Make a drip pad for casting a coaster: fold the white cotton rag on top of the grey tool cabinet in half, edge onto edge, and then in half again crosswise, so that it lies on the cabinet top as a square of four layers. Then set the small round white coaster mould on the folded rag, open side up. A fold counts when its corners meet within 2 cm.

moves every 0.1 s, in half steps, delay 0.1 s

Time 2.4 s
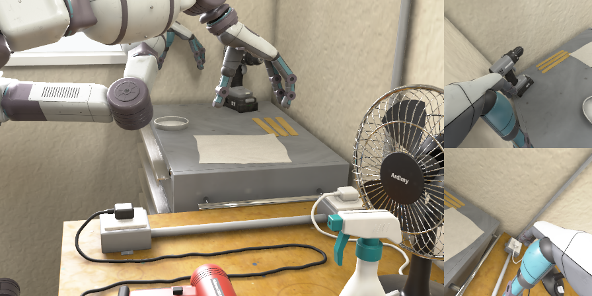C519 R519574534500600500597500523119t521486652i530630654m506630655e405532456 L467589715500600500403500476119t521513652i530370654m506370654e440601624

hold
L515500493t500497501i500503501m500504500e500508500
L537498480t500493501i500507501m500507500e500522500
L561498470t500490501i500510501m500510500e499532498
L575498463500502500500t500489500i500510500m500510500e499538503
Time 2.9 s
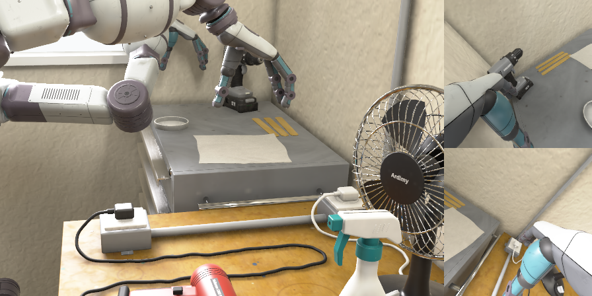C519 R519574534500600500597500523119t521486652i530630654m506630655e405533456 L472589712500600500403500476112t522508653i530377655m506375654e440602624

L572498464t500490500i500509500m500511500e499536507
L555500472t500490500i500510500m500511500e499530507
L534498482t500490500i500510500m500511500e499518507
Lt500489500i500510500m500511500
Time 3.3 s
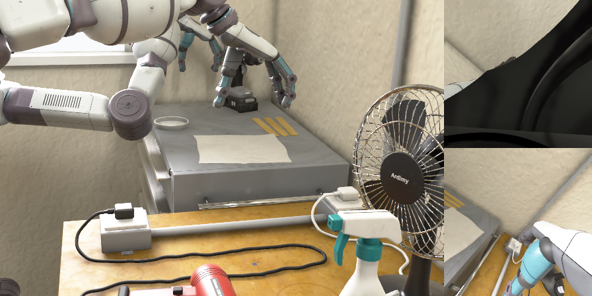C519 R519574534500600500597500523119t521486652i530630654m506630655e405533456 L485588706499600500403499477085t522495653i530390655m506389654e440609626

Lt500489500i500510500m500511500
Lt500490500i500511500m500511500
Lt500491500i500510500m500505500
Lt500498500i500504500m500505500
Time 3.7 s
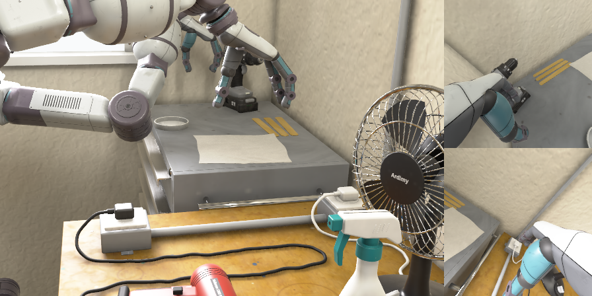C519 R519574534500600500597500523119t521486652i530630654m506630655e405532456 L485588705500600500403500477058t522482653i530403655m506403655e440610626

L500502500t500498500i500503500
Lt500501500m500501500
R500502500e500496500 Lt500492499i500507499m500502499e499498498
Re499490498 Lt500498500i500500499m500501500e496496497
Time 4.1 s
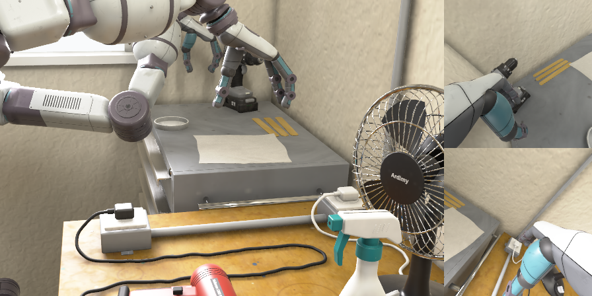C519 R519574534500600500597500523119t521486652i530630654m506630655e405532456 L485588705500600500403500477052t522480653i530407655m506406654e440610626

Re501486497 Li500498500e495494494
Re501482497 L500502500t500501500e492492493
R500502500e501480497 Le491492491
Re499476498 Le491490491
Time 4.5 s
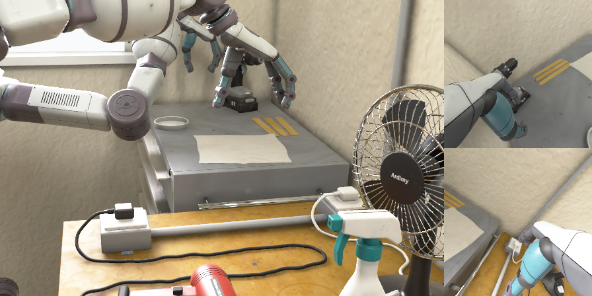C519 R519574534500600500597500523119t521486652i530630654m506630655e405530455 L485588705500600500403500477049t522477653i530407655m506407654e439609625

Re501476497 Le491488491
Re501472497 Le490486489
Re501470497 Le488484488
R500502500e501468497 L500504500e488486488
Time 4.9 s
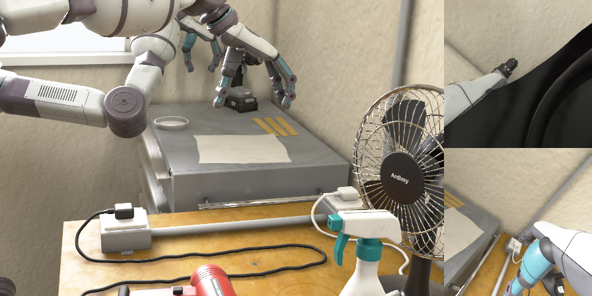C519 R519574534500600500597500523119t521486652i530630654m506630655e405525455 L486588706500600500403500477049t522477653i530407655m506407654e437606623

Re503468496 Le487488491
Re503466496 Le486490493
Re503466496 Le487490495
Re502466499 Le485492496
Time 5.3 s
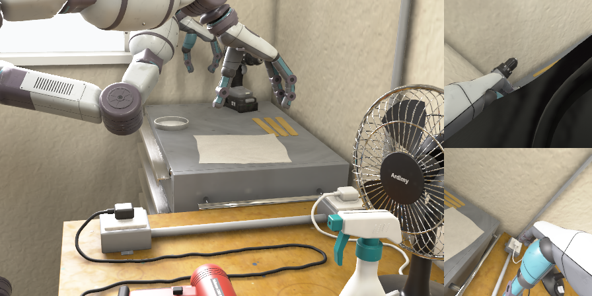C519 R519574534500600500597500523119t521486652i530630654m506630655e405518454 L486588706500600500403500477049t522477653i530407655m506407654e434604621

Re502466499 Le486492498
Re502466499 Le486492498
Re503466501 Le486492498
Re503466501 Le486492498
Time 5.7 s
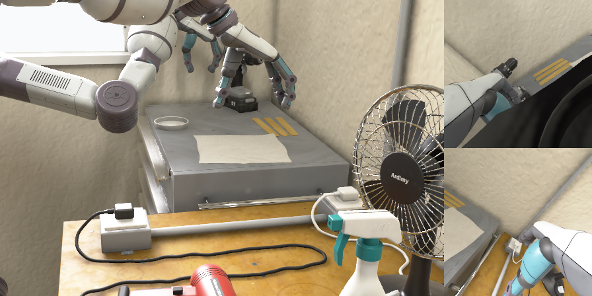C519 R519574534500600500597500523119t521486652i530630654m506630655e405511454 L485588706500600500403500477049t522477653i530407655m506407654e432602620

Re503466501 Le483490497
Re504464500 Le482486495
Re505462502 Le481484493
Re504464503 Le481484493
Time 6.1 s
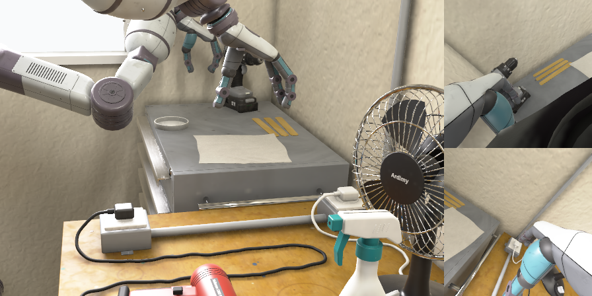C519 R519574534500600500597500523119t521486652i530630654m506630655e406504454 L485588706500600500403500477049t522477653i530407655m506407654e428600620

R500500500e504470503 L500500500e485486496
Re502476504 Le488488497
R500498500e502480504 Le490490498
Re501484502 Le492492497
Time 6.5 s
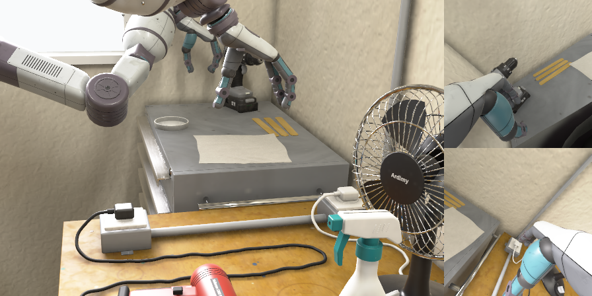C519 R519574534500600500597500523119t521486652i530630654m506630655e407498455 L485588706500600500403500477049t522477653i530407655m506407654e425597619

L499496498
R500498500e500492500 Le496494500
hold
hold
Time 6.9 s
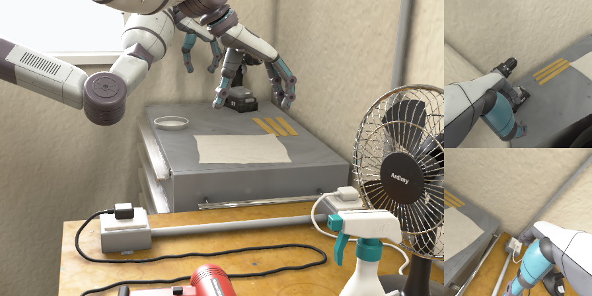C519 R519574534500600500597500523119t521486652i530630654m506630655e407495456 L485588705500600500403500477049t522477653i530407655m506407654e424596618

hold
hold
hold
R499514518t500501500i500499500m500499500 L512508474500502500500e491526500
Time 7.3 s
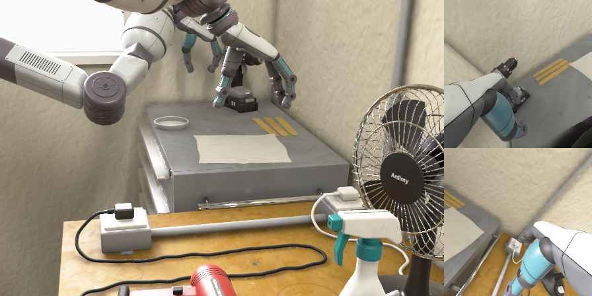C519 R519574534500600500597500523119t521486652i530630654m506630655e407495456 L485588705500600500403500477049t522477653i530407655m506407654e423596618

R501530539500502500500t500504501i500496501m500496500 L523518445500504500500e478554499
R502548561t500507501i500493501m500493500 L535532418500506500500e466578498
R504552571500502500500t500509501i500491501m500490500 L540534406500508500500e461580501
R502560576500502500500t500510500i500490500m500489500 L540540397498508501500e459580506
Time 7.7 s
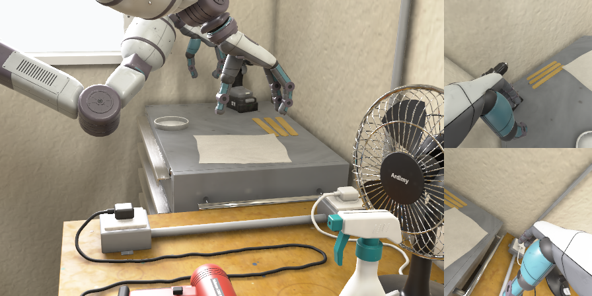C519 R519581542500600500598500522111t521492653i530623655m506625654e411494460 L490592694500600501402500480049t522477653i530407655m506407654e420605618

R501560577500504500500t500510500i500490500m500489500e552518544 L540538397497508499500e459574512
R499560578t500510500i500490500m500489500e556544531 L540538397497508499500e460568519
R501562577502504499500t500511500i500490500m500490500e557556527 L541540395497510499500e463562526
R503560578t500511500i500490500m500490500e556558531 L543538394497510499500e466554531
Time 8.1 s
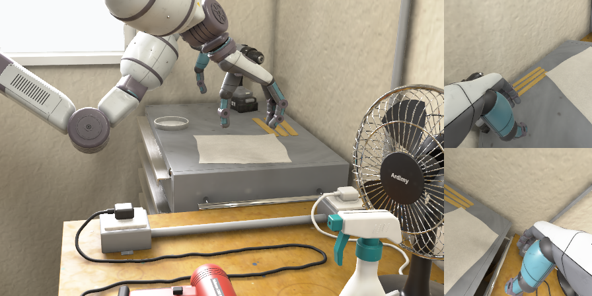C519 R519593558499600500598501520085t522505653i530610655m506610654e422497470 L499599674499600501401500485049t522477653i530407655m506407654e411620620

R501562579502504499500t500511500i500490500m500489500e557566533 L542540397497510499500e469548539
R501560579t500510500i500489500m500489500e555566534 L541540399497508499500e474540543
R501560577t500499500i500500499m500499500e553570537 L540542400497506499500e477534546
R501558572499502498500t500508499i500495499m500497499e546558542 L539544403497506499500e481526549
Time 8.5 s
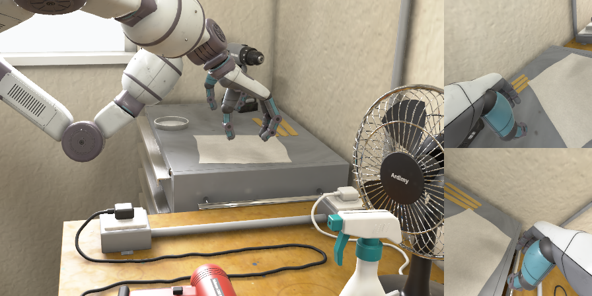C519 R520605574499600500599501517058t522518653i530597655m506597655e433509477 L507607653499600501400500491049t522477653i530407655m506407654e405630627

R502552565t500499500i500498500m500498500e541554541 L537542408e487518552
R500540553t500503500i500495500m500495500e531548530 L530536427497504499500e491510546
R500530538502500499500i500500501m500500501e521538521 L519528447e494506534
R500514520t501516498i500491499m500496499 L511512471496502497500e498502519
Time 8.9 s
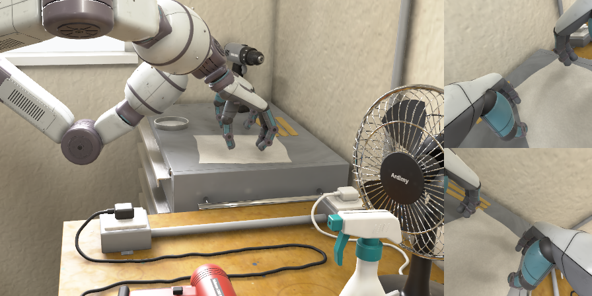C519 R520615586500600499599500516055t521519653i530594654m506595654e442520485 L514615637499600502400499494049t522477653i530407655m506407654e403633637

Rt500501500i500499500m500499500
Rt500499500i500499500
Rt499495501i500503501m500500501
hold
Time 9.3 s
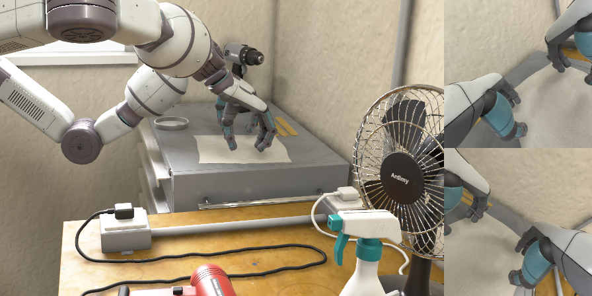C519 R520616588500600500599500516049t522523653i530592655m506594654e443522487 L515616634500600500400500494049t522477653i530407655m506407654e402633639

R501508497i500501500 L500504500
R503518496500502500500 L496508502498500501500
R502528495 L493514503
R501532497 L493514503
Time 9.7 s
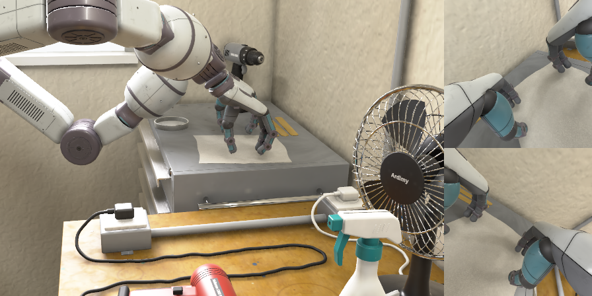C519 R520618587500600500599500515050t521523653i530593655m506593655e443523487 L515617634500600500400500495049t522477653i530407655m506407654e402634639

R501530497 L495514503
R502524499 L498510501
R499520498 L500510500
R499516498m500501500 L500510500
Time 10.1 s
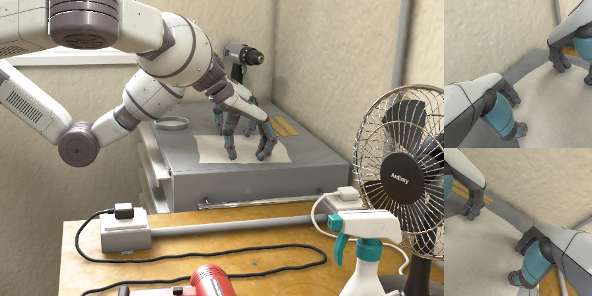C519 R521622587500600500599500515050t521522653i530593655m506593655e444525488 L514619634500600499400500495049t522477653i530407655m506407654e400636639

R499512498 L503510501
R501510497 L504510500
Rt501501500 L504508498
L502510499
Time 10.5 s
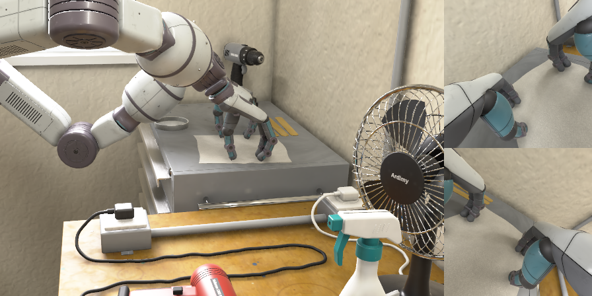C519 R520622587500600500599500515050t521523653i530593655m506593654e444525488 L514621635500600499400500494049t522477653i530407655m506408654e399637639

hold
R502508499
Lm500499500
hold
Li501500500m500498501
L502508499
R502500499 L502500499e502496510
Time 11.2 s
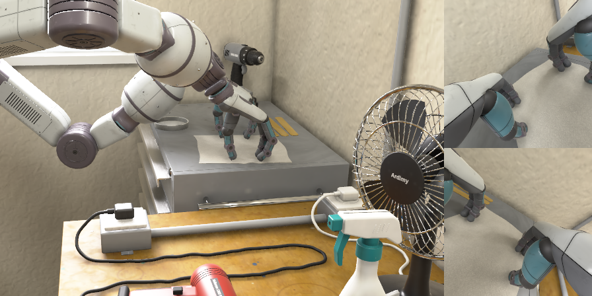C519 R520622587500600500599500515049t521523653i530593655m506593654e444525488 L514621635501600500400501494049t522477653i530407654m506407654e399637639

R500492500 L502492499e507492519
R496490500 L505492502e508488527
R490494502 L506494504e506490528
R492502502t500499500 L504502503i499500500m500501499e501496526
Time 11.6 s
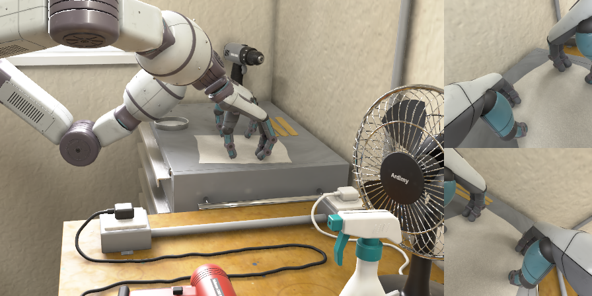C519 R520621587500600500599500515049t522524653i530593655m506593655e444524487 L514620635500600500400500494049t522477653i530407654m506406655e400636643

R496512500 L500512500e496502524
R502514499 L501516502e492502526
R502512499 L500512500e496500524
Le497502517
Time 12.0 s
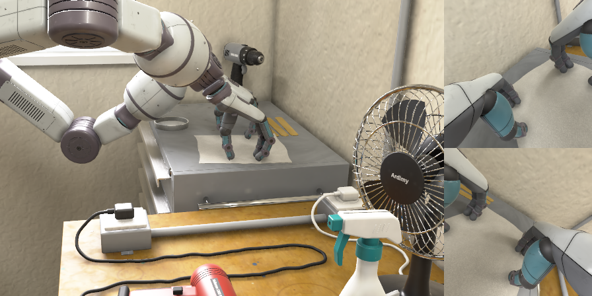C519 R519622587500600500599500515050t521523653i530593655m506593655e444525487 L515621635501600500400500495048t522477653i530408654m506407654e400635648

L500510500m500499501
Li501500500
R502508499501500502500 L503510501
Lt499501501
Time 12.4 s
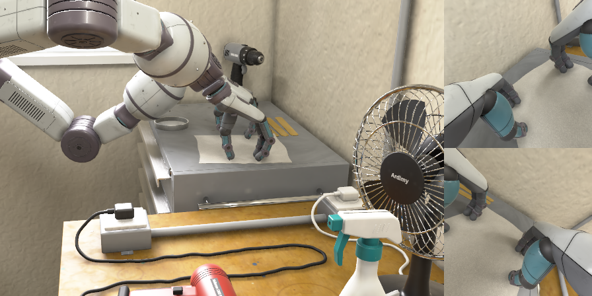C519 R519622587500600500599500515050t522523653i530593655m506593655e444525487 L515621635501600500400501495049t522477653i530407654m506408654e399635650

hold
Rt500503500i500496500m500496500 Lt500497500i500502500m500502500
Rt500504500i500495500m500495500 Lt500495500i500504500m500504500
R503510501t500504500i500494500m500495500
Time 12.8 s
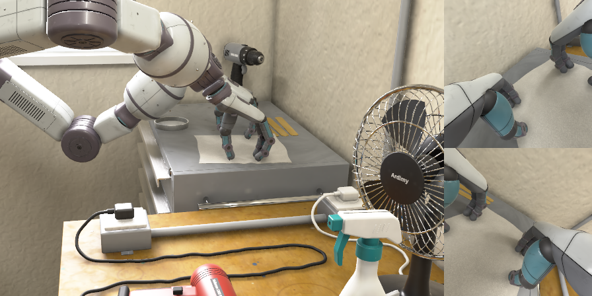C519 R519622587500600501599500515047t522524653i530592655m506591654e444525487 L515621635500600500400500494047t522476653i530408654m506408654e400635650

Rt500504500i500494500m500495500 L500508500t500495500i500504501m500504501
Rt500504500i500494500m500495500 Lt500495500i500504501m500504501
R500508500t500504500i500494500m500495500 Lt500495500i500505500m500504500
Rt500504500i500494500m500495500 Lt500495500i500507500m500505500
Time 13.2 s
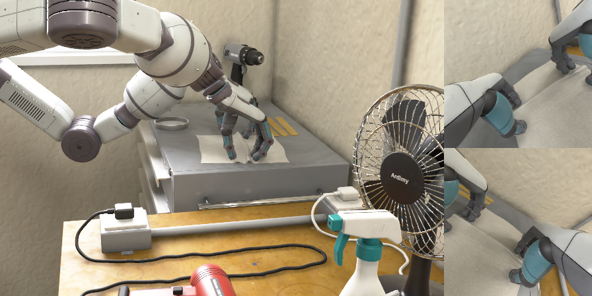C519 R519622587500600501599500515037t521527653i530585655m506585654e444525487 L515621635501600499400501495037t522470653i530413655m506414655e400635650

Rt500505500i500494500m500495500 Lt500495500i500507500m500505500
R502510499t500505500i500494500m500495500 Lt500495500i500506500m500505500
Rt500505500i500494500m500495500 Lt500495500i500507500m500505500
Rt500505500i500494500m500495500 Lt500495500i500507500m500505500
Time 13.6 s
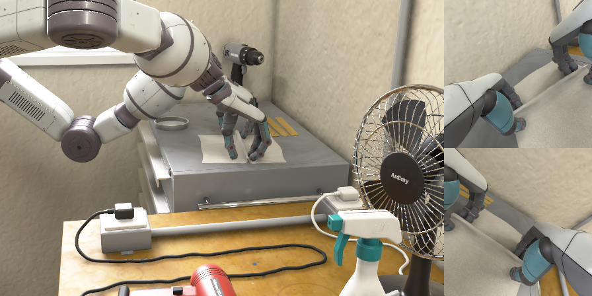C519 R519622587500600501599500515026t521531653i530578655m506579654e444525487 L514621635501600499400501495024t522465654i530421655m506420654e399635650

Rt500506500i500494500m500495500 Lt500495500i500507500m500505500
R501508497t500506500i500494500m500495500 L503510501t499495500i500507500m500505500
Rt500506500i500494500m500495500 Lt499495500i500507500m500505500
R502510499t500506500i500493500m500495500 Lt500494499i500507499m500505500
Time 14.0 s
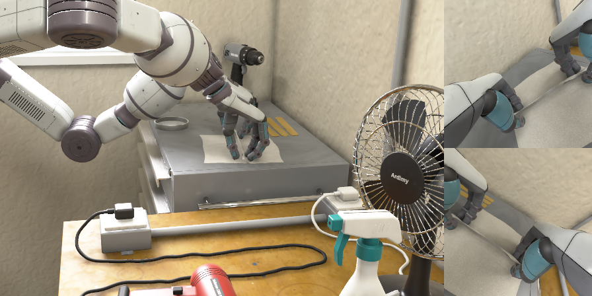C519 R519622587500600501599500515014t521537654i530571655m506572655e444525487 L515621635501600499400501495011t521459654i530429655m506426654e400635650

Rt500506500i500493500m500495500 Lt500494500i500508499m500505500
Rt500507500i500493499m500495500 L500508500t500495500i500507499m500505500
Rt500508500m500495500 Lt500495500m499505500
R504508498t500509499m500495500 Lt500494499m499505500
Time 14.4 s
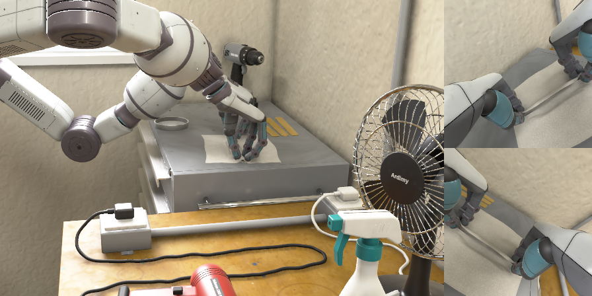C519 R519622587500600501599500515003t521541654i530563655m506566655e444525487 L514621635500600499400500495000t521454654i530436655m506433655e400635650

Rt500510499m500495500 L503510501t500498499i499502499m500505500
Rt500510499 Lt500496499i499504499m500501500
Rt501509498i500496499m500498499 Lt500492498i499506498m500500499
Rt501512496i500493497m500497498 Lt501488497i499509497m500501499
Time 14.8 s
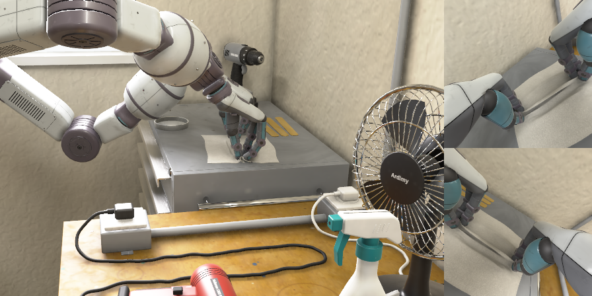C519 R519622587500600501599500515000t521546655i530564655m506561655e444525487 L514621635500600499400500495000t521454654i530436655m506437655e400635650

Rt501514495i500491497m500497498
Li500509497
R502510499
Lt501488496
Lm500501499
hold
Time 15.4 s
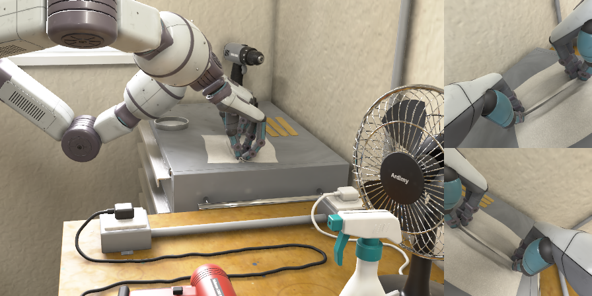C519 R519622587500600501599500515000t521546654i531562655m506560654e444525487 L514621635500600499400500495000t521454654i530436655m506438653e400635650

R504506498t502516495i499492497m500498499 L502506499t501486496i499510496m500502499
R500490500498502505500t502519494i498489496m500497499 L503494501500500504500t501482494i499512495m501503499e508486518
R498470501499502512500t502520494 L501478502500500509500e521466536
R495444503499502516500 L500456504500502513500e535446548
R486432502498504519500 L495442504499504516500i498513495e541436549
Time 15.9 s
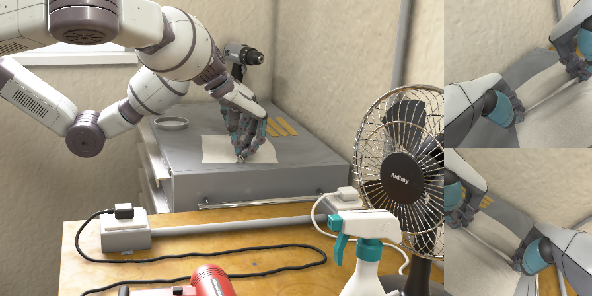C519 R519618587495600500599505514000t520547654i529562655m506559654e443523488 L515618635496600499400496495000t522453654i531436655m506438654e402632653

R478428504498508519500m501497498 L493436503498504519500e542426553
R474432506499510521500 L492438506498506519500e539422559
R468440506499512521500 L490440507498510519500e534420564
R461442507499514521500 L486442509498512519500e529420562
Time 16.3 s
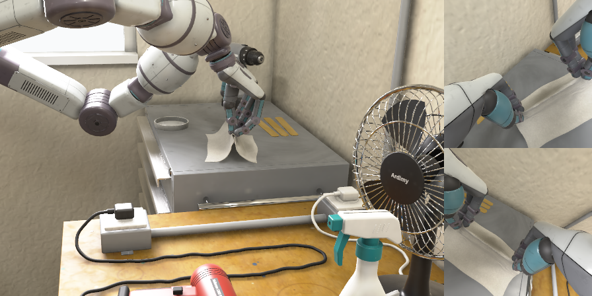C519 R513604588481598500598519509000t520547654i529563655m506560654e442516489 L512606635484599499401484498000t521453654i530435655m506438654e410618664

R455446508499514518500 L482442508498514519500e524420553
R449452508500516515500 L476444511498516519500e520426544
R439466511499518512500 L469450510499520516500e511440543
R435474512499520507500 L466460512501524511500e503454545
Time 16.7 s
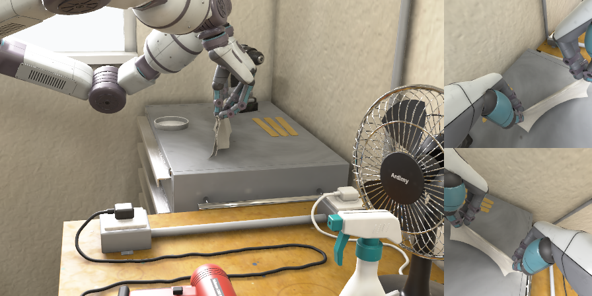C519 R503594590471596503596529498000t520547654i529563655m506560654e440510489 L508594637472596501405472509000t521453654i530435655m506438654e415603675

R442484512500518504500 L467472511501522506500e495468542
R453488509500516504500 L473482508498518505500e493480532
R472496502 L485492505497510504500e495490518
R491500500
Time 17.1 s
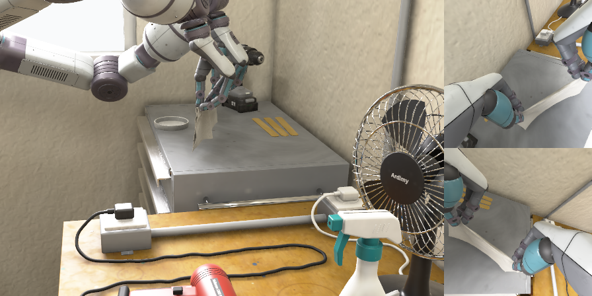C519 R492590592469595507594532487000t520547654i529563655m506560654e437506489 L502589639468595506408468522000t521453654i530435655m506438654e414595683

L500500500
hold
hold
hold
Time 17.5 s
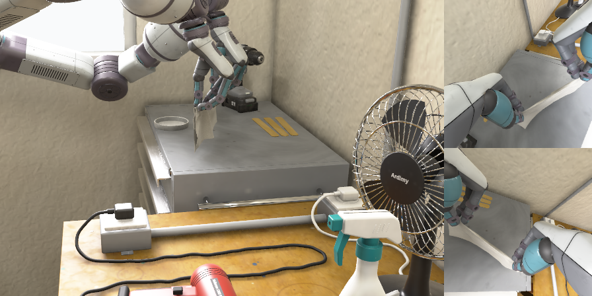C519 R492590592468594507594533487000t520547654i529563655m506560654e437505489 L501589639468594505408467522000t521453654i530435655m506438654e414595684

hold
hold
hold
hold
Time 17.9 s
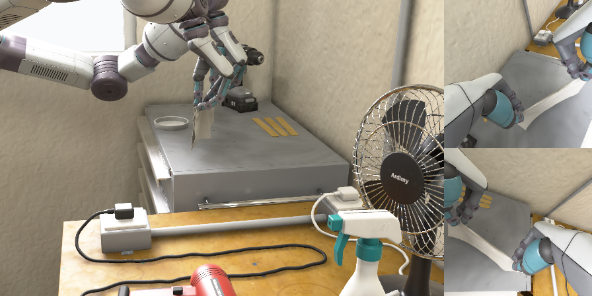C519 R492590592468594507594533487000t520547654i529563655m506560654e437505489 L501589639468594505408467522000t521453654i530435655m506438654e414595684

hold
hold
R499500498
hold
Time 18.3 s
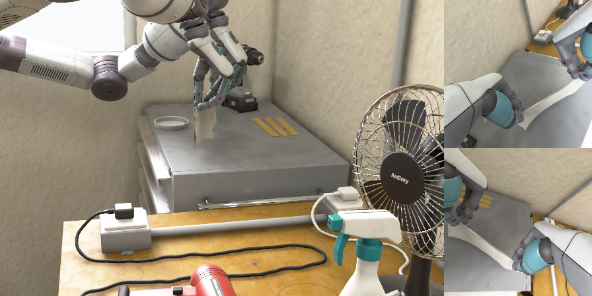C519 R492590592468595507594533487000t520547654i529563655m506560654e437505489 L501589639468594505408467522000t521453654i530435655m506438654e414595684

hold
hold
L501500502
hold
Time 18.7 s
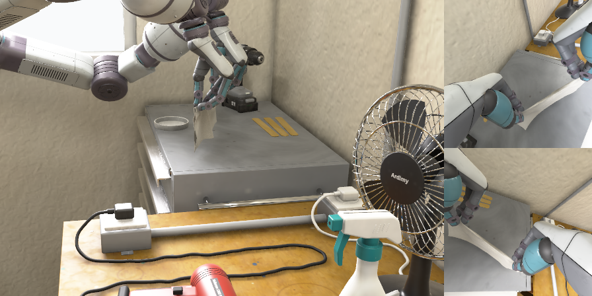C519 R492590592468594507594533487000t520547654i529563655m506560654e437505489 L501589639468594505408467522000t521453654i530435655m506438654e414595684

hold
hold
hold
hold
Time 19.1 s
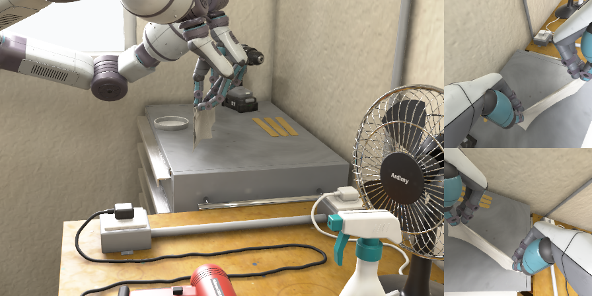C519 R492590592468594507594533487000t520547654i529563655m506560654e437505489 L502589639468594505408467522000t521453654i530435655m506438654e414595684

hold
hold
R510514498e509526496 L511516499e498492510
R522530496e519548493 L522530496e499484518
R538542491e521550497 L537538494e501476517
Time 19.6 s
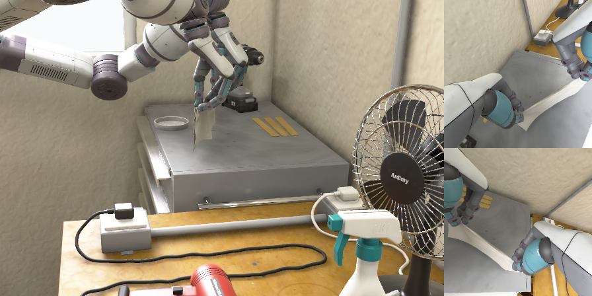C519 R493592592468595507594532487000t520547654i529563655m506560654e438506489 L502591639468594506408467522000t521453654i530435655m506438654e414595684

R548538489e515534504 L547538491e508472507
R552532489e512524508 L551534492e512476492
R550534488 L549532492
R548534489 L549532491
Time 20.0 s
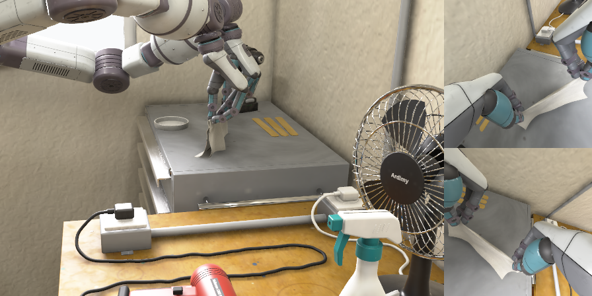C519 R502599590468594506593533487000t520547654i529563655m506560654e441514489 L512598637467594506408466522000t521453654i530435655m506438654e415590685

R548538489 L549536491
R549540491501500497500 L549540491501500497500e511488482
R549542491 L547542491500500496500e511480490
R546542490 L545540492e510482489
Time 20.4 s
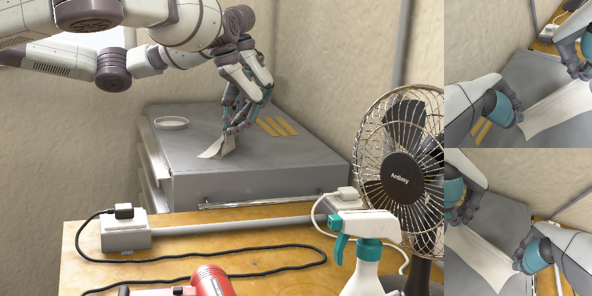C519 R512606588468595507594533487000t520547654i529563655m506560654e444519492 L521605635467594506408467522000t521453654i530435655m506438654e419588680

R544540491499500498500 L545540492
R546540490 L547538491
R548536489 L549536491
R546532490 L545530492
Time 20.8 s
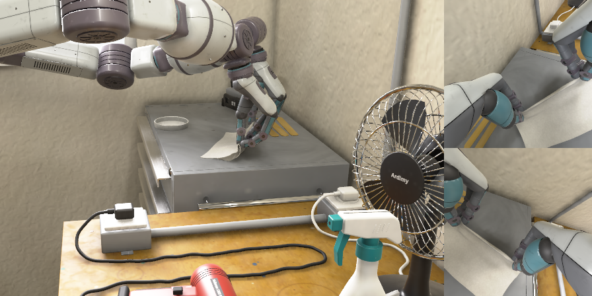C519 R521614586468595506594532487000t520547654i529563655m506560654e447524495 L530613633468595506408468523000t521453654i530435655m506438654e422584675

R540524490501500497500 L538524491500500496500
R523514494 L522512496
hold
R500500500
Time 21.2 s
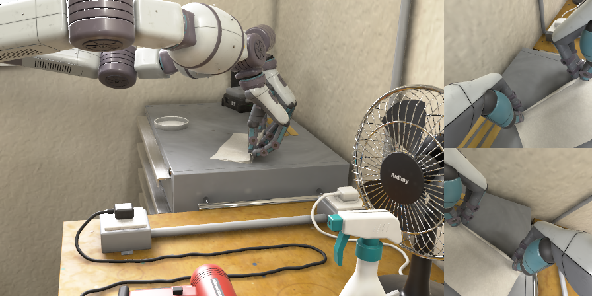C519 R527618585469595507594532487000t520547654i529563655m506560654e448528498 L537617632469595505408469522000t521453654i530435655m506438654e424582668

hold
hold
R504504498t502516495i500491497m500499499
R505506497t502504497i500503499m499509500
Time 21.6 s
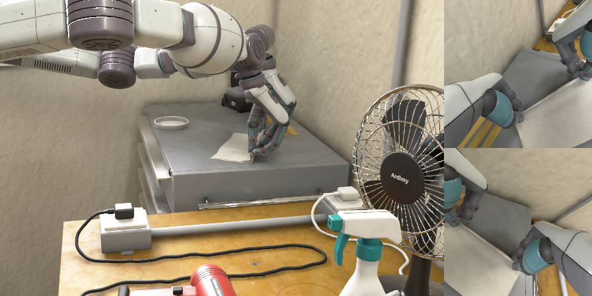C519 R527618585469595507594531487000t520547654i529563655m506560654e448528498 L537617632470595505408469522000t521453654i530435655m506438654e424582668

R506504499t501490499i500515500m500519501 L500500500
R508500498t501485499i500519500m500515500
R510492498t500484500i500517499m500515500
R510486498t500492500i500508499m500508500
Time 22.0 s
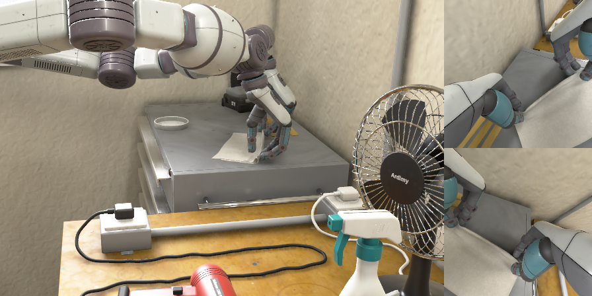C519 R529619585469595507594531487019t521537653i530579655m506576654e449528499 L537617632470595505408469522000t521453654i530435655m506438654e424582668

R508476498i500502500
R503474501499500498500e500494500
R495482503498502492500
R484498503495504485500 L500500500
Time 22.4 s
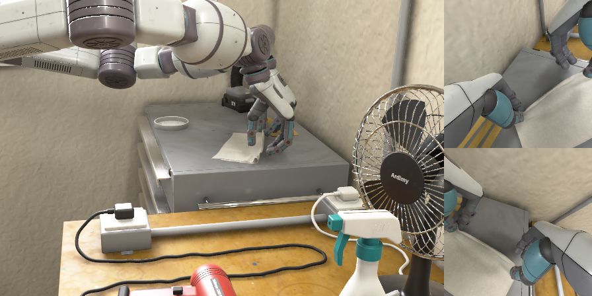C519 R530614584470595506594530487030t521532653i530583655m506583654e449527499 L537617632470595505408469522000t521453654i530435655m506438654e424582668

R475506503494504477500
R471508505492504473500
R469508505494504472500e494498483
R472508506494504474500e499516483
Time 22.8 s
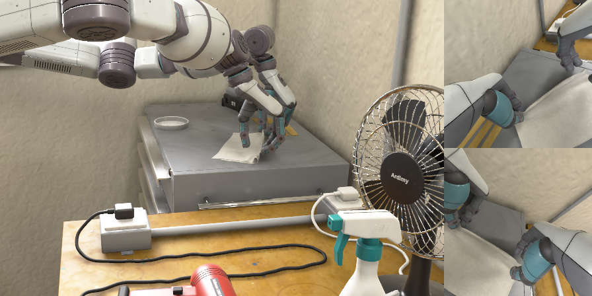C519 R526615585486599503598514483030t521532653i530583655m506583654e447523496 L537617632470595505408469522000t521453654i530435655m506438654e424582668

R478508504495504480500e500518485
R486508502496502486500
R495500503498502492500 L503496501500500500500
R496502502
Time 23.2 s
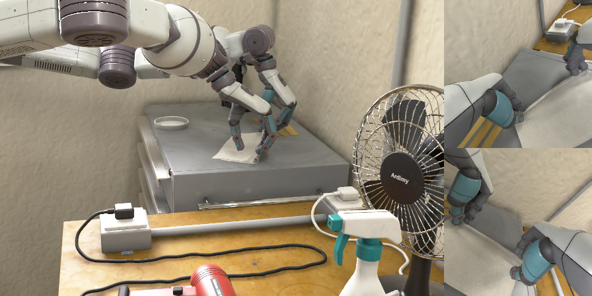C519 R523616586500600500598500481030t521532653i530583655m506583654e446525493 L537617632470595506408469522000t521453654i530435655m506438654e424582668

hold
hold
hold
R493506503498500496500
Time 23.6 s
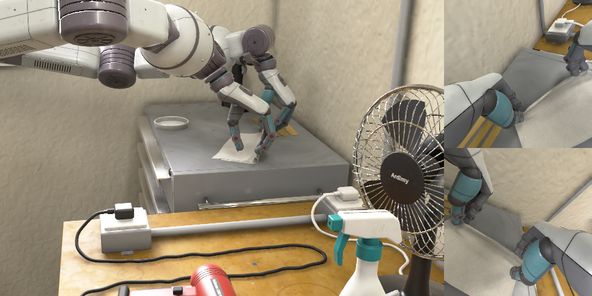C519 R522617586500600500598500480030t521532653i530583655m506583654e446525494 L537617632470595505408469522000t521453654i530435655m506438654e424582668

R487510506498498492500
R487516506
R496518502
R500518500
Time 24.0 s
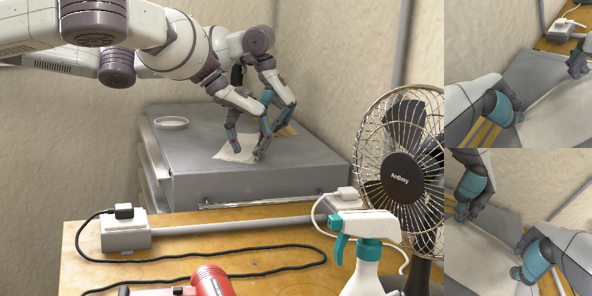C519 R521619587504600499598496481030t521532653i530583655m506583654e446525494 L537617632470595505408469522000t521453654i530435655m506438654e424582668

R502514499
R500508500
R498504501
R498504501
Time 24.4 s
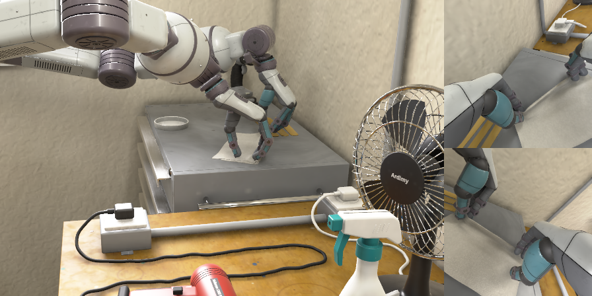C519 R521621587504600499598496481030t521532653i530583655m506583654e447526494 L537617632469595505408469522000t521453654i530435655m506438654e424582668

hold
hold
hold
hold
hold
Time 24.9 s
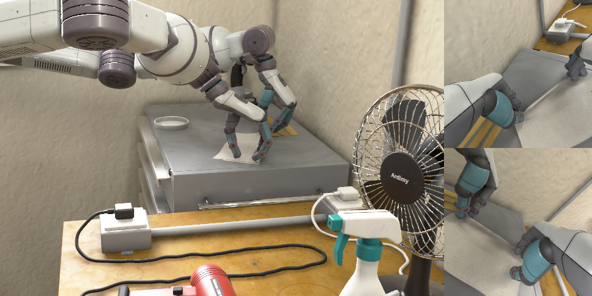C519 R521622587504600499598496481030t521532653i530583655m506583654e447527494 L537617632469595505408469522000t521453654i530435655m506438654e424582668

hold
hold
R500502500
R500502500
R500502500
hold
Rt500501500
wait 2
R502502499t500504500i500496500m500497500
R504502500t500505500i500494500m500496500
R508502498i500494500m500496500
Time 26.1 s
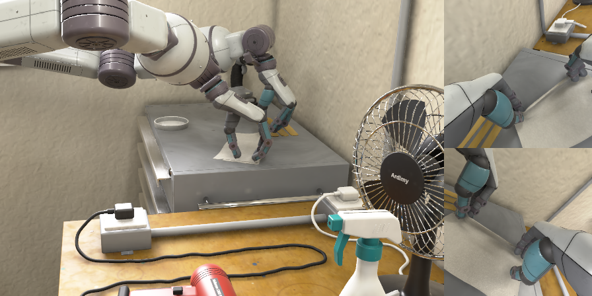C519 R521622587504600499598496481028t521534653i530582655m506582654e447527494 L537617632470595505408469522000t521453654i530435655m506438654e424582668

R508500498t500504500i500496500m500496500
R508500498t500501499i500498499m500500501
R506502499t500507498i500495498m500498499
R504502500t501512497i500492498m500497499
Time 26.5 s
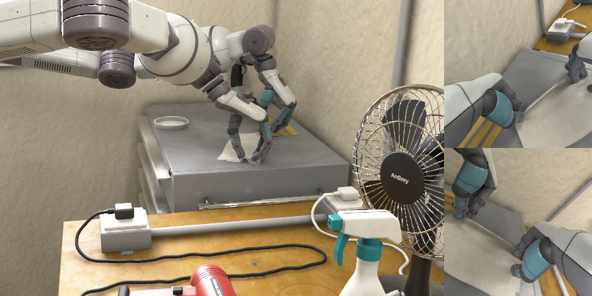C519 R522622586504600499598496481018t522539653i530576655m506578654e447527495 L537617632470595505408469522000t521453654i530435655m506438654e424582668

R502500499t501512497i500492498m500496498
hold
Rt500504499i500497499m500498499
Rt500501500m500499500
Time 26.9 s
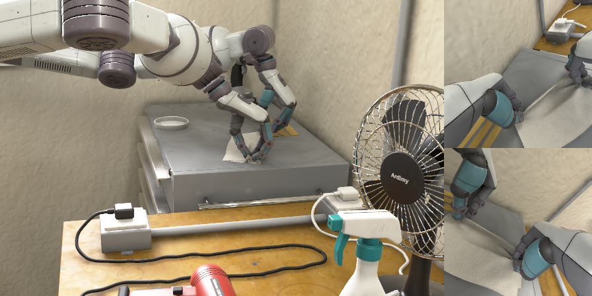C519 R523622586504600499598496481000t523550650i530568652m506574653e447527495 L537617632470595505408469522000t521453654i530435655m506438654e424582668

Ri500499500
Rt500498501i500501501m500500501
R500496500t500493502i500506502m500504502
R500494500t499484503i500514502m500510502
R502492499t499481502i500517501m500512501
R502492499m500509500
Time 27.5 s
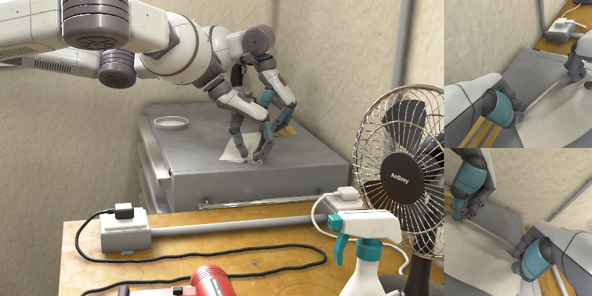C519 R523621586504600499598496481018t522540652i530577654m506580655e447527495 L537617632470595505408469522000t521453654i530435655m506438654e424582668

R504488500498496501500
R503484501499490503500i500502500
R500480500502486504500
R496482500502486504500
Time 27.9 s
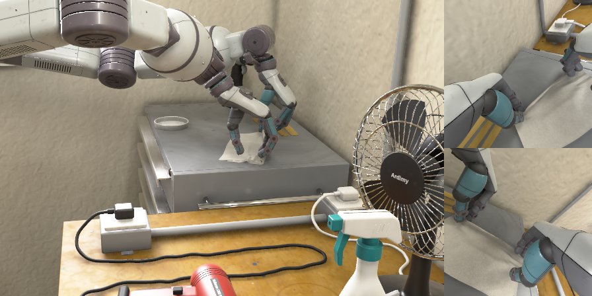C519 R523619586503600499599497485036t521530653i530586654m506587654e447525494 L537617632469595505408469522000t521453654i530435655m506438654e424582668

R491488500502486504500
R489494501500488504500
hold
hold
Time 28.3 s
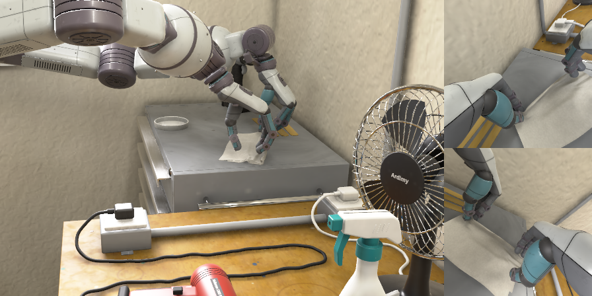C519 R521616586500600499600500494036t521530653i530586654m506587654e445524491 L537617632470595505408469522000t521453654i530435655m506438654e424582668

hold
R489502492501500497500t500497500i500503500m500503500
R478502481500498496500
R470506474501498493500m500502500
R472508473501498493500
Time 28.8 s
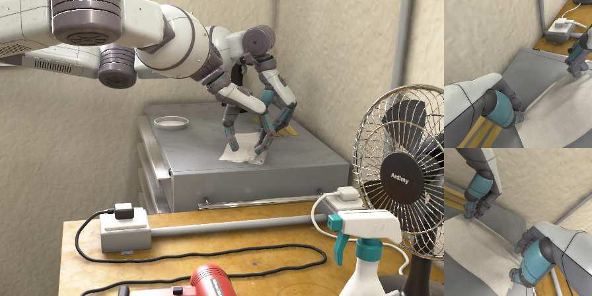C519 R519617585501600500600499495041t521528653i530588654m506589654e444524488 L537617632469595505408469522000t521453654i530435655m506438654e424582668

R477514480
R487518486499500498500
R494518496
R499516498
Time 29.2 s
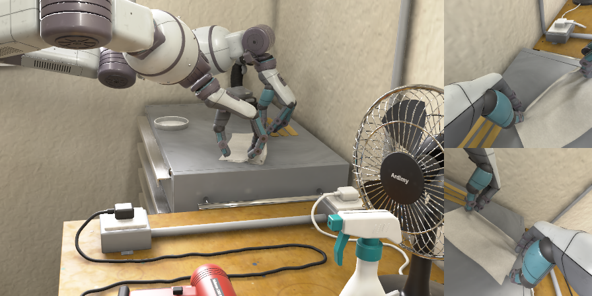C519 R515619581505600500600495496042t521527653i530589654m506589654e442525483 L537617632470595505408469522000t521453654i530435655m506438654e424582668

hold
hold
hold
hold
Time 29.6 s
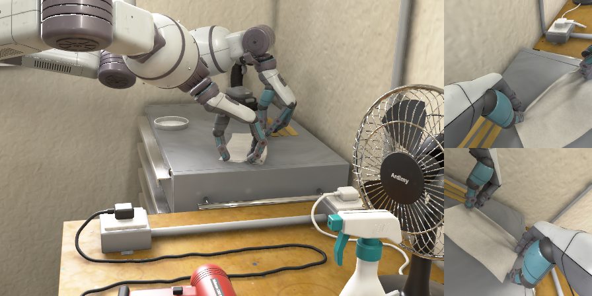C519 R515621580505600500600495496042t521527653i530589654m506589654e442526483 L537617632470595506408469522000t521453654i530435655m506438654e424582668

hold
R504500503501498497500
R506500504500498496500
R506504504
R504506503
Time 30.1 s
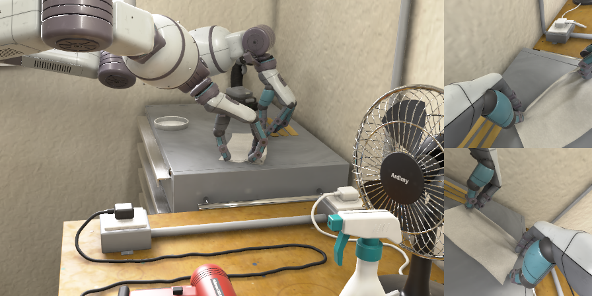C519 R516621581507600500600493497042t521527653i530589654m506589654e442526483 L537617632470595506408469522000t521453654i530435655m506438654e424582668

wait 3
R499502498
hold
R500504500
Rt500500501
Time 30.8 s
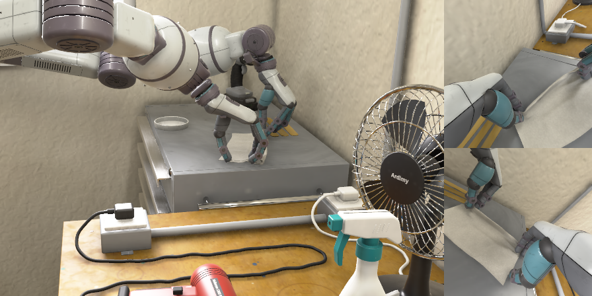C519 R516622581507600500600493497042t521527653i530589654m506589654e442526483 L537617632470595505408469522000t521453654i530435655m506438654e424582668

hold
R500506500t500499501
R500506500
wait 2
R502506499499500503500
R502506499501500506500
R503506501501500506500t500497500
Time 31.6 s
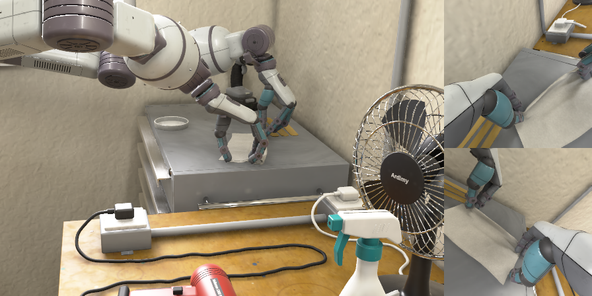C519 R516622581505600500600495497041t521528653i530589654m506589654e443526484 L537617632470595505408469522000t521453654i530435655m506438654e424582668

hold
hold
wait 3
R500504500498500501500t501498500
R500506500499500503500
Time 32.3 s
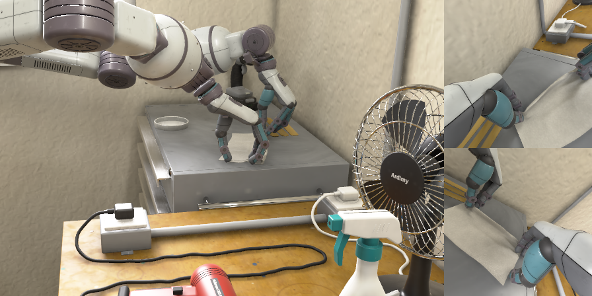C519 R516622581503600500600497497042t521527653i530589654m506589654e443526484 L537617632470595505408469522000t521453654i530435655m506438654e424582668

R500506500500500504500
hold
Rt501497501
Ri500500501
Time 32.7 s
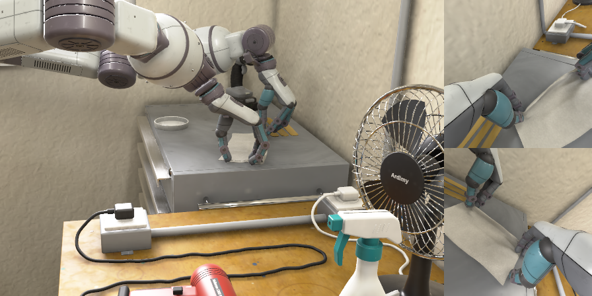C519 R516622581501600500600499497043t522526653i530589654m506589654e443526484 L537617632470595505408469522000t521453654i530435655m506438654e424582668

R500506500t500502500m500499500
Rt500506499i500497500m500497500
Rt500508498i500496499
Rt500505499i500497499
Rt500501500
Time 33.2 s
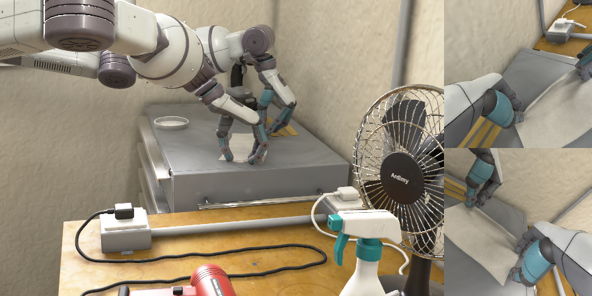C519 R516622581501600500600499497034t522532652i530587654m506587654e443526484 L537617632470595505408469522000t521453654i530435655m506438654e424582668

Rt500499501i500500501
Rt500498501i500501501
R497506499500500500500t499494501i500504501m500504500
R497506499499500498500t500489500i500509500m500509500
Rt500487500i500512500m500511500
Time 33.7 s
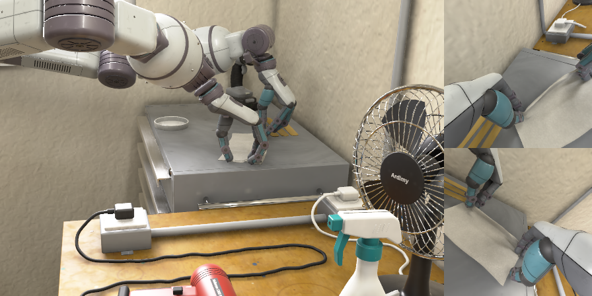C519 R516622581502600500600498497038t522530653i530588655m506589654e443526484 L537617632470595505408469522000t521453654i530435655m506438654e424582668

Rt500487500i500510500
Rt500489501i500507500
R500506500t499491501
Rt499492500
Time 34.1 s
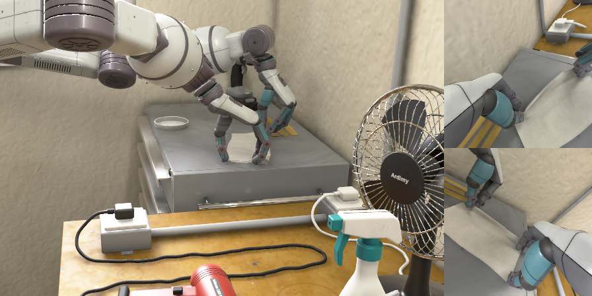C519 R516622581502600500600498497060t522519653i530600655m506598654e443526484 L537617632470595505408469522000t521453654i530435655m506438654e424582668

Ri500499500
R499506498500500500500t500495500i500498500
hold
Rt500498500i500498500
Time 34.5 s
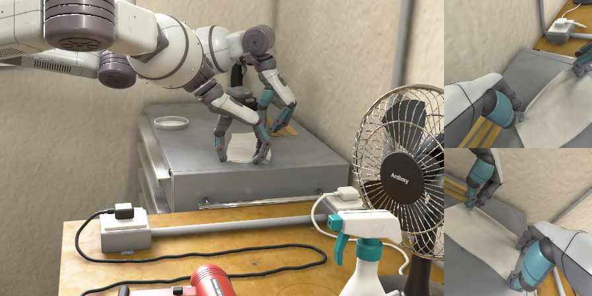C519 R516622581502600500600498497064t521514653i530600655m506598654e443526484 L537617632470595505408469522000t521453654i530435655m506438654e424582668

hold
Rm500499500
R500500500t500504500i500496500m500496500
R500492500t500508500i500493500m500492500
R504488498t500511500i500490500m500490500
R507488497t500512500i500495500m500495500
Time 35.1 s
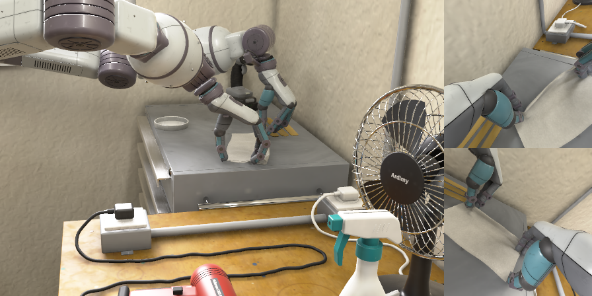C519 R516621581502600500600498497053t521519653i530594655m506592654e443525484 L537617632469595505408469522000t521453654i530435655m506438654e424582668

R512494497i500495500m500496500
R512498497499498498500t500502500i500496500
R510504498t500502500i500497500m500498500
R508508498i500498500
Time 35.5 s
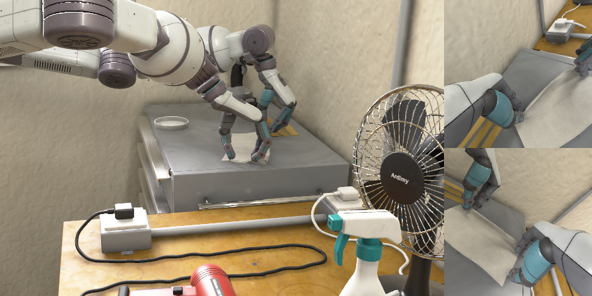C519 R518620580503600500600497498038t522528653i530587655m506587654e443525484 L537617632470595505408469522000t521453654i530435655m506438654e424582668

R506508499t500499500
R502506499t500499500
R500504500t500501500
Ri500501500
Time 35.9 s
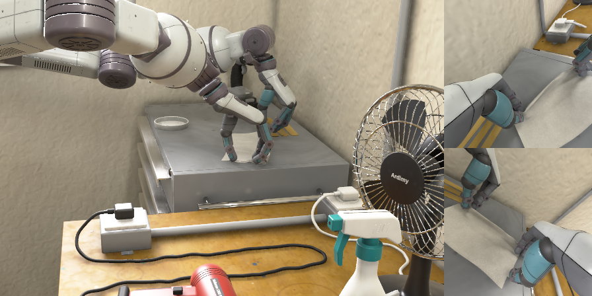C519 R519621580503600500600497498038t521528653i529586655m506586654e443525485 L537617632470595505408469522000t521453654i530435655m506438654e424582668

R500502500i500499500
Rt500504499i500496499m500498499
Rt500506499i500494499m500497499
Rt500505499i500496499
Rt500502500m500499500
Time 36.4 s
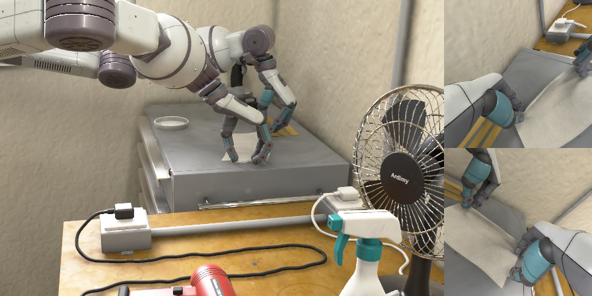C519 R519622580503600500600497498031t522532652i529582654m506585654e443526485 L537617632470595505408469522000t521453654i530435655m506438654e424582668

Rt500499500
Ri500501501
R500504500t500498501
R500506500i500501501m500500501
R500508500
R500510500m500499500
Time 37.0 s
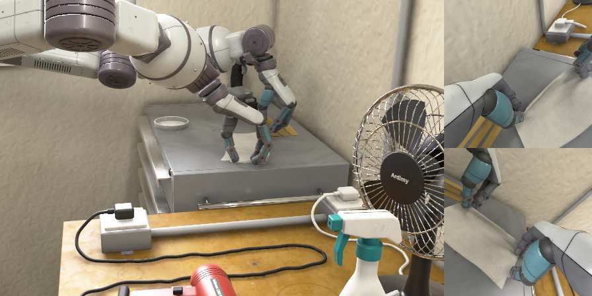C519 R519622580503600500600497498029t522533653i529581654m506584654e443526485 L537617632470595505408469522000t521453654i530435655m506438654e424582668

Ri500499500m500498500
R502508499t500499500
hold
hold
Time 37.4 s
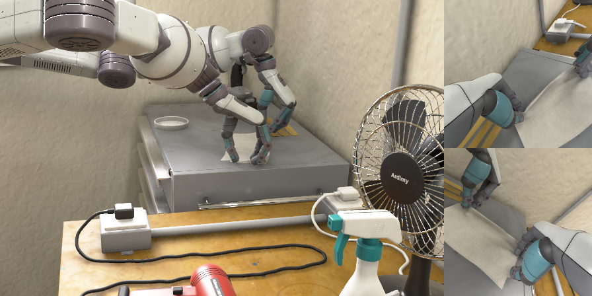C519 R519622580503600500600497498028t521533653i529581655m506582654e443526485 L537617632470595505408469522000t521453654i530435655m506438654e424582668

hold
R499508498
Rt500498500i500503500m500502500
R497508499t500494500i500508500m500506500
Rt500492501i500510500m500508500
R497508499501500502500t500491501i500509500m500507500
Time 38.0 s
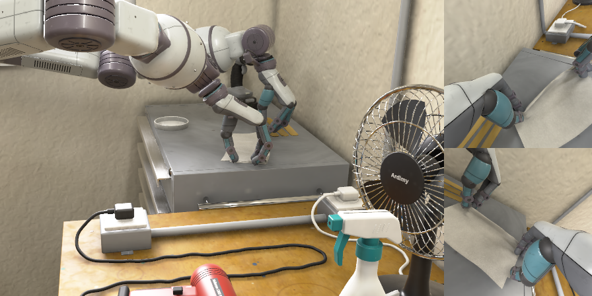C519 R519622580503600500600497498033t521532652i529585654m506586654e443526485 L537617632470595505408469522000t521453654i530435655m506438654e424582668

Rt500491501i501507500
R497508499t500491501
Rt500492501
Rt500492501i500502501
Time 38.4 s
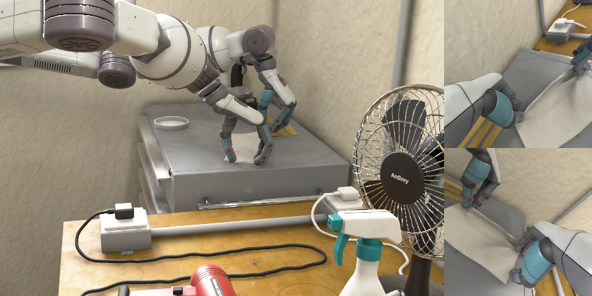C519 R519622580502600500600498498044t521527653i530592654m506591654e443526484 L537617632470595505408469522000t521453654i530435655m506438654e424582668

hold
Rt500493501i500500501
Rt500493501i500501500
Rt500489500i500505500m500504500
Rt500486500i500508500m500506500
Rt500487500i499508500
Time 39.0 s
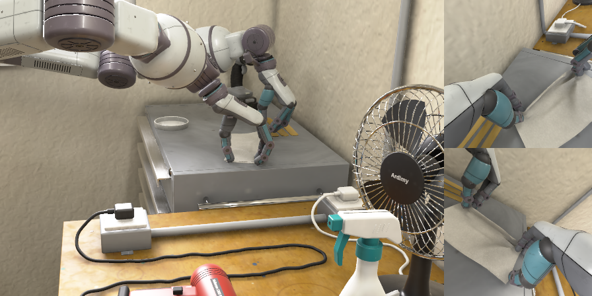C519 R519622580502600500600498498052t522521653i530595655m506594655e443526484 L537617632470595505408469522000t521453654i530435655m506438654e424582668

Rt500490500
hold
Rt500501500i500501500m500499500
Rt500510500i500495500m500497500
Rt500516499i500491499m500496499
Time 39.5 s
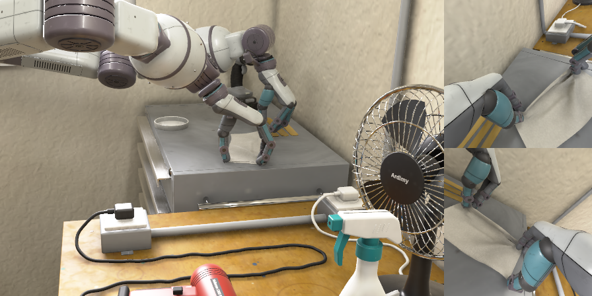C519 R519622580502600500600498498065t522513653i529601655m506597655e443526484 L537617632470595505408469522000t521453654i530435655m506438654e424582668

Rt501518499i500490499m500496499
Rt501514498i500492499m500496499
R502506499t500507499m500496500
Rt500501500i500499500
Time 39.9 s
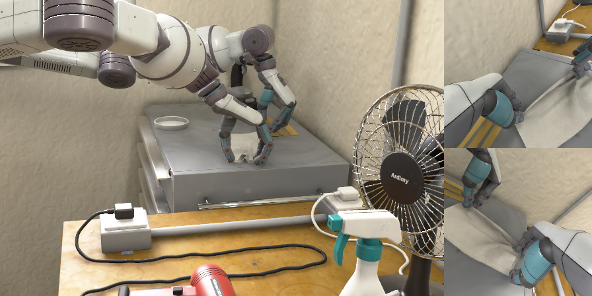C519 R518622580502600500600498498043t522528652i529591654m506592654e443526484 L537617632470595505408469522000t521453654i530435655m506438654e424582668

Rm500498501
Ri500500501m500498501
Rt500498501
R500502500
R500496500m500499500
R500490500i500499500m500498500
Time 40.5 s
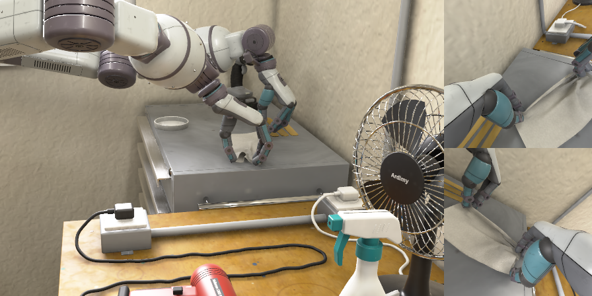C519 R519622580502600500600498498039t522530653i529589655m506588655e443526484 L537617632470595505408469522000t521453654i530435655m506438654e424582668

R500482500
R498476501t499498500i501500500m500502500
R498474501t500494500i500504500m500506500
R500482500t500491500i500508500m500510500
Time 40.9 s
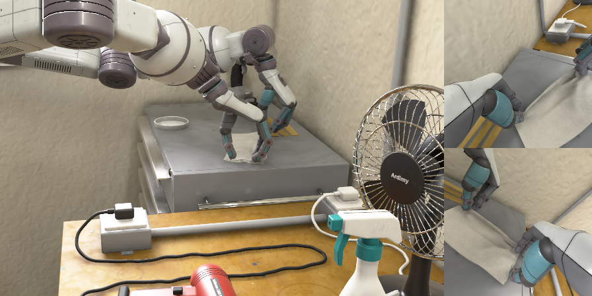C519 R518619580502600500600498497039t522528653i530589655m506587655e442524484 L537617632469595505408469522000t521453654i530435655m506438654e424582668

Rt500492500m500508500
hold
R500500500i500502500
R500498500 Lt502484495i499512496m500501499
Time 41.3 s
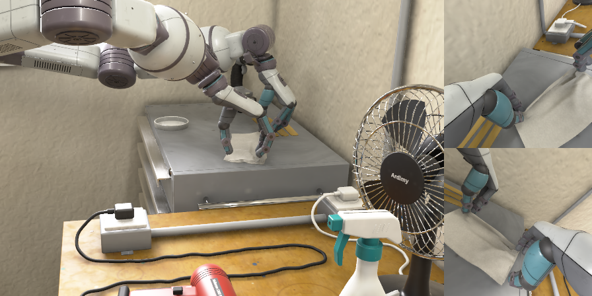C519 R519617580502600500600498498057t521519653i530596655m506597655e442523484 L537617632470595505408469522000t521453654i530435655m506438654e424582668

R500492500 L502498499t501495498i500501499m499492501
R500484496500498500500 L504498500t501512499i500483501m500485500
R499472489500494500500 L508498498t501521500i500474501m500480501
R500464480500492500500 L512498497t500522500i500476500m500479501
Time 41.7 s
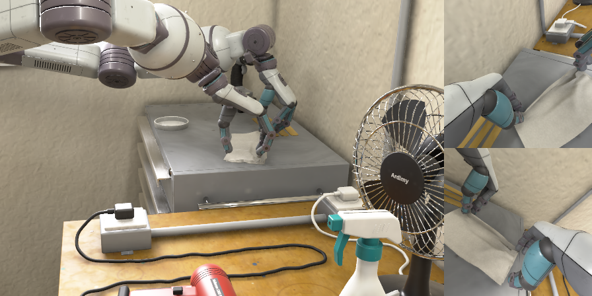C519 R518615580502600500600498498058t521519653i530597655m506597655e441522483 L537617632469595505408469522002t521454653i530433656m506431654e425581667

R499456470500488500500 L517492494t500513500i500487498
R499454456500484500500 L520484495t500504500
R499454441500480500500 L520474495
R499462436501480502500 L517470494501498497500
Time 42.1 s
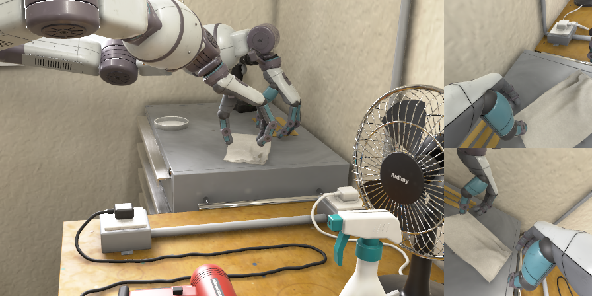C519 R518607574502600500600498506058t521519653i530597655m506597655e436519476 L541615631469595505408469523044t521475653i530410655m506410655e427578663

R499476450501484502500 L509474496503488496500
R499490470499490503500e480508467 L501480497503478496500
R500496480498494501500 L495486498505472496500
R501496479500494500500 L491484495504466494500
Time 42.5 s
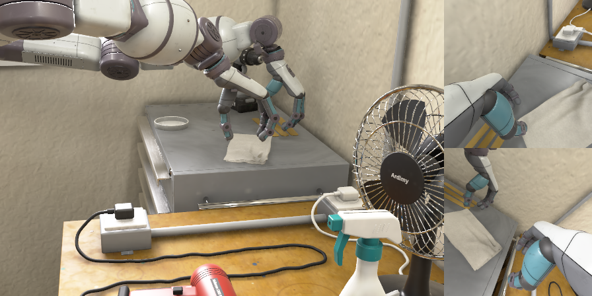C519 R518602564501600501598499517058t521519653i530597655m506597655e430519466 L543610630470595504406470515044t521475654i530410655m506410655e428574662

R501492473500492500500 L489480490506464493500
R497494466500490500500 L484482485506464493500
R497492464500490500500 L483486483506464495500
R500494462500490500500 L485494487505464496500
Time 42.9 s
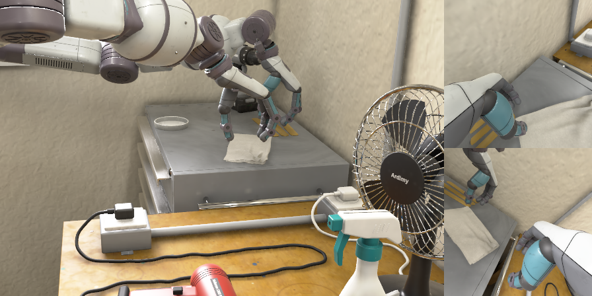C519 R518600559501600500597499523058t521519653i530597655m506597655e427520461 L541606628474597500404475491044t521475654i530410655m506410655e426578665

R501492464501490502500 L488496488505464496500
R500494462501490502500 L488498488506464495500e499502498
R500492462500490500500 L487496486506464495500
R499492461500490500500 L486496484506464495500
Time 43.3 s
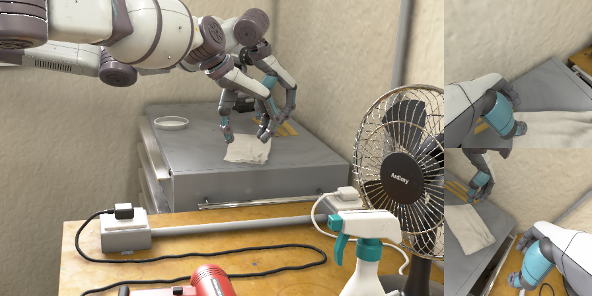C519 R518599552501600501595499530058t521519653i530597655m506597655e422522455 L538605626479598497408479466044t521475654i530410655m506410655e426580665

R498492461498488501500e478514473 L483500483505464496500
R500492462498488501500e478516473 L483502483506464495500
R500492462500490500500 L483502483506464495500
R500494462501490502500 L483504482506464495500
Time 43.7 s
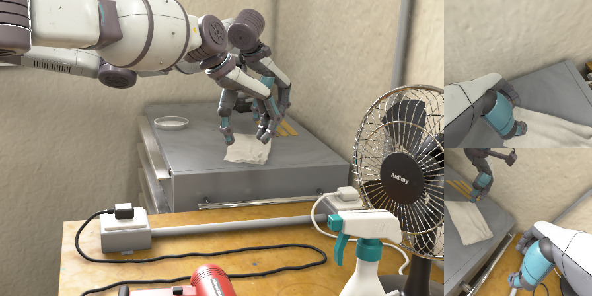C519 R517597544501600500593499538058t521519653i530597655m506597655e418524449 L535605623484599495420484443044t521475654i530410655m506410655e426581663

R499492461501490502500 L483504482506464495500e504494485
R499492461500490500500 L483504483506464495500e507480490
R498492463500490500500 L485502487506464495500e507474492
R500492467500490500500 L484504485505464496500e508476488
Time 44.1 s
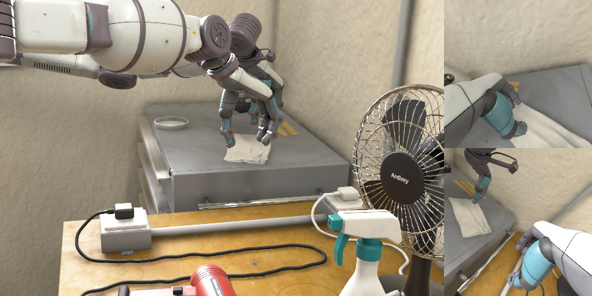C519 R517596536501600500590499544058t521519653i530597655m506597655e413527444 L532606619489599496436490424044t521475654i530410655m506410655e427581660

R501492469498490501500 L483506483505464496500e508476483
R499492470500492500500 L483508482505464496500e507476481
R498494472500492500500 L480508476506464495500e507470481
R498496477501494502500 L475512474506464495500e510450489
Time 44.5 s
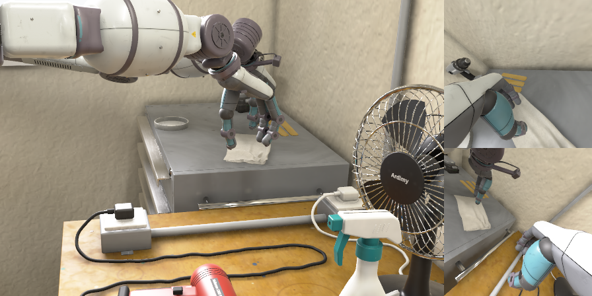C519 R517594530501600500587500550058t521519653i530597655m506597655e410529441 L529607616494600496457494410044t521475654i530410655m506410655e428576657

R500496480498494501500 L477514475505466496500e511438490
R501496482500496500500 L481514482505468496500e508438489
R500498487500496500500 L485512487503476496500e507456486
R501498488 L491506491501484497500e504470489
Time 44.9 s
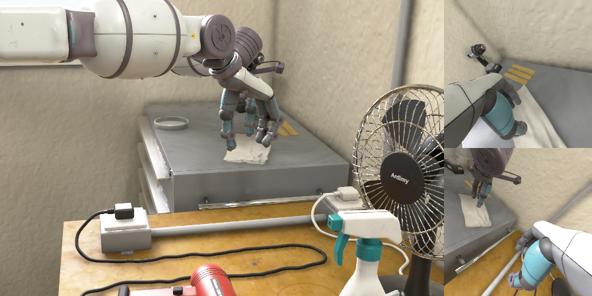C519 R517594525500600500584500554058t521519653i530597655m506597655e408530439 L524610611499600499480499402044t521475654i530410655m506410655e430566655

L496502495500492500500e503484492
R499502498
R501500502500498500500
R501498502
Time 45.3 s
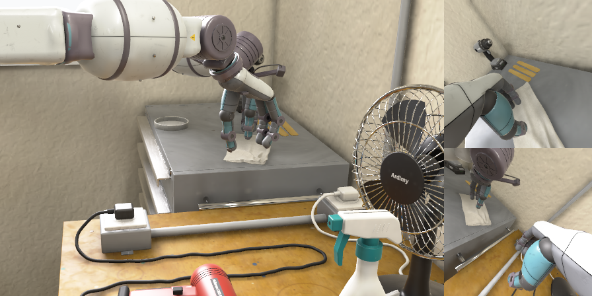C519 R517593524500600500584500554058t521519653i530597655m506597655e407531438 L523611610500600500488500401044t521475654i530410655m506410655e431562654

hold
hold
L501510502
L503524507500498500500
L502536510
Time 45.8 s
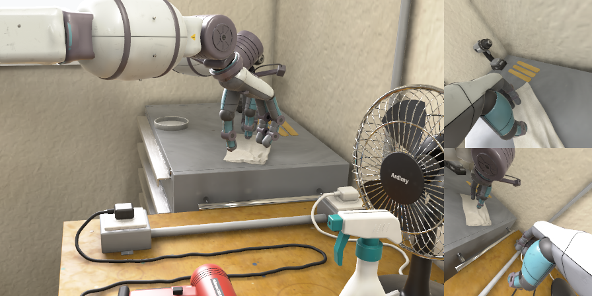C519 R517593524500600500583500555058t521519653i530597655m506597655e407531438 L523611610500600500488500401044t521475654i530410655m506410655e431562654

L504538509
L503534505
L501526502
L498516501
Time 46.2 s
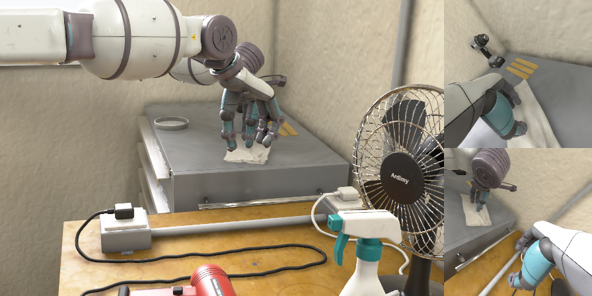C519 R517593524500600500583500555058t521519653i530597655m506597655e407531438 L524619612500600500489500401044t521475654i530410655m506410655e430566654

L498510501
L500508500
L499508498
L500510500
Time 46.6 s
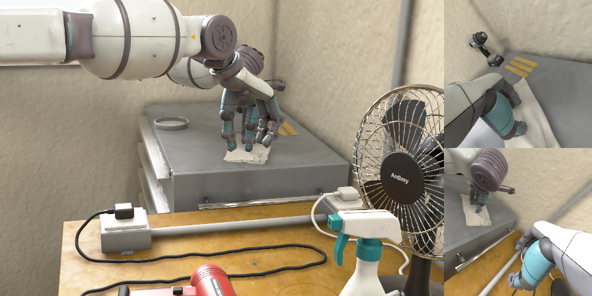C519 R517593524500600500583500555058t521519653i530597655m506597655e407531438 L524621612500600500489500401044t521475654i530410655m506410655e430568654

Lm500499500
hold
hold
Lm500499500
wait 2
L500508500t500497500i500502500m500502500
Lt500494500i500505500m500505500
hold
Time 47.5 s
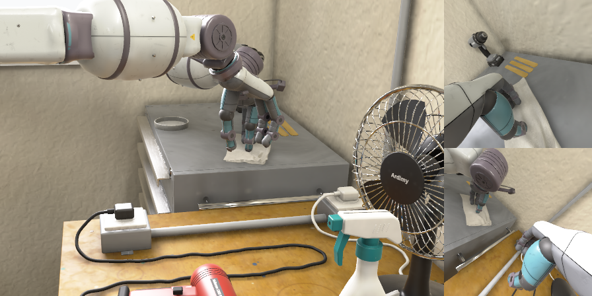C519 R517593524500600500583500555058t521519653i530597655m506597655e407531438 L524621612500600500489500401044t522474653i530410655m506410654e430568654

Lt500495500i500505500m500505500
Lt500495500i500505500m500505500
L502506499t500495500i500505500m500505500
Lt500495500i500505500m500505500
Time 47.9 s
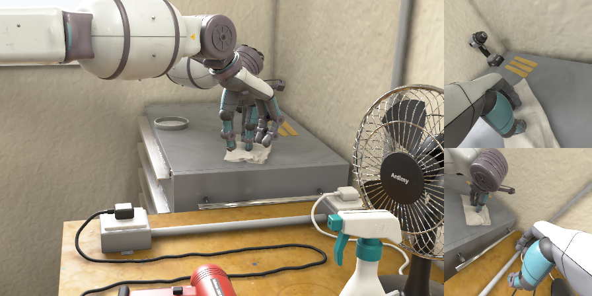C519 R517593524500600500583500555058t521519653i530597655m506597655e407531438 L524621611500600500489500401033t521469654i530416655m506416654e430568654

L500508500t500495500i500505500m500505500
Lt500495500i500505500m500505500
Lt500494500i500505500m500505500
Lt500494500i500505500m500505500
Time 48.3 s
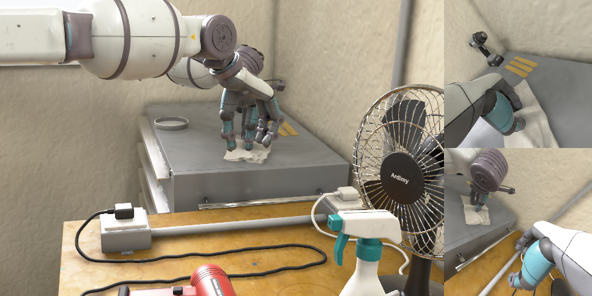C519 R517593524500600500583500555058t521519653i530597655m506597655e407531438 L524621611500600500489500401022t521464654i530422655m506422655e430568654

Lt500494500i500505500m500505500
Lt500494500i500505500m500505500
Lt500493500i500505500m500505500
L501506502t500493500i500505500m500505500
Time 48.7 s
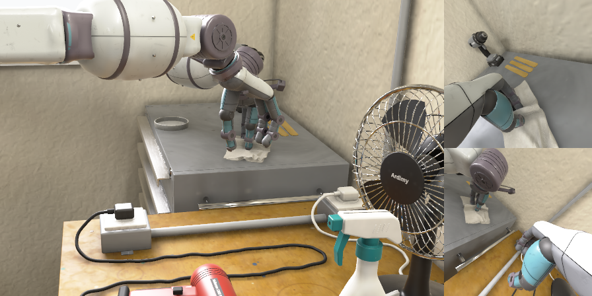C519 R517593524500600500583500555058t521519653i530597655m506597655e407531438 L524621611500600500489500401009t521458654i530428655m506429655e430568654

Lt501493499i500506500m500505500
L501508502t501493499i500506500m500506500
Lt501497499i500507499m500506499
Lt501496499i500504499m500502499
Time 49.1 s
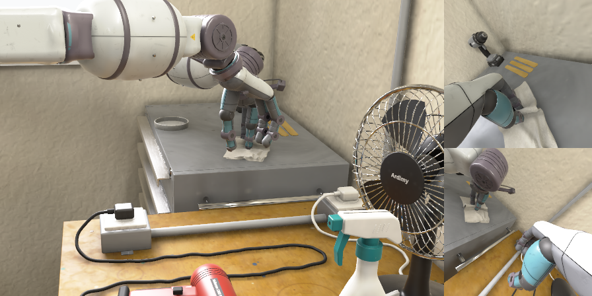C519 R517593524500600500583500555058t521519653i530597655m506597655e407531438 L524621612500600500489500401000t521453654i530433656m506434655e430568654

L502508499t501490497i500507497m500503498
Lt501486496i500508497m500503498
Lm500504498
hold
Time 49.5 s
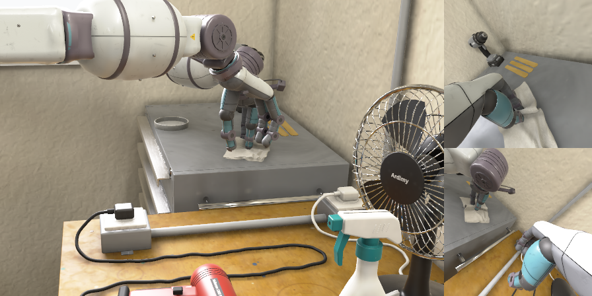C519 R517593524500600500583500555058t521519653i530597655m506597655e407531438 L524621611500600500489500401000t521453654i530434655m505436655e430568654

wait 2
L500488500494500501500t501486496i499510497e502484508
L498470501487500501500t502482495i499512496m501505498e499462522
L497448504481498502500t502482494i499513495e499440531
L493436503479498503500t502481494m501505498e496430535
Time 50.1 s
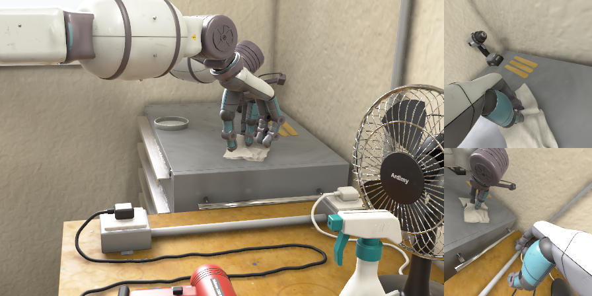C519 R517593524500600500583500555058t521519653i530597655m506597655e407530438 L523617611500600495489495401000t521453654i530435656m506436655e430565656

L489428501478498504500e495426536
L486428498477498502500m500506497e492424539
L485434496477496502500e490428536
L481434493478496504500e485426534
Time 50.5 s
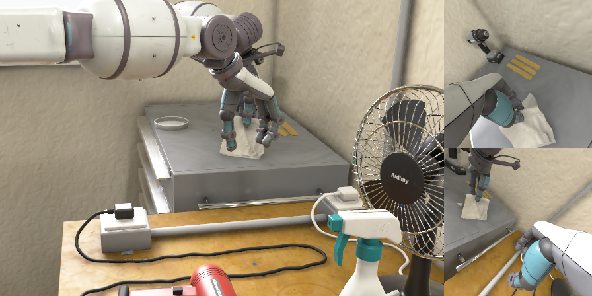C519 R517593524500600500583500555058t521519653i530597655m506597655e407531438 L521603610499598480490480403000t521452654i531434656m506436655e429550663

L473438490479496503500e485438534
L465444487481494502500e484456536
L463460486486494502500e486466531
L469474486490494502500e489466518
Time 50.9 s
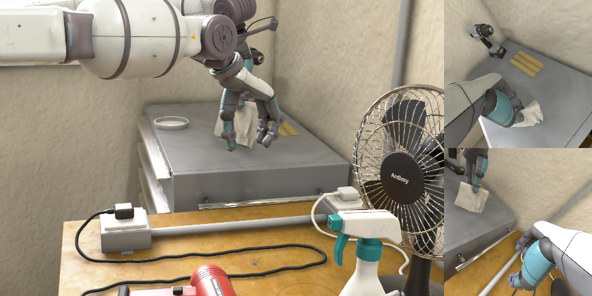C519 R517593524500600500583500555058t521519653i530597655m506597655e407531438 L515591607499594467494467406000t521452654i531434656m505437655e426538670

L481488491e492474511
L493496494
hold
hold
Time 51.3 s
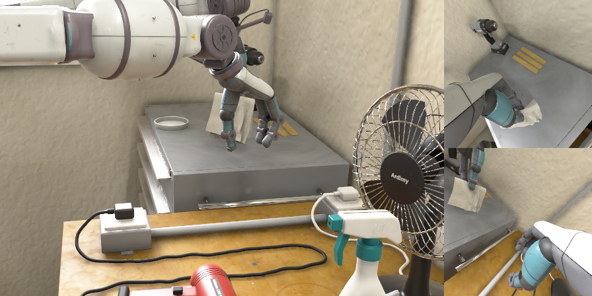C519 R517593524500600500583500555058t521519653i530597655m506597655e407531438 L512589606499593464496464407000t521452654i531434656m505437655e424533673

hold
hold
hold
hold
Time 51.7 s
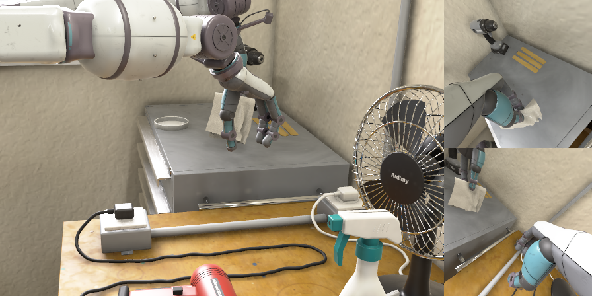C519 R517593524500600500583500555058t521519653i530597655m506597655e407531438 L512589606498593464496464407000t521452654i531434656m505437655e424533673

hold
hold
hold
hold
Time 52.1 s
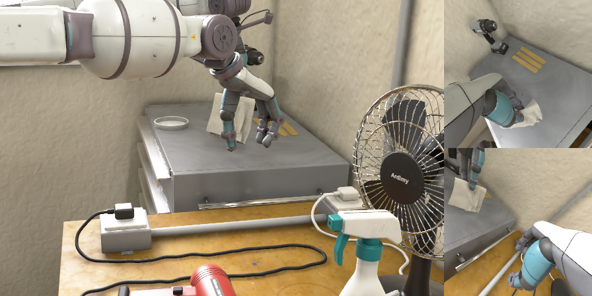C519 R517593524500600500583500555058t521519653i530597655m506597655e407531438 L512589606498593464496464407000t521452654i531434656m505437655e424533673

hold
hold
hold
hold
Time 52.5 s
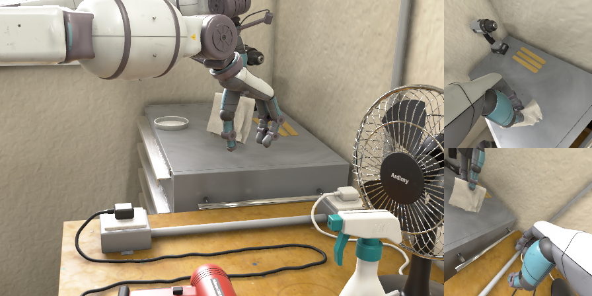C519 R517593524500600500583500555058t521519653i530597655m506597655e407531438 L512589606498593464496464407000t521452654i531434656m505437655e424533673

hold
hold
hold
hold
hold
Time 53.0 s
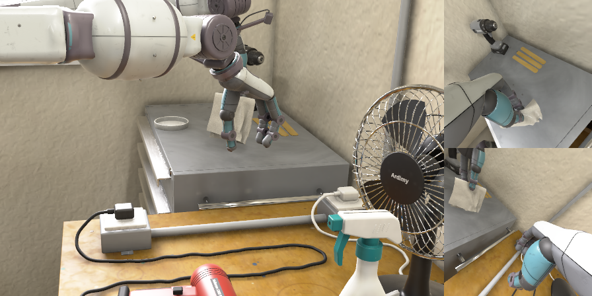C519 R517593524500600500583500555058t521519653i530597655m506597655e407531438 L512589606498593464496464407000t521452654i531434656m505437655e424533673

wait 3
L500518513
L501534526
L502544541
L503538549
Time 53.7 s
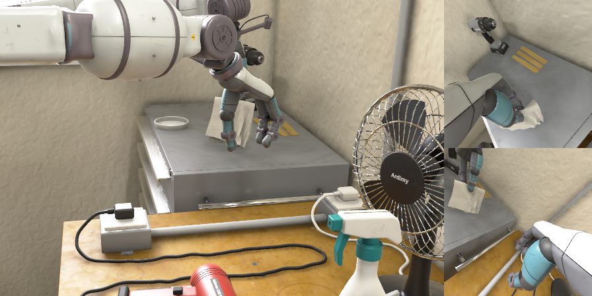C519 R517593524500600500583500555058t521519653i530597655m506597655e407531438 L512593609498593464496464407000t521452654i531434656m505437655e424535675

L502536556
L503532558e484512541
L502534556e485512538
L502534556e487514535
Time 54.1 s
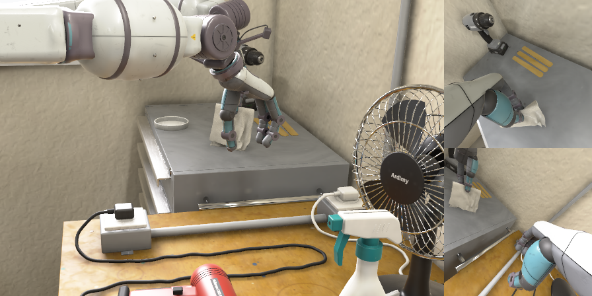C519 R517593524500600500583500555058t521519653i530597655m506597655e407531438 L512600620498593464496464407000t521452654i531434656m505437655e422539682

L501538555498500501500e487520535
L504536556e484518536
L502536556e485518534
L502536556e486518531
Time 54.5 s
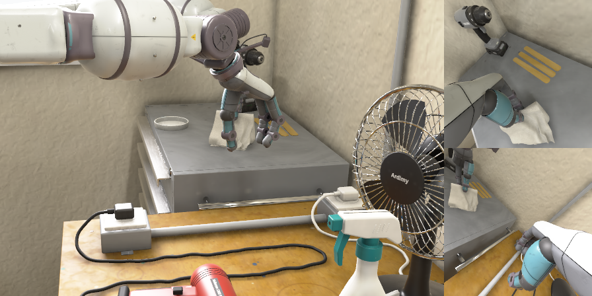C519 R517593524500600500583500555058t521519653i530597655m506597655e407531438 L513608631498593463496463407000t521452654i531434656m505437655e419542689

L501536555e484520532
L501536555e485518529
L502530552e486514526
L503522545e488510521
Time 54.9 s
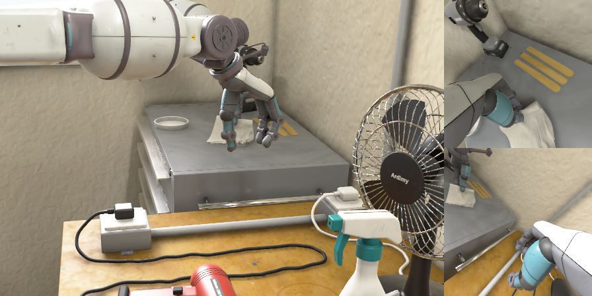C519 R517593524500600500583500555058t521519653i530597655m506597655e407531438 L513615642498593463496463407000t521452654i531434656m505437655e416546696

L499516527
L500504509
hold
hold
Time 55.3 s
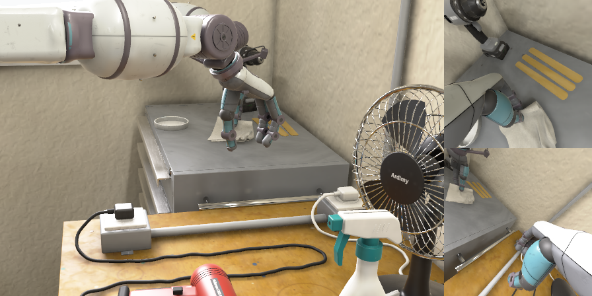C519 R517593524500600500583500555058t521519653i530597655m506597655e407530438 L513617647498593463496463407000t521452654i531434656m505437655e414548699

hold
L508504512500500509500
L514508525500500520500
L519510531500500524500
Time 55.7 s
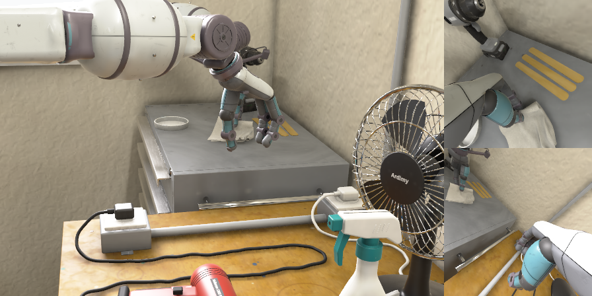C519 R517593524500600500583500555058t521519653i530597655m506597655e407530438 L514618649495593463497463407000t521452654i531434656m505437655e415548698

R502502499 L517510527500500524500
L511506519500500515500
hold
hold
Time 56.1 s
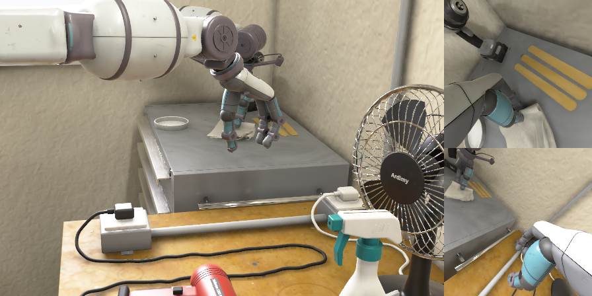C519 R517594524500600500583500555058t521519653i530597655m506597655e407531438 L516620653482591463503463407000t521452654i531434656m505437655e419550689

R498498501
hold
hold
Le501480497
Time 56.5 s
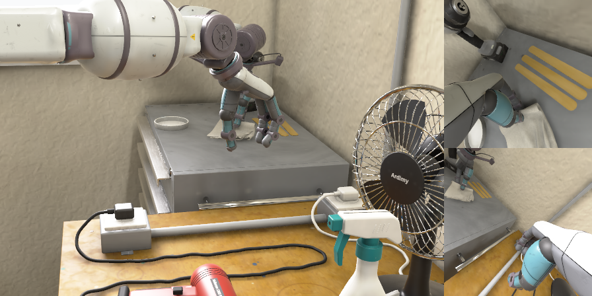C519 R517593524500600500583500555058t521519653i530597655m506597655e407530438 L516619653482591463503463407000t521452654i531434656m505437655e420550689

Le501460493
Le501446488
Le503444483
L500498500e502446481
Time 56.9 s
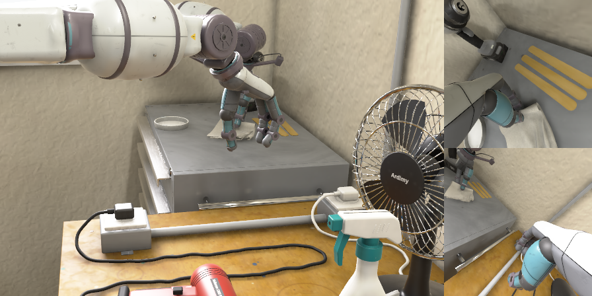C519 R517593524500600500583500555058t521519653i530597655m506597655e407530438 L516619653482591463502463407000t521452654i531434656m505437655e420543688

Le503450479
L503498501e502450475
Le503452472
Le505452467
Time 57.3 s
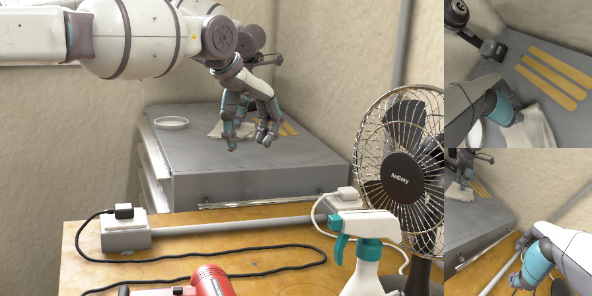C519 R517593524500600500583500555058t521519653i530597655m506597655e407530438 L516620653482591463503463407000t521452654i531434656m505437655e420533684

Le500452467
Le501450464
Re500502500 L501498502e502460466
Le503466468
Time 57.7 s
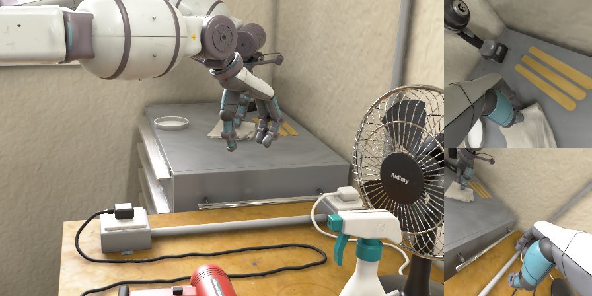C519 R517593524500600500583500555058t521519653i530597655m506597655e407530438 L516620653482591463503463407000t521452654i531434656m505437655e421526679

hold
R499500498
hold
hold
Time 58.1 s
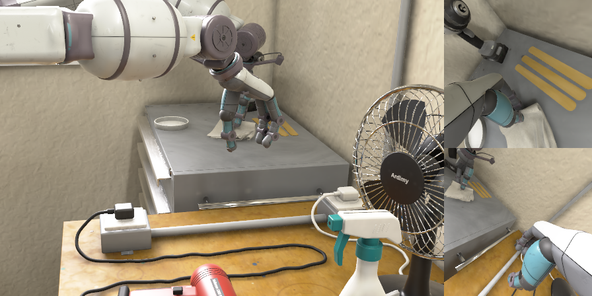C519 R517593524500600500583500555058t521519653i530597655m506597655e407531438 L516619653482591463503463407000t521452654i531434656m505437655e421522675

hold
L495500503499502487500e483486534
L492498506498504477500e468478564
L487496510497506470500e457478582
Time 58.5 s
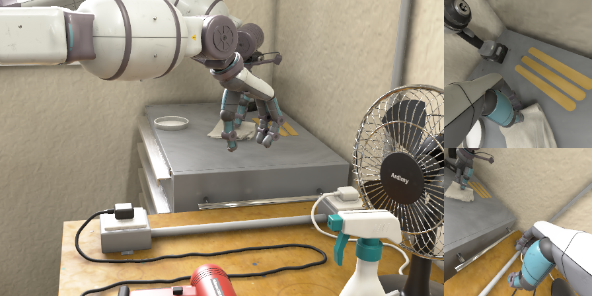C519 R517594524500600500583500555058t521519653i530597655m506597655e407531438 L516620653486592463500463407000t521452654i531434656m505437655e420521677

L489494510497506470500e457488579
L488500508497506470500e457500579
L491500504497506470500e458508577
L491500504497506470500e458514575
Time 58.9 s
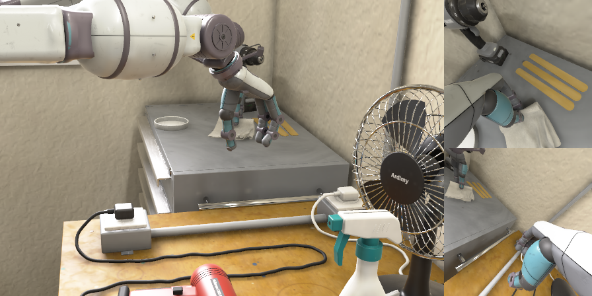C519 R517593524500600500583500555058t521519653i530597655m506597655e407530438 L515619655504592462488463408000t521452654i531434656m505437654e412518692

L492498506495504471500e462516566
L494498505496502482500e476514542
L496500502498502492500
hold
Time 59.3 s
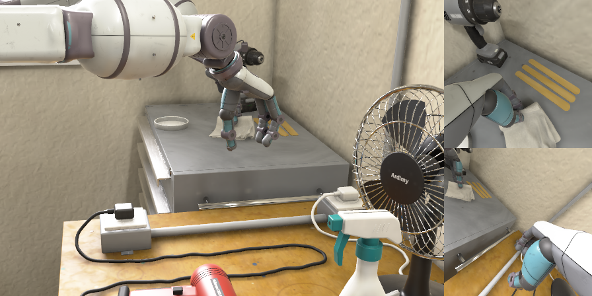C519 R517593524500600500583500555058t521519653i530597655m506597655e407530438 L514618656517590460479464409000t521452654i531434656m505437654e405520705

R503502496
hold
hold
L499498503500500504500
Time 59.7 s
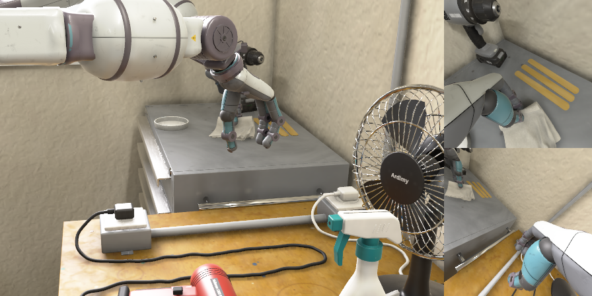C519 R517593524500600500583500555058t521519653i530597655m506597655e407531438 L514618655517590460479464409000t521452654i531434656m505437654e404521705

L502498504500500509500t501488496i499508497m501500499
R502500499 L505496506500500513500t501502498i499494499m500489500
L508496512501500517500t500515499i499483499m500481500
L509490515502500523500t500518499i499480500
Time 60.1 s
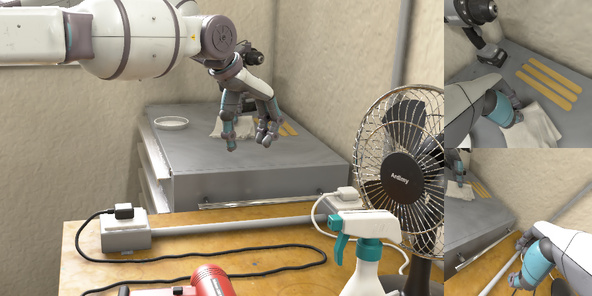C519 R517593524500600500583500555058t521519653i530597655m506597655e407531438 L514618656511591460481462409001t521453653i530431655m506431654e405521704

L508484518502500528500t500516500i500485499m500487500
L509472520501500530500t500507500i500495499
L510466517502502528500m500497500e530504455
L508470507504510518500e519494465
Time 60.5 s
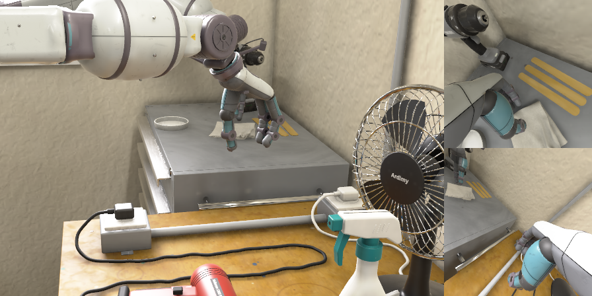C519 R517593524500600500583500555058t521519653i530597655m506597655e407531438 L515614660494592461489460409035t521470653i530414654m505414654e410524698

L505478496505518506500t500499500
L500482491506528499500
L503478488507534497500
L505480482509536496500
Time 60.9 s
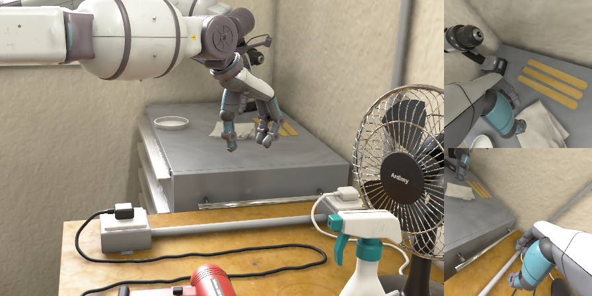C519 R517593524500600500583500555058t521519653i530597655m506597655e407531438 L516609660484593466477463410035t521470653i530414654m505414654e413522693

L507484477509536496500e503482488
L508486474509536496500e501482488
L507488477509536496500e500484491
L505494478507536497500e498490496
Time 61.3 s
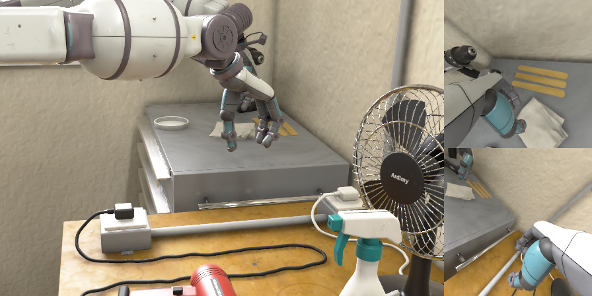C519 R517593524500600500583500555058t521519653i530597655m506597655e407531438 L517606656479595477454470416035t521469653i530414654m505414654e412519691

L505496482508536498500e500494496
L504498480507536497500e501494497
L503502479507536497500e497492499
L505496478507536497500
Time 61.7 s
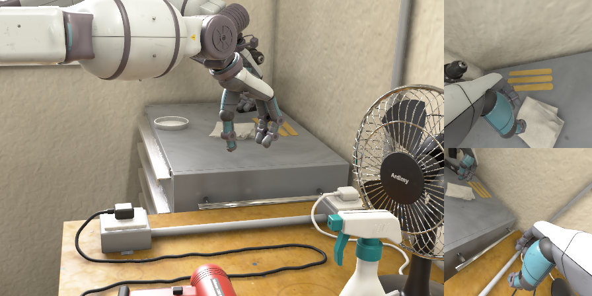C519 R517593524500600500583500555058t521519653i530597655m506597655e407531438 L517606653476596488434475429035t521469653i530414654m505414654e412518690

L504498476507536497500
L503500474509536496500
L505500473507536497500
L505502473508536498500
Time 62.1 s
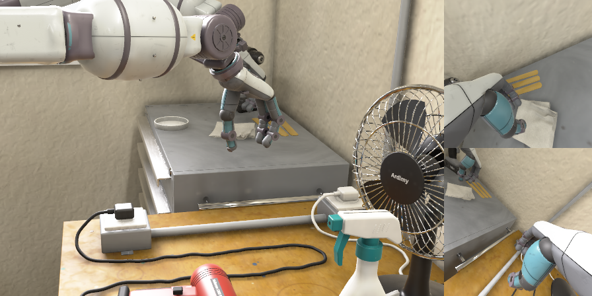C519 R517593524500600500583500555058t521519653i530597655m506597655e407531438 L518605648477597501417481447035t521469653i530414654m505414654e412516690

L506504475508536498500e499498498
L505502473507536497500e497494499
L504500476507536497500e499494498
L501504479507536497500
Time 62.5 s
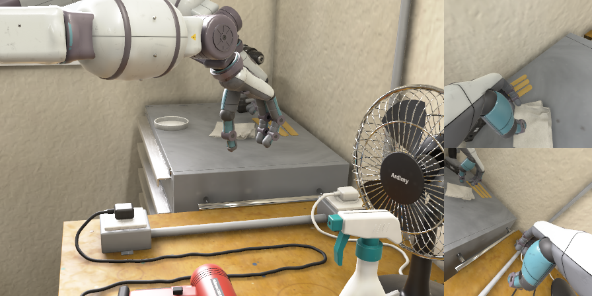C519 R517593524500600500583500555058t521519653i530597655m506597655e407531438 L520605643480597512406485469034t521469653i530414654m505414654e412516689

L501504479507536497500
L504506476507536497500
L506506471507536497500
L505510464507536497500e504502494
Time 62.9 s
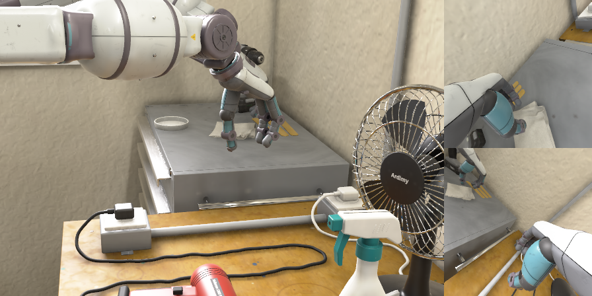C519 R517593524500600500583500555058t521519653i530597655m506597655e407531438 L521606639487597522401488493034t521469653i530414654m505414654e412516690

L506510462507536497500e507502490
L505512464507536497500e507502490
L504510471507532497500e504508498
L501514479505526497500e503510501
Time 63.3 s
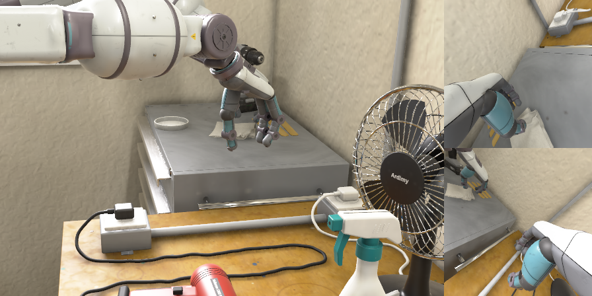C519 R517593524500600500583500555058t521519653i530597655m506597655e407530438 L522608632495595530402490517034t521469653i530414654m505414654e413516688

L502508486504520498500
L503502492
hold
L500500500500500500500
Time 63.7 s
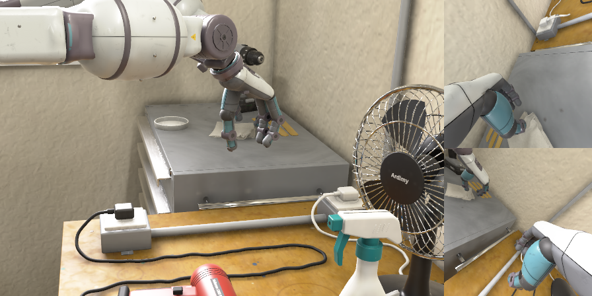C519 R517593524500600500583500555058t521519653i530597655m506597655e407531438 L523609630500594533405490528034t521469653i530414654m505414654e414518688

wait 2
Lt500502500i500498501m500501500
Lt500511502i499487503m501509495
Lt500526503i496476503m502526473
Lt500536500i493465499m502528454
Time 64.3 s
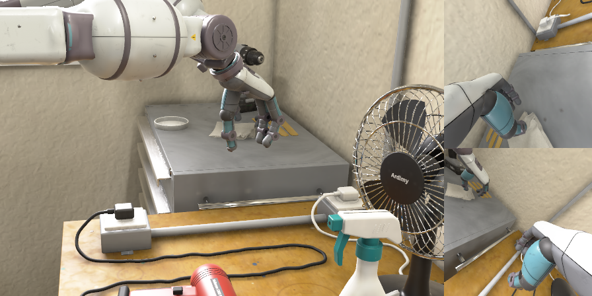C519 R517593524500600500583500555058t521519653i530597655m506597655e407531438 L523609630500594533405490528042t521476654i529406657m507421651e414518688

Lt500530497i495471496m499516453
Lt500519496i495481495m500506471
Li497493498m501502489
Lm501501493
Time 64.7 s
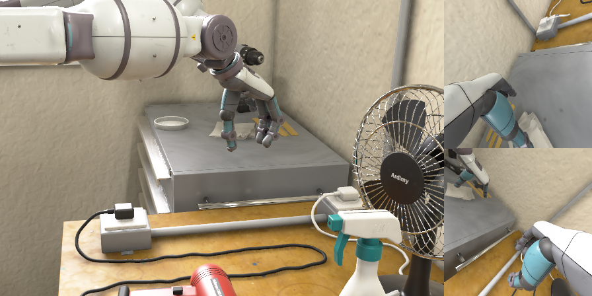C519 R517593524500600500583500555058t521519653i530597655m506597655e407531438 L523609630500594533405490528081t521512652i523374654m507445599e414518688

hold
hold
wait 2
Lt500495501i500508502
Lt500491501i500512502
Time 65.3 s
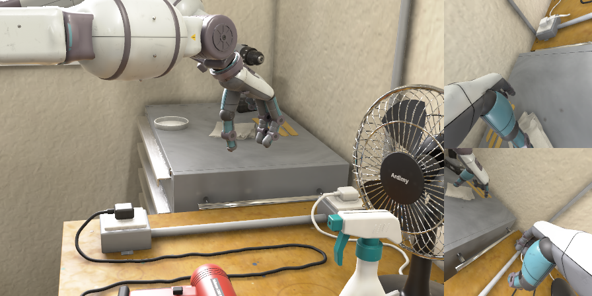C519 R517593524500600500583500555058t521519653i530597655m506597655e407531438 L523609630500594533405490528085t521513652i522371653m508445593e414518688

L500502500t500489501i500513501
L500502500500498500500t500489500i500511500
L500504500t500490500i500510500
L500504500497496499500t500490500i500510500
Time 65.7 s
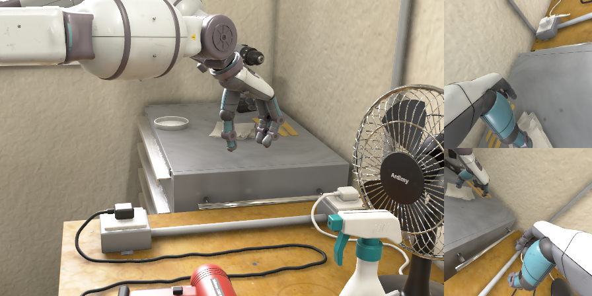C519 R517593524500600500583500555058t521519653i530597655m506597655e407531438 L523610630500594533404490528065t521501653i522386654m508445593e414518688

L500504500497496499500t500490500i500511500
L500504500499496498500t500489500i500511500
L499504498499496498500t500489500i500511500
L499506498499496498500t500489500i500511500
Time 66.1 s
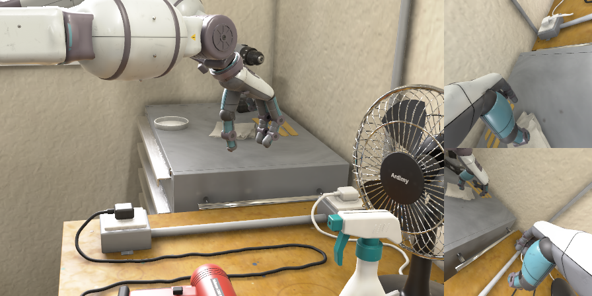C519 R517593524500600500583500555058t521519653i530597655m506597655e407531438 L523610630500595532404491526045t521488653i522400654m508445593e414518688

L500506500499496498500t500490500i501511500
L500506500499494498500t500491500i501511500
L502506499497494499500t500491500i501511500
L501506497497494499500t500490500i500504500
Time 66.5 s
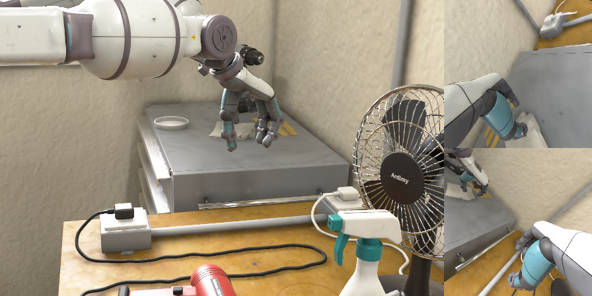C519 R517593524500600500583500555058t521519653i530597655m506597655e407531438 L523611629500595531403493522026t521476653i523414655m508445593e414519688

L500508500t500490500i500504500
L500506500499496498500t500500499
L500506500499494498500t500497499i501508499m500500498
L499506498497494499500t500499500i500502500m500501500
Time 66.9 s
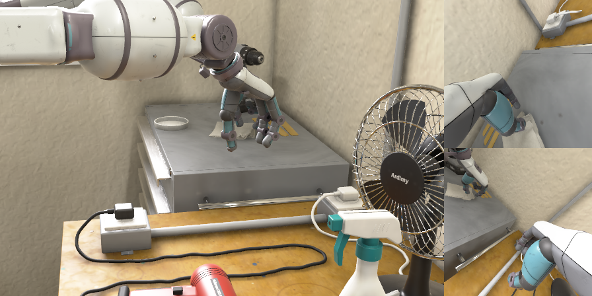C519 R517593524500600500583500555058t521519653i530597655m506597655e407531438 L523613629499596530402493519013t521466653i523420655m508445593e415520688

L499508498497494499500t500497500m500500501
L500506500499494498500t500497501m500500501
L502506499499494498500t500499500i500502500
L502506499499496498500t500494498i501508498m500500497
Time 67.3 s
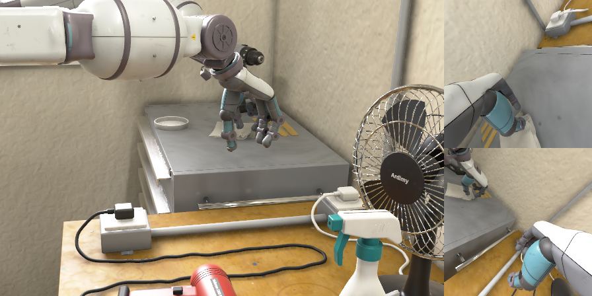C519 R517593524500600500583500555058t521519653i530597655m506597655e407531438 L523614629499596528401495515010t521464653i523422655m508446593e415520688

L500506500499496498500t500498500i500499500m500500499
L500504500499496498500m500500501
L499504498497494499500i499495501e500494496
L499506498m500500501
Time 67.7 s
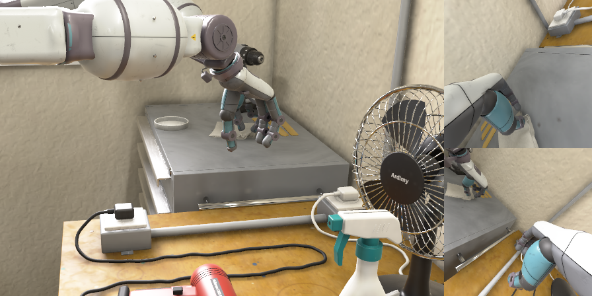C519 R517593524500600500583500555058t521519653i530597655m506597655e407531438 L523615629499596527401496512006t521461653i524424654m508446592e415521687

L500504500499496498500
L498510501
L500504500499498498500
hold
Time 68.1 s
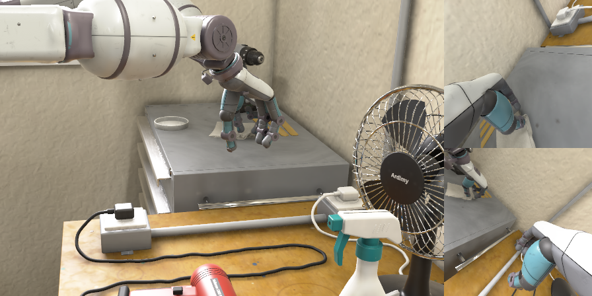C519 R517593524500600500583500555058t521519653i530597655m506597655e407530438 L523616629499596526400497509007t521462653i523422655m508446593e415521687

L500502500500498500500
L500500500500498500500
hold
hold
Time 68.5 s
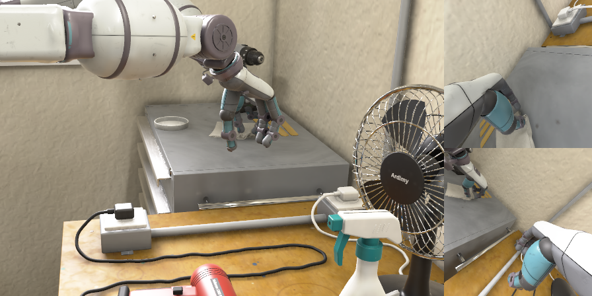C519 R517593524500600500583500555058t521519653i530597655m506597655e407530438 L523617629499597526400497508007t521462653i523422655m508446593e416521687

hold
L501506502499498498500
L501512502499496494500
L499518503499494494500
L501516502500496496500
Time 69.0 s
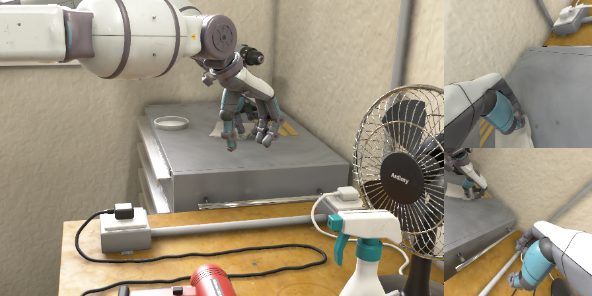C519 R517593524500600500583500555058t521519653i530597655m506597655e407530438 L523618629500597526400499506007t521462653i523422655m508446593e416521687

L501512502
L501508502
L500504500
L500504500
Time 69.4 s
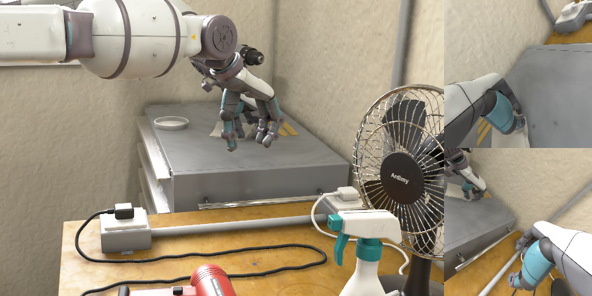C519 R517593524500600500583500555058t521519653i530597655m506597655e407530438 L523620629502597526400501504007t521462653i523422655m508446593e416523687

L500504500
L500504500
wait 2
Lt500496500i500503500
Lt500495500i500504500
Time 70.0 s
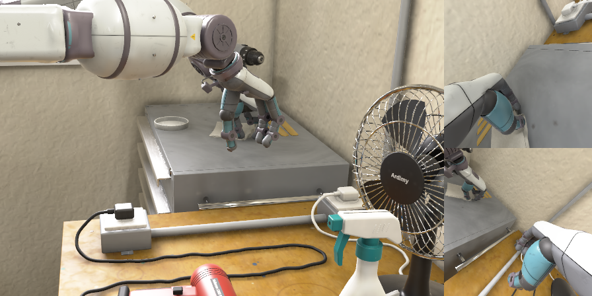C519 R517593524500600500583500555058t521519653i530597655m506597655e407530438 L523621629502597526400501504007t521462653i523422655m508446593e416523687

Lt500495500
Lt500495500i501506500
Lt500495500
Lt500495500i501506500
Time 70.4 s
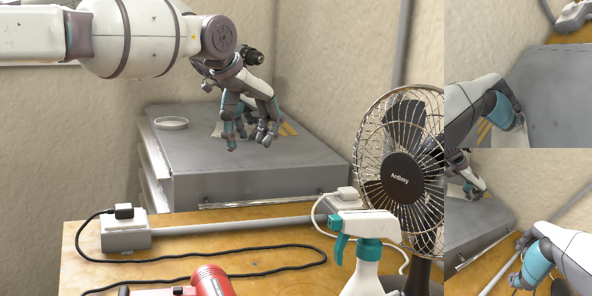C519 R517593524500600500583500555058t521519653i530597655m506597655e407530438 L523621629502597526400501504000t521455653i524426656m508446593e416523687

Lt500495500i501507500
Lt500495500i501508500
Lt500495500i501509499
Lt500494500i501509498
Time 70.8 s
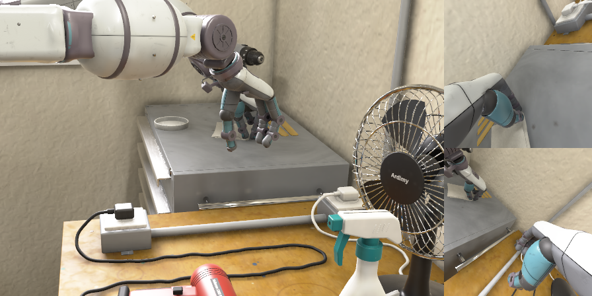C519 R517593524500600500583500555058t521519653i530597655m506597655e407530438 L523621629502597526400501504000t521451654i524430656m508446593e416523687

Lt500495499m500500499
Lt501492497i502512497m500500496
Lt501490496i502514496
Lm500500496
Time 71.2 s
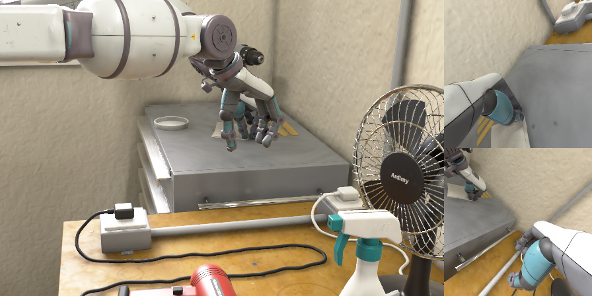C519 R517593524500600500583500555058t521519653i530597655m506597655e407530438 L523621629502597526400501504000t521451654i524432656m508445590e416523687

Lm500500496
Lm500500496
Lm500500496
L500500500m500500496
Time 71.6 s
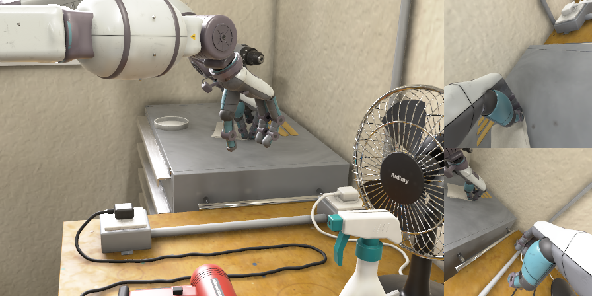C519 R517593524500600500583500555058t521519653i530597655m506597655e407530438 L523621629502597526400501504000t521451654i525433656m508445586e416523687

L500492500m500500496
L501484502m500500496
L500478504t501491497i502509497m500499497
L500476504t500493498i501508498m500499500
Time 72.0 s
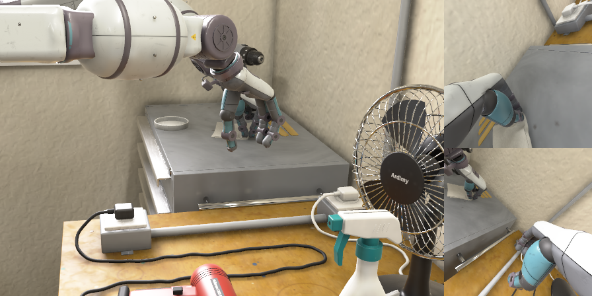C519 R517593524500600500583500555058t521519653i530597655m506597655e407530438 L523619629502597526400501504000t521451654i525433656m508445580e416522687

L500474504m500500503
L501478506t500491498m500501504
L501484506m500501503
L500492504m500500502
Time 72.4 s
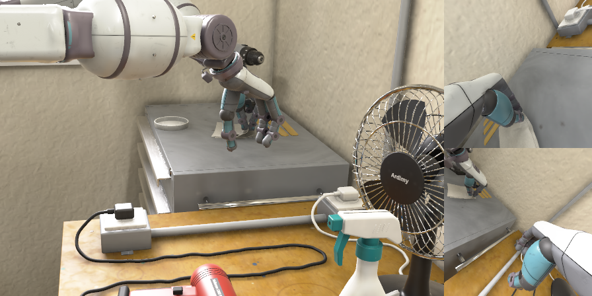C519 R517593524500600500583500555058t521519653i530597655m506597655e407530438 L523614630502597526400501504000t521452654i525434656m508445583e414520689

hold
Lm500500501
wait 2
L501494502i501508498
L502488504t501491497i502509497
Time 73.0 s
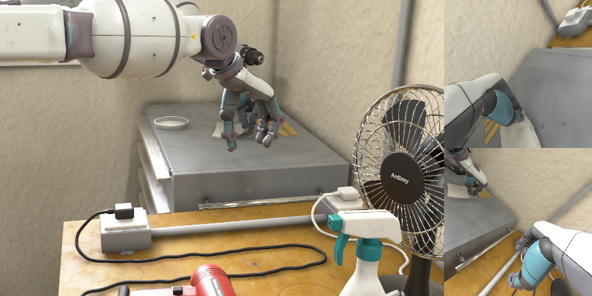C519 R517593524500600500583500555058t521519653i530597655m506597655e407530438 L523613631502597526400501504000t521452654i525433656m508446585e414520689

L503482507m500500499
L502480508
L502478510i501510497e495488503
L503480512m500500499e494484501
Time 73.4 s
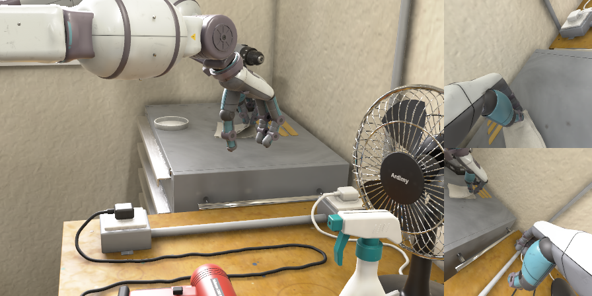C519 R517593524500600500583500555058t521519653i530597655m506597655e407530438 L524610632502597526400501504000t522451654i525432656m508446584e413519690

Le496494502
hold
L500502500t501491498
hold
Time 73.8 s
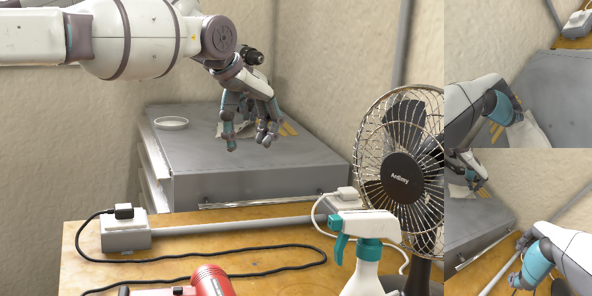C519 R517593524500600500583500555058t521519653i530597655m506597655e407531438 L524608633502597526400501504000t521451654i525432656m508446583e412517690

hold
hold
L506506499
L511516499
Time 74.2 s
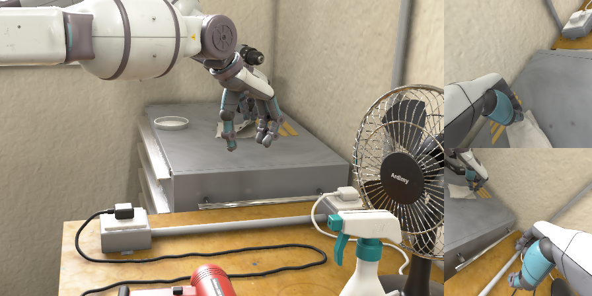C519 R517593524500600500583500555058t521519653i530597655m506597655e407531438 L524608634502597526400501504000t521450654i524432656m508446583e412517690

L513524500
L513528500
L511530499
L509528500e509514491
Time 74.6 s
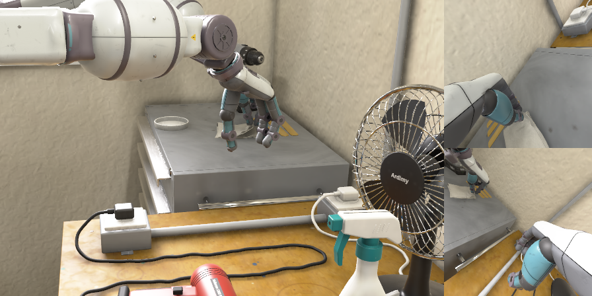C519 R517593524500600500583500555058t521519653i530597655m506597655e407531438 L527612633502597526400501504000t521450654i524432656m508446583e414520689

L506518499e507504490
Le504500494
hold
hold
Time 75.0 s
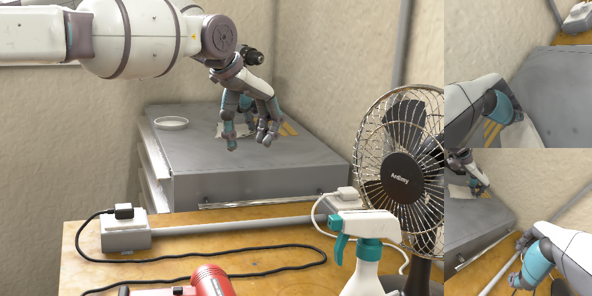C519 R517593524500600500583500555058t521519653i530597655m506597655e407530438 L528615633502597526400501504000t521450654i524432656m508446583e416522688

hold
hold
L498504501
L495510503
L493514503
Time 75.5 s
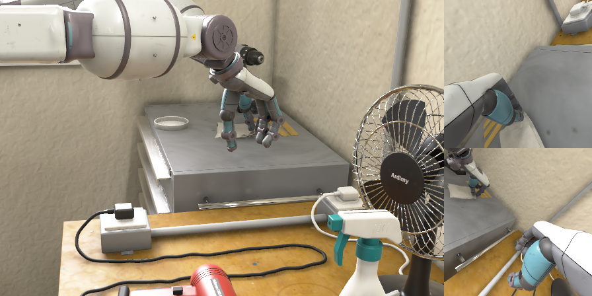C519 R517593524500600500583500555058t521519653i530597655m506597655e407530438 L528616633502597526400501504000t521450654i524432656m508446583e416522688

L493512503
L494510501
L496506500
hold
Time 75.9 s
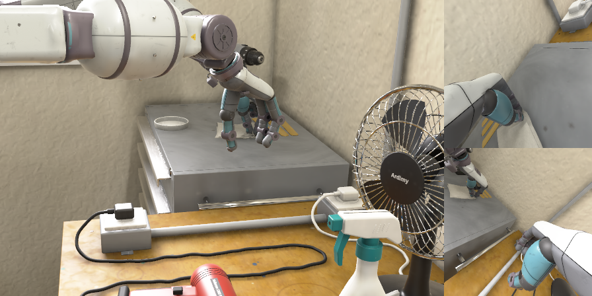C519 R517593524500600500583500555058t521519653i530597655m506597655e407530438 L526618634502597526400501504000t521450654i524432656m508446583e415523689

hold
L496490500
L491478495
L486470493
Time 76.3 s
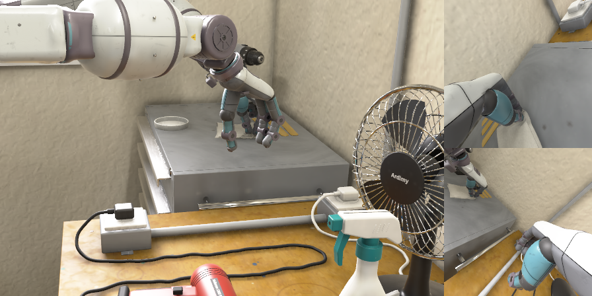C519 R517593524500600500583500555058t521519653i530597655m506597655e407530438 L526618634502597526400501504000t521450654i524432656m508446583e415523689

L481470491
L480476490
L483480488e491476500
L489488492e496482495
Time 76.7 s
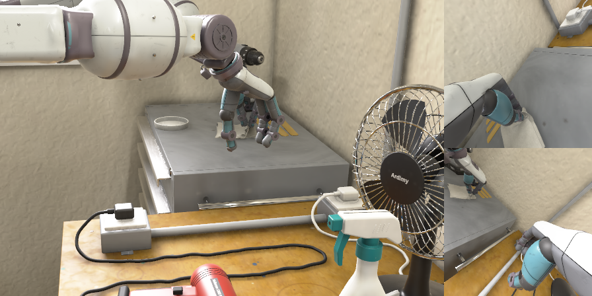C519 R517593524500600500583500555058t521519653i530597655m506597655e407530438 L522612632502597526400501505000t521450654i524432656m508446583e413519691

Le498490496
hold
hold
hold
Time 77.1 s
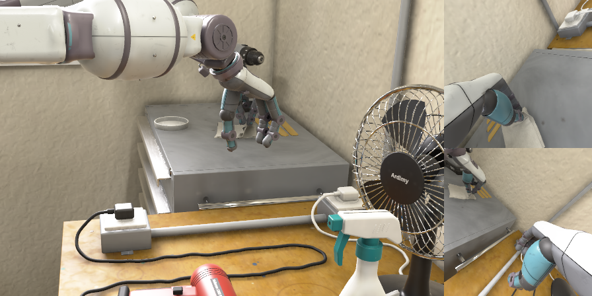C519 R517593524500600500583500555058t521519653i530597655m506597655e407530438 L521611631502597526400501504000t521450654i524432656m508446583e413517690

hold
L495494498
L490488493
L488484492
L488486492
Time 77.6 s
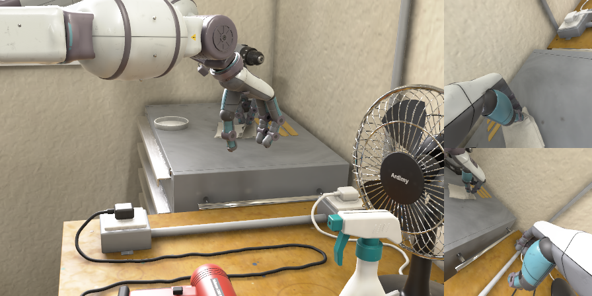C519 R517593524500600500583500555058t521519653i530597655m506597655e407530438 L520610631502597526400501504000t521450654i524432656m508446583e412516690

L492492497
hold
hold
L500500500
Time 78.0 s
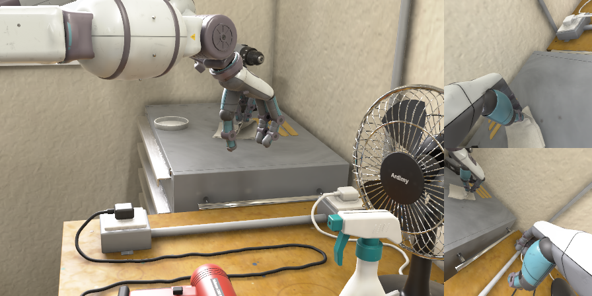C519 R517593524500600500583500555058t521519653i530597655m506597655e407530438 L519608630502597526400501504000t521450654i524432656m508446583e411515691

hold
hold
hold
R500500496500502500500
R499498494
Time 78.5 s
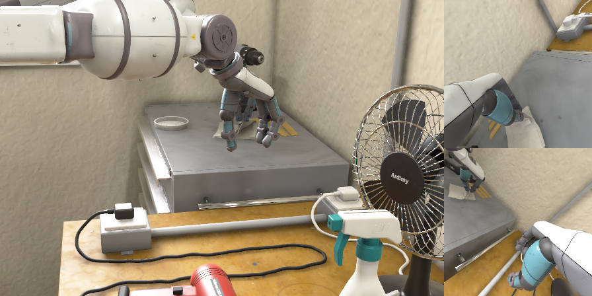C519 R517593524500600500583500555058t521519653i530597655m506597655e407530438 L519608630502597526400501504000t521450654i524432656m508446583e411515691

R499496489
R499496487500502500500
R499496483
R498496481500504500500e489490494
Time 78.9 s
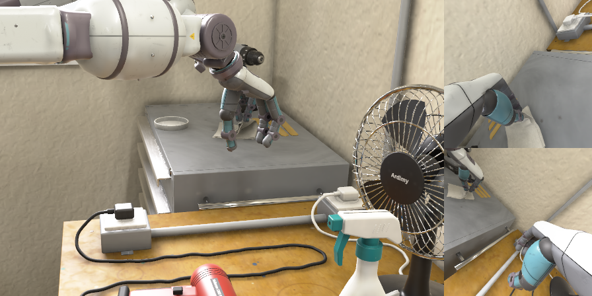C519 R517592522500600500584500554058t521519653i530597655m506597655e406531438 L519608630502597526400501504000t521450654i524432656m508446583e411515691

R498494477500504500500
R497490475500504500500
R497492470498506501500
R497490470e482496489
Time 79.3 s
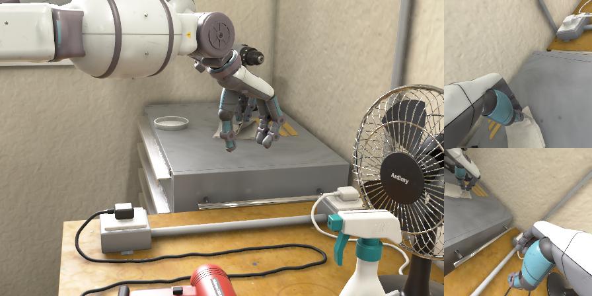C519 R516591518500600500585500552058t521519653i530597655m506597655e403530436 L519608630502597526400501504000t521450654i524432656m508446583e411515691

R496492469500506500500e482492491
R495492465500506500500e476492487
R494492463500508500500e475498485
R493492461500506500500e475500485
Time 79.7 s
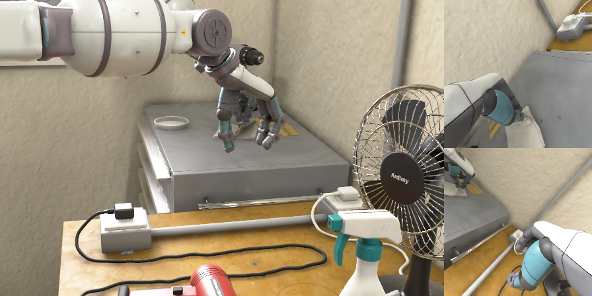C519 R516590511500600500588500548058t521519653i530597655m506597655e400529434 L519608630502597526400501504000t521450654i524432656m508446583e411515691

R493492461500506500500e476496487
R492492460500508500500e473500484
R490492459502508499500e473502484
R489496457503508501500e473504484
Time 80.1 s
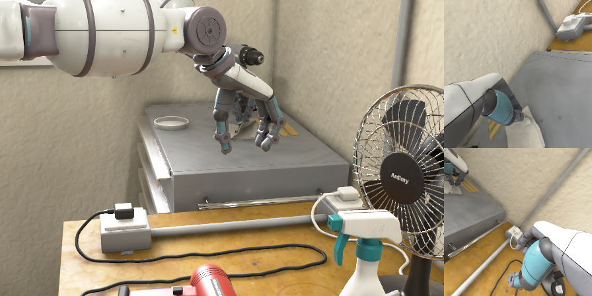C519 R514588504501600501590499544058t521519653i530597655m506597655e395529431 L519608630502597526400501504000t521450654i524432656m508446583e411515691

R489494457503508501500e474502486
R490496459503510501500e474504486
R488498459503508501500e474506486
R488500459504508503500e473512484
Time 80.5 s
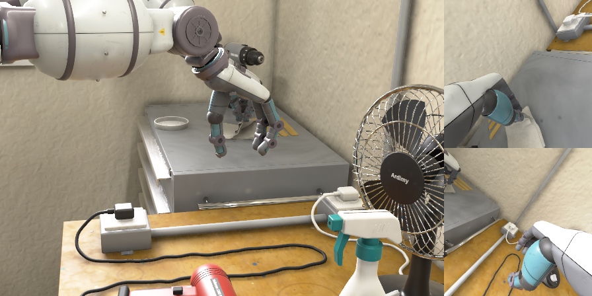C519 R512587495500600503592499539058t521519653i530597655m506597655e389530427 L519608630502597526400501504000t521450654i524432656m508446583e411515691

R486502460505508502500e473516484
R485502463505508502500e470518483
R483506464505508502500e471516485
R485506467505508502500e474518486
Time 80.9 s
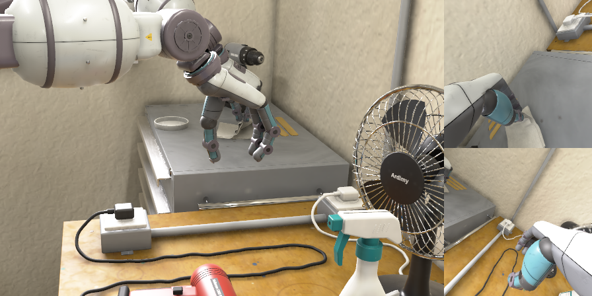C519 R509588488499600507594498533058t521519653i530597655m506597655e383533424 L519608630502597526400501504000t521450654i524432656m508446583e411515691

R485510472505508502500e476522487
R486510474508506503500e476526487
R485514478508506503500e480524490
R487514482508506503500e480526490
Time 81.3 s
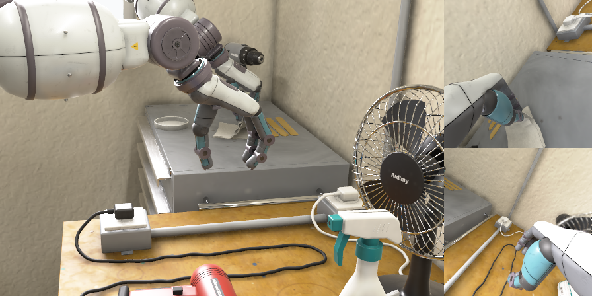C519 R506589482499599511596498528058t521519653i530597655m506597655e378538421 L519608630502597526400501504000t521450654i524432656m508446583e411515691

R487516486508506503500e482530491
R489516490508504503500e483528492
R489520494508504503500e489530494
R489520501511502504500e491536495
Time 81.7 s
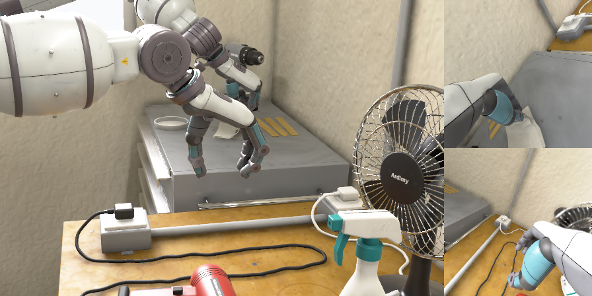C519 R503592479498598517597498525058t521519653i530597655m506597655e374544419 L519607630502597526400501504000t521450654i524432656m508446583e411515691

R492518506511502504500e495538498
R492522511511502504500e499534498
R494522516511500504500e497536499
R497518521510500502500e503534501 Le500502504
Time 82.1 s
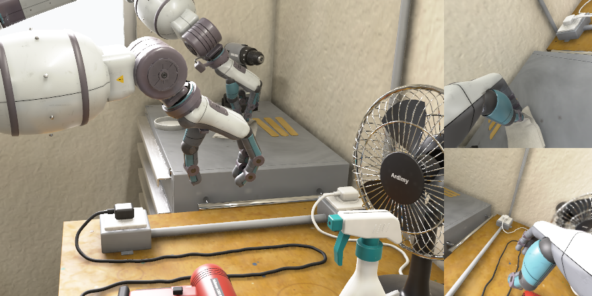C519 R501597481495597524597499523058t521519653i530597655m506597655e373552418 L518608630502597526400501504000t521450654i524432656m508446583e411515691

R497520526511498504500e505538502 Le501504502
R500512533510498502500e511540506
R499516536511496504500e514538507
R500524542511496504500e517540508
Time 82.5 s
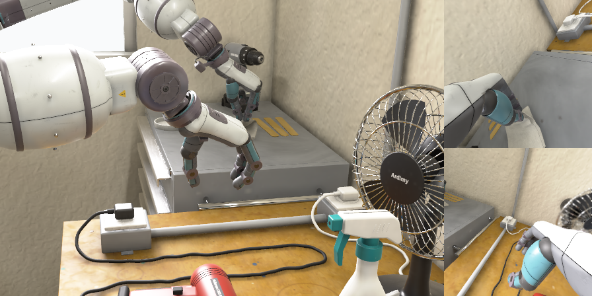C519 R501599486494595531597499524058t521519653i530597655m506597655e374558419 L519607630502597526400501504000t521450654i524432656m508446583e411515691

R502516543510496502500e519532509
R504508547510494502500e520530510
R503506549508494503500e523526511
R504504551508494503500e526522512
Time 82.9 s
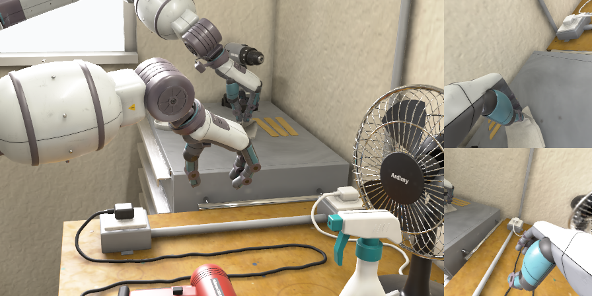C519 R501603495490592537596499527058t521519653i530597655m506597655e378566420 L519608630502597526400501504000t521450654i524432656m508446583e411515691

R504506556508492503500e529528515
R505502557507492501500e529522515
R505502559505492502500e532518516
R504498560505492502500e532514516
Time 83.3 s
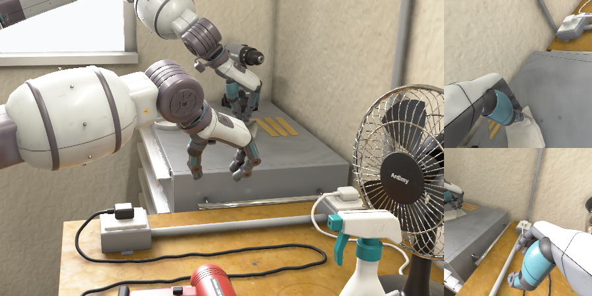C519 R501603507486590541595500532058t521519653i530597655m506597655e383571423 L519608630502597526400501504000t521450654i524432656m508446583e411515691

R502494561505490502500e533514518
R503492558504490500500e533510518
R504492560504492500500e533508518
R503492558503492501500e533506518
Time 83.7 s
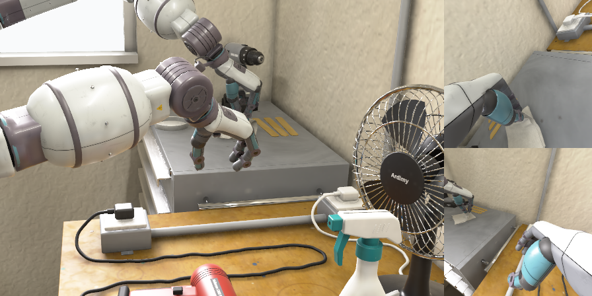C519 R502602519483589543592500538058t521519653i530597655m506597655e390574427 L519607630502597526400501504000t521450654i524432656m508446583e411515691

R501490559503490501500e533500518
R500488557502490499500e533500520
R499486555502490499500e530496517
R498486554500492500500e531498519
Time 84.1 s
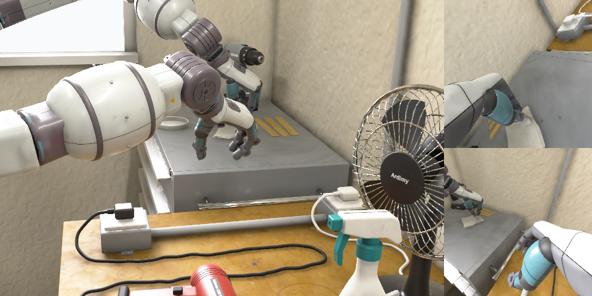C519 R502600531480588543590499544058t521519653i530597655m506597655e397574431 L519608630502597526400501504000t521450654i524432656m508446583e411515691

R498486552500492500500e531494519
R498486552500492500500e531494519
R498486547500492500500e527488516
R497486546499492498500e528490518
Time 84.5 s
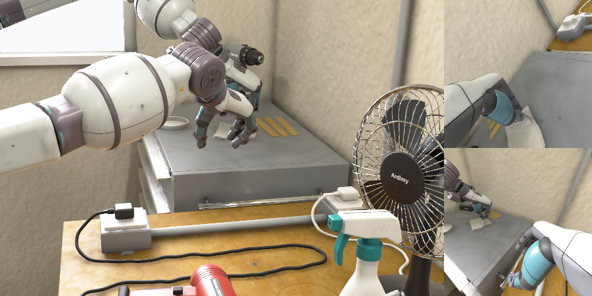C519 R501597542477588542587499549058t521519653i530597655m506597655e404573435 L519608630502597526400501504000t521450654i524432656m508446583e411515691

R495484542499492498500e525490517
R494486540499492498500e523492516
R497486537499494498500e523486516
R496486535497494499500e523486516
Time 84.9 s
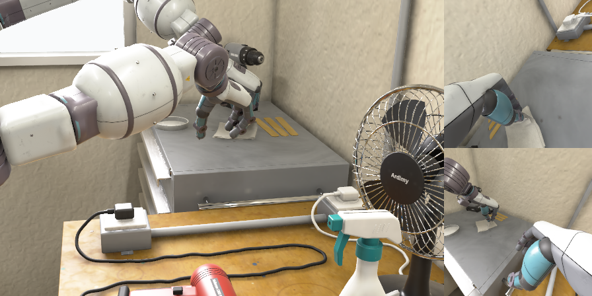C519 R500594550476589539584499554058t521519653i530597655m506597655e409571438 L519608630502597526400501504000t521450654i524432656m508446583e411516691

R496488530497494499500e519486513
R496488529497494499500e519488513
R497488526497494499500e517488512
R496490524e513488509
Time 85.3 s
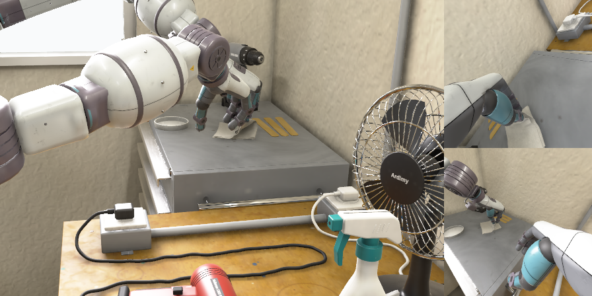C519 R500592557475589537582499558058t521519653i530597655m506597655e413568441 L519608630502597526400501504000t521450654i524432656m508446583e411515691

R497490521499496498500e514488511
R495494518e511490508
R497494517497496499500e511490508
R498494514e511490508
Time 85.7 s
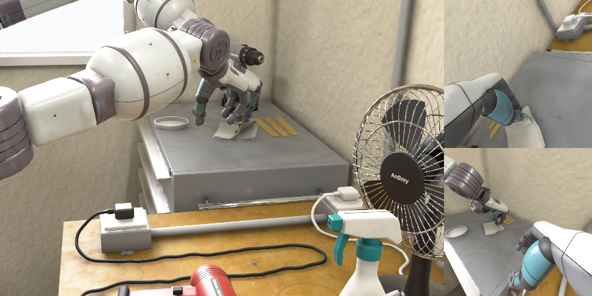C519 R499590561474590535580499560058t521519653i530597655m506597655e416566443 L519608630502597526400501504000t521450654i524432656m508446583e411515691

R499494512e507496506
R499496507500498500500e507496506
R498496505e504496503
hold
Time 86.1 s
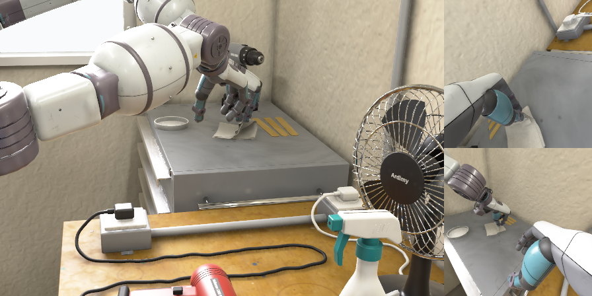C519 R499589564474591534579500562058t521519653i530597655m506597655e418565445 L519608630502597526400501504000t521450654i524432656m508446583e411515691

R499498503
hold
hold
hold
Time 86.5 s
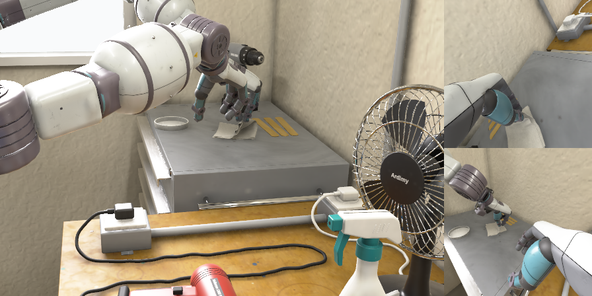C519 R498589564474591533579500562058t521519653i530597655m506597655e418565445 L519608630502597526400501504000t521450654i524432656m508446583e411515691

R520508519504498503500
R541518541506496508500
R562530562510494513500
R570536569512494516500e565528578 L504504503
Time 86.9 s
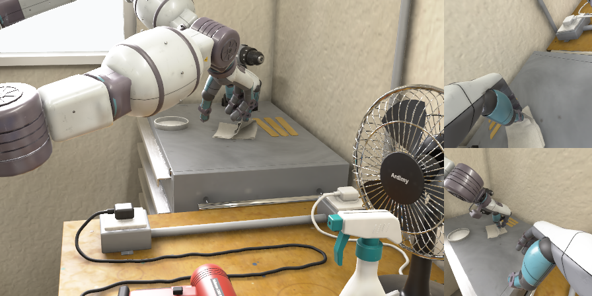C519 R503591569470589535577501563058t521519653i530597655m506597655e422566449 L518607630502597526400501504000t521450654i524432656m508446583e411515691

R573538572514496516500e563528583
R570534571513496514500e561528589 L500500500
R569532572515496513500e557532595
R569534574513494514500e554532603
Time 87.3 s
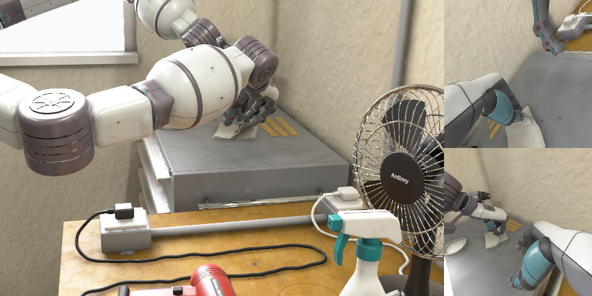C519 R517598584458581542574504567058t521519653i530597655m506597655e435572466 L519608630502597526400501504000t521450654i524432656m508446583e411515691

R571534573513494514500e551528611
R569538574513494514500e548526617
R558540577516496515500e542526619
R540542581517494517500e533528619
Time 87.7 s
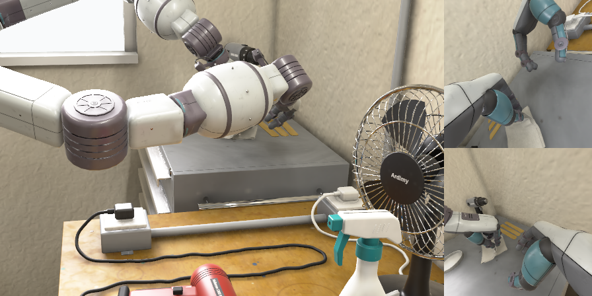C519 R530604599448571547570505571058t521519653i530597655m506597655e446578488 L519608630502597526400501504000t521450654i524432656m508446583e411515691

R512542583514494516500e519528597
R487542581512496512500e509532566
R472534564509498509500
R469526543506498508500
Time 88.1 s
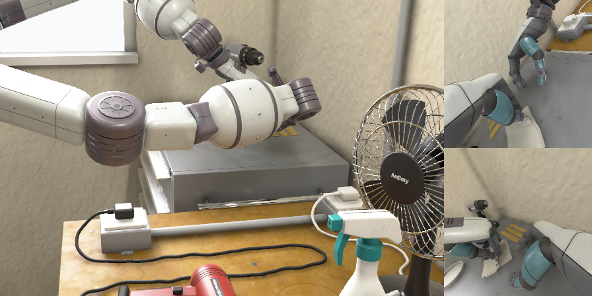C519 R531612616439560551567505574058t521519653i530597655m506597655e450584509 L519608630502597526400501504000t521450654i524432656m508446583e411515691

R481512520
R493504508503500501500
hold
L500500500
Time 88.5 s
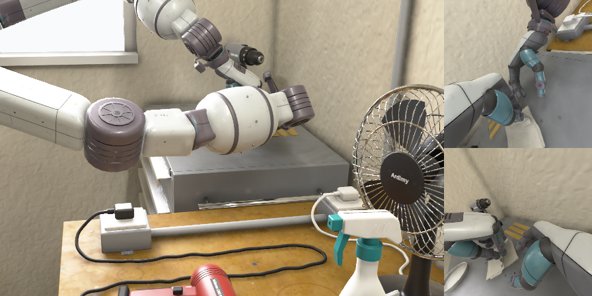C519 R528614620437557552566505575058t521519653i530597655m506597655e450587511 L519608630502597526400501504000t521450654i524432656m508446583e411515691

hold
R490502507
R475504518
R464506528
R463504530
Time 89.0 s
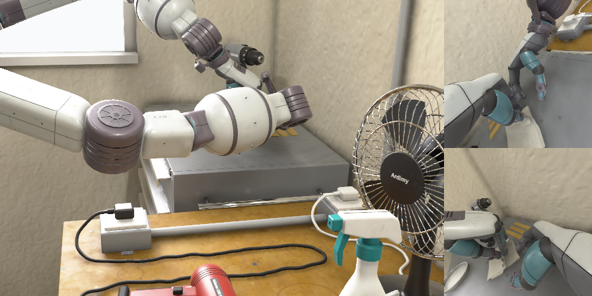C519 R526615621437557552566505575058t521519653i530597655m506597655e449589510 L519608630502597526400501504000t521450654i524432656m508446583e411515691

R468506526
R477508517
R487508510
R495506504
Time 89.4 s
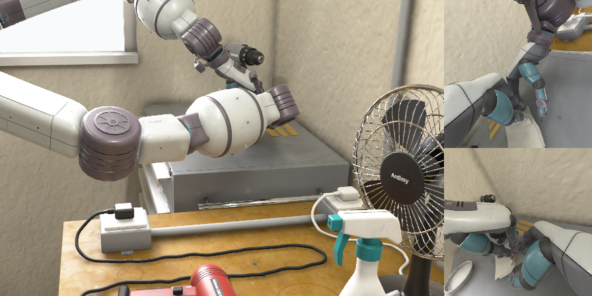C519 R519616626437558552566505575058t521519653i530597655m506597655e448591507 L519608630502597526400501504000t521450654i524432656m508446583e411516691

R499506503
R500506500
hold
R500502500
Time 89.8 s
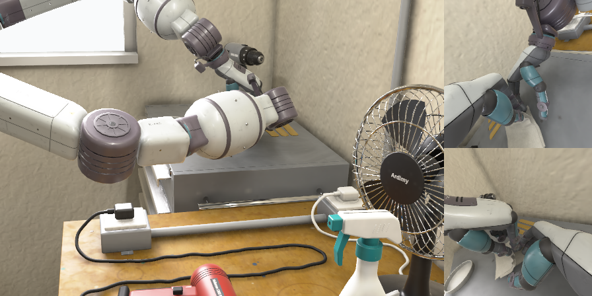C519 R519617627437557552566505575058t521519653i530597655m506597655e448592507 L519608630502597526400501504000t521450654i524432656m508446583e411515691

R500502500
R500504500
hold
hold
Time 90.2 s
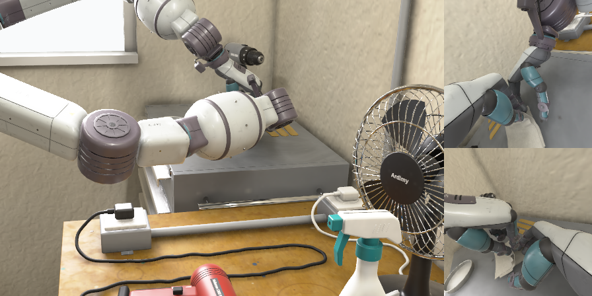C519 R518618627437557552566505575058t521519653i530597655m506597655e447593507 L519608630502597526400501504000t521450654i524432656m508446583e411516691

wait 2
R500502500
R500504500
hold
R500504500
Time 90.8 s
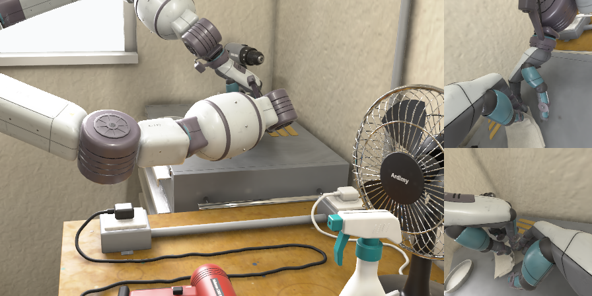C519 R519618627437557552566505575058t521519653i530597655m506597655e447593507 L519608630502597526400501504000t521450654i524432656m508446583e411516691

hold
hold
hold
R500502500
R500504500
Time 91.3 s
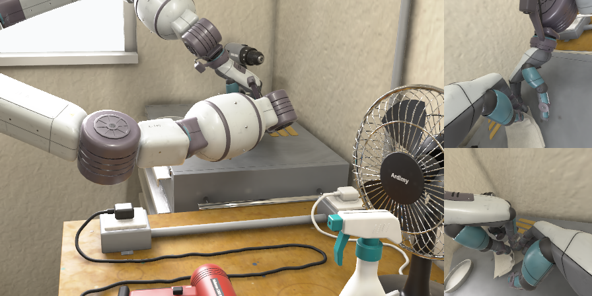C519 R519619627437557552566505575058t521519653i530597655m506597655e447593507 L519608630502597526400501504000t521450654i524432656m508446583e411516691

R500506500
R500508500
R500508500
R500500500
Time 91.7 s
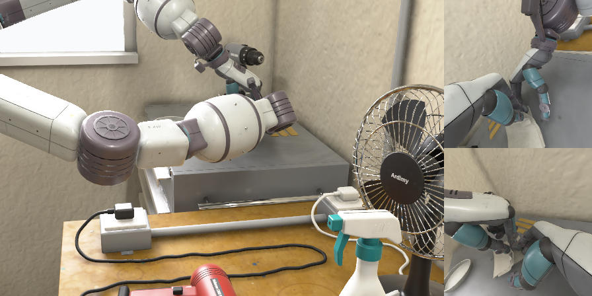C519 R519620627437557552566505575058t521519653i530597655m506597654e447593508 L519608630502597526400501504000t521450654i524432656m508446583e411515691

Rm499501500
hold
hold
Rm499501500
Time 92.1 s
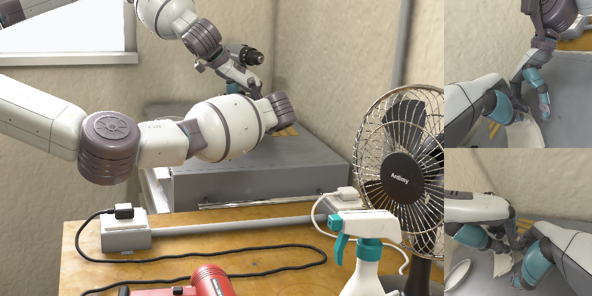C519 R519619627437557552566505575058t521519653i530597655m506597654e447593508 L519608630502597526400501504000t521450654i524432656m508446583e411516691

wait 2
L499498498
L499498494
L498496490
L496498491
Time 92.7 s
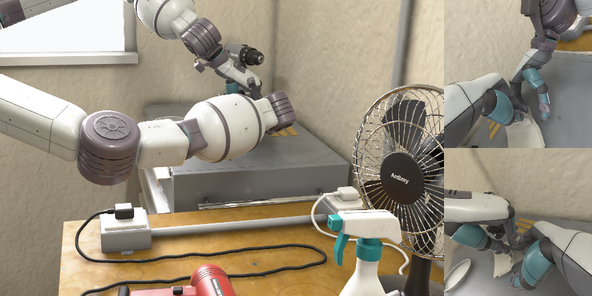C519 R519619627437557552566505575058t521519653i530597655m506598654e447593508 L518607629502597526400501504000t521450654i524432656m508446583e411515691

L497498495
Rm500500501
hold
hold
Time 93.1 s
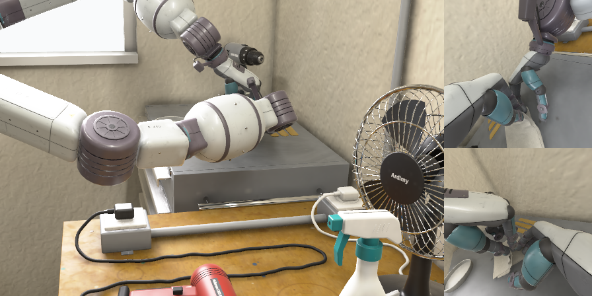C519 R519619627437557552566505575058t521519653i530597655m506597655e447593508 L518607628502597526400501504000t521450654i524432656m508446583e412515690

R500496500
R500490500
R508484494
R519480484
R536480468498502496500m500500499
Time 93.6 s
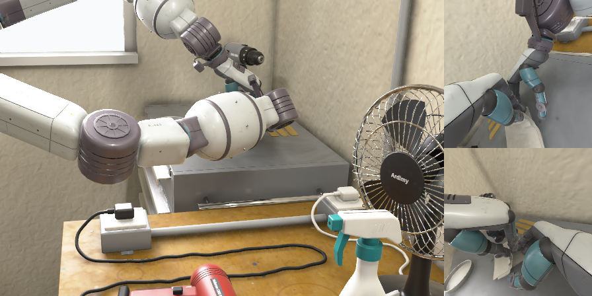C519 R520617626437557552566505575058t521519653i530597655m506598655e447593508 L518607628502597526400501504000t521450654i524432656m508446583e412515690

R547480454496502495500
R547476436494502492500 L504504500
R536474426493502490500e504468470 L509510500
R518476416489504485500e492470435 L509514500
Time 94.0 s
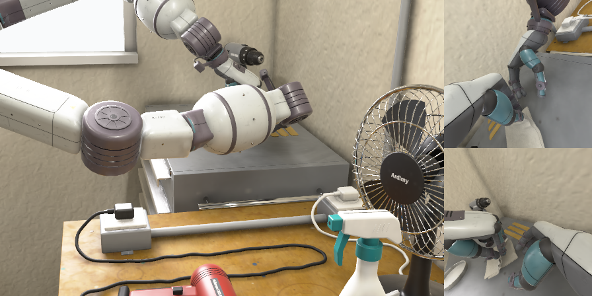C519 R528613616440561551568505573058t521519653i530597655m506597654e449588508 L519608628502597526400501504000t521450654i524432656m508446583e412515690

R498476415487504482500e482472414 L508514498
R479480413484506481500 L509514500
R471478414487506482500 L509514500
R466482417488504484500 L509518500
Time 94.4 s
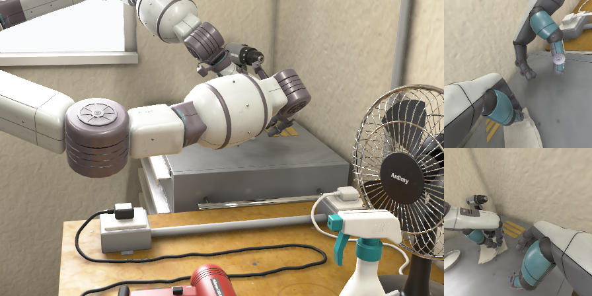C519 R528609599450573547571503571058t521519653i530597655m506598654e446583492 L521610628502597526400501504000t521450654i524432656m508446583e413517689

R467484420489502485500 L509520500
R473486433490502487500 L512518501
R479490450491502491500 L510516502
R488496475 L505510502
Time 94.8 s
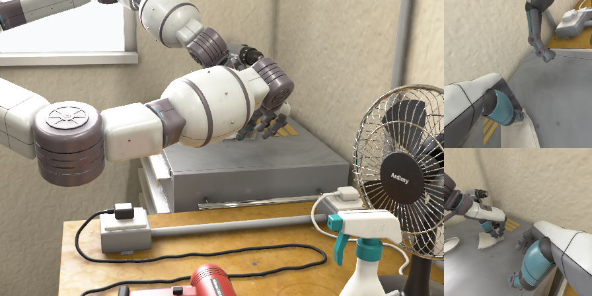C519 R522606583460581543573500569058t521519653i530597655m506598654e438580474 L522614628502597526400501504000t521450654i524432656m508446583e415520688

R496498491
R500500500500500500500
hold
L499500498
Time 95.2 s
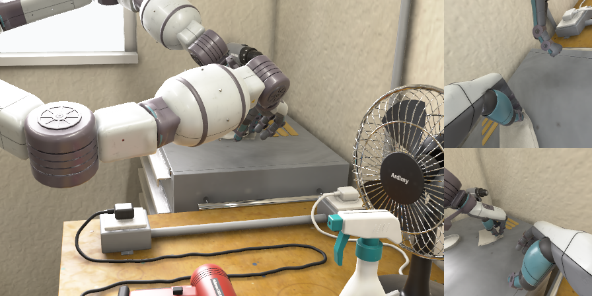C519 R522606581461582542573500568058t521519653i530597655m506598654e436579470 L523615629502597526400501504000t521450654i524432656m508446583e415521688

Re502492499 L499500498
hold
hold
L503506501e504500494
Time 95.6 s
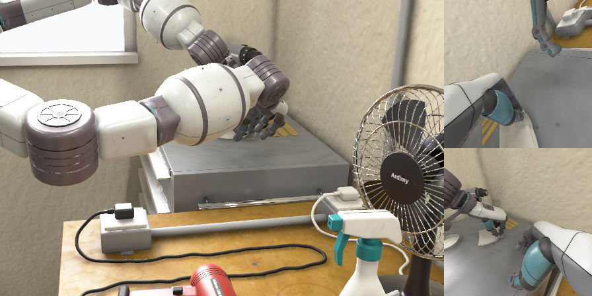C519 R521606581461582542573500568058t521519653i530597655m506598654e436578470 L523615628502597526400501504000t521450654i524432656m508446583e415521688

L505514502e504502494
L505518502
L507516501
hold
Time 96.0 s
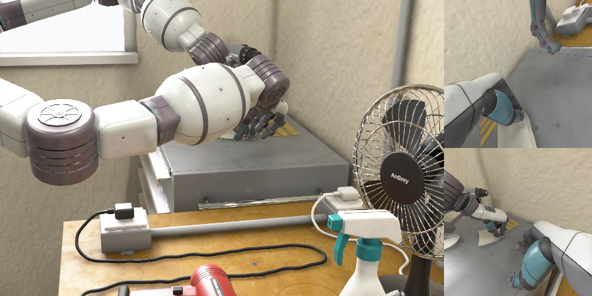C519 R522606581461582542573500568058t521519653i530597655m506598654e436578470 L524617629502597526400501504000t521450654i524432656m508446583e416522687

L502506499
hold
hold
hold
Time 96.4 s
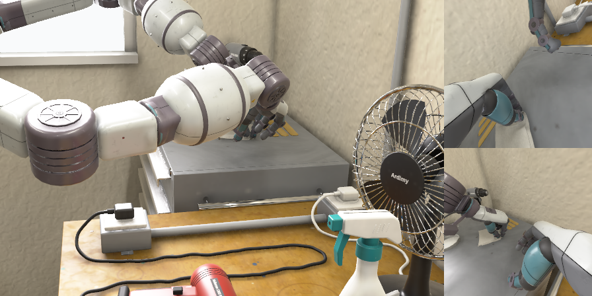C519 R522606581461582542573500568058t521519653i530597655m506598654e436578470 L524619629502597526400501504000t521450654i524432656m508446583e416523687

Lt501494498i502509498
L503500501t500502499i500501499m500500504
Lt500510499i498489500m500500508
Lt500511499i497484501m500499508
Lt500510499i498484500m500500506
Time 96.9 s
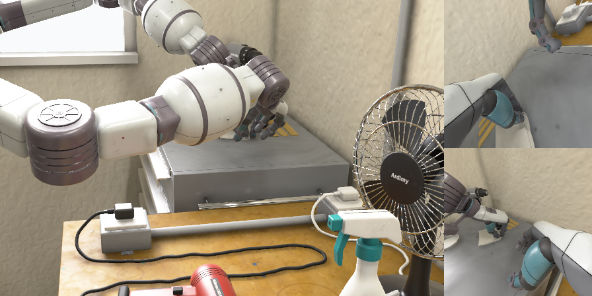C519 R522606581461582542573500568058t521519653i530597655m506598654e436578470 L524619629502597526400501504000t521454654i524431656m508446587e416523687

Lt500505500i499496499
Li500501499
hold
Li500501499
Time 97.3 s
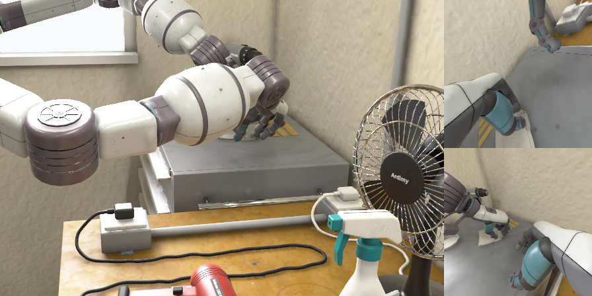C519 R522606581461582542573500568058t521519653i530597655m506598654e436578470 L524619629502597526400501504010t521464653i523420655m509446593e416523687

hold
L500498500
L502496499
L506496499
L506494499
L504490500
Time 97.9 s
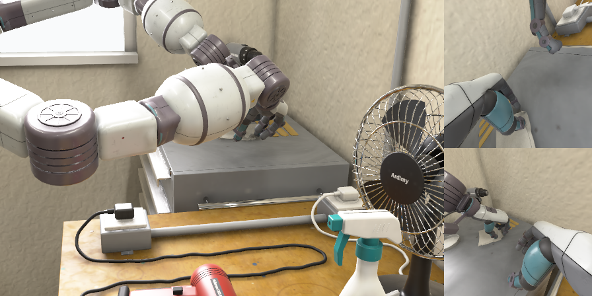C519 R521606581461582542573500568058t521519653i530597655m506598654e436578470 L525618629502597526400501504010t521464653i523421655m509446593e416523687

L502480499
L500470500
L499460503e490474502
L499464503
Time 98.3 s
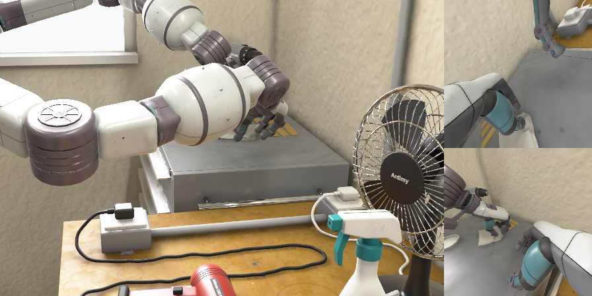C519 R522606581461582542573500568058t521519653i530597655m506598654e436578470 L525615628502597526400501504010t521464653i523421655m509446593e416522687

L499480503
hold
hold
L502500499
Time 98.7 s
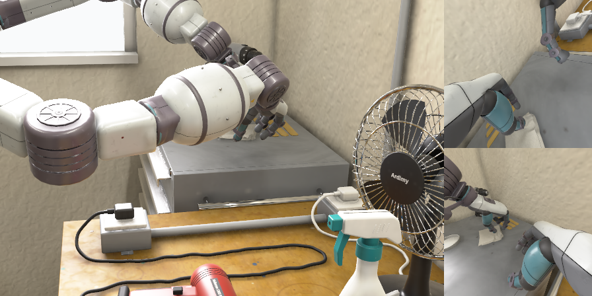C519 R521606581461582542573500568058t521519653i530597655m506598654e436578470 L525610629502597526400501504010t521464653i523421655m509446593e415519687

R496498502t500498500i500502500m500502500 L502494499
R480496514496500495500t500495500i500505500m500505500 L506472508499500503500
R460492527491500491500t500491500i500508500m500508500 L514446520497500504500
R436486547485500487500t500489500i500510500m500510500 L521420532496500506500e486476509
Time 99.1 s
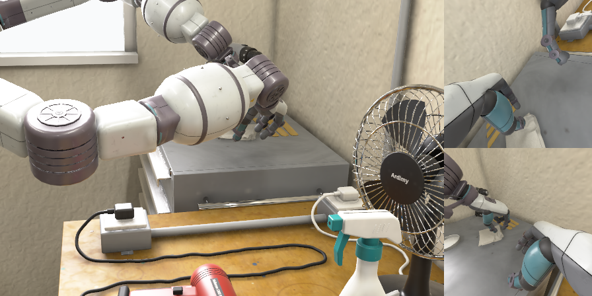C519 R520606582462583541573500568062t521517653i530600655m505600654e436578469 L526608629501597526400500504010t521464653i523421655m509446593e415518687

R420484559482500484500t500489500i500511500m500511500 L523408540496498506500e487474506
R412486572481498482500t500489500i500511500m500511500 L528402546496498506500e490476502
R414490575481498482500t500489500i500511500m500511500 L532406554497498508500e492484502
R420494584482500484500t500489500i500511500m500511500 L537412560495500509500e497492499
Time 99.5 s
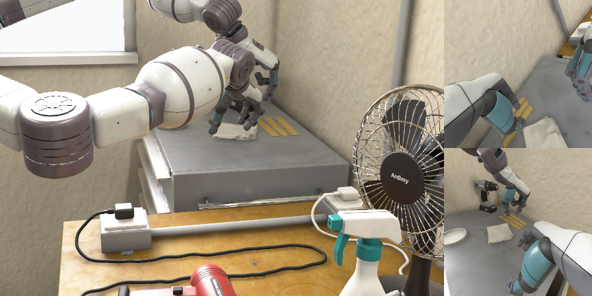C519 R506603592471591531573500568089t521503653i530613655m505613654e435573467 L530591637497597523400496504010t521464653i523421655m509446593e412514689

R429498590483500483500t500489499i500507500m500511500 L540418567495500509500e500496496
R435506597485498487500t500490499i500509499m500510500 L539426570495498509500
R440508599486498489500 L537434565495498509500
R444510599486500489500e541490578 L531446552496498506500
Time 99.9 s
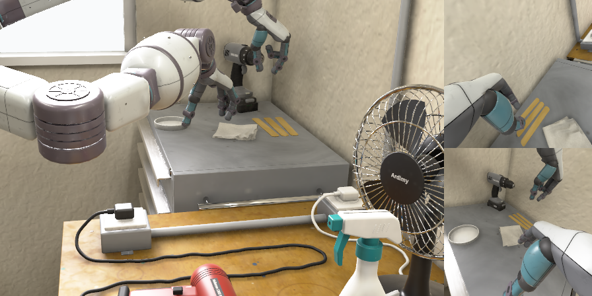C519 R491603610482596520573500568117t521489652i530626654m505627654e440570474 L537574650491598520401490503010t521464653i523421655m509446593e412513688

R445510600488500488500e541486583 L522462538497500504500
R446510602488500488500 L511480519
R443512601488500488500
R446514602488500488500 L500498500
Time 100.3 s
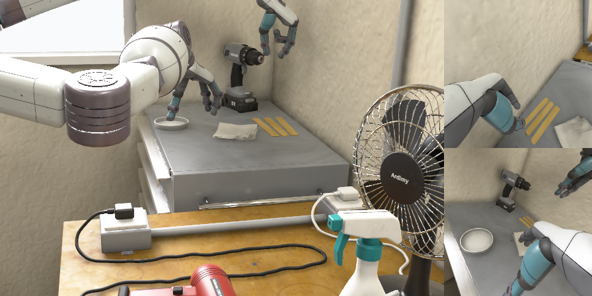C519 R480606629489599511573500568119t521486652i530630653m505630654e448568491 L542566658487598517401486503010t521464653i523421655m509446593e415515684

R450522601488498488500e529492610
R457526597489498490500e522494609
R463530592492500493500e516500601 L501500502
R471530575496500495500e509508582
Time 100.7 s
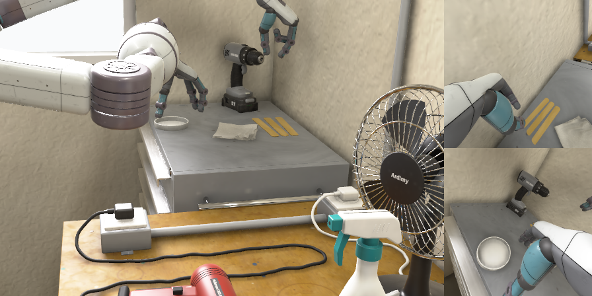C519 R471609649497600502573500569119t521486652i530630653m505630654e454567513 L542566658487598518401486503010t521464653i523421655m509446593e415514684

R481526553498500496500
R491512528
hold
hold
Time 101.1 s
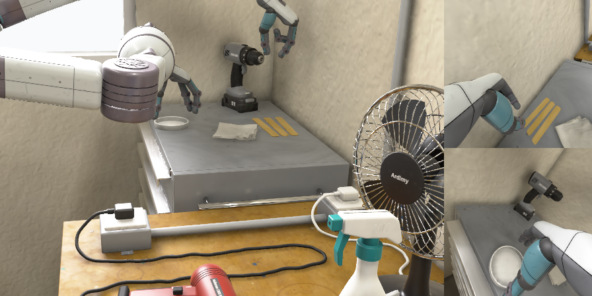C519 R466614661499600500573500569119t521486652i530630653m505630654e456568526 L542565658487598518401487503010t521464653i523421655m509446593e414514684

R499498498500500500500 L499500498
R500500500
hold
hold
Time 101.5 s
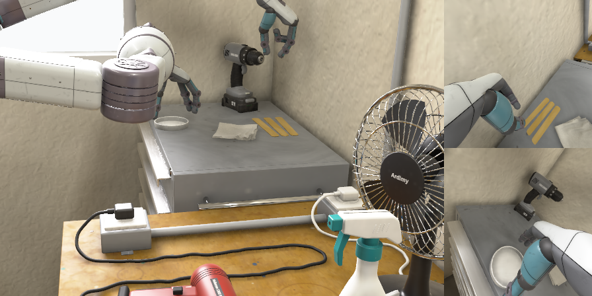C519 R466614661500600500573500569119t521486652i530630653m505630654e456568526 L542565658487598518401487503010t521464653i523421655m509446593e414514684

hold
hold
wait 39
R496502502
R495506503499500498500
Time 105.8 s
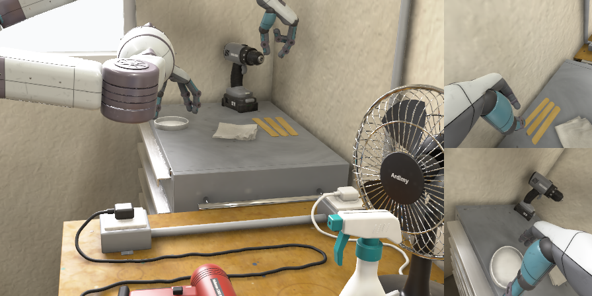C519 R466614661500600500573500569119t521486652i530630653m505630654e456568526 L542565658487598518401487503010t521464653i523421655m509446593e414514684

R493510503
R493510503
R491510504
R493510503
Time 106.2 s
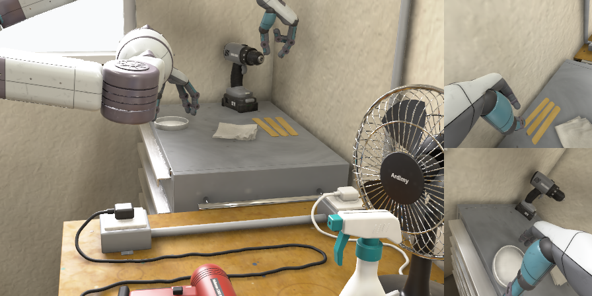C519 R465616662500600500573500569119t521486652i530630653m505630654e456569527 L542565658487598518401487503010t521464653i523421655m509446593e414514684

R496510502
R498512501
R500512500
R500514500
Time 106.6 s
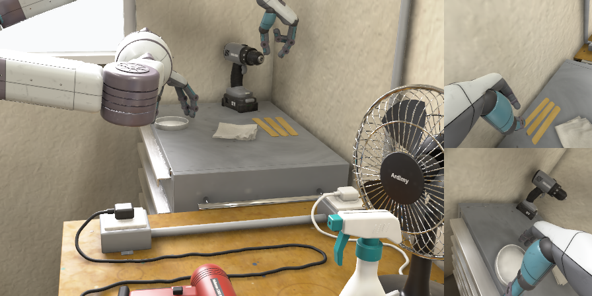C519 R464618662500600500573500569119t521486652i530630653m505630654e455570527 L542565658487598518401487503010t521464653i523421655m509446593e414514684

R500512500
R500514500
R500512500
R500512500
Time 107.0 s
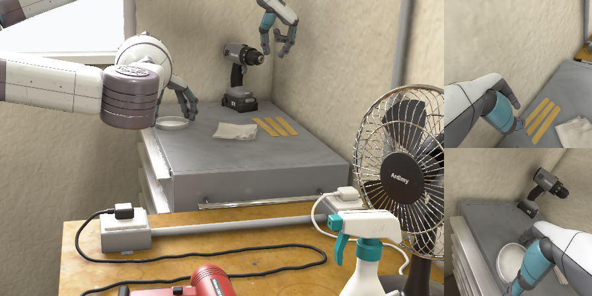C519 R464621662500600500573500569119t521486652i530630653m505630654e455572527 L542565658487598518401487503010t521464653i523421655m509446593e414514684

R500512500
R500512500e500500500
R500500500
hold
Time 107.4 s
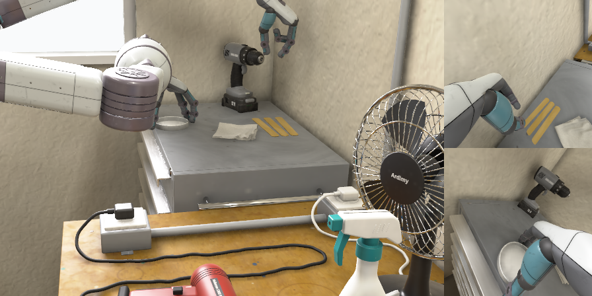C519 R464622662501600500573499569119t521486652i530630653m505630654e455573527 L542565658487598518401487503010t521464653i523421655m509446593e414514684

Rm501500500
hold
hold
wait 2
R500496500
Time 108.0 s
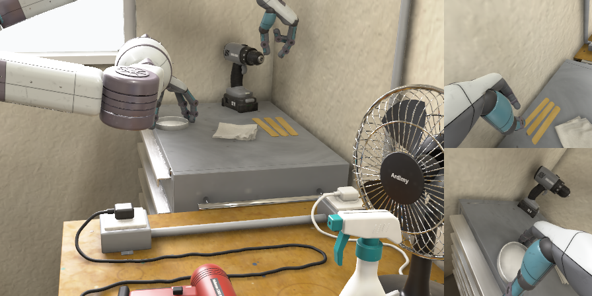C519 R464622662500600500573500569119t521486652i530630653m506630654e455572527 L542565658487598518401487503010t521464653i523421655m509446593e414514684

R500492500
hold
hold
hold
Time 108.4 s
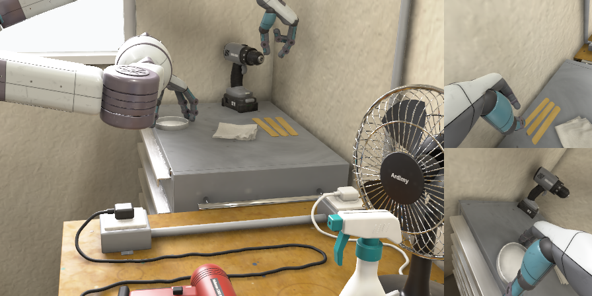C519 R464621662500600500573500569119t521486652i530630653m506630654e455572527 L542565658487598518401487503010t521464653i523421655m509446593e414514684

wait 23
Rt500507501i500495501m500497500
Rt500510501i500492501m500494500
Rt500509501i500493501
Rt500507500i500495500m500494500
Rt500507500i500495500m500494500
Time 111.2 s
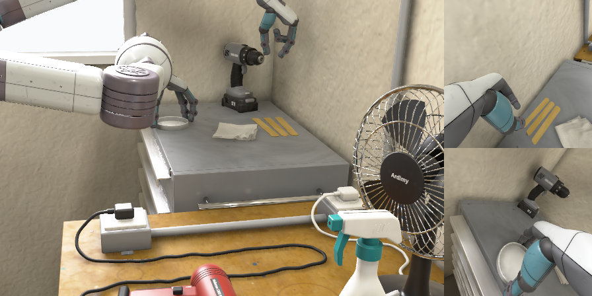C519 R464621662500600500573500569108t521495653i530622655m506625654e455572527 L542565658487598518401487503010t521464653i523421655m509446593e414514684

Rt500506500i500495500m500494500
Rt500501500i500501500m500494500
Ri500501500m500494500
Rt500507501i500496501m500499501
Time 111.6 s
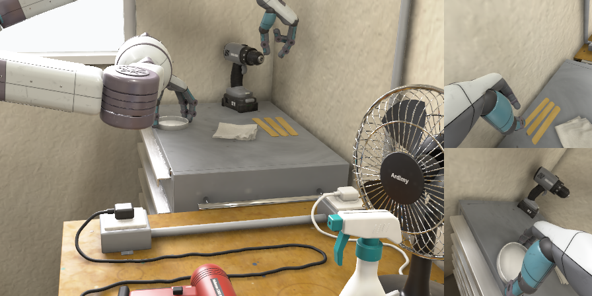C519 R464621662500600500573500569100t521498653i530620654m506619654e455572527 L542565658487598518401487503010t521464653i523421655m509446593e414514684

Rt500513501i500493501
Rt500516501i500492501m500498500
Rt500513501m500496500
hold
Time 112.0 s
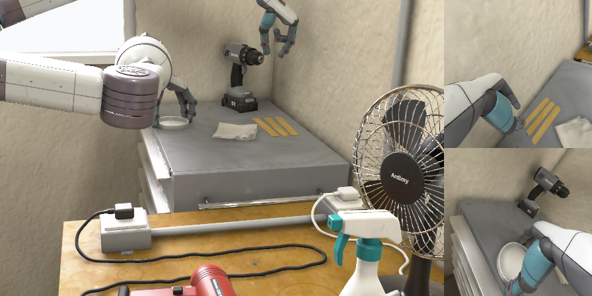C519 R464621662500600500573500569098t521501653i530620654m506619655e455572527 L542565658487598518401487503010t521464653i523421655m509446593e414514684

hold
R508480498
R517460494500504500500
R541450488500508500500
R559458479500514500500
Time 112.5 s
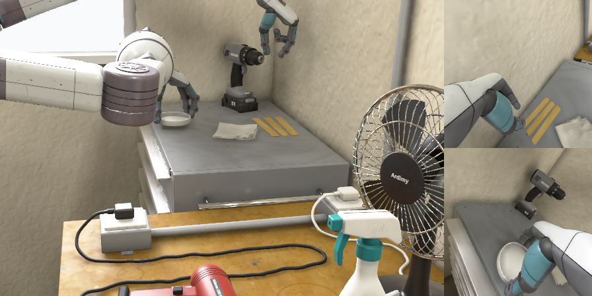C519 R466616661500600500574500567098t521500653i530620654m506619655e455570527 L542565658487598518401487503010t521464653i523421655m509446593e414514684

R580470474500522500500
R588482472500530500500
R594492470500530500500e500490496
R596494469500530500500e501488497
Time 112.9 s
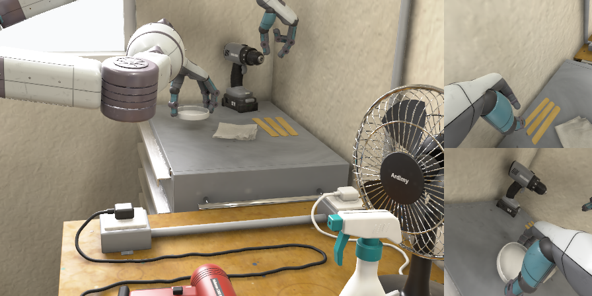C519 R482611656500600500584500554098t521500653i530620654m506619655e456567525 L542565658487598518401487503010t521464653i523421655m509446593e414514684

R596496469500530500500e501490502
R590502471499532498500e502496508
R588506472501526497500e501498506
R582514473499518498500e499504503
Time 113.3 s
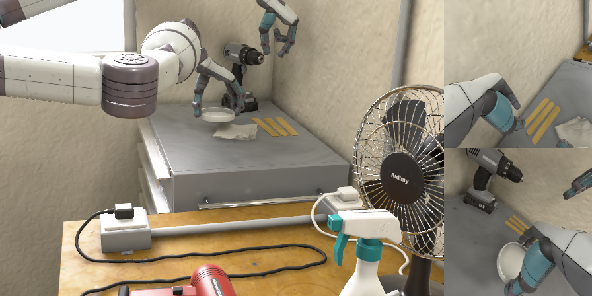C519 R501611650499600500593501536098t521500653i530620654m506619655e456565526 L542565658487598518401487503010t521464653i523421655m509446593e414514684

R569518477499512498500e499506503
R550520484499508498500e499508503
R525516493e500506500
hold
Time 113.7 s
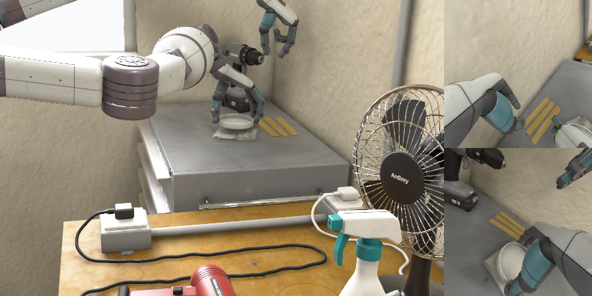C519 R514614646499600500596501528098t521500653i530620654m506619655e456566527 L542566658487598518401487503010t521464653i523421655m509446593e414514684

R498500501
hold
hold
R500502500
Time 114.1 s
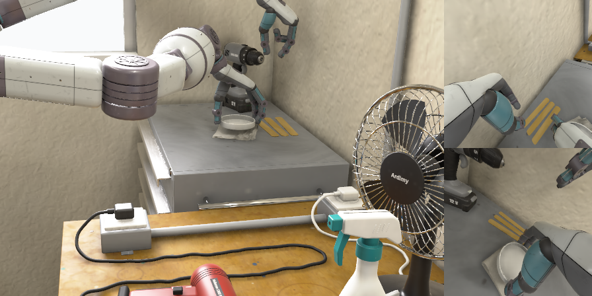C519 R514614646500600500596500528098t521500653i530620654m506619655e456567526 L542565658487598518401487503010t521464653i523421655m509446593e414514684

R498508501
R496510502
R496512502
R498510501
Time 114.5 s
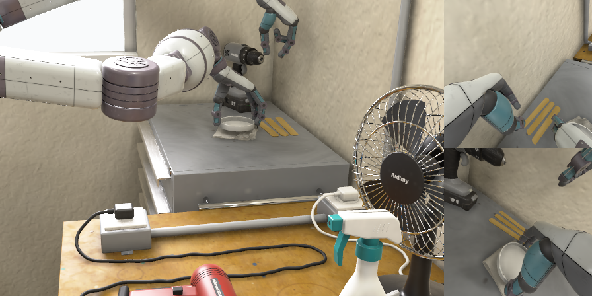C519 R514616646500600500596500528098t521500653i530620654m506619655e456567527 L542566658487598518401487503010t521464653i523421655m509446593e414514684

R498512501
R500512500
R500510500
R500510500
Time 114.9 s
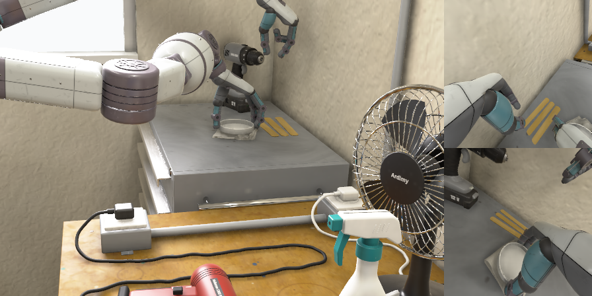C519 R514618646500600500596500528098t521500653i530620654m506619655e456569527 L542565658487598518401487503010t521464653i523421655m509446593e414514684

R500508500
R500508500
R500508500
R500508500
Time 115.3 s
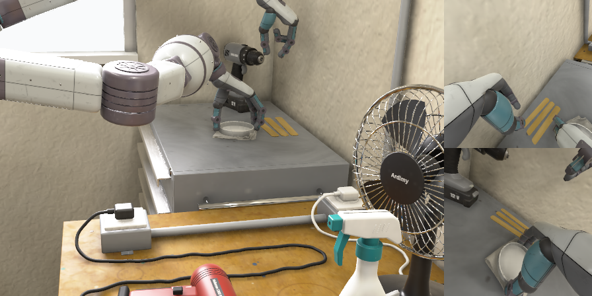C519 R514620646500600500596500528098t521500653i530620654m506619655e456570527 L542565658487598518401487503010t521464653i523421655m509446593e414514684

R500500500
hold
hold
hold
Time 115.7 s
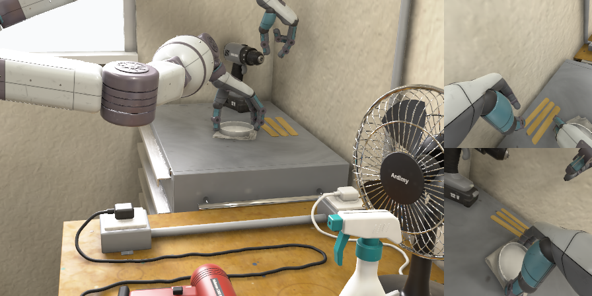C519 R514620646500600500596500528098t521500653i530620654m506619655e455570527 L542565658487598518401487503010t521464653i523421655m509446593e414514684

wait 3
Rt500510501i500494501m500498500
Rt500501502i500499501m500501500
Rt500493501i500504501m500505500
Rt500492500i500505500m500505500
Rt500493499
hold
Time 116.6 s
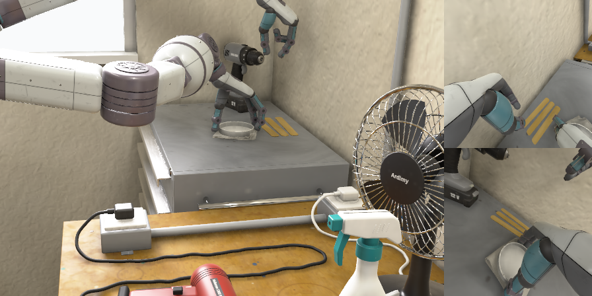C519 R514620646500600500596500528109t521494654i530624655m506623655e455570527 L542565658487598518401487503010t521464653i523421655m509446593e414514684

hold
hold
R500496500
R500492500t500501500
R500484500
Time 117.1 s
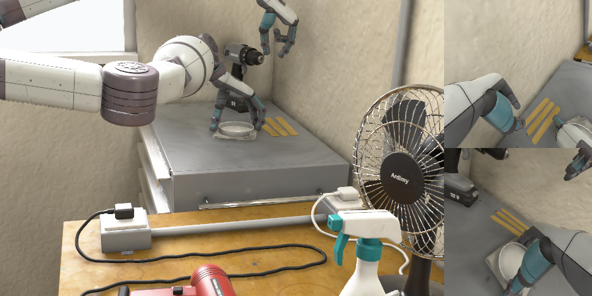C519 R514620646500600500596500528113t521491653i530625655m506624655e455570527 L542565658487598518401487503010t521464653i523421655m509446593e414514684

R500478500
R499462494
R498446486
R495438465503498501500
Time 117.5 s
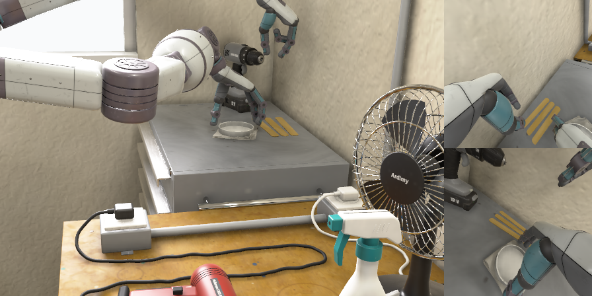C519 R514614646500600500596500528112t521492653i530625655m506624655e456568526 L542566658487598518401487503010t521464653i523421655m509446593e414514684

R493442442504496503500e496474435
R495456418505494502500e490480412
R496468407505492502500e485490401
R497484402506490504500e478502396
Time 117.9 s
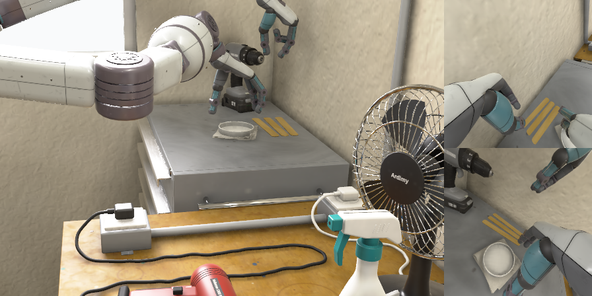C519 R512603634500600502595500531112t521492653i530625655m506624655e455563515 L542565658487598518401487503010t521464653i523421655m509446593e414515684

R495488403506490504500e474506397
R497484402506490504500e469502400
R497486402506490504500e466502403
R496484401506490504500e462498405
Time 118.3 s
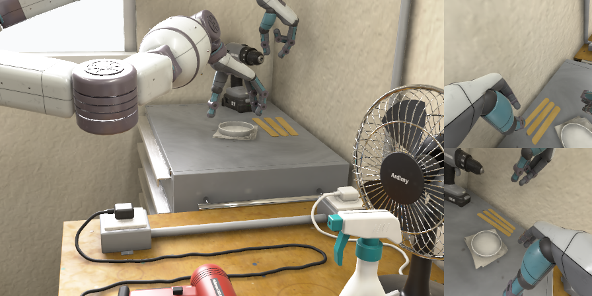C519 R511600614498600506593500538112t521492653i530625655m506624655e450564494 L542566658487598518401486503010t521464653i523421655m509446593e414515684

R496486401506490504500
R497484404506490504500
R497488409506492504500
R498488424504492505500
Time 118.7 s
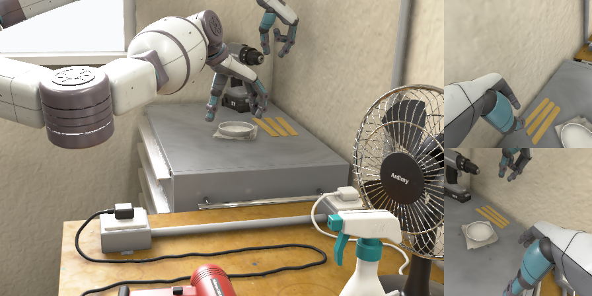C519 R511597595495599511590499544112t521492653i530625655m506624655e442564475 L542565658487598518401487503010t521464653i523421655m509446593e414515684

R497490442504494503500
R497494466
R500500485
hold
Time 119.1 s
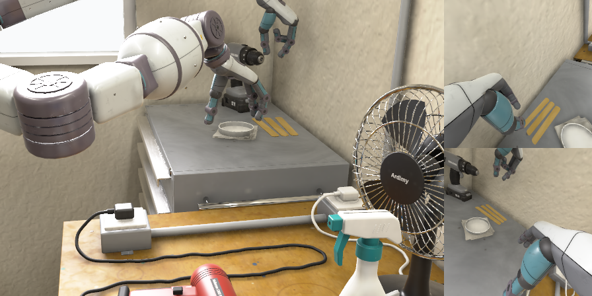C519 R510596584494599513588499547112t521492653i530625655m506624655e435565465 L542565658487598518401487503010t521464653i523421655m509446593e414515684

hold
hold
hold
hold
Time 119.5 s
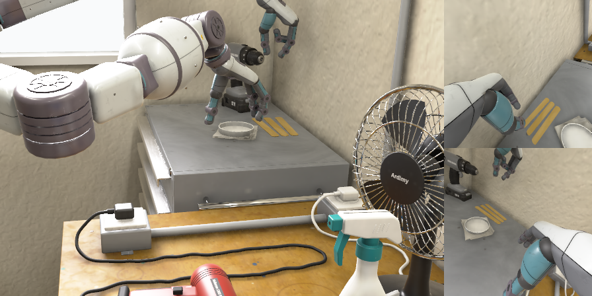C519 R510596584494599513588500547112t521492653i530625655m506624655e435565465 L542565658487598518401487503010t521464653i523421655m509446593e414515684

hold
hold
hold
hold
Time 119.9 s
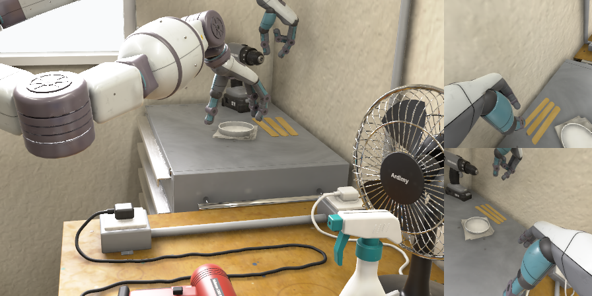C519 R510596584494599513588500547112t521492653i530625655m506624655e435565465 L542565658487598518401487503010t521464653i523421655m509446593e414515684

hold
hold
hold
hold
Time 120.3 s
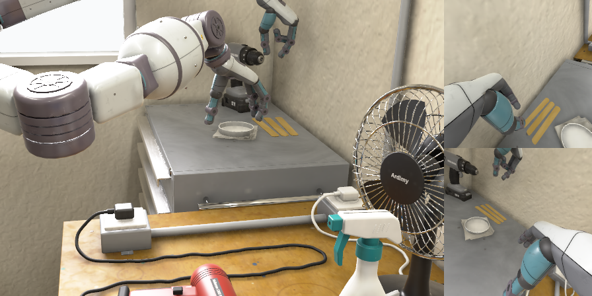C519 R510596584494599513588500547112t521492653i530625655m506624655e435565465 L542565658487598518401487503010t521464653i523421655m509446593e414515684

done
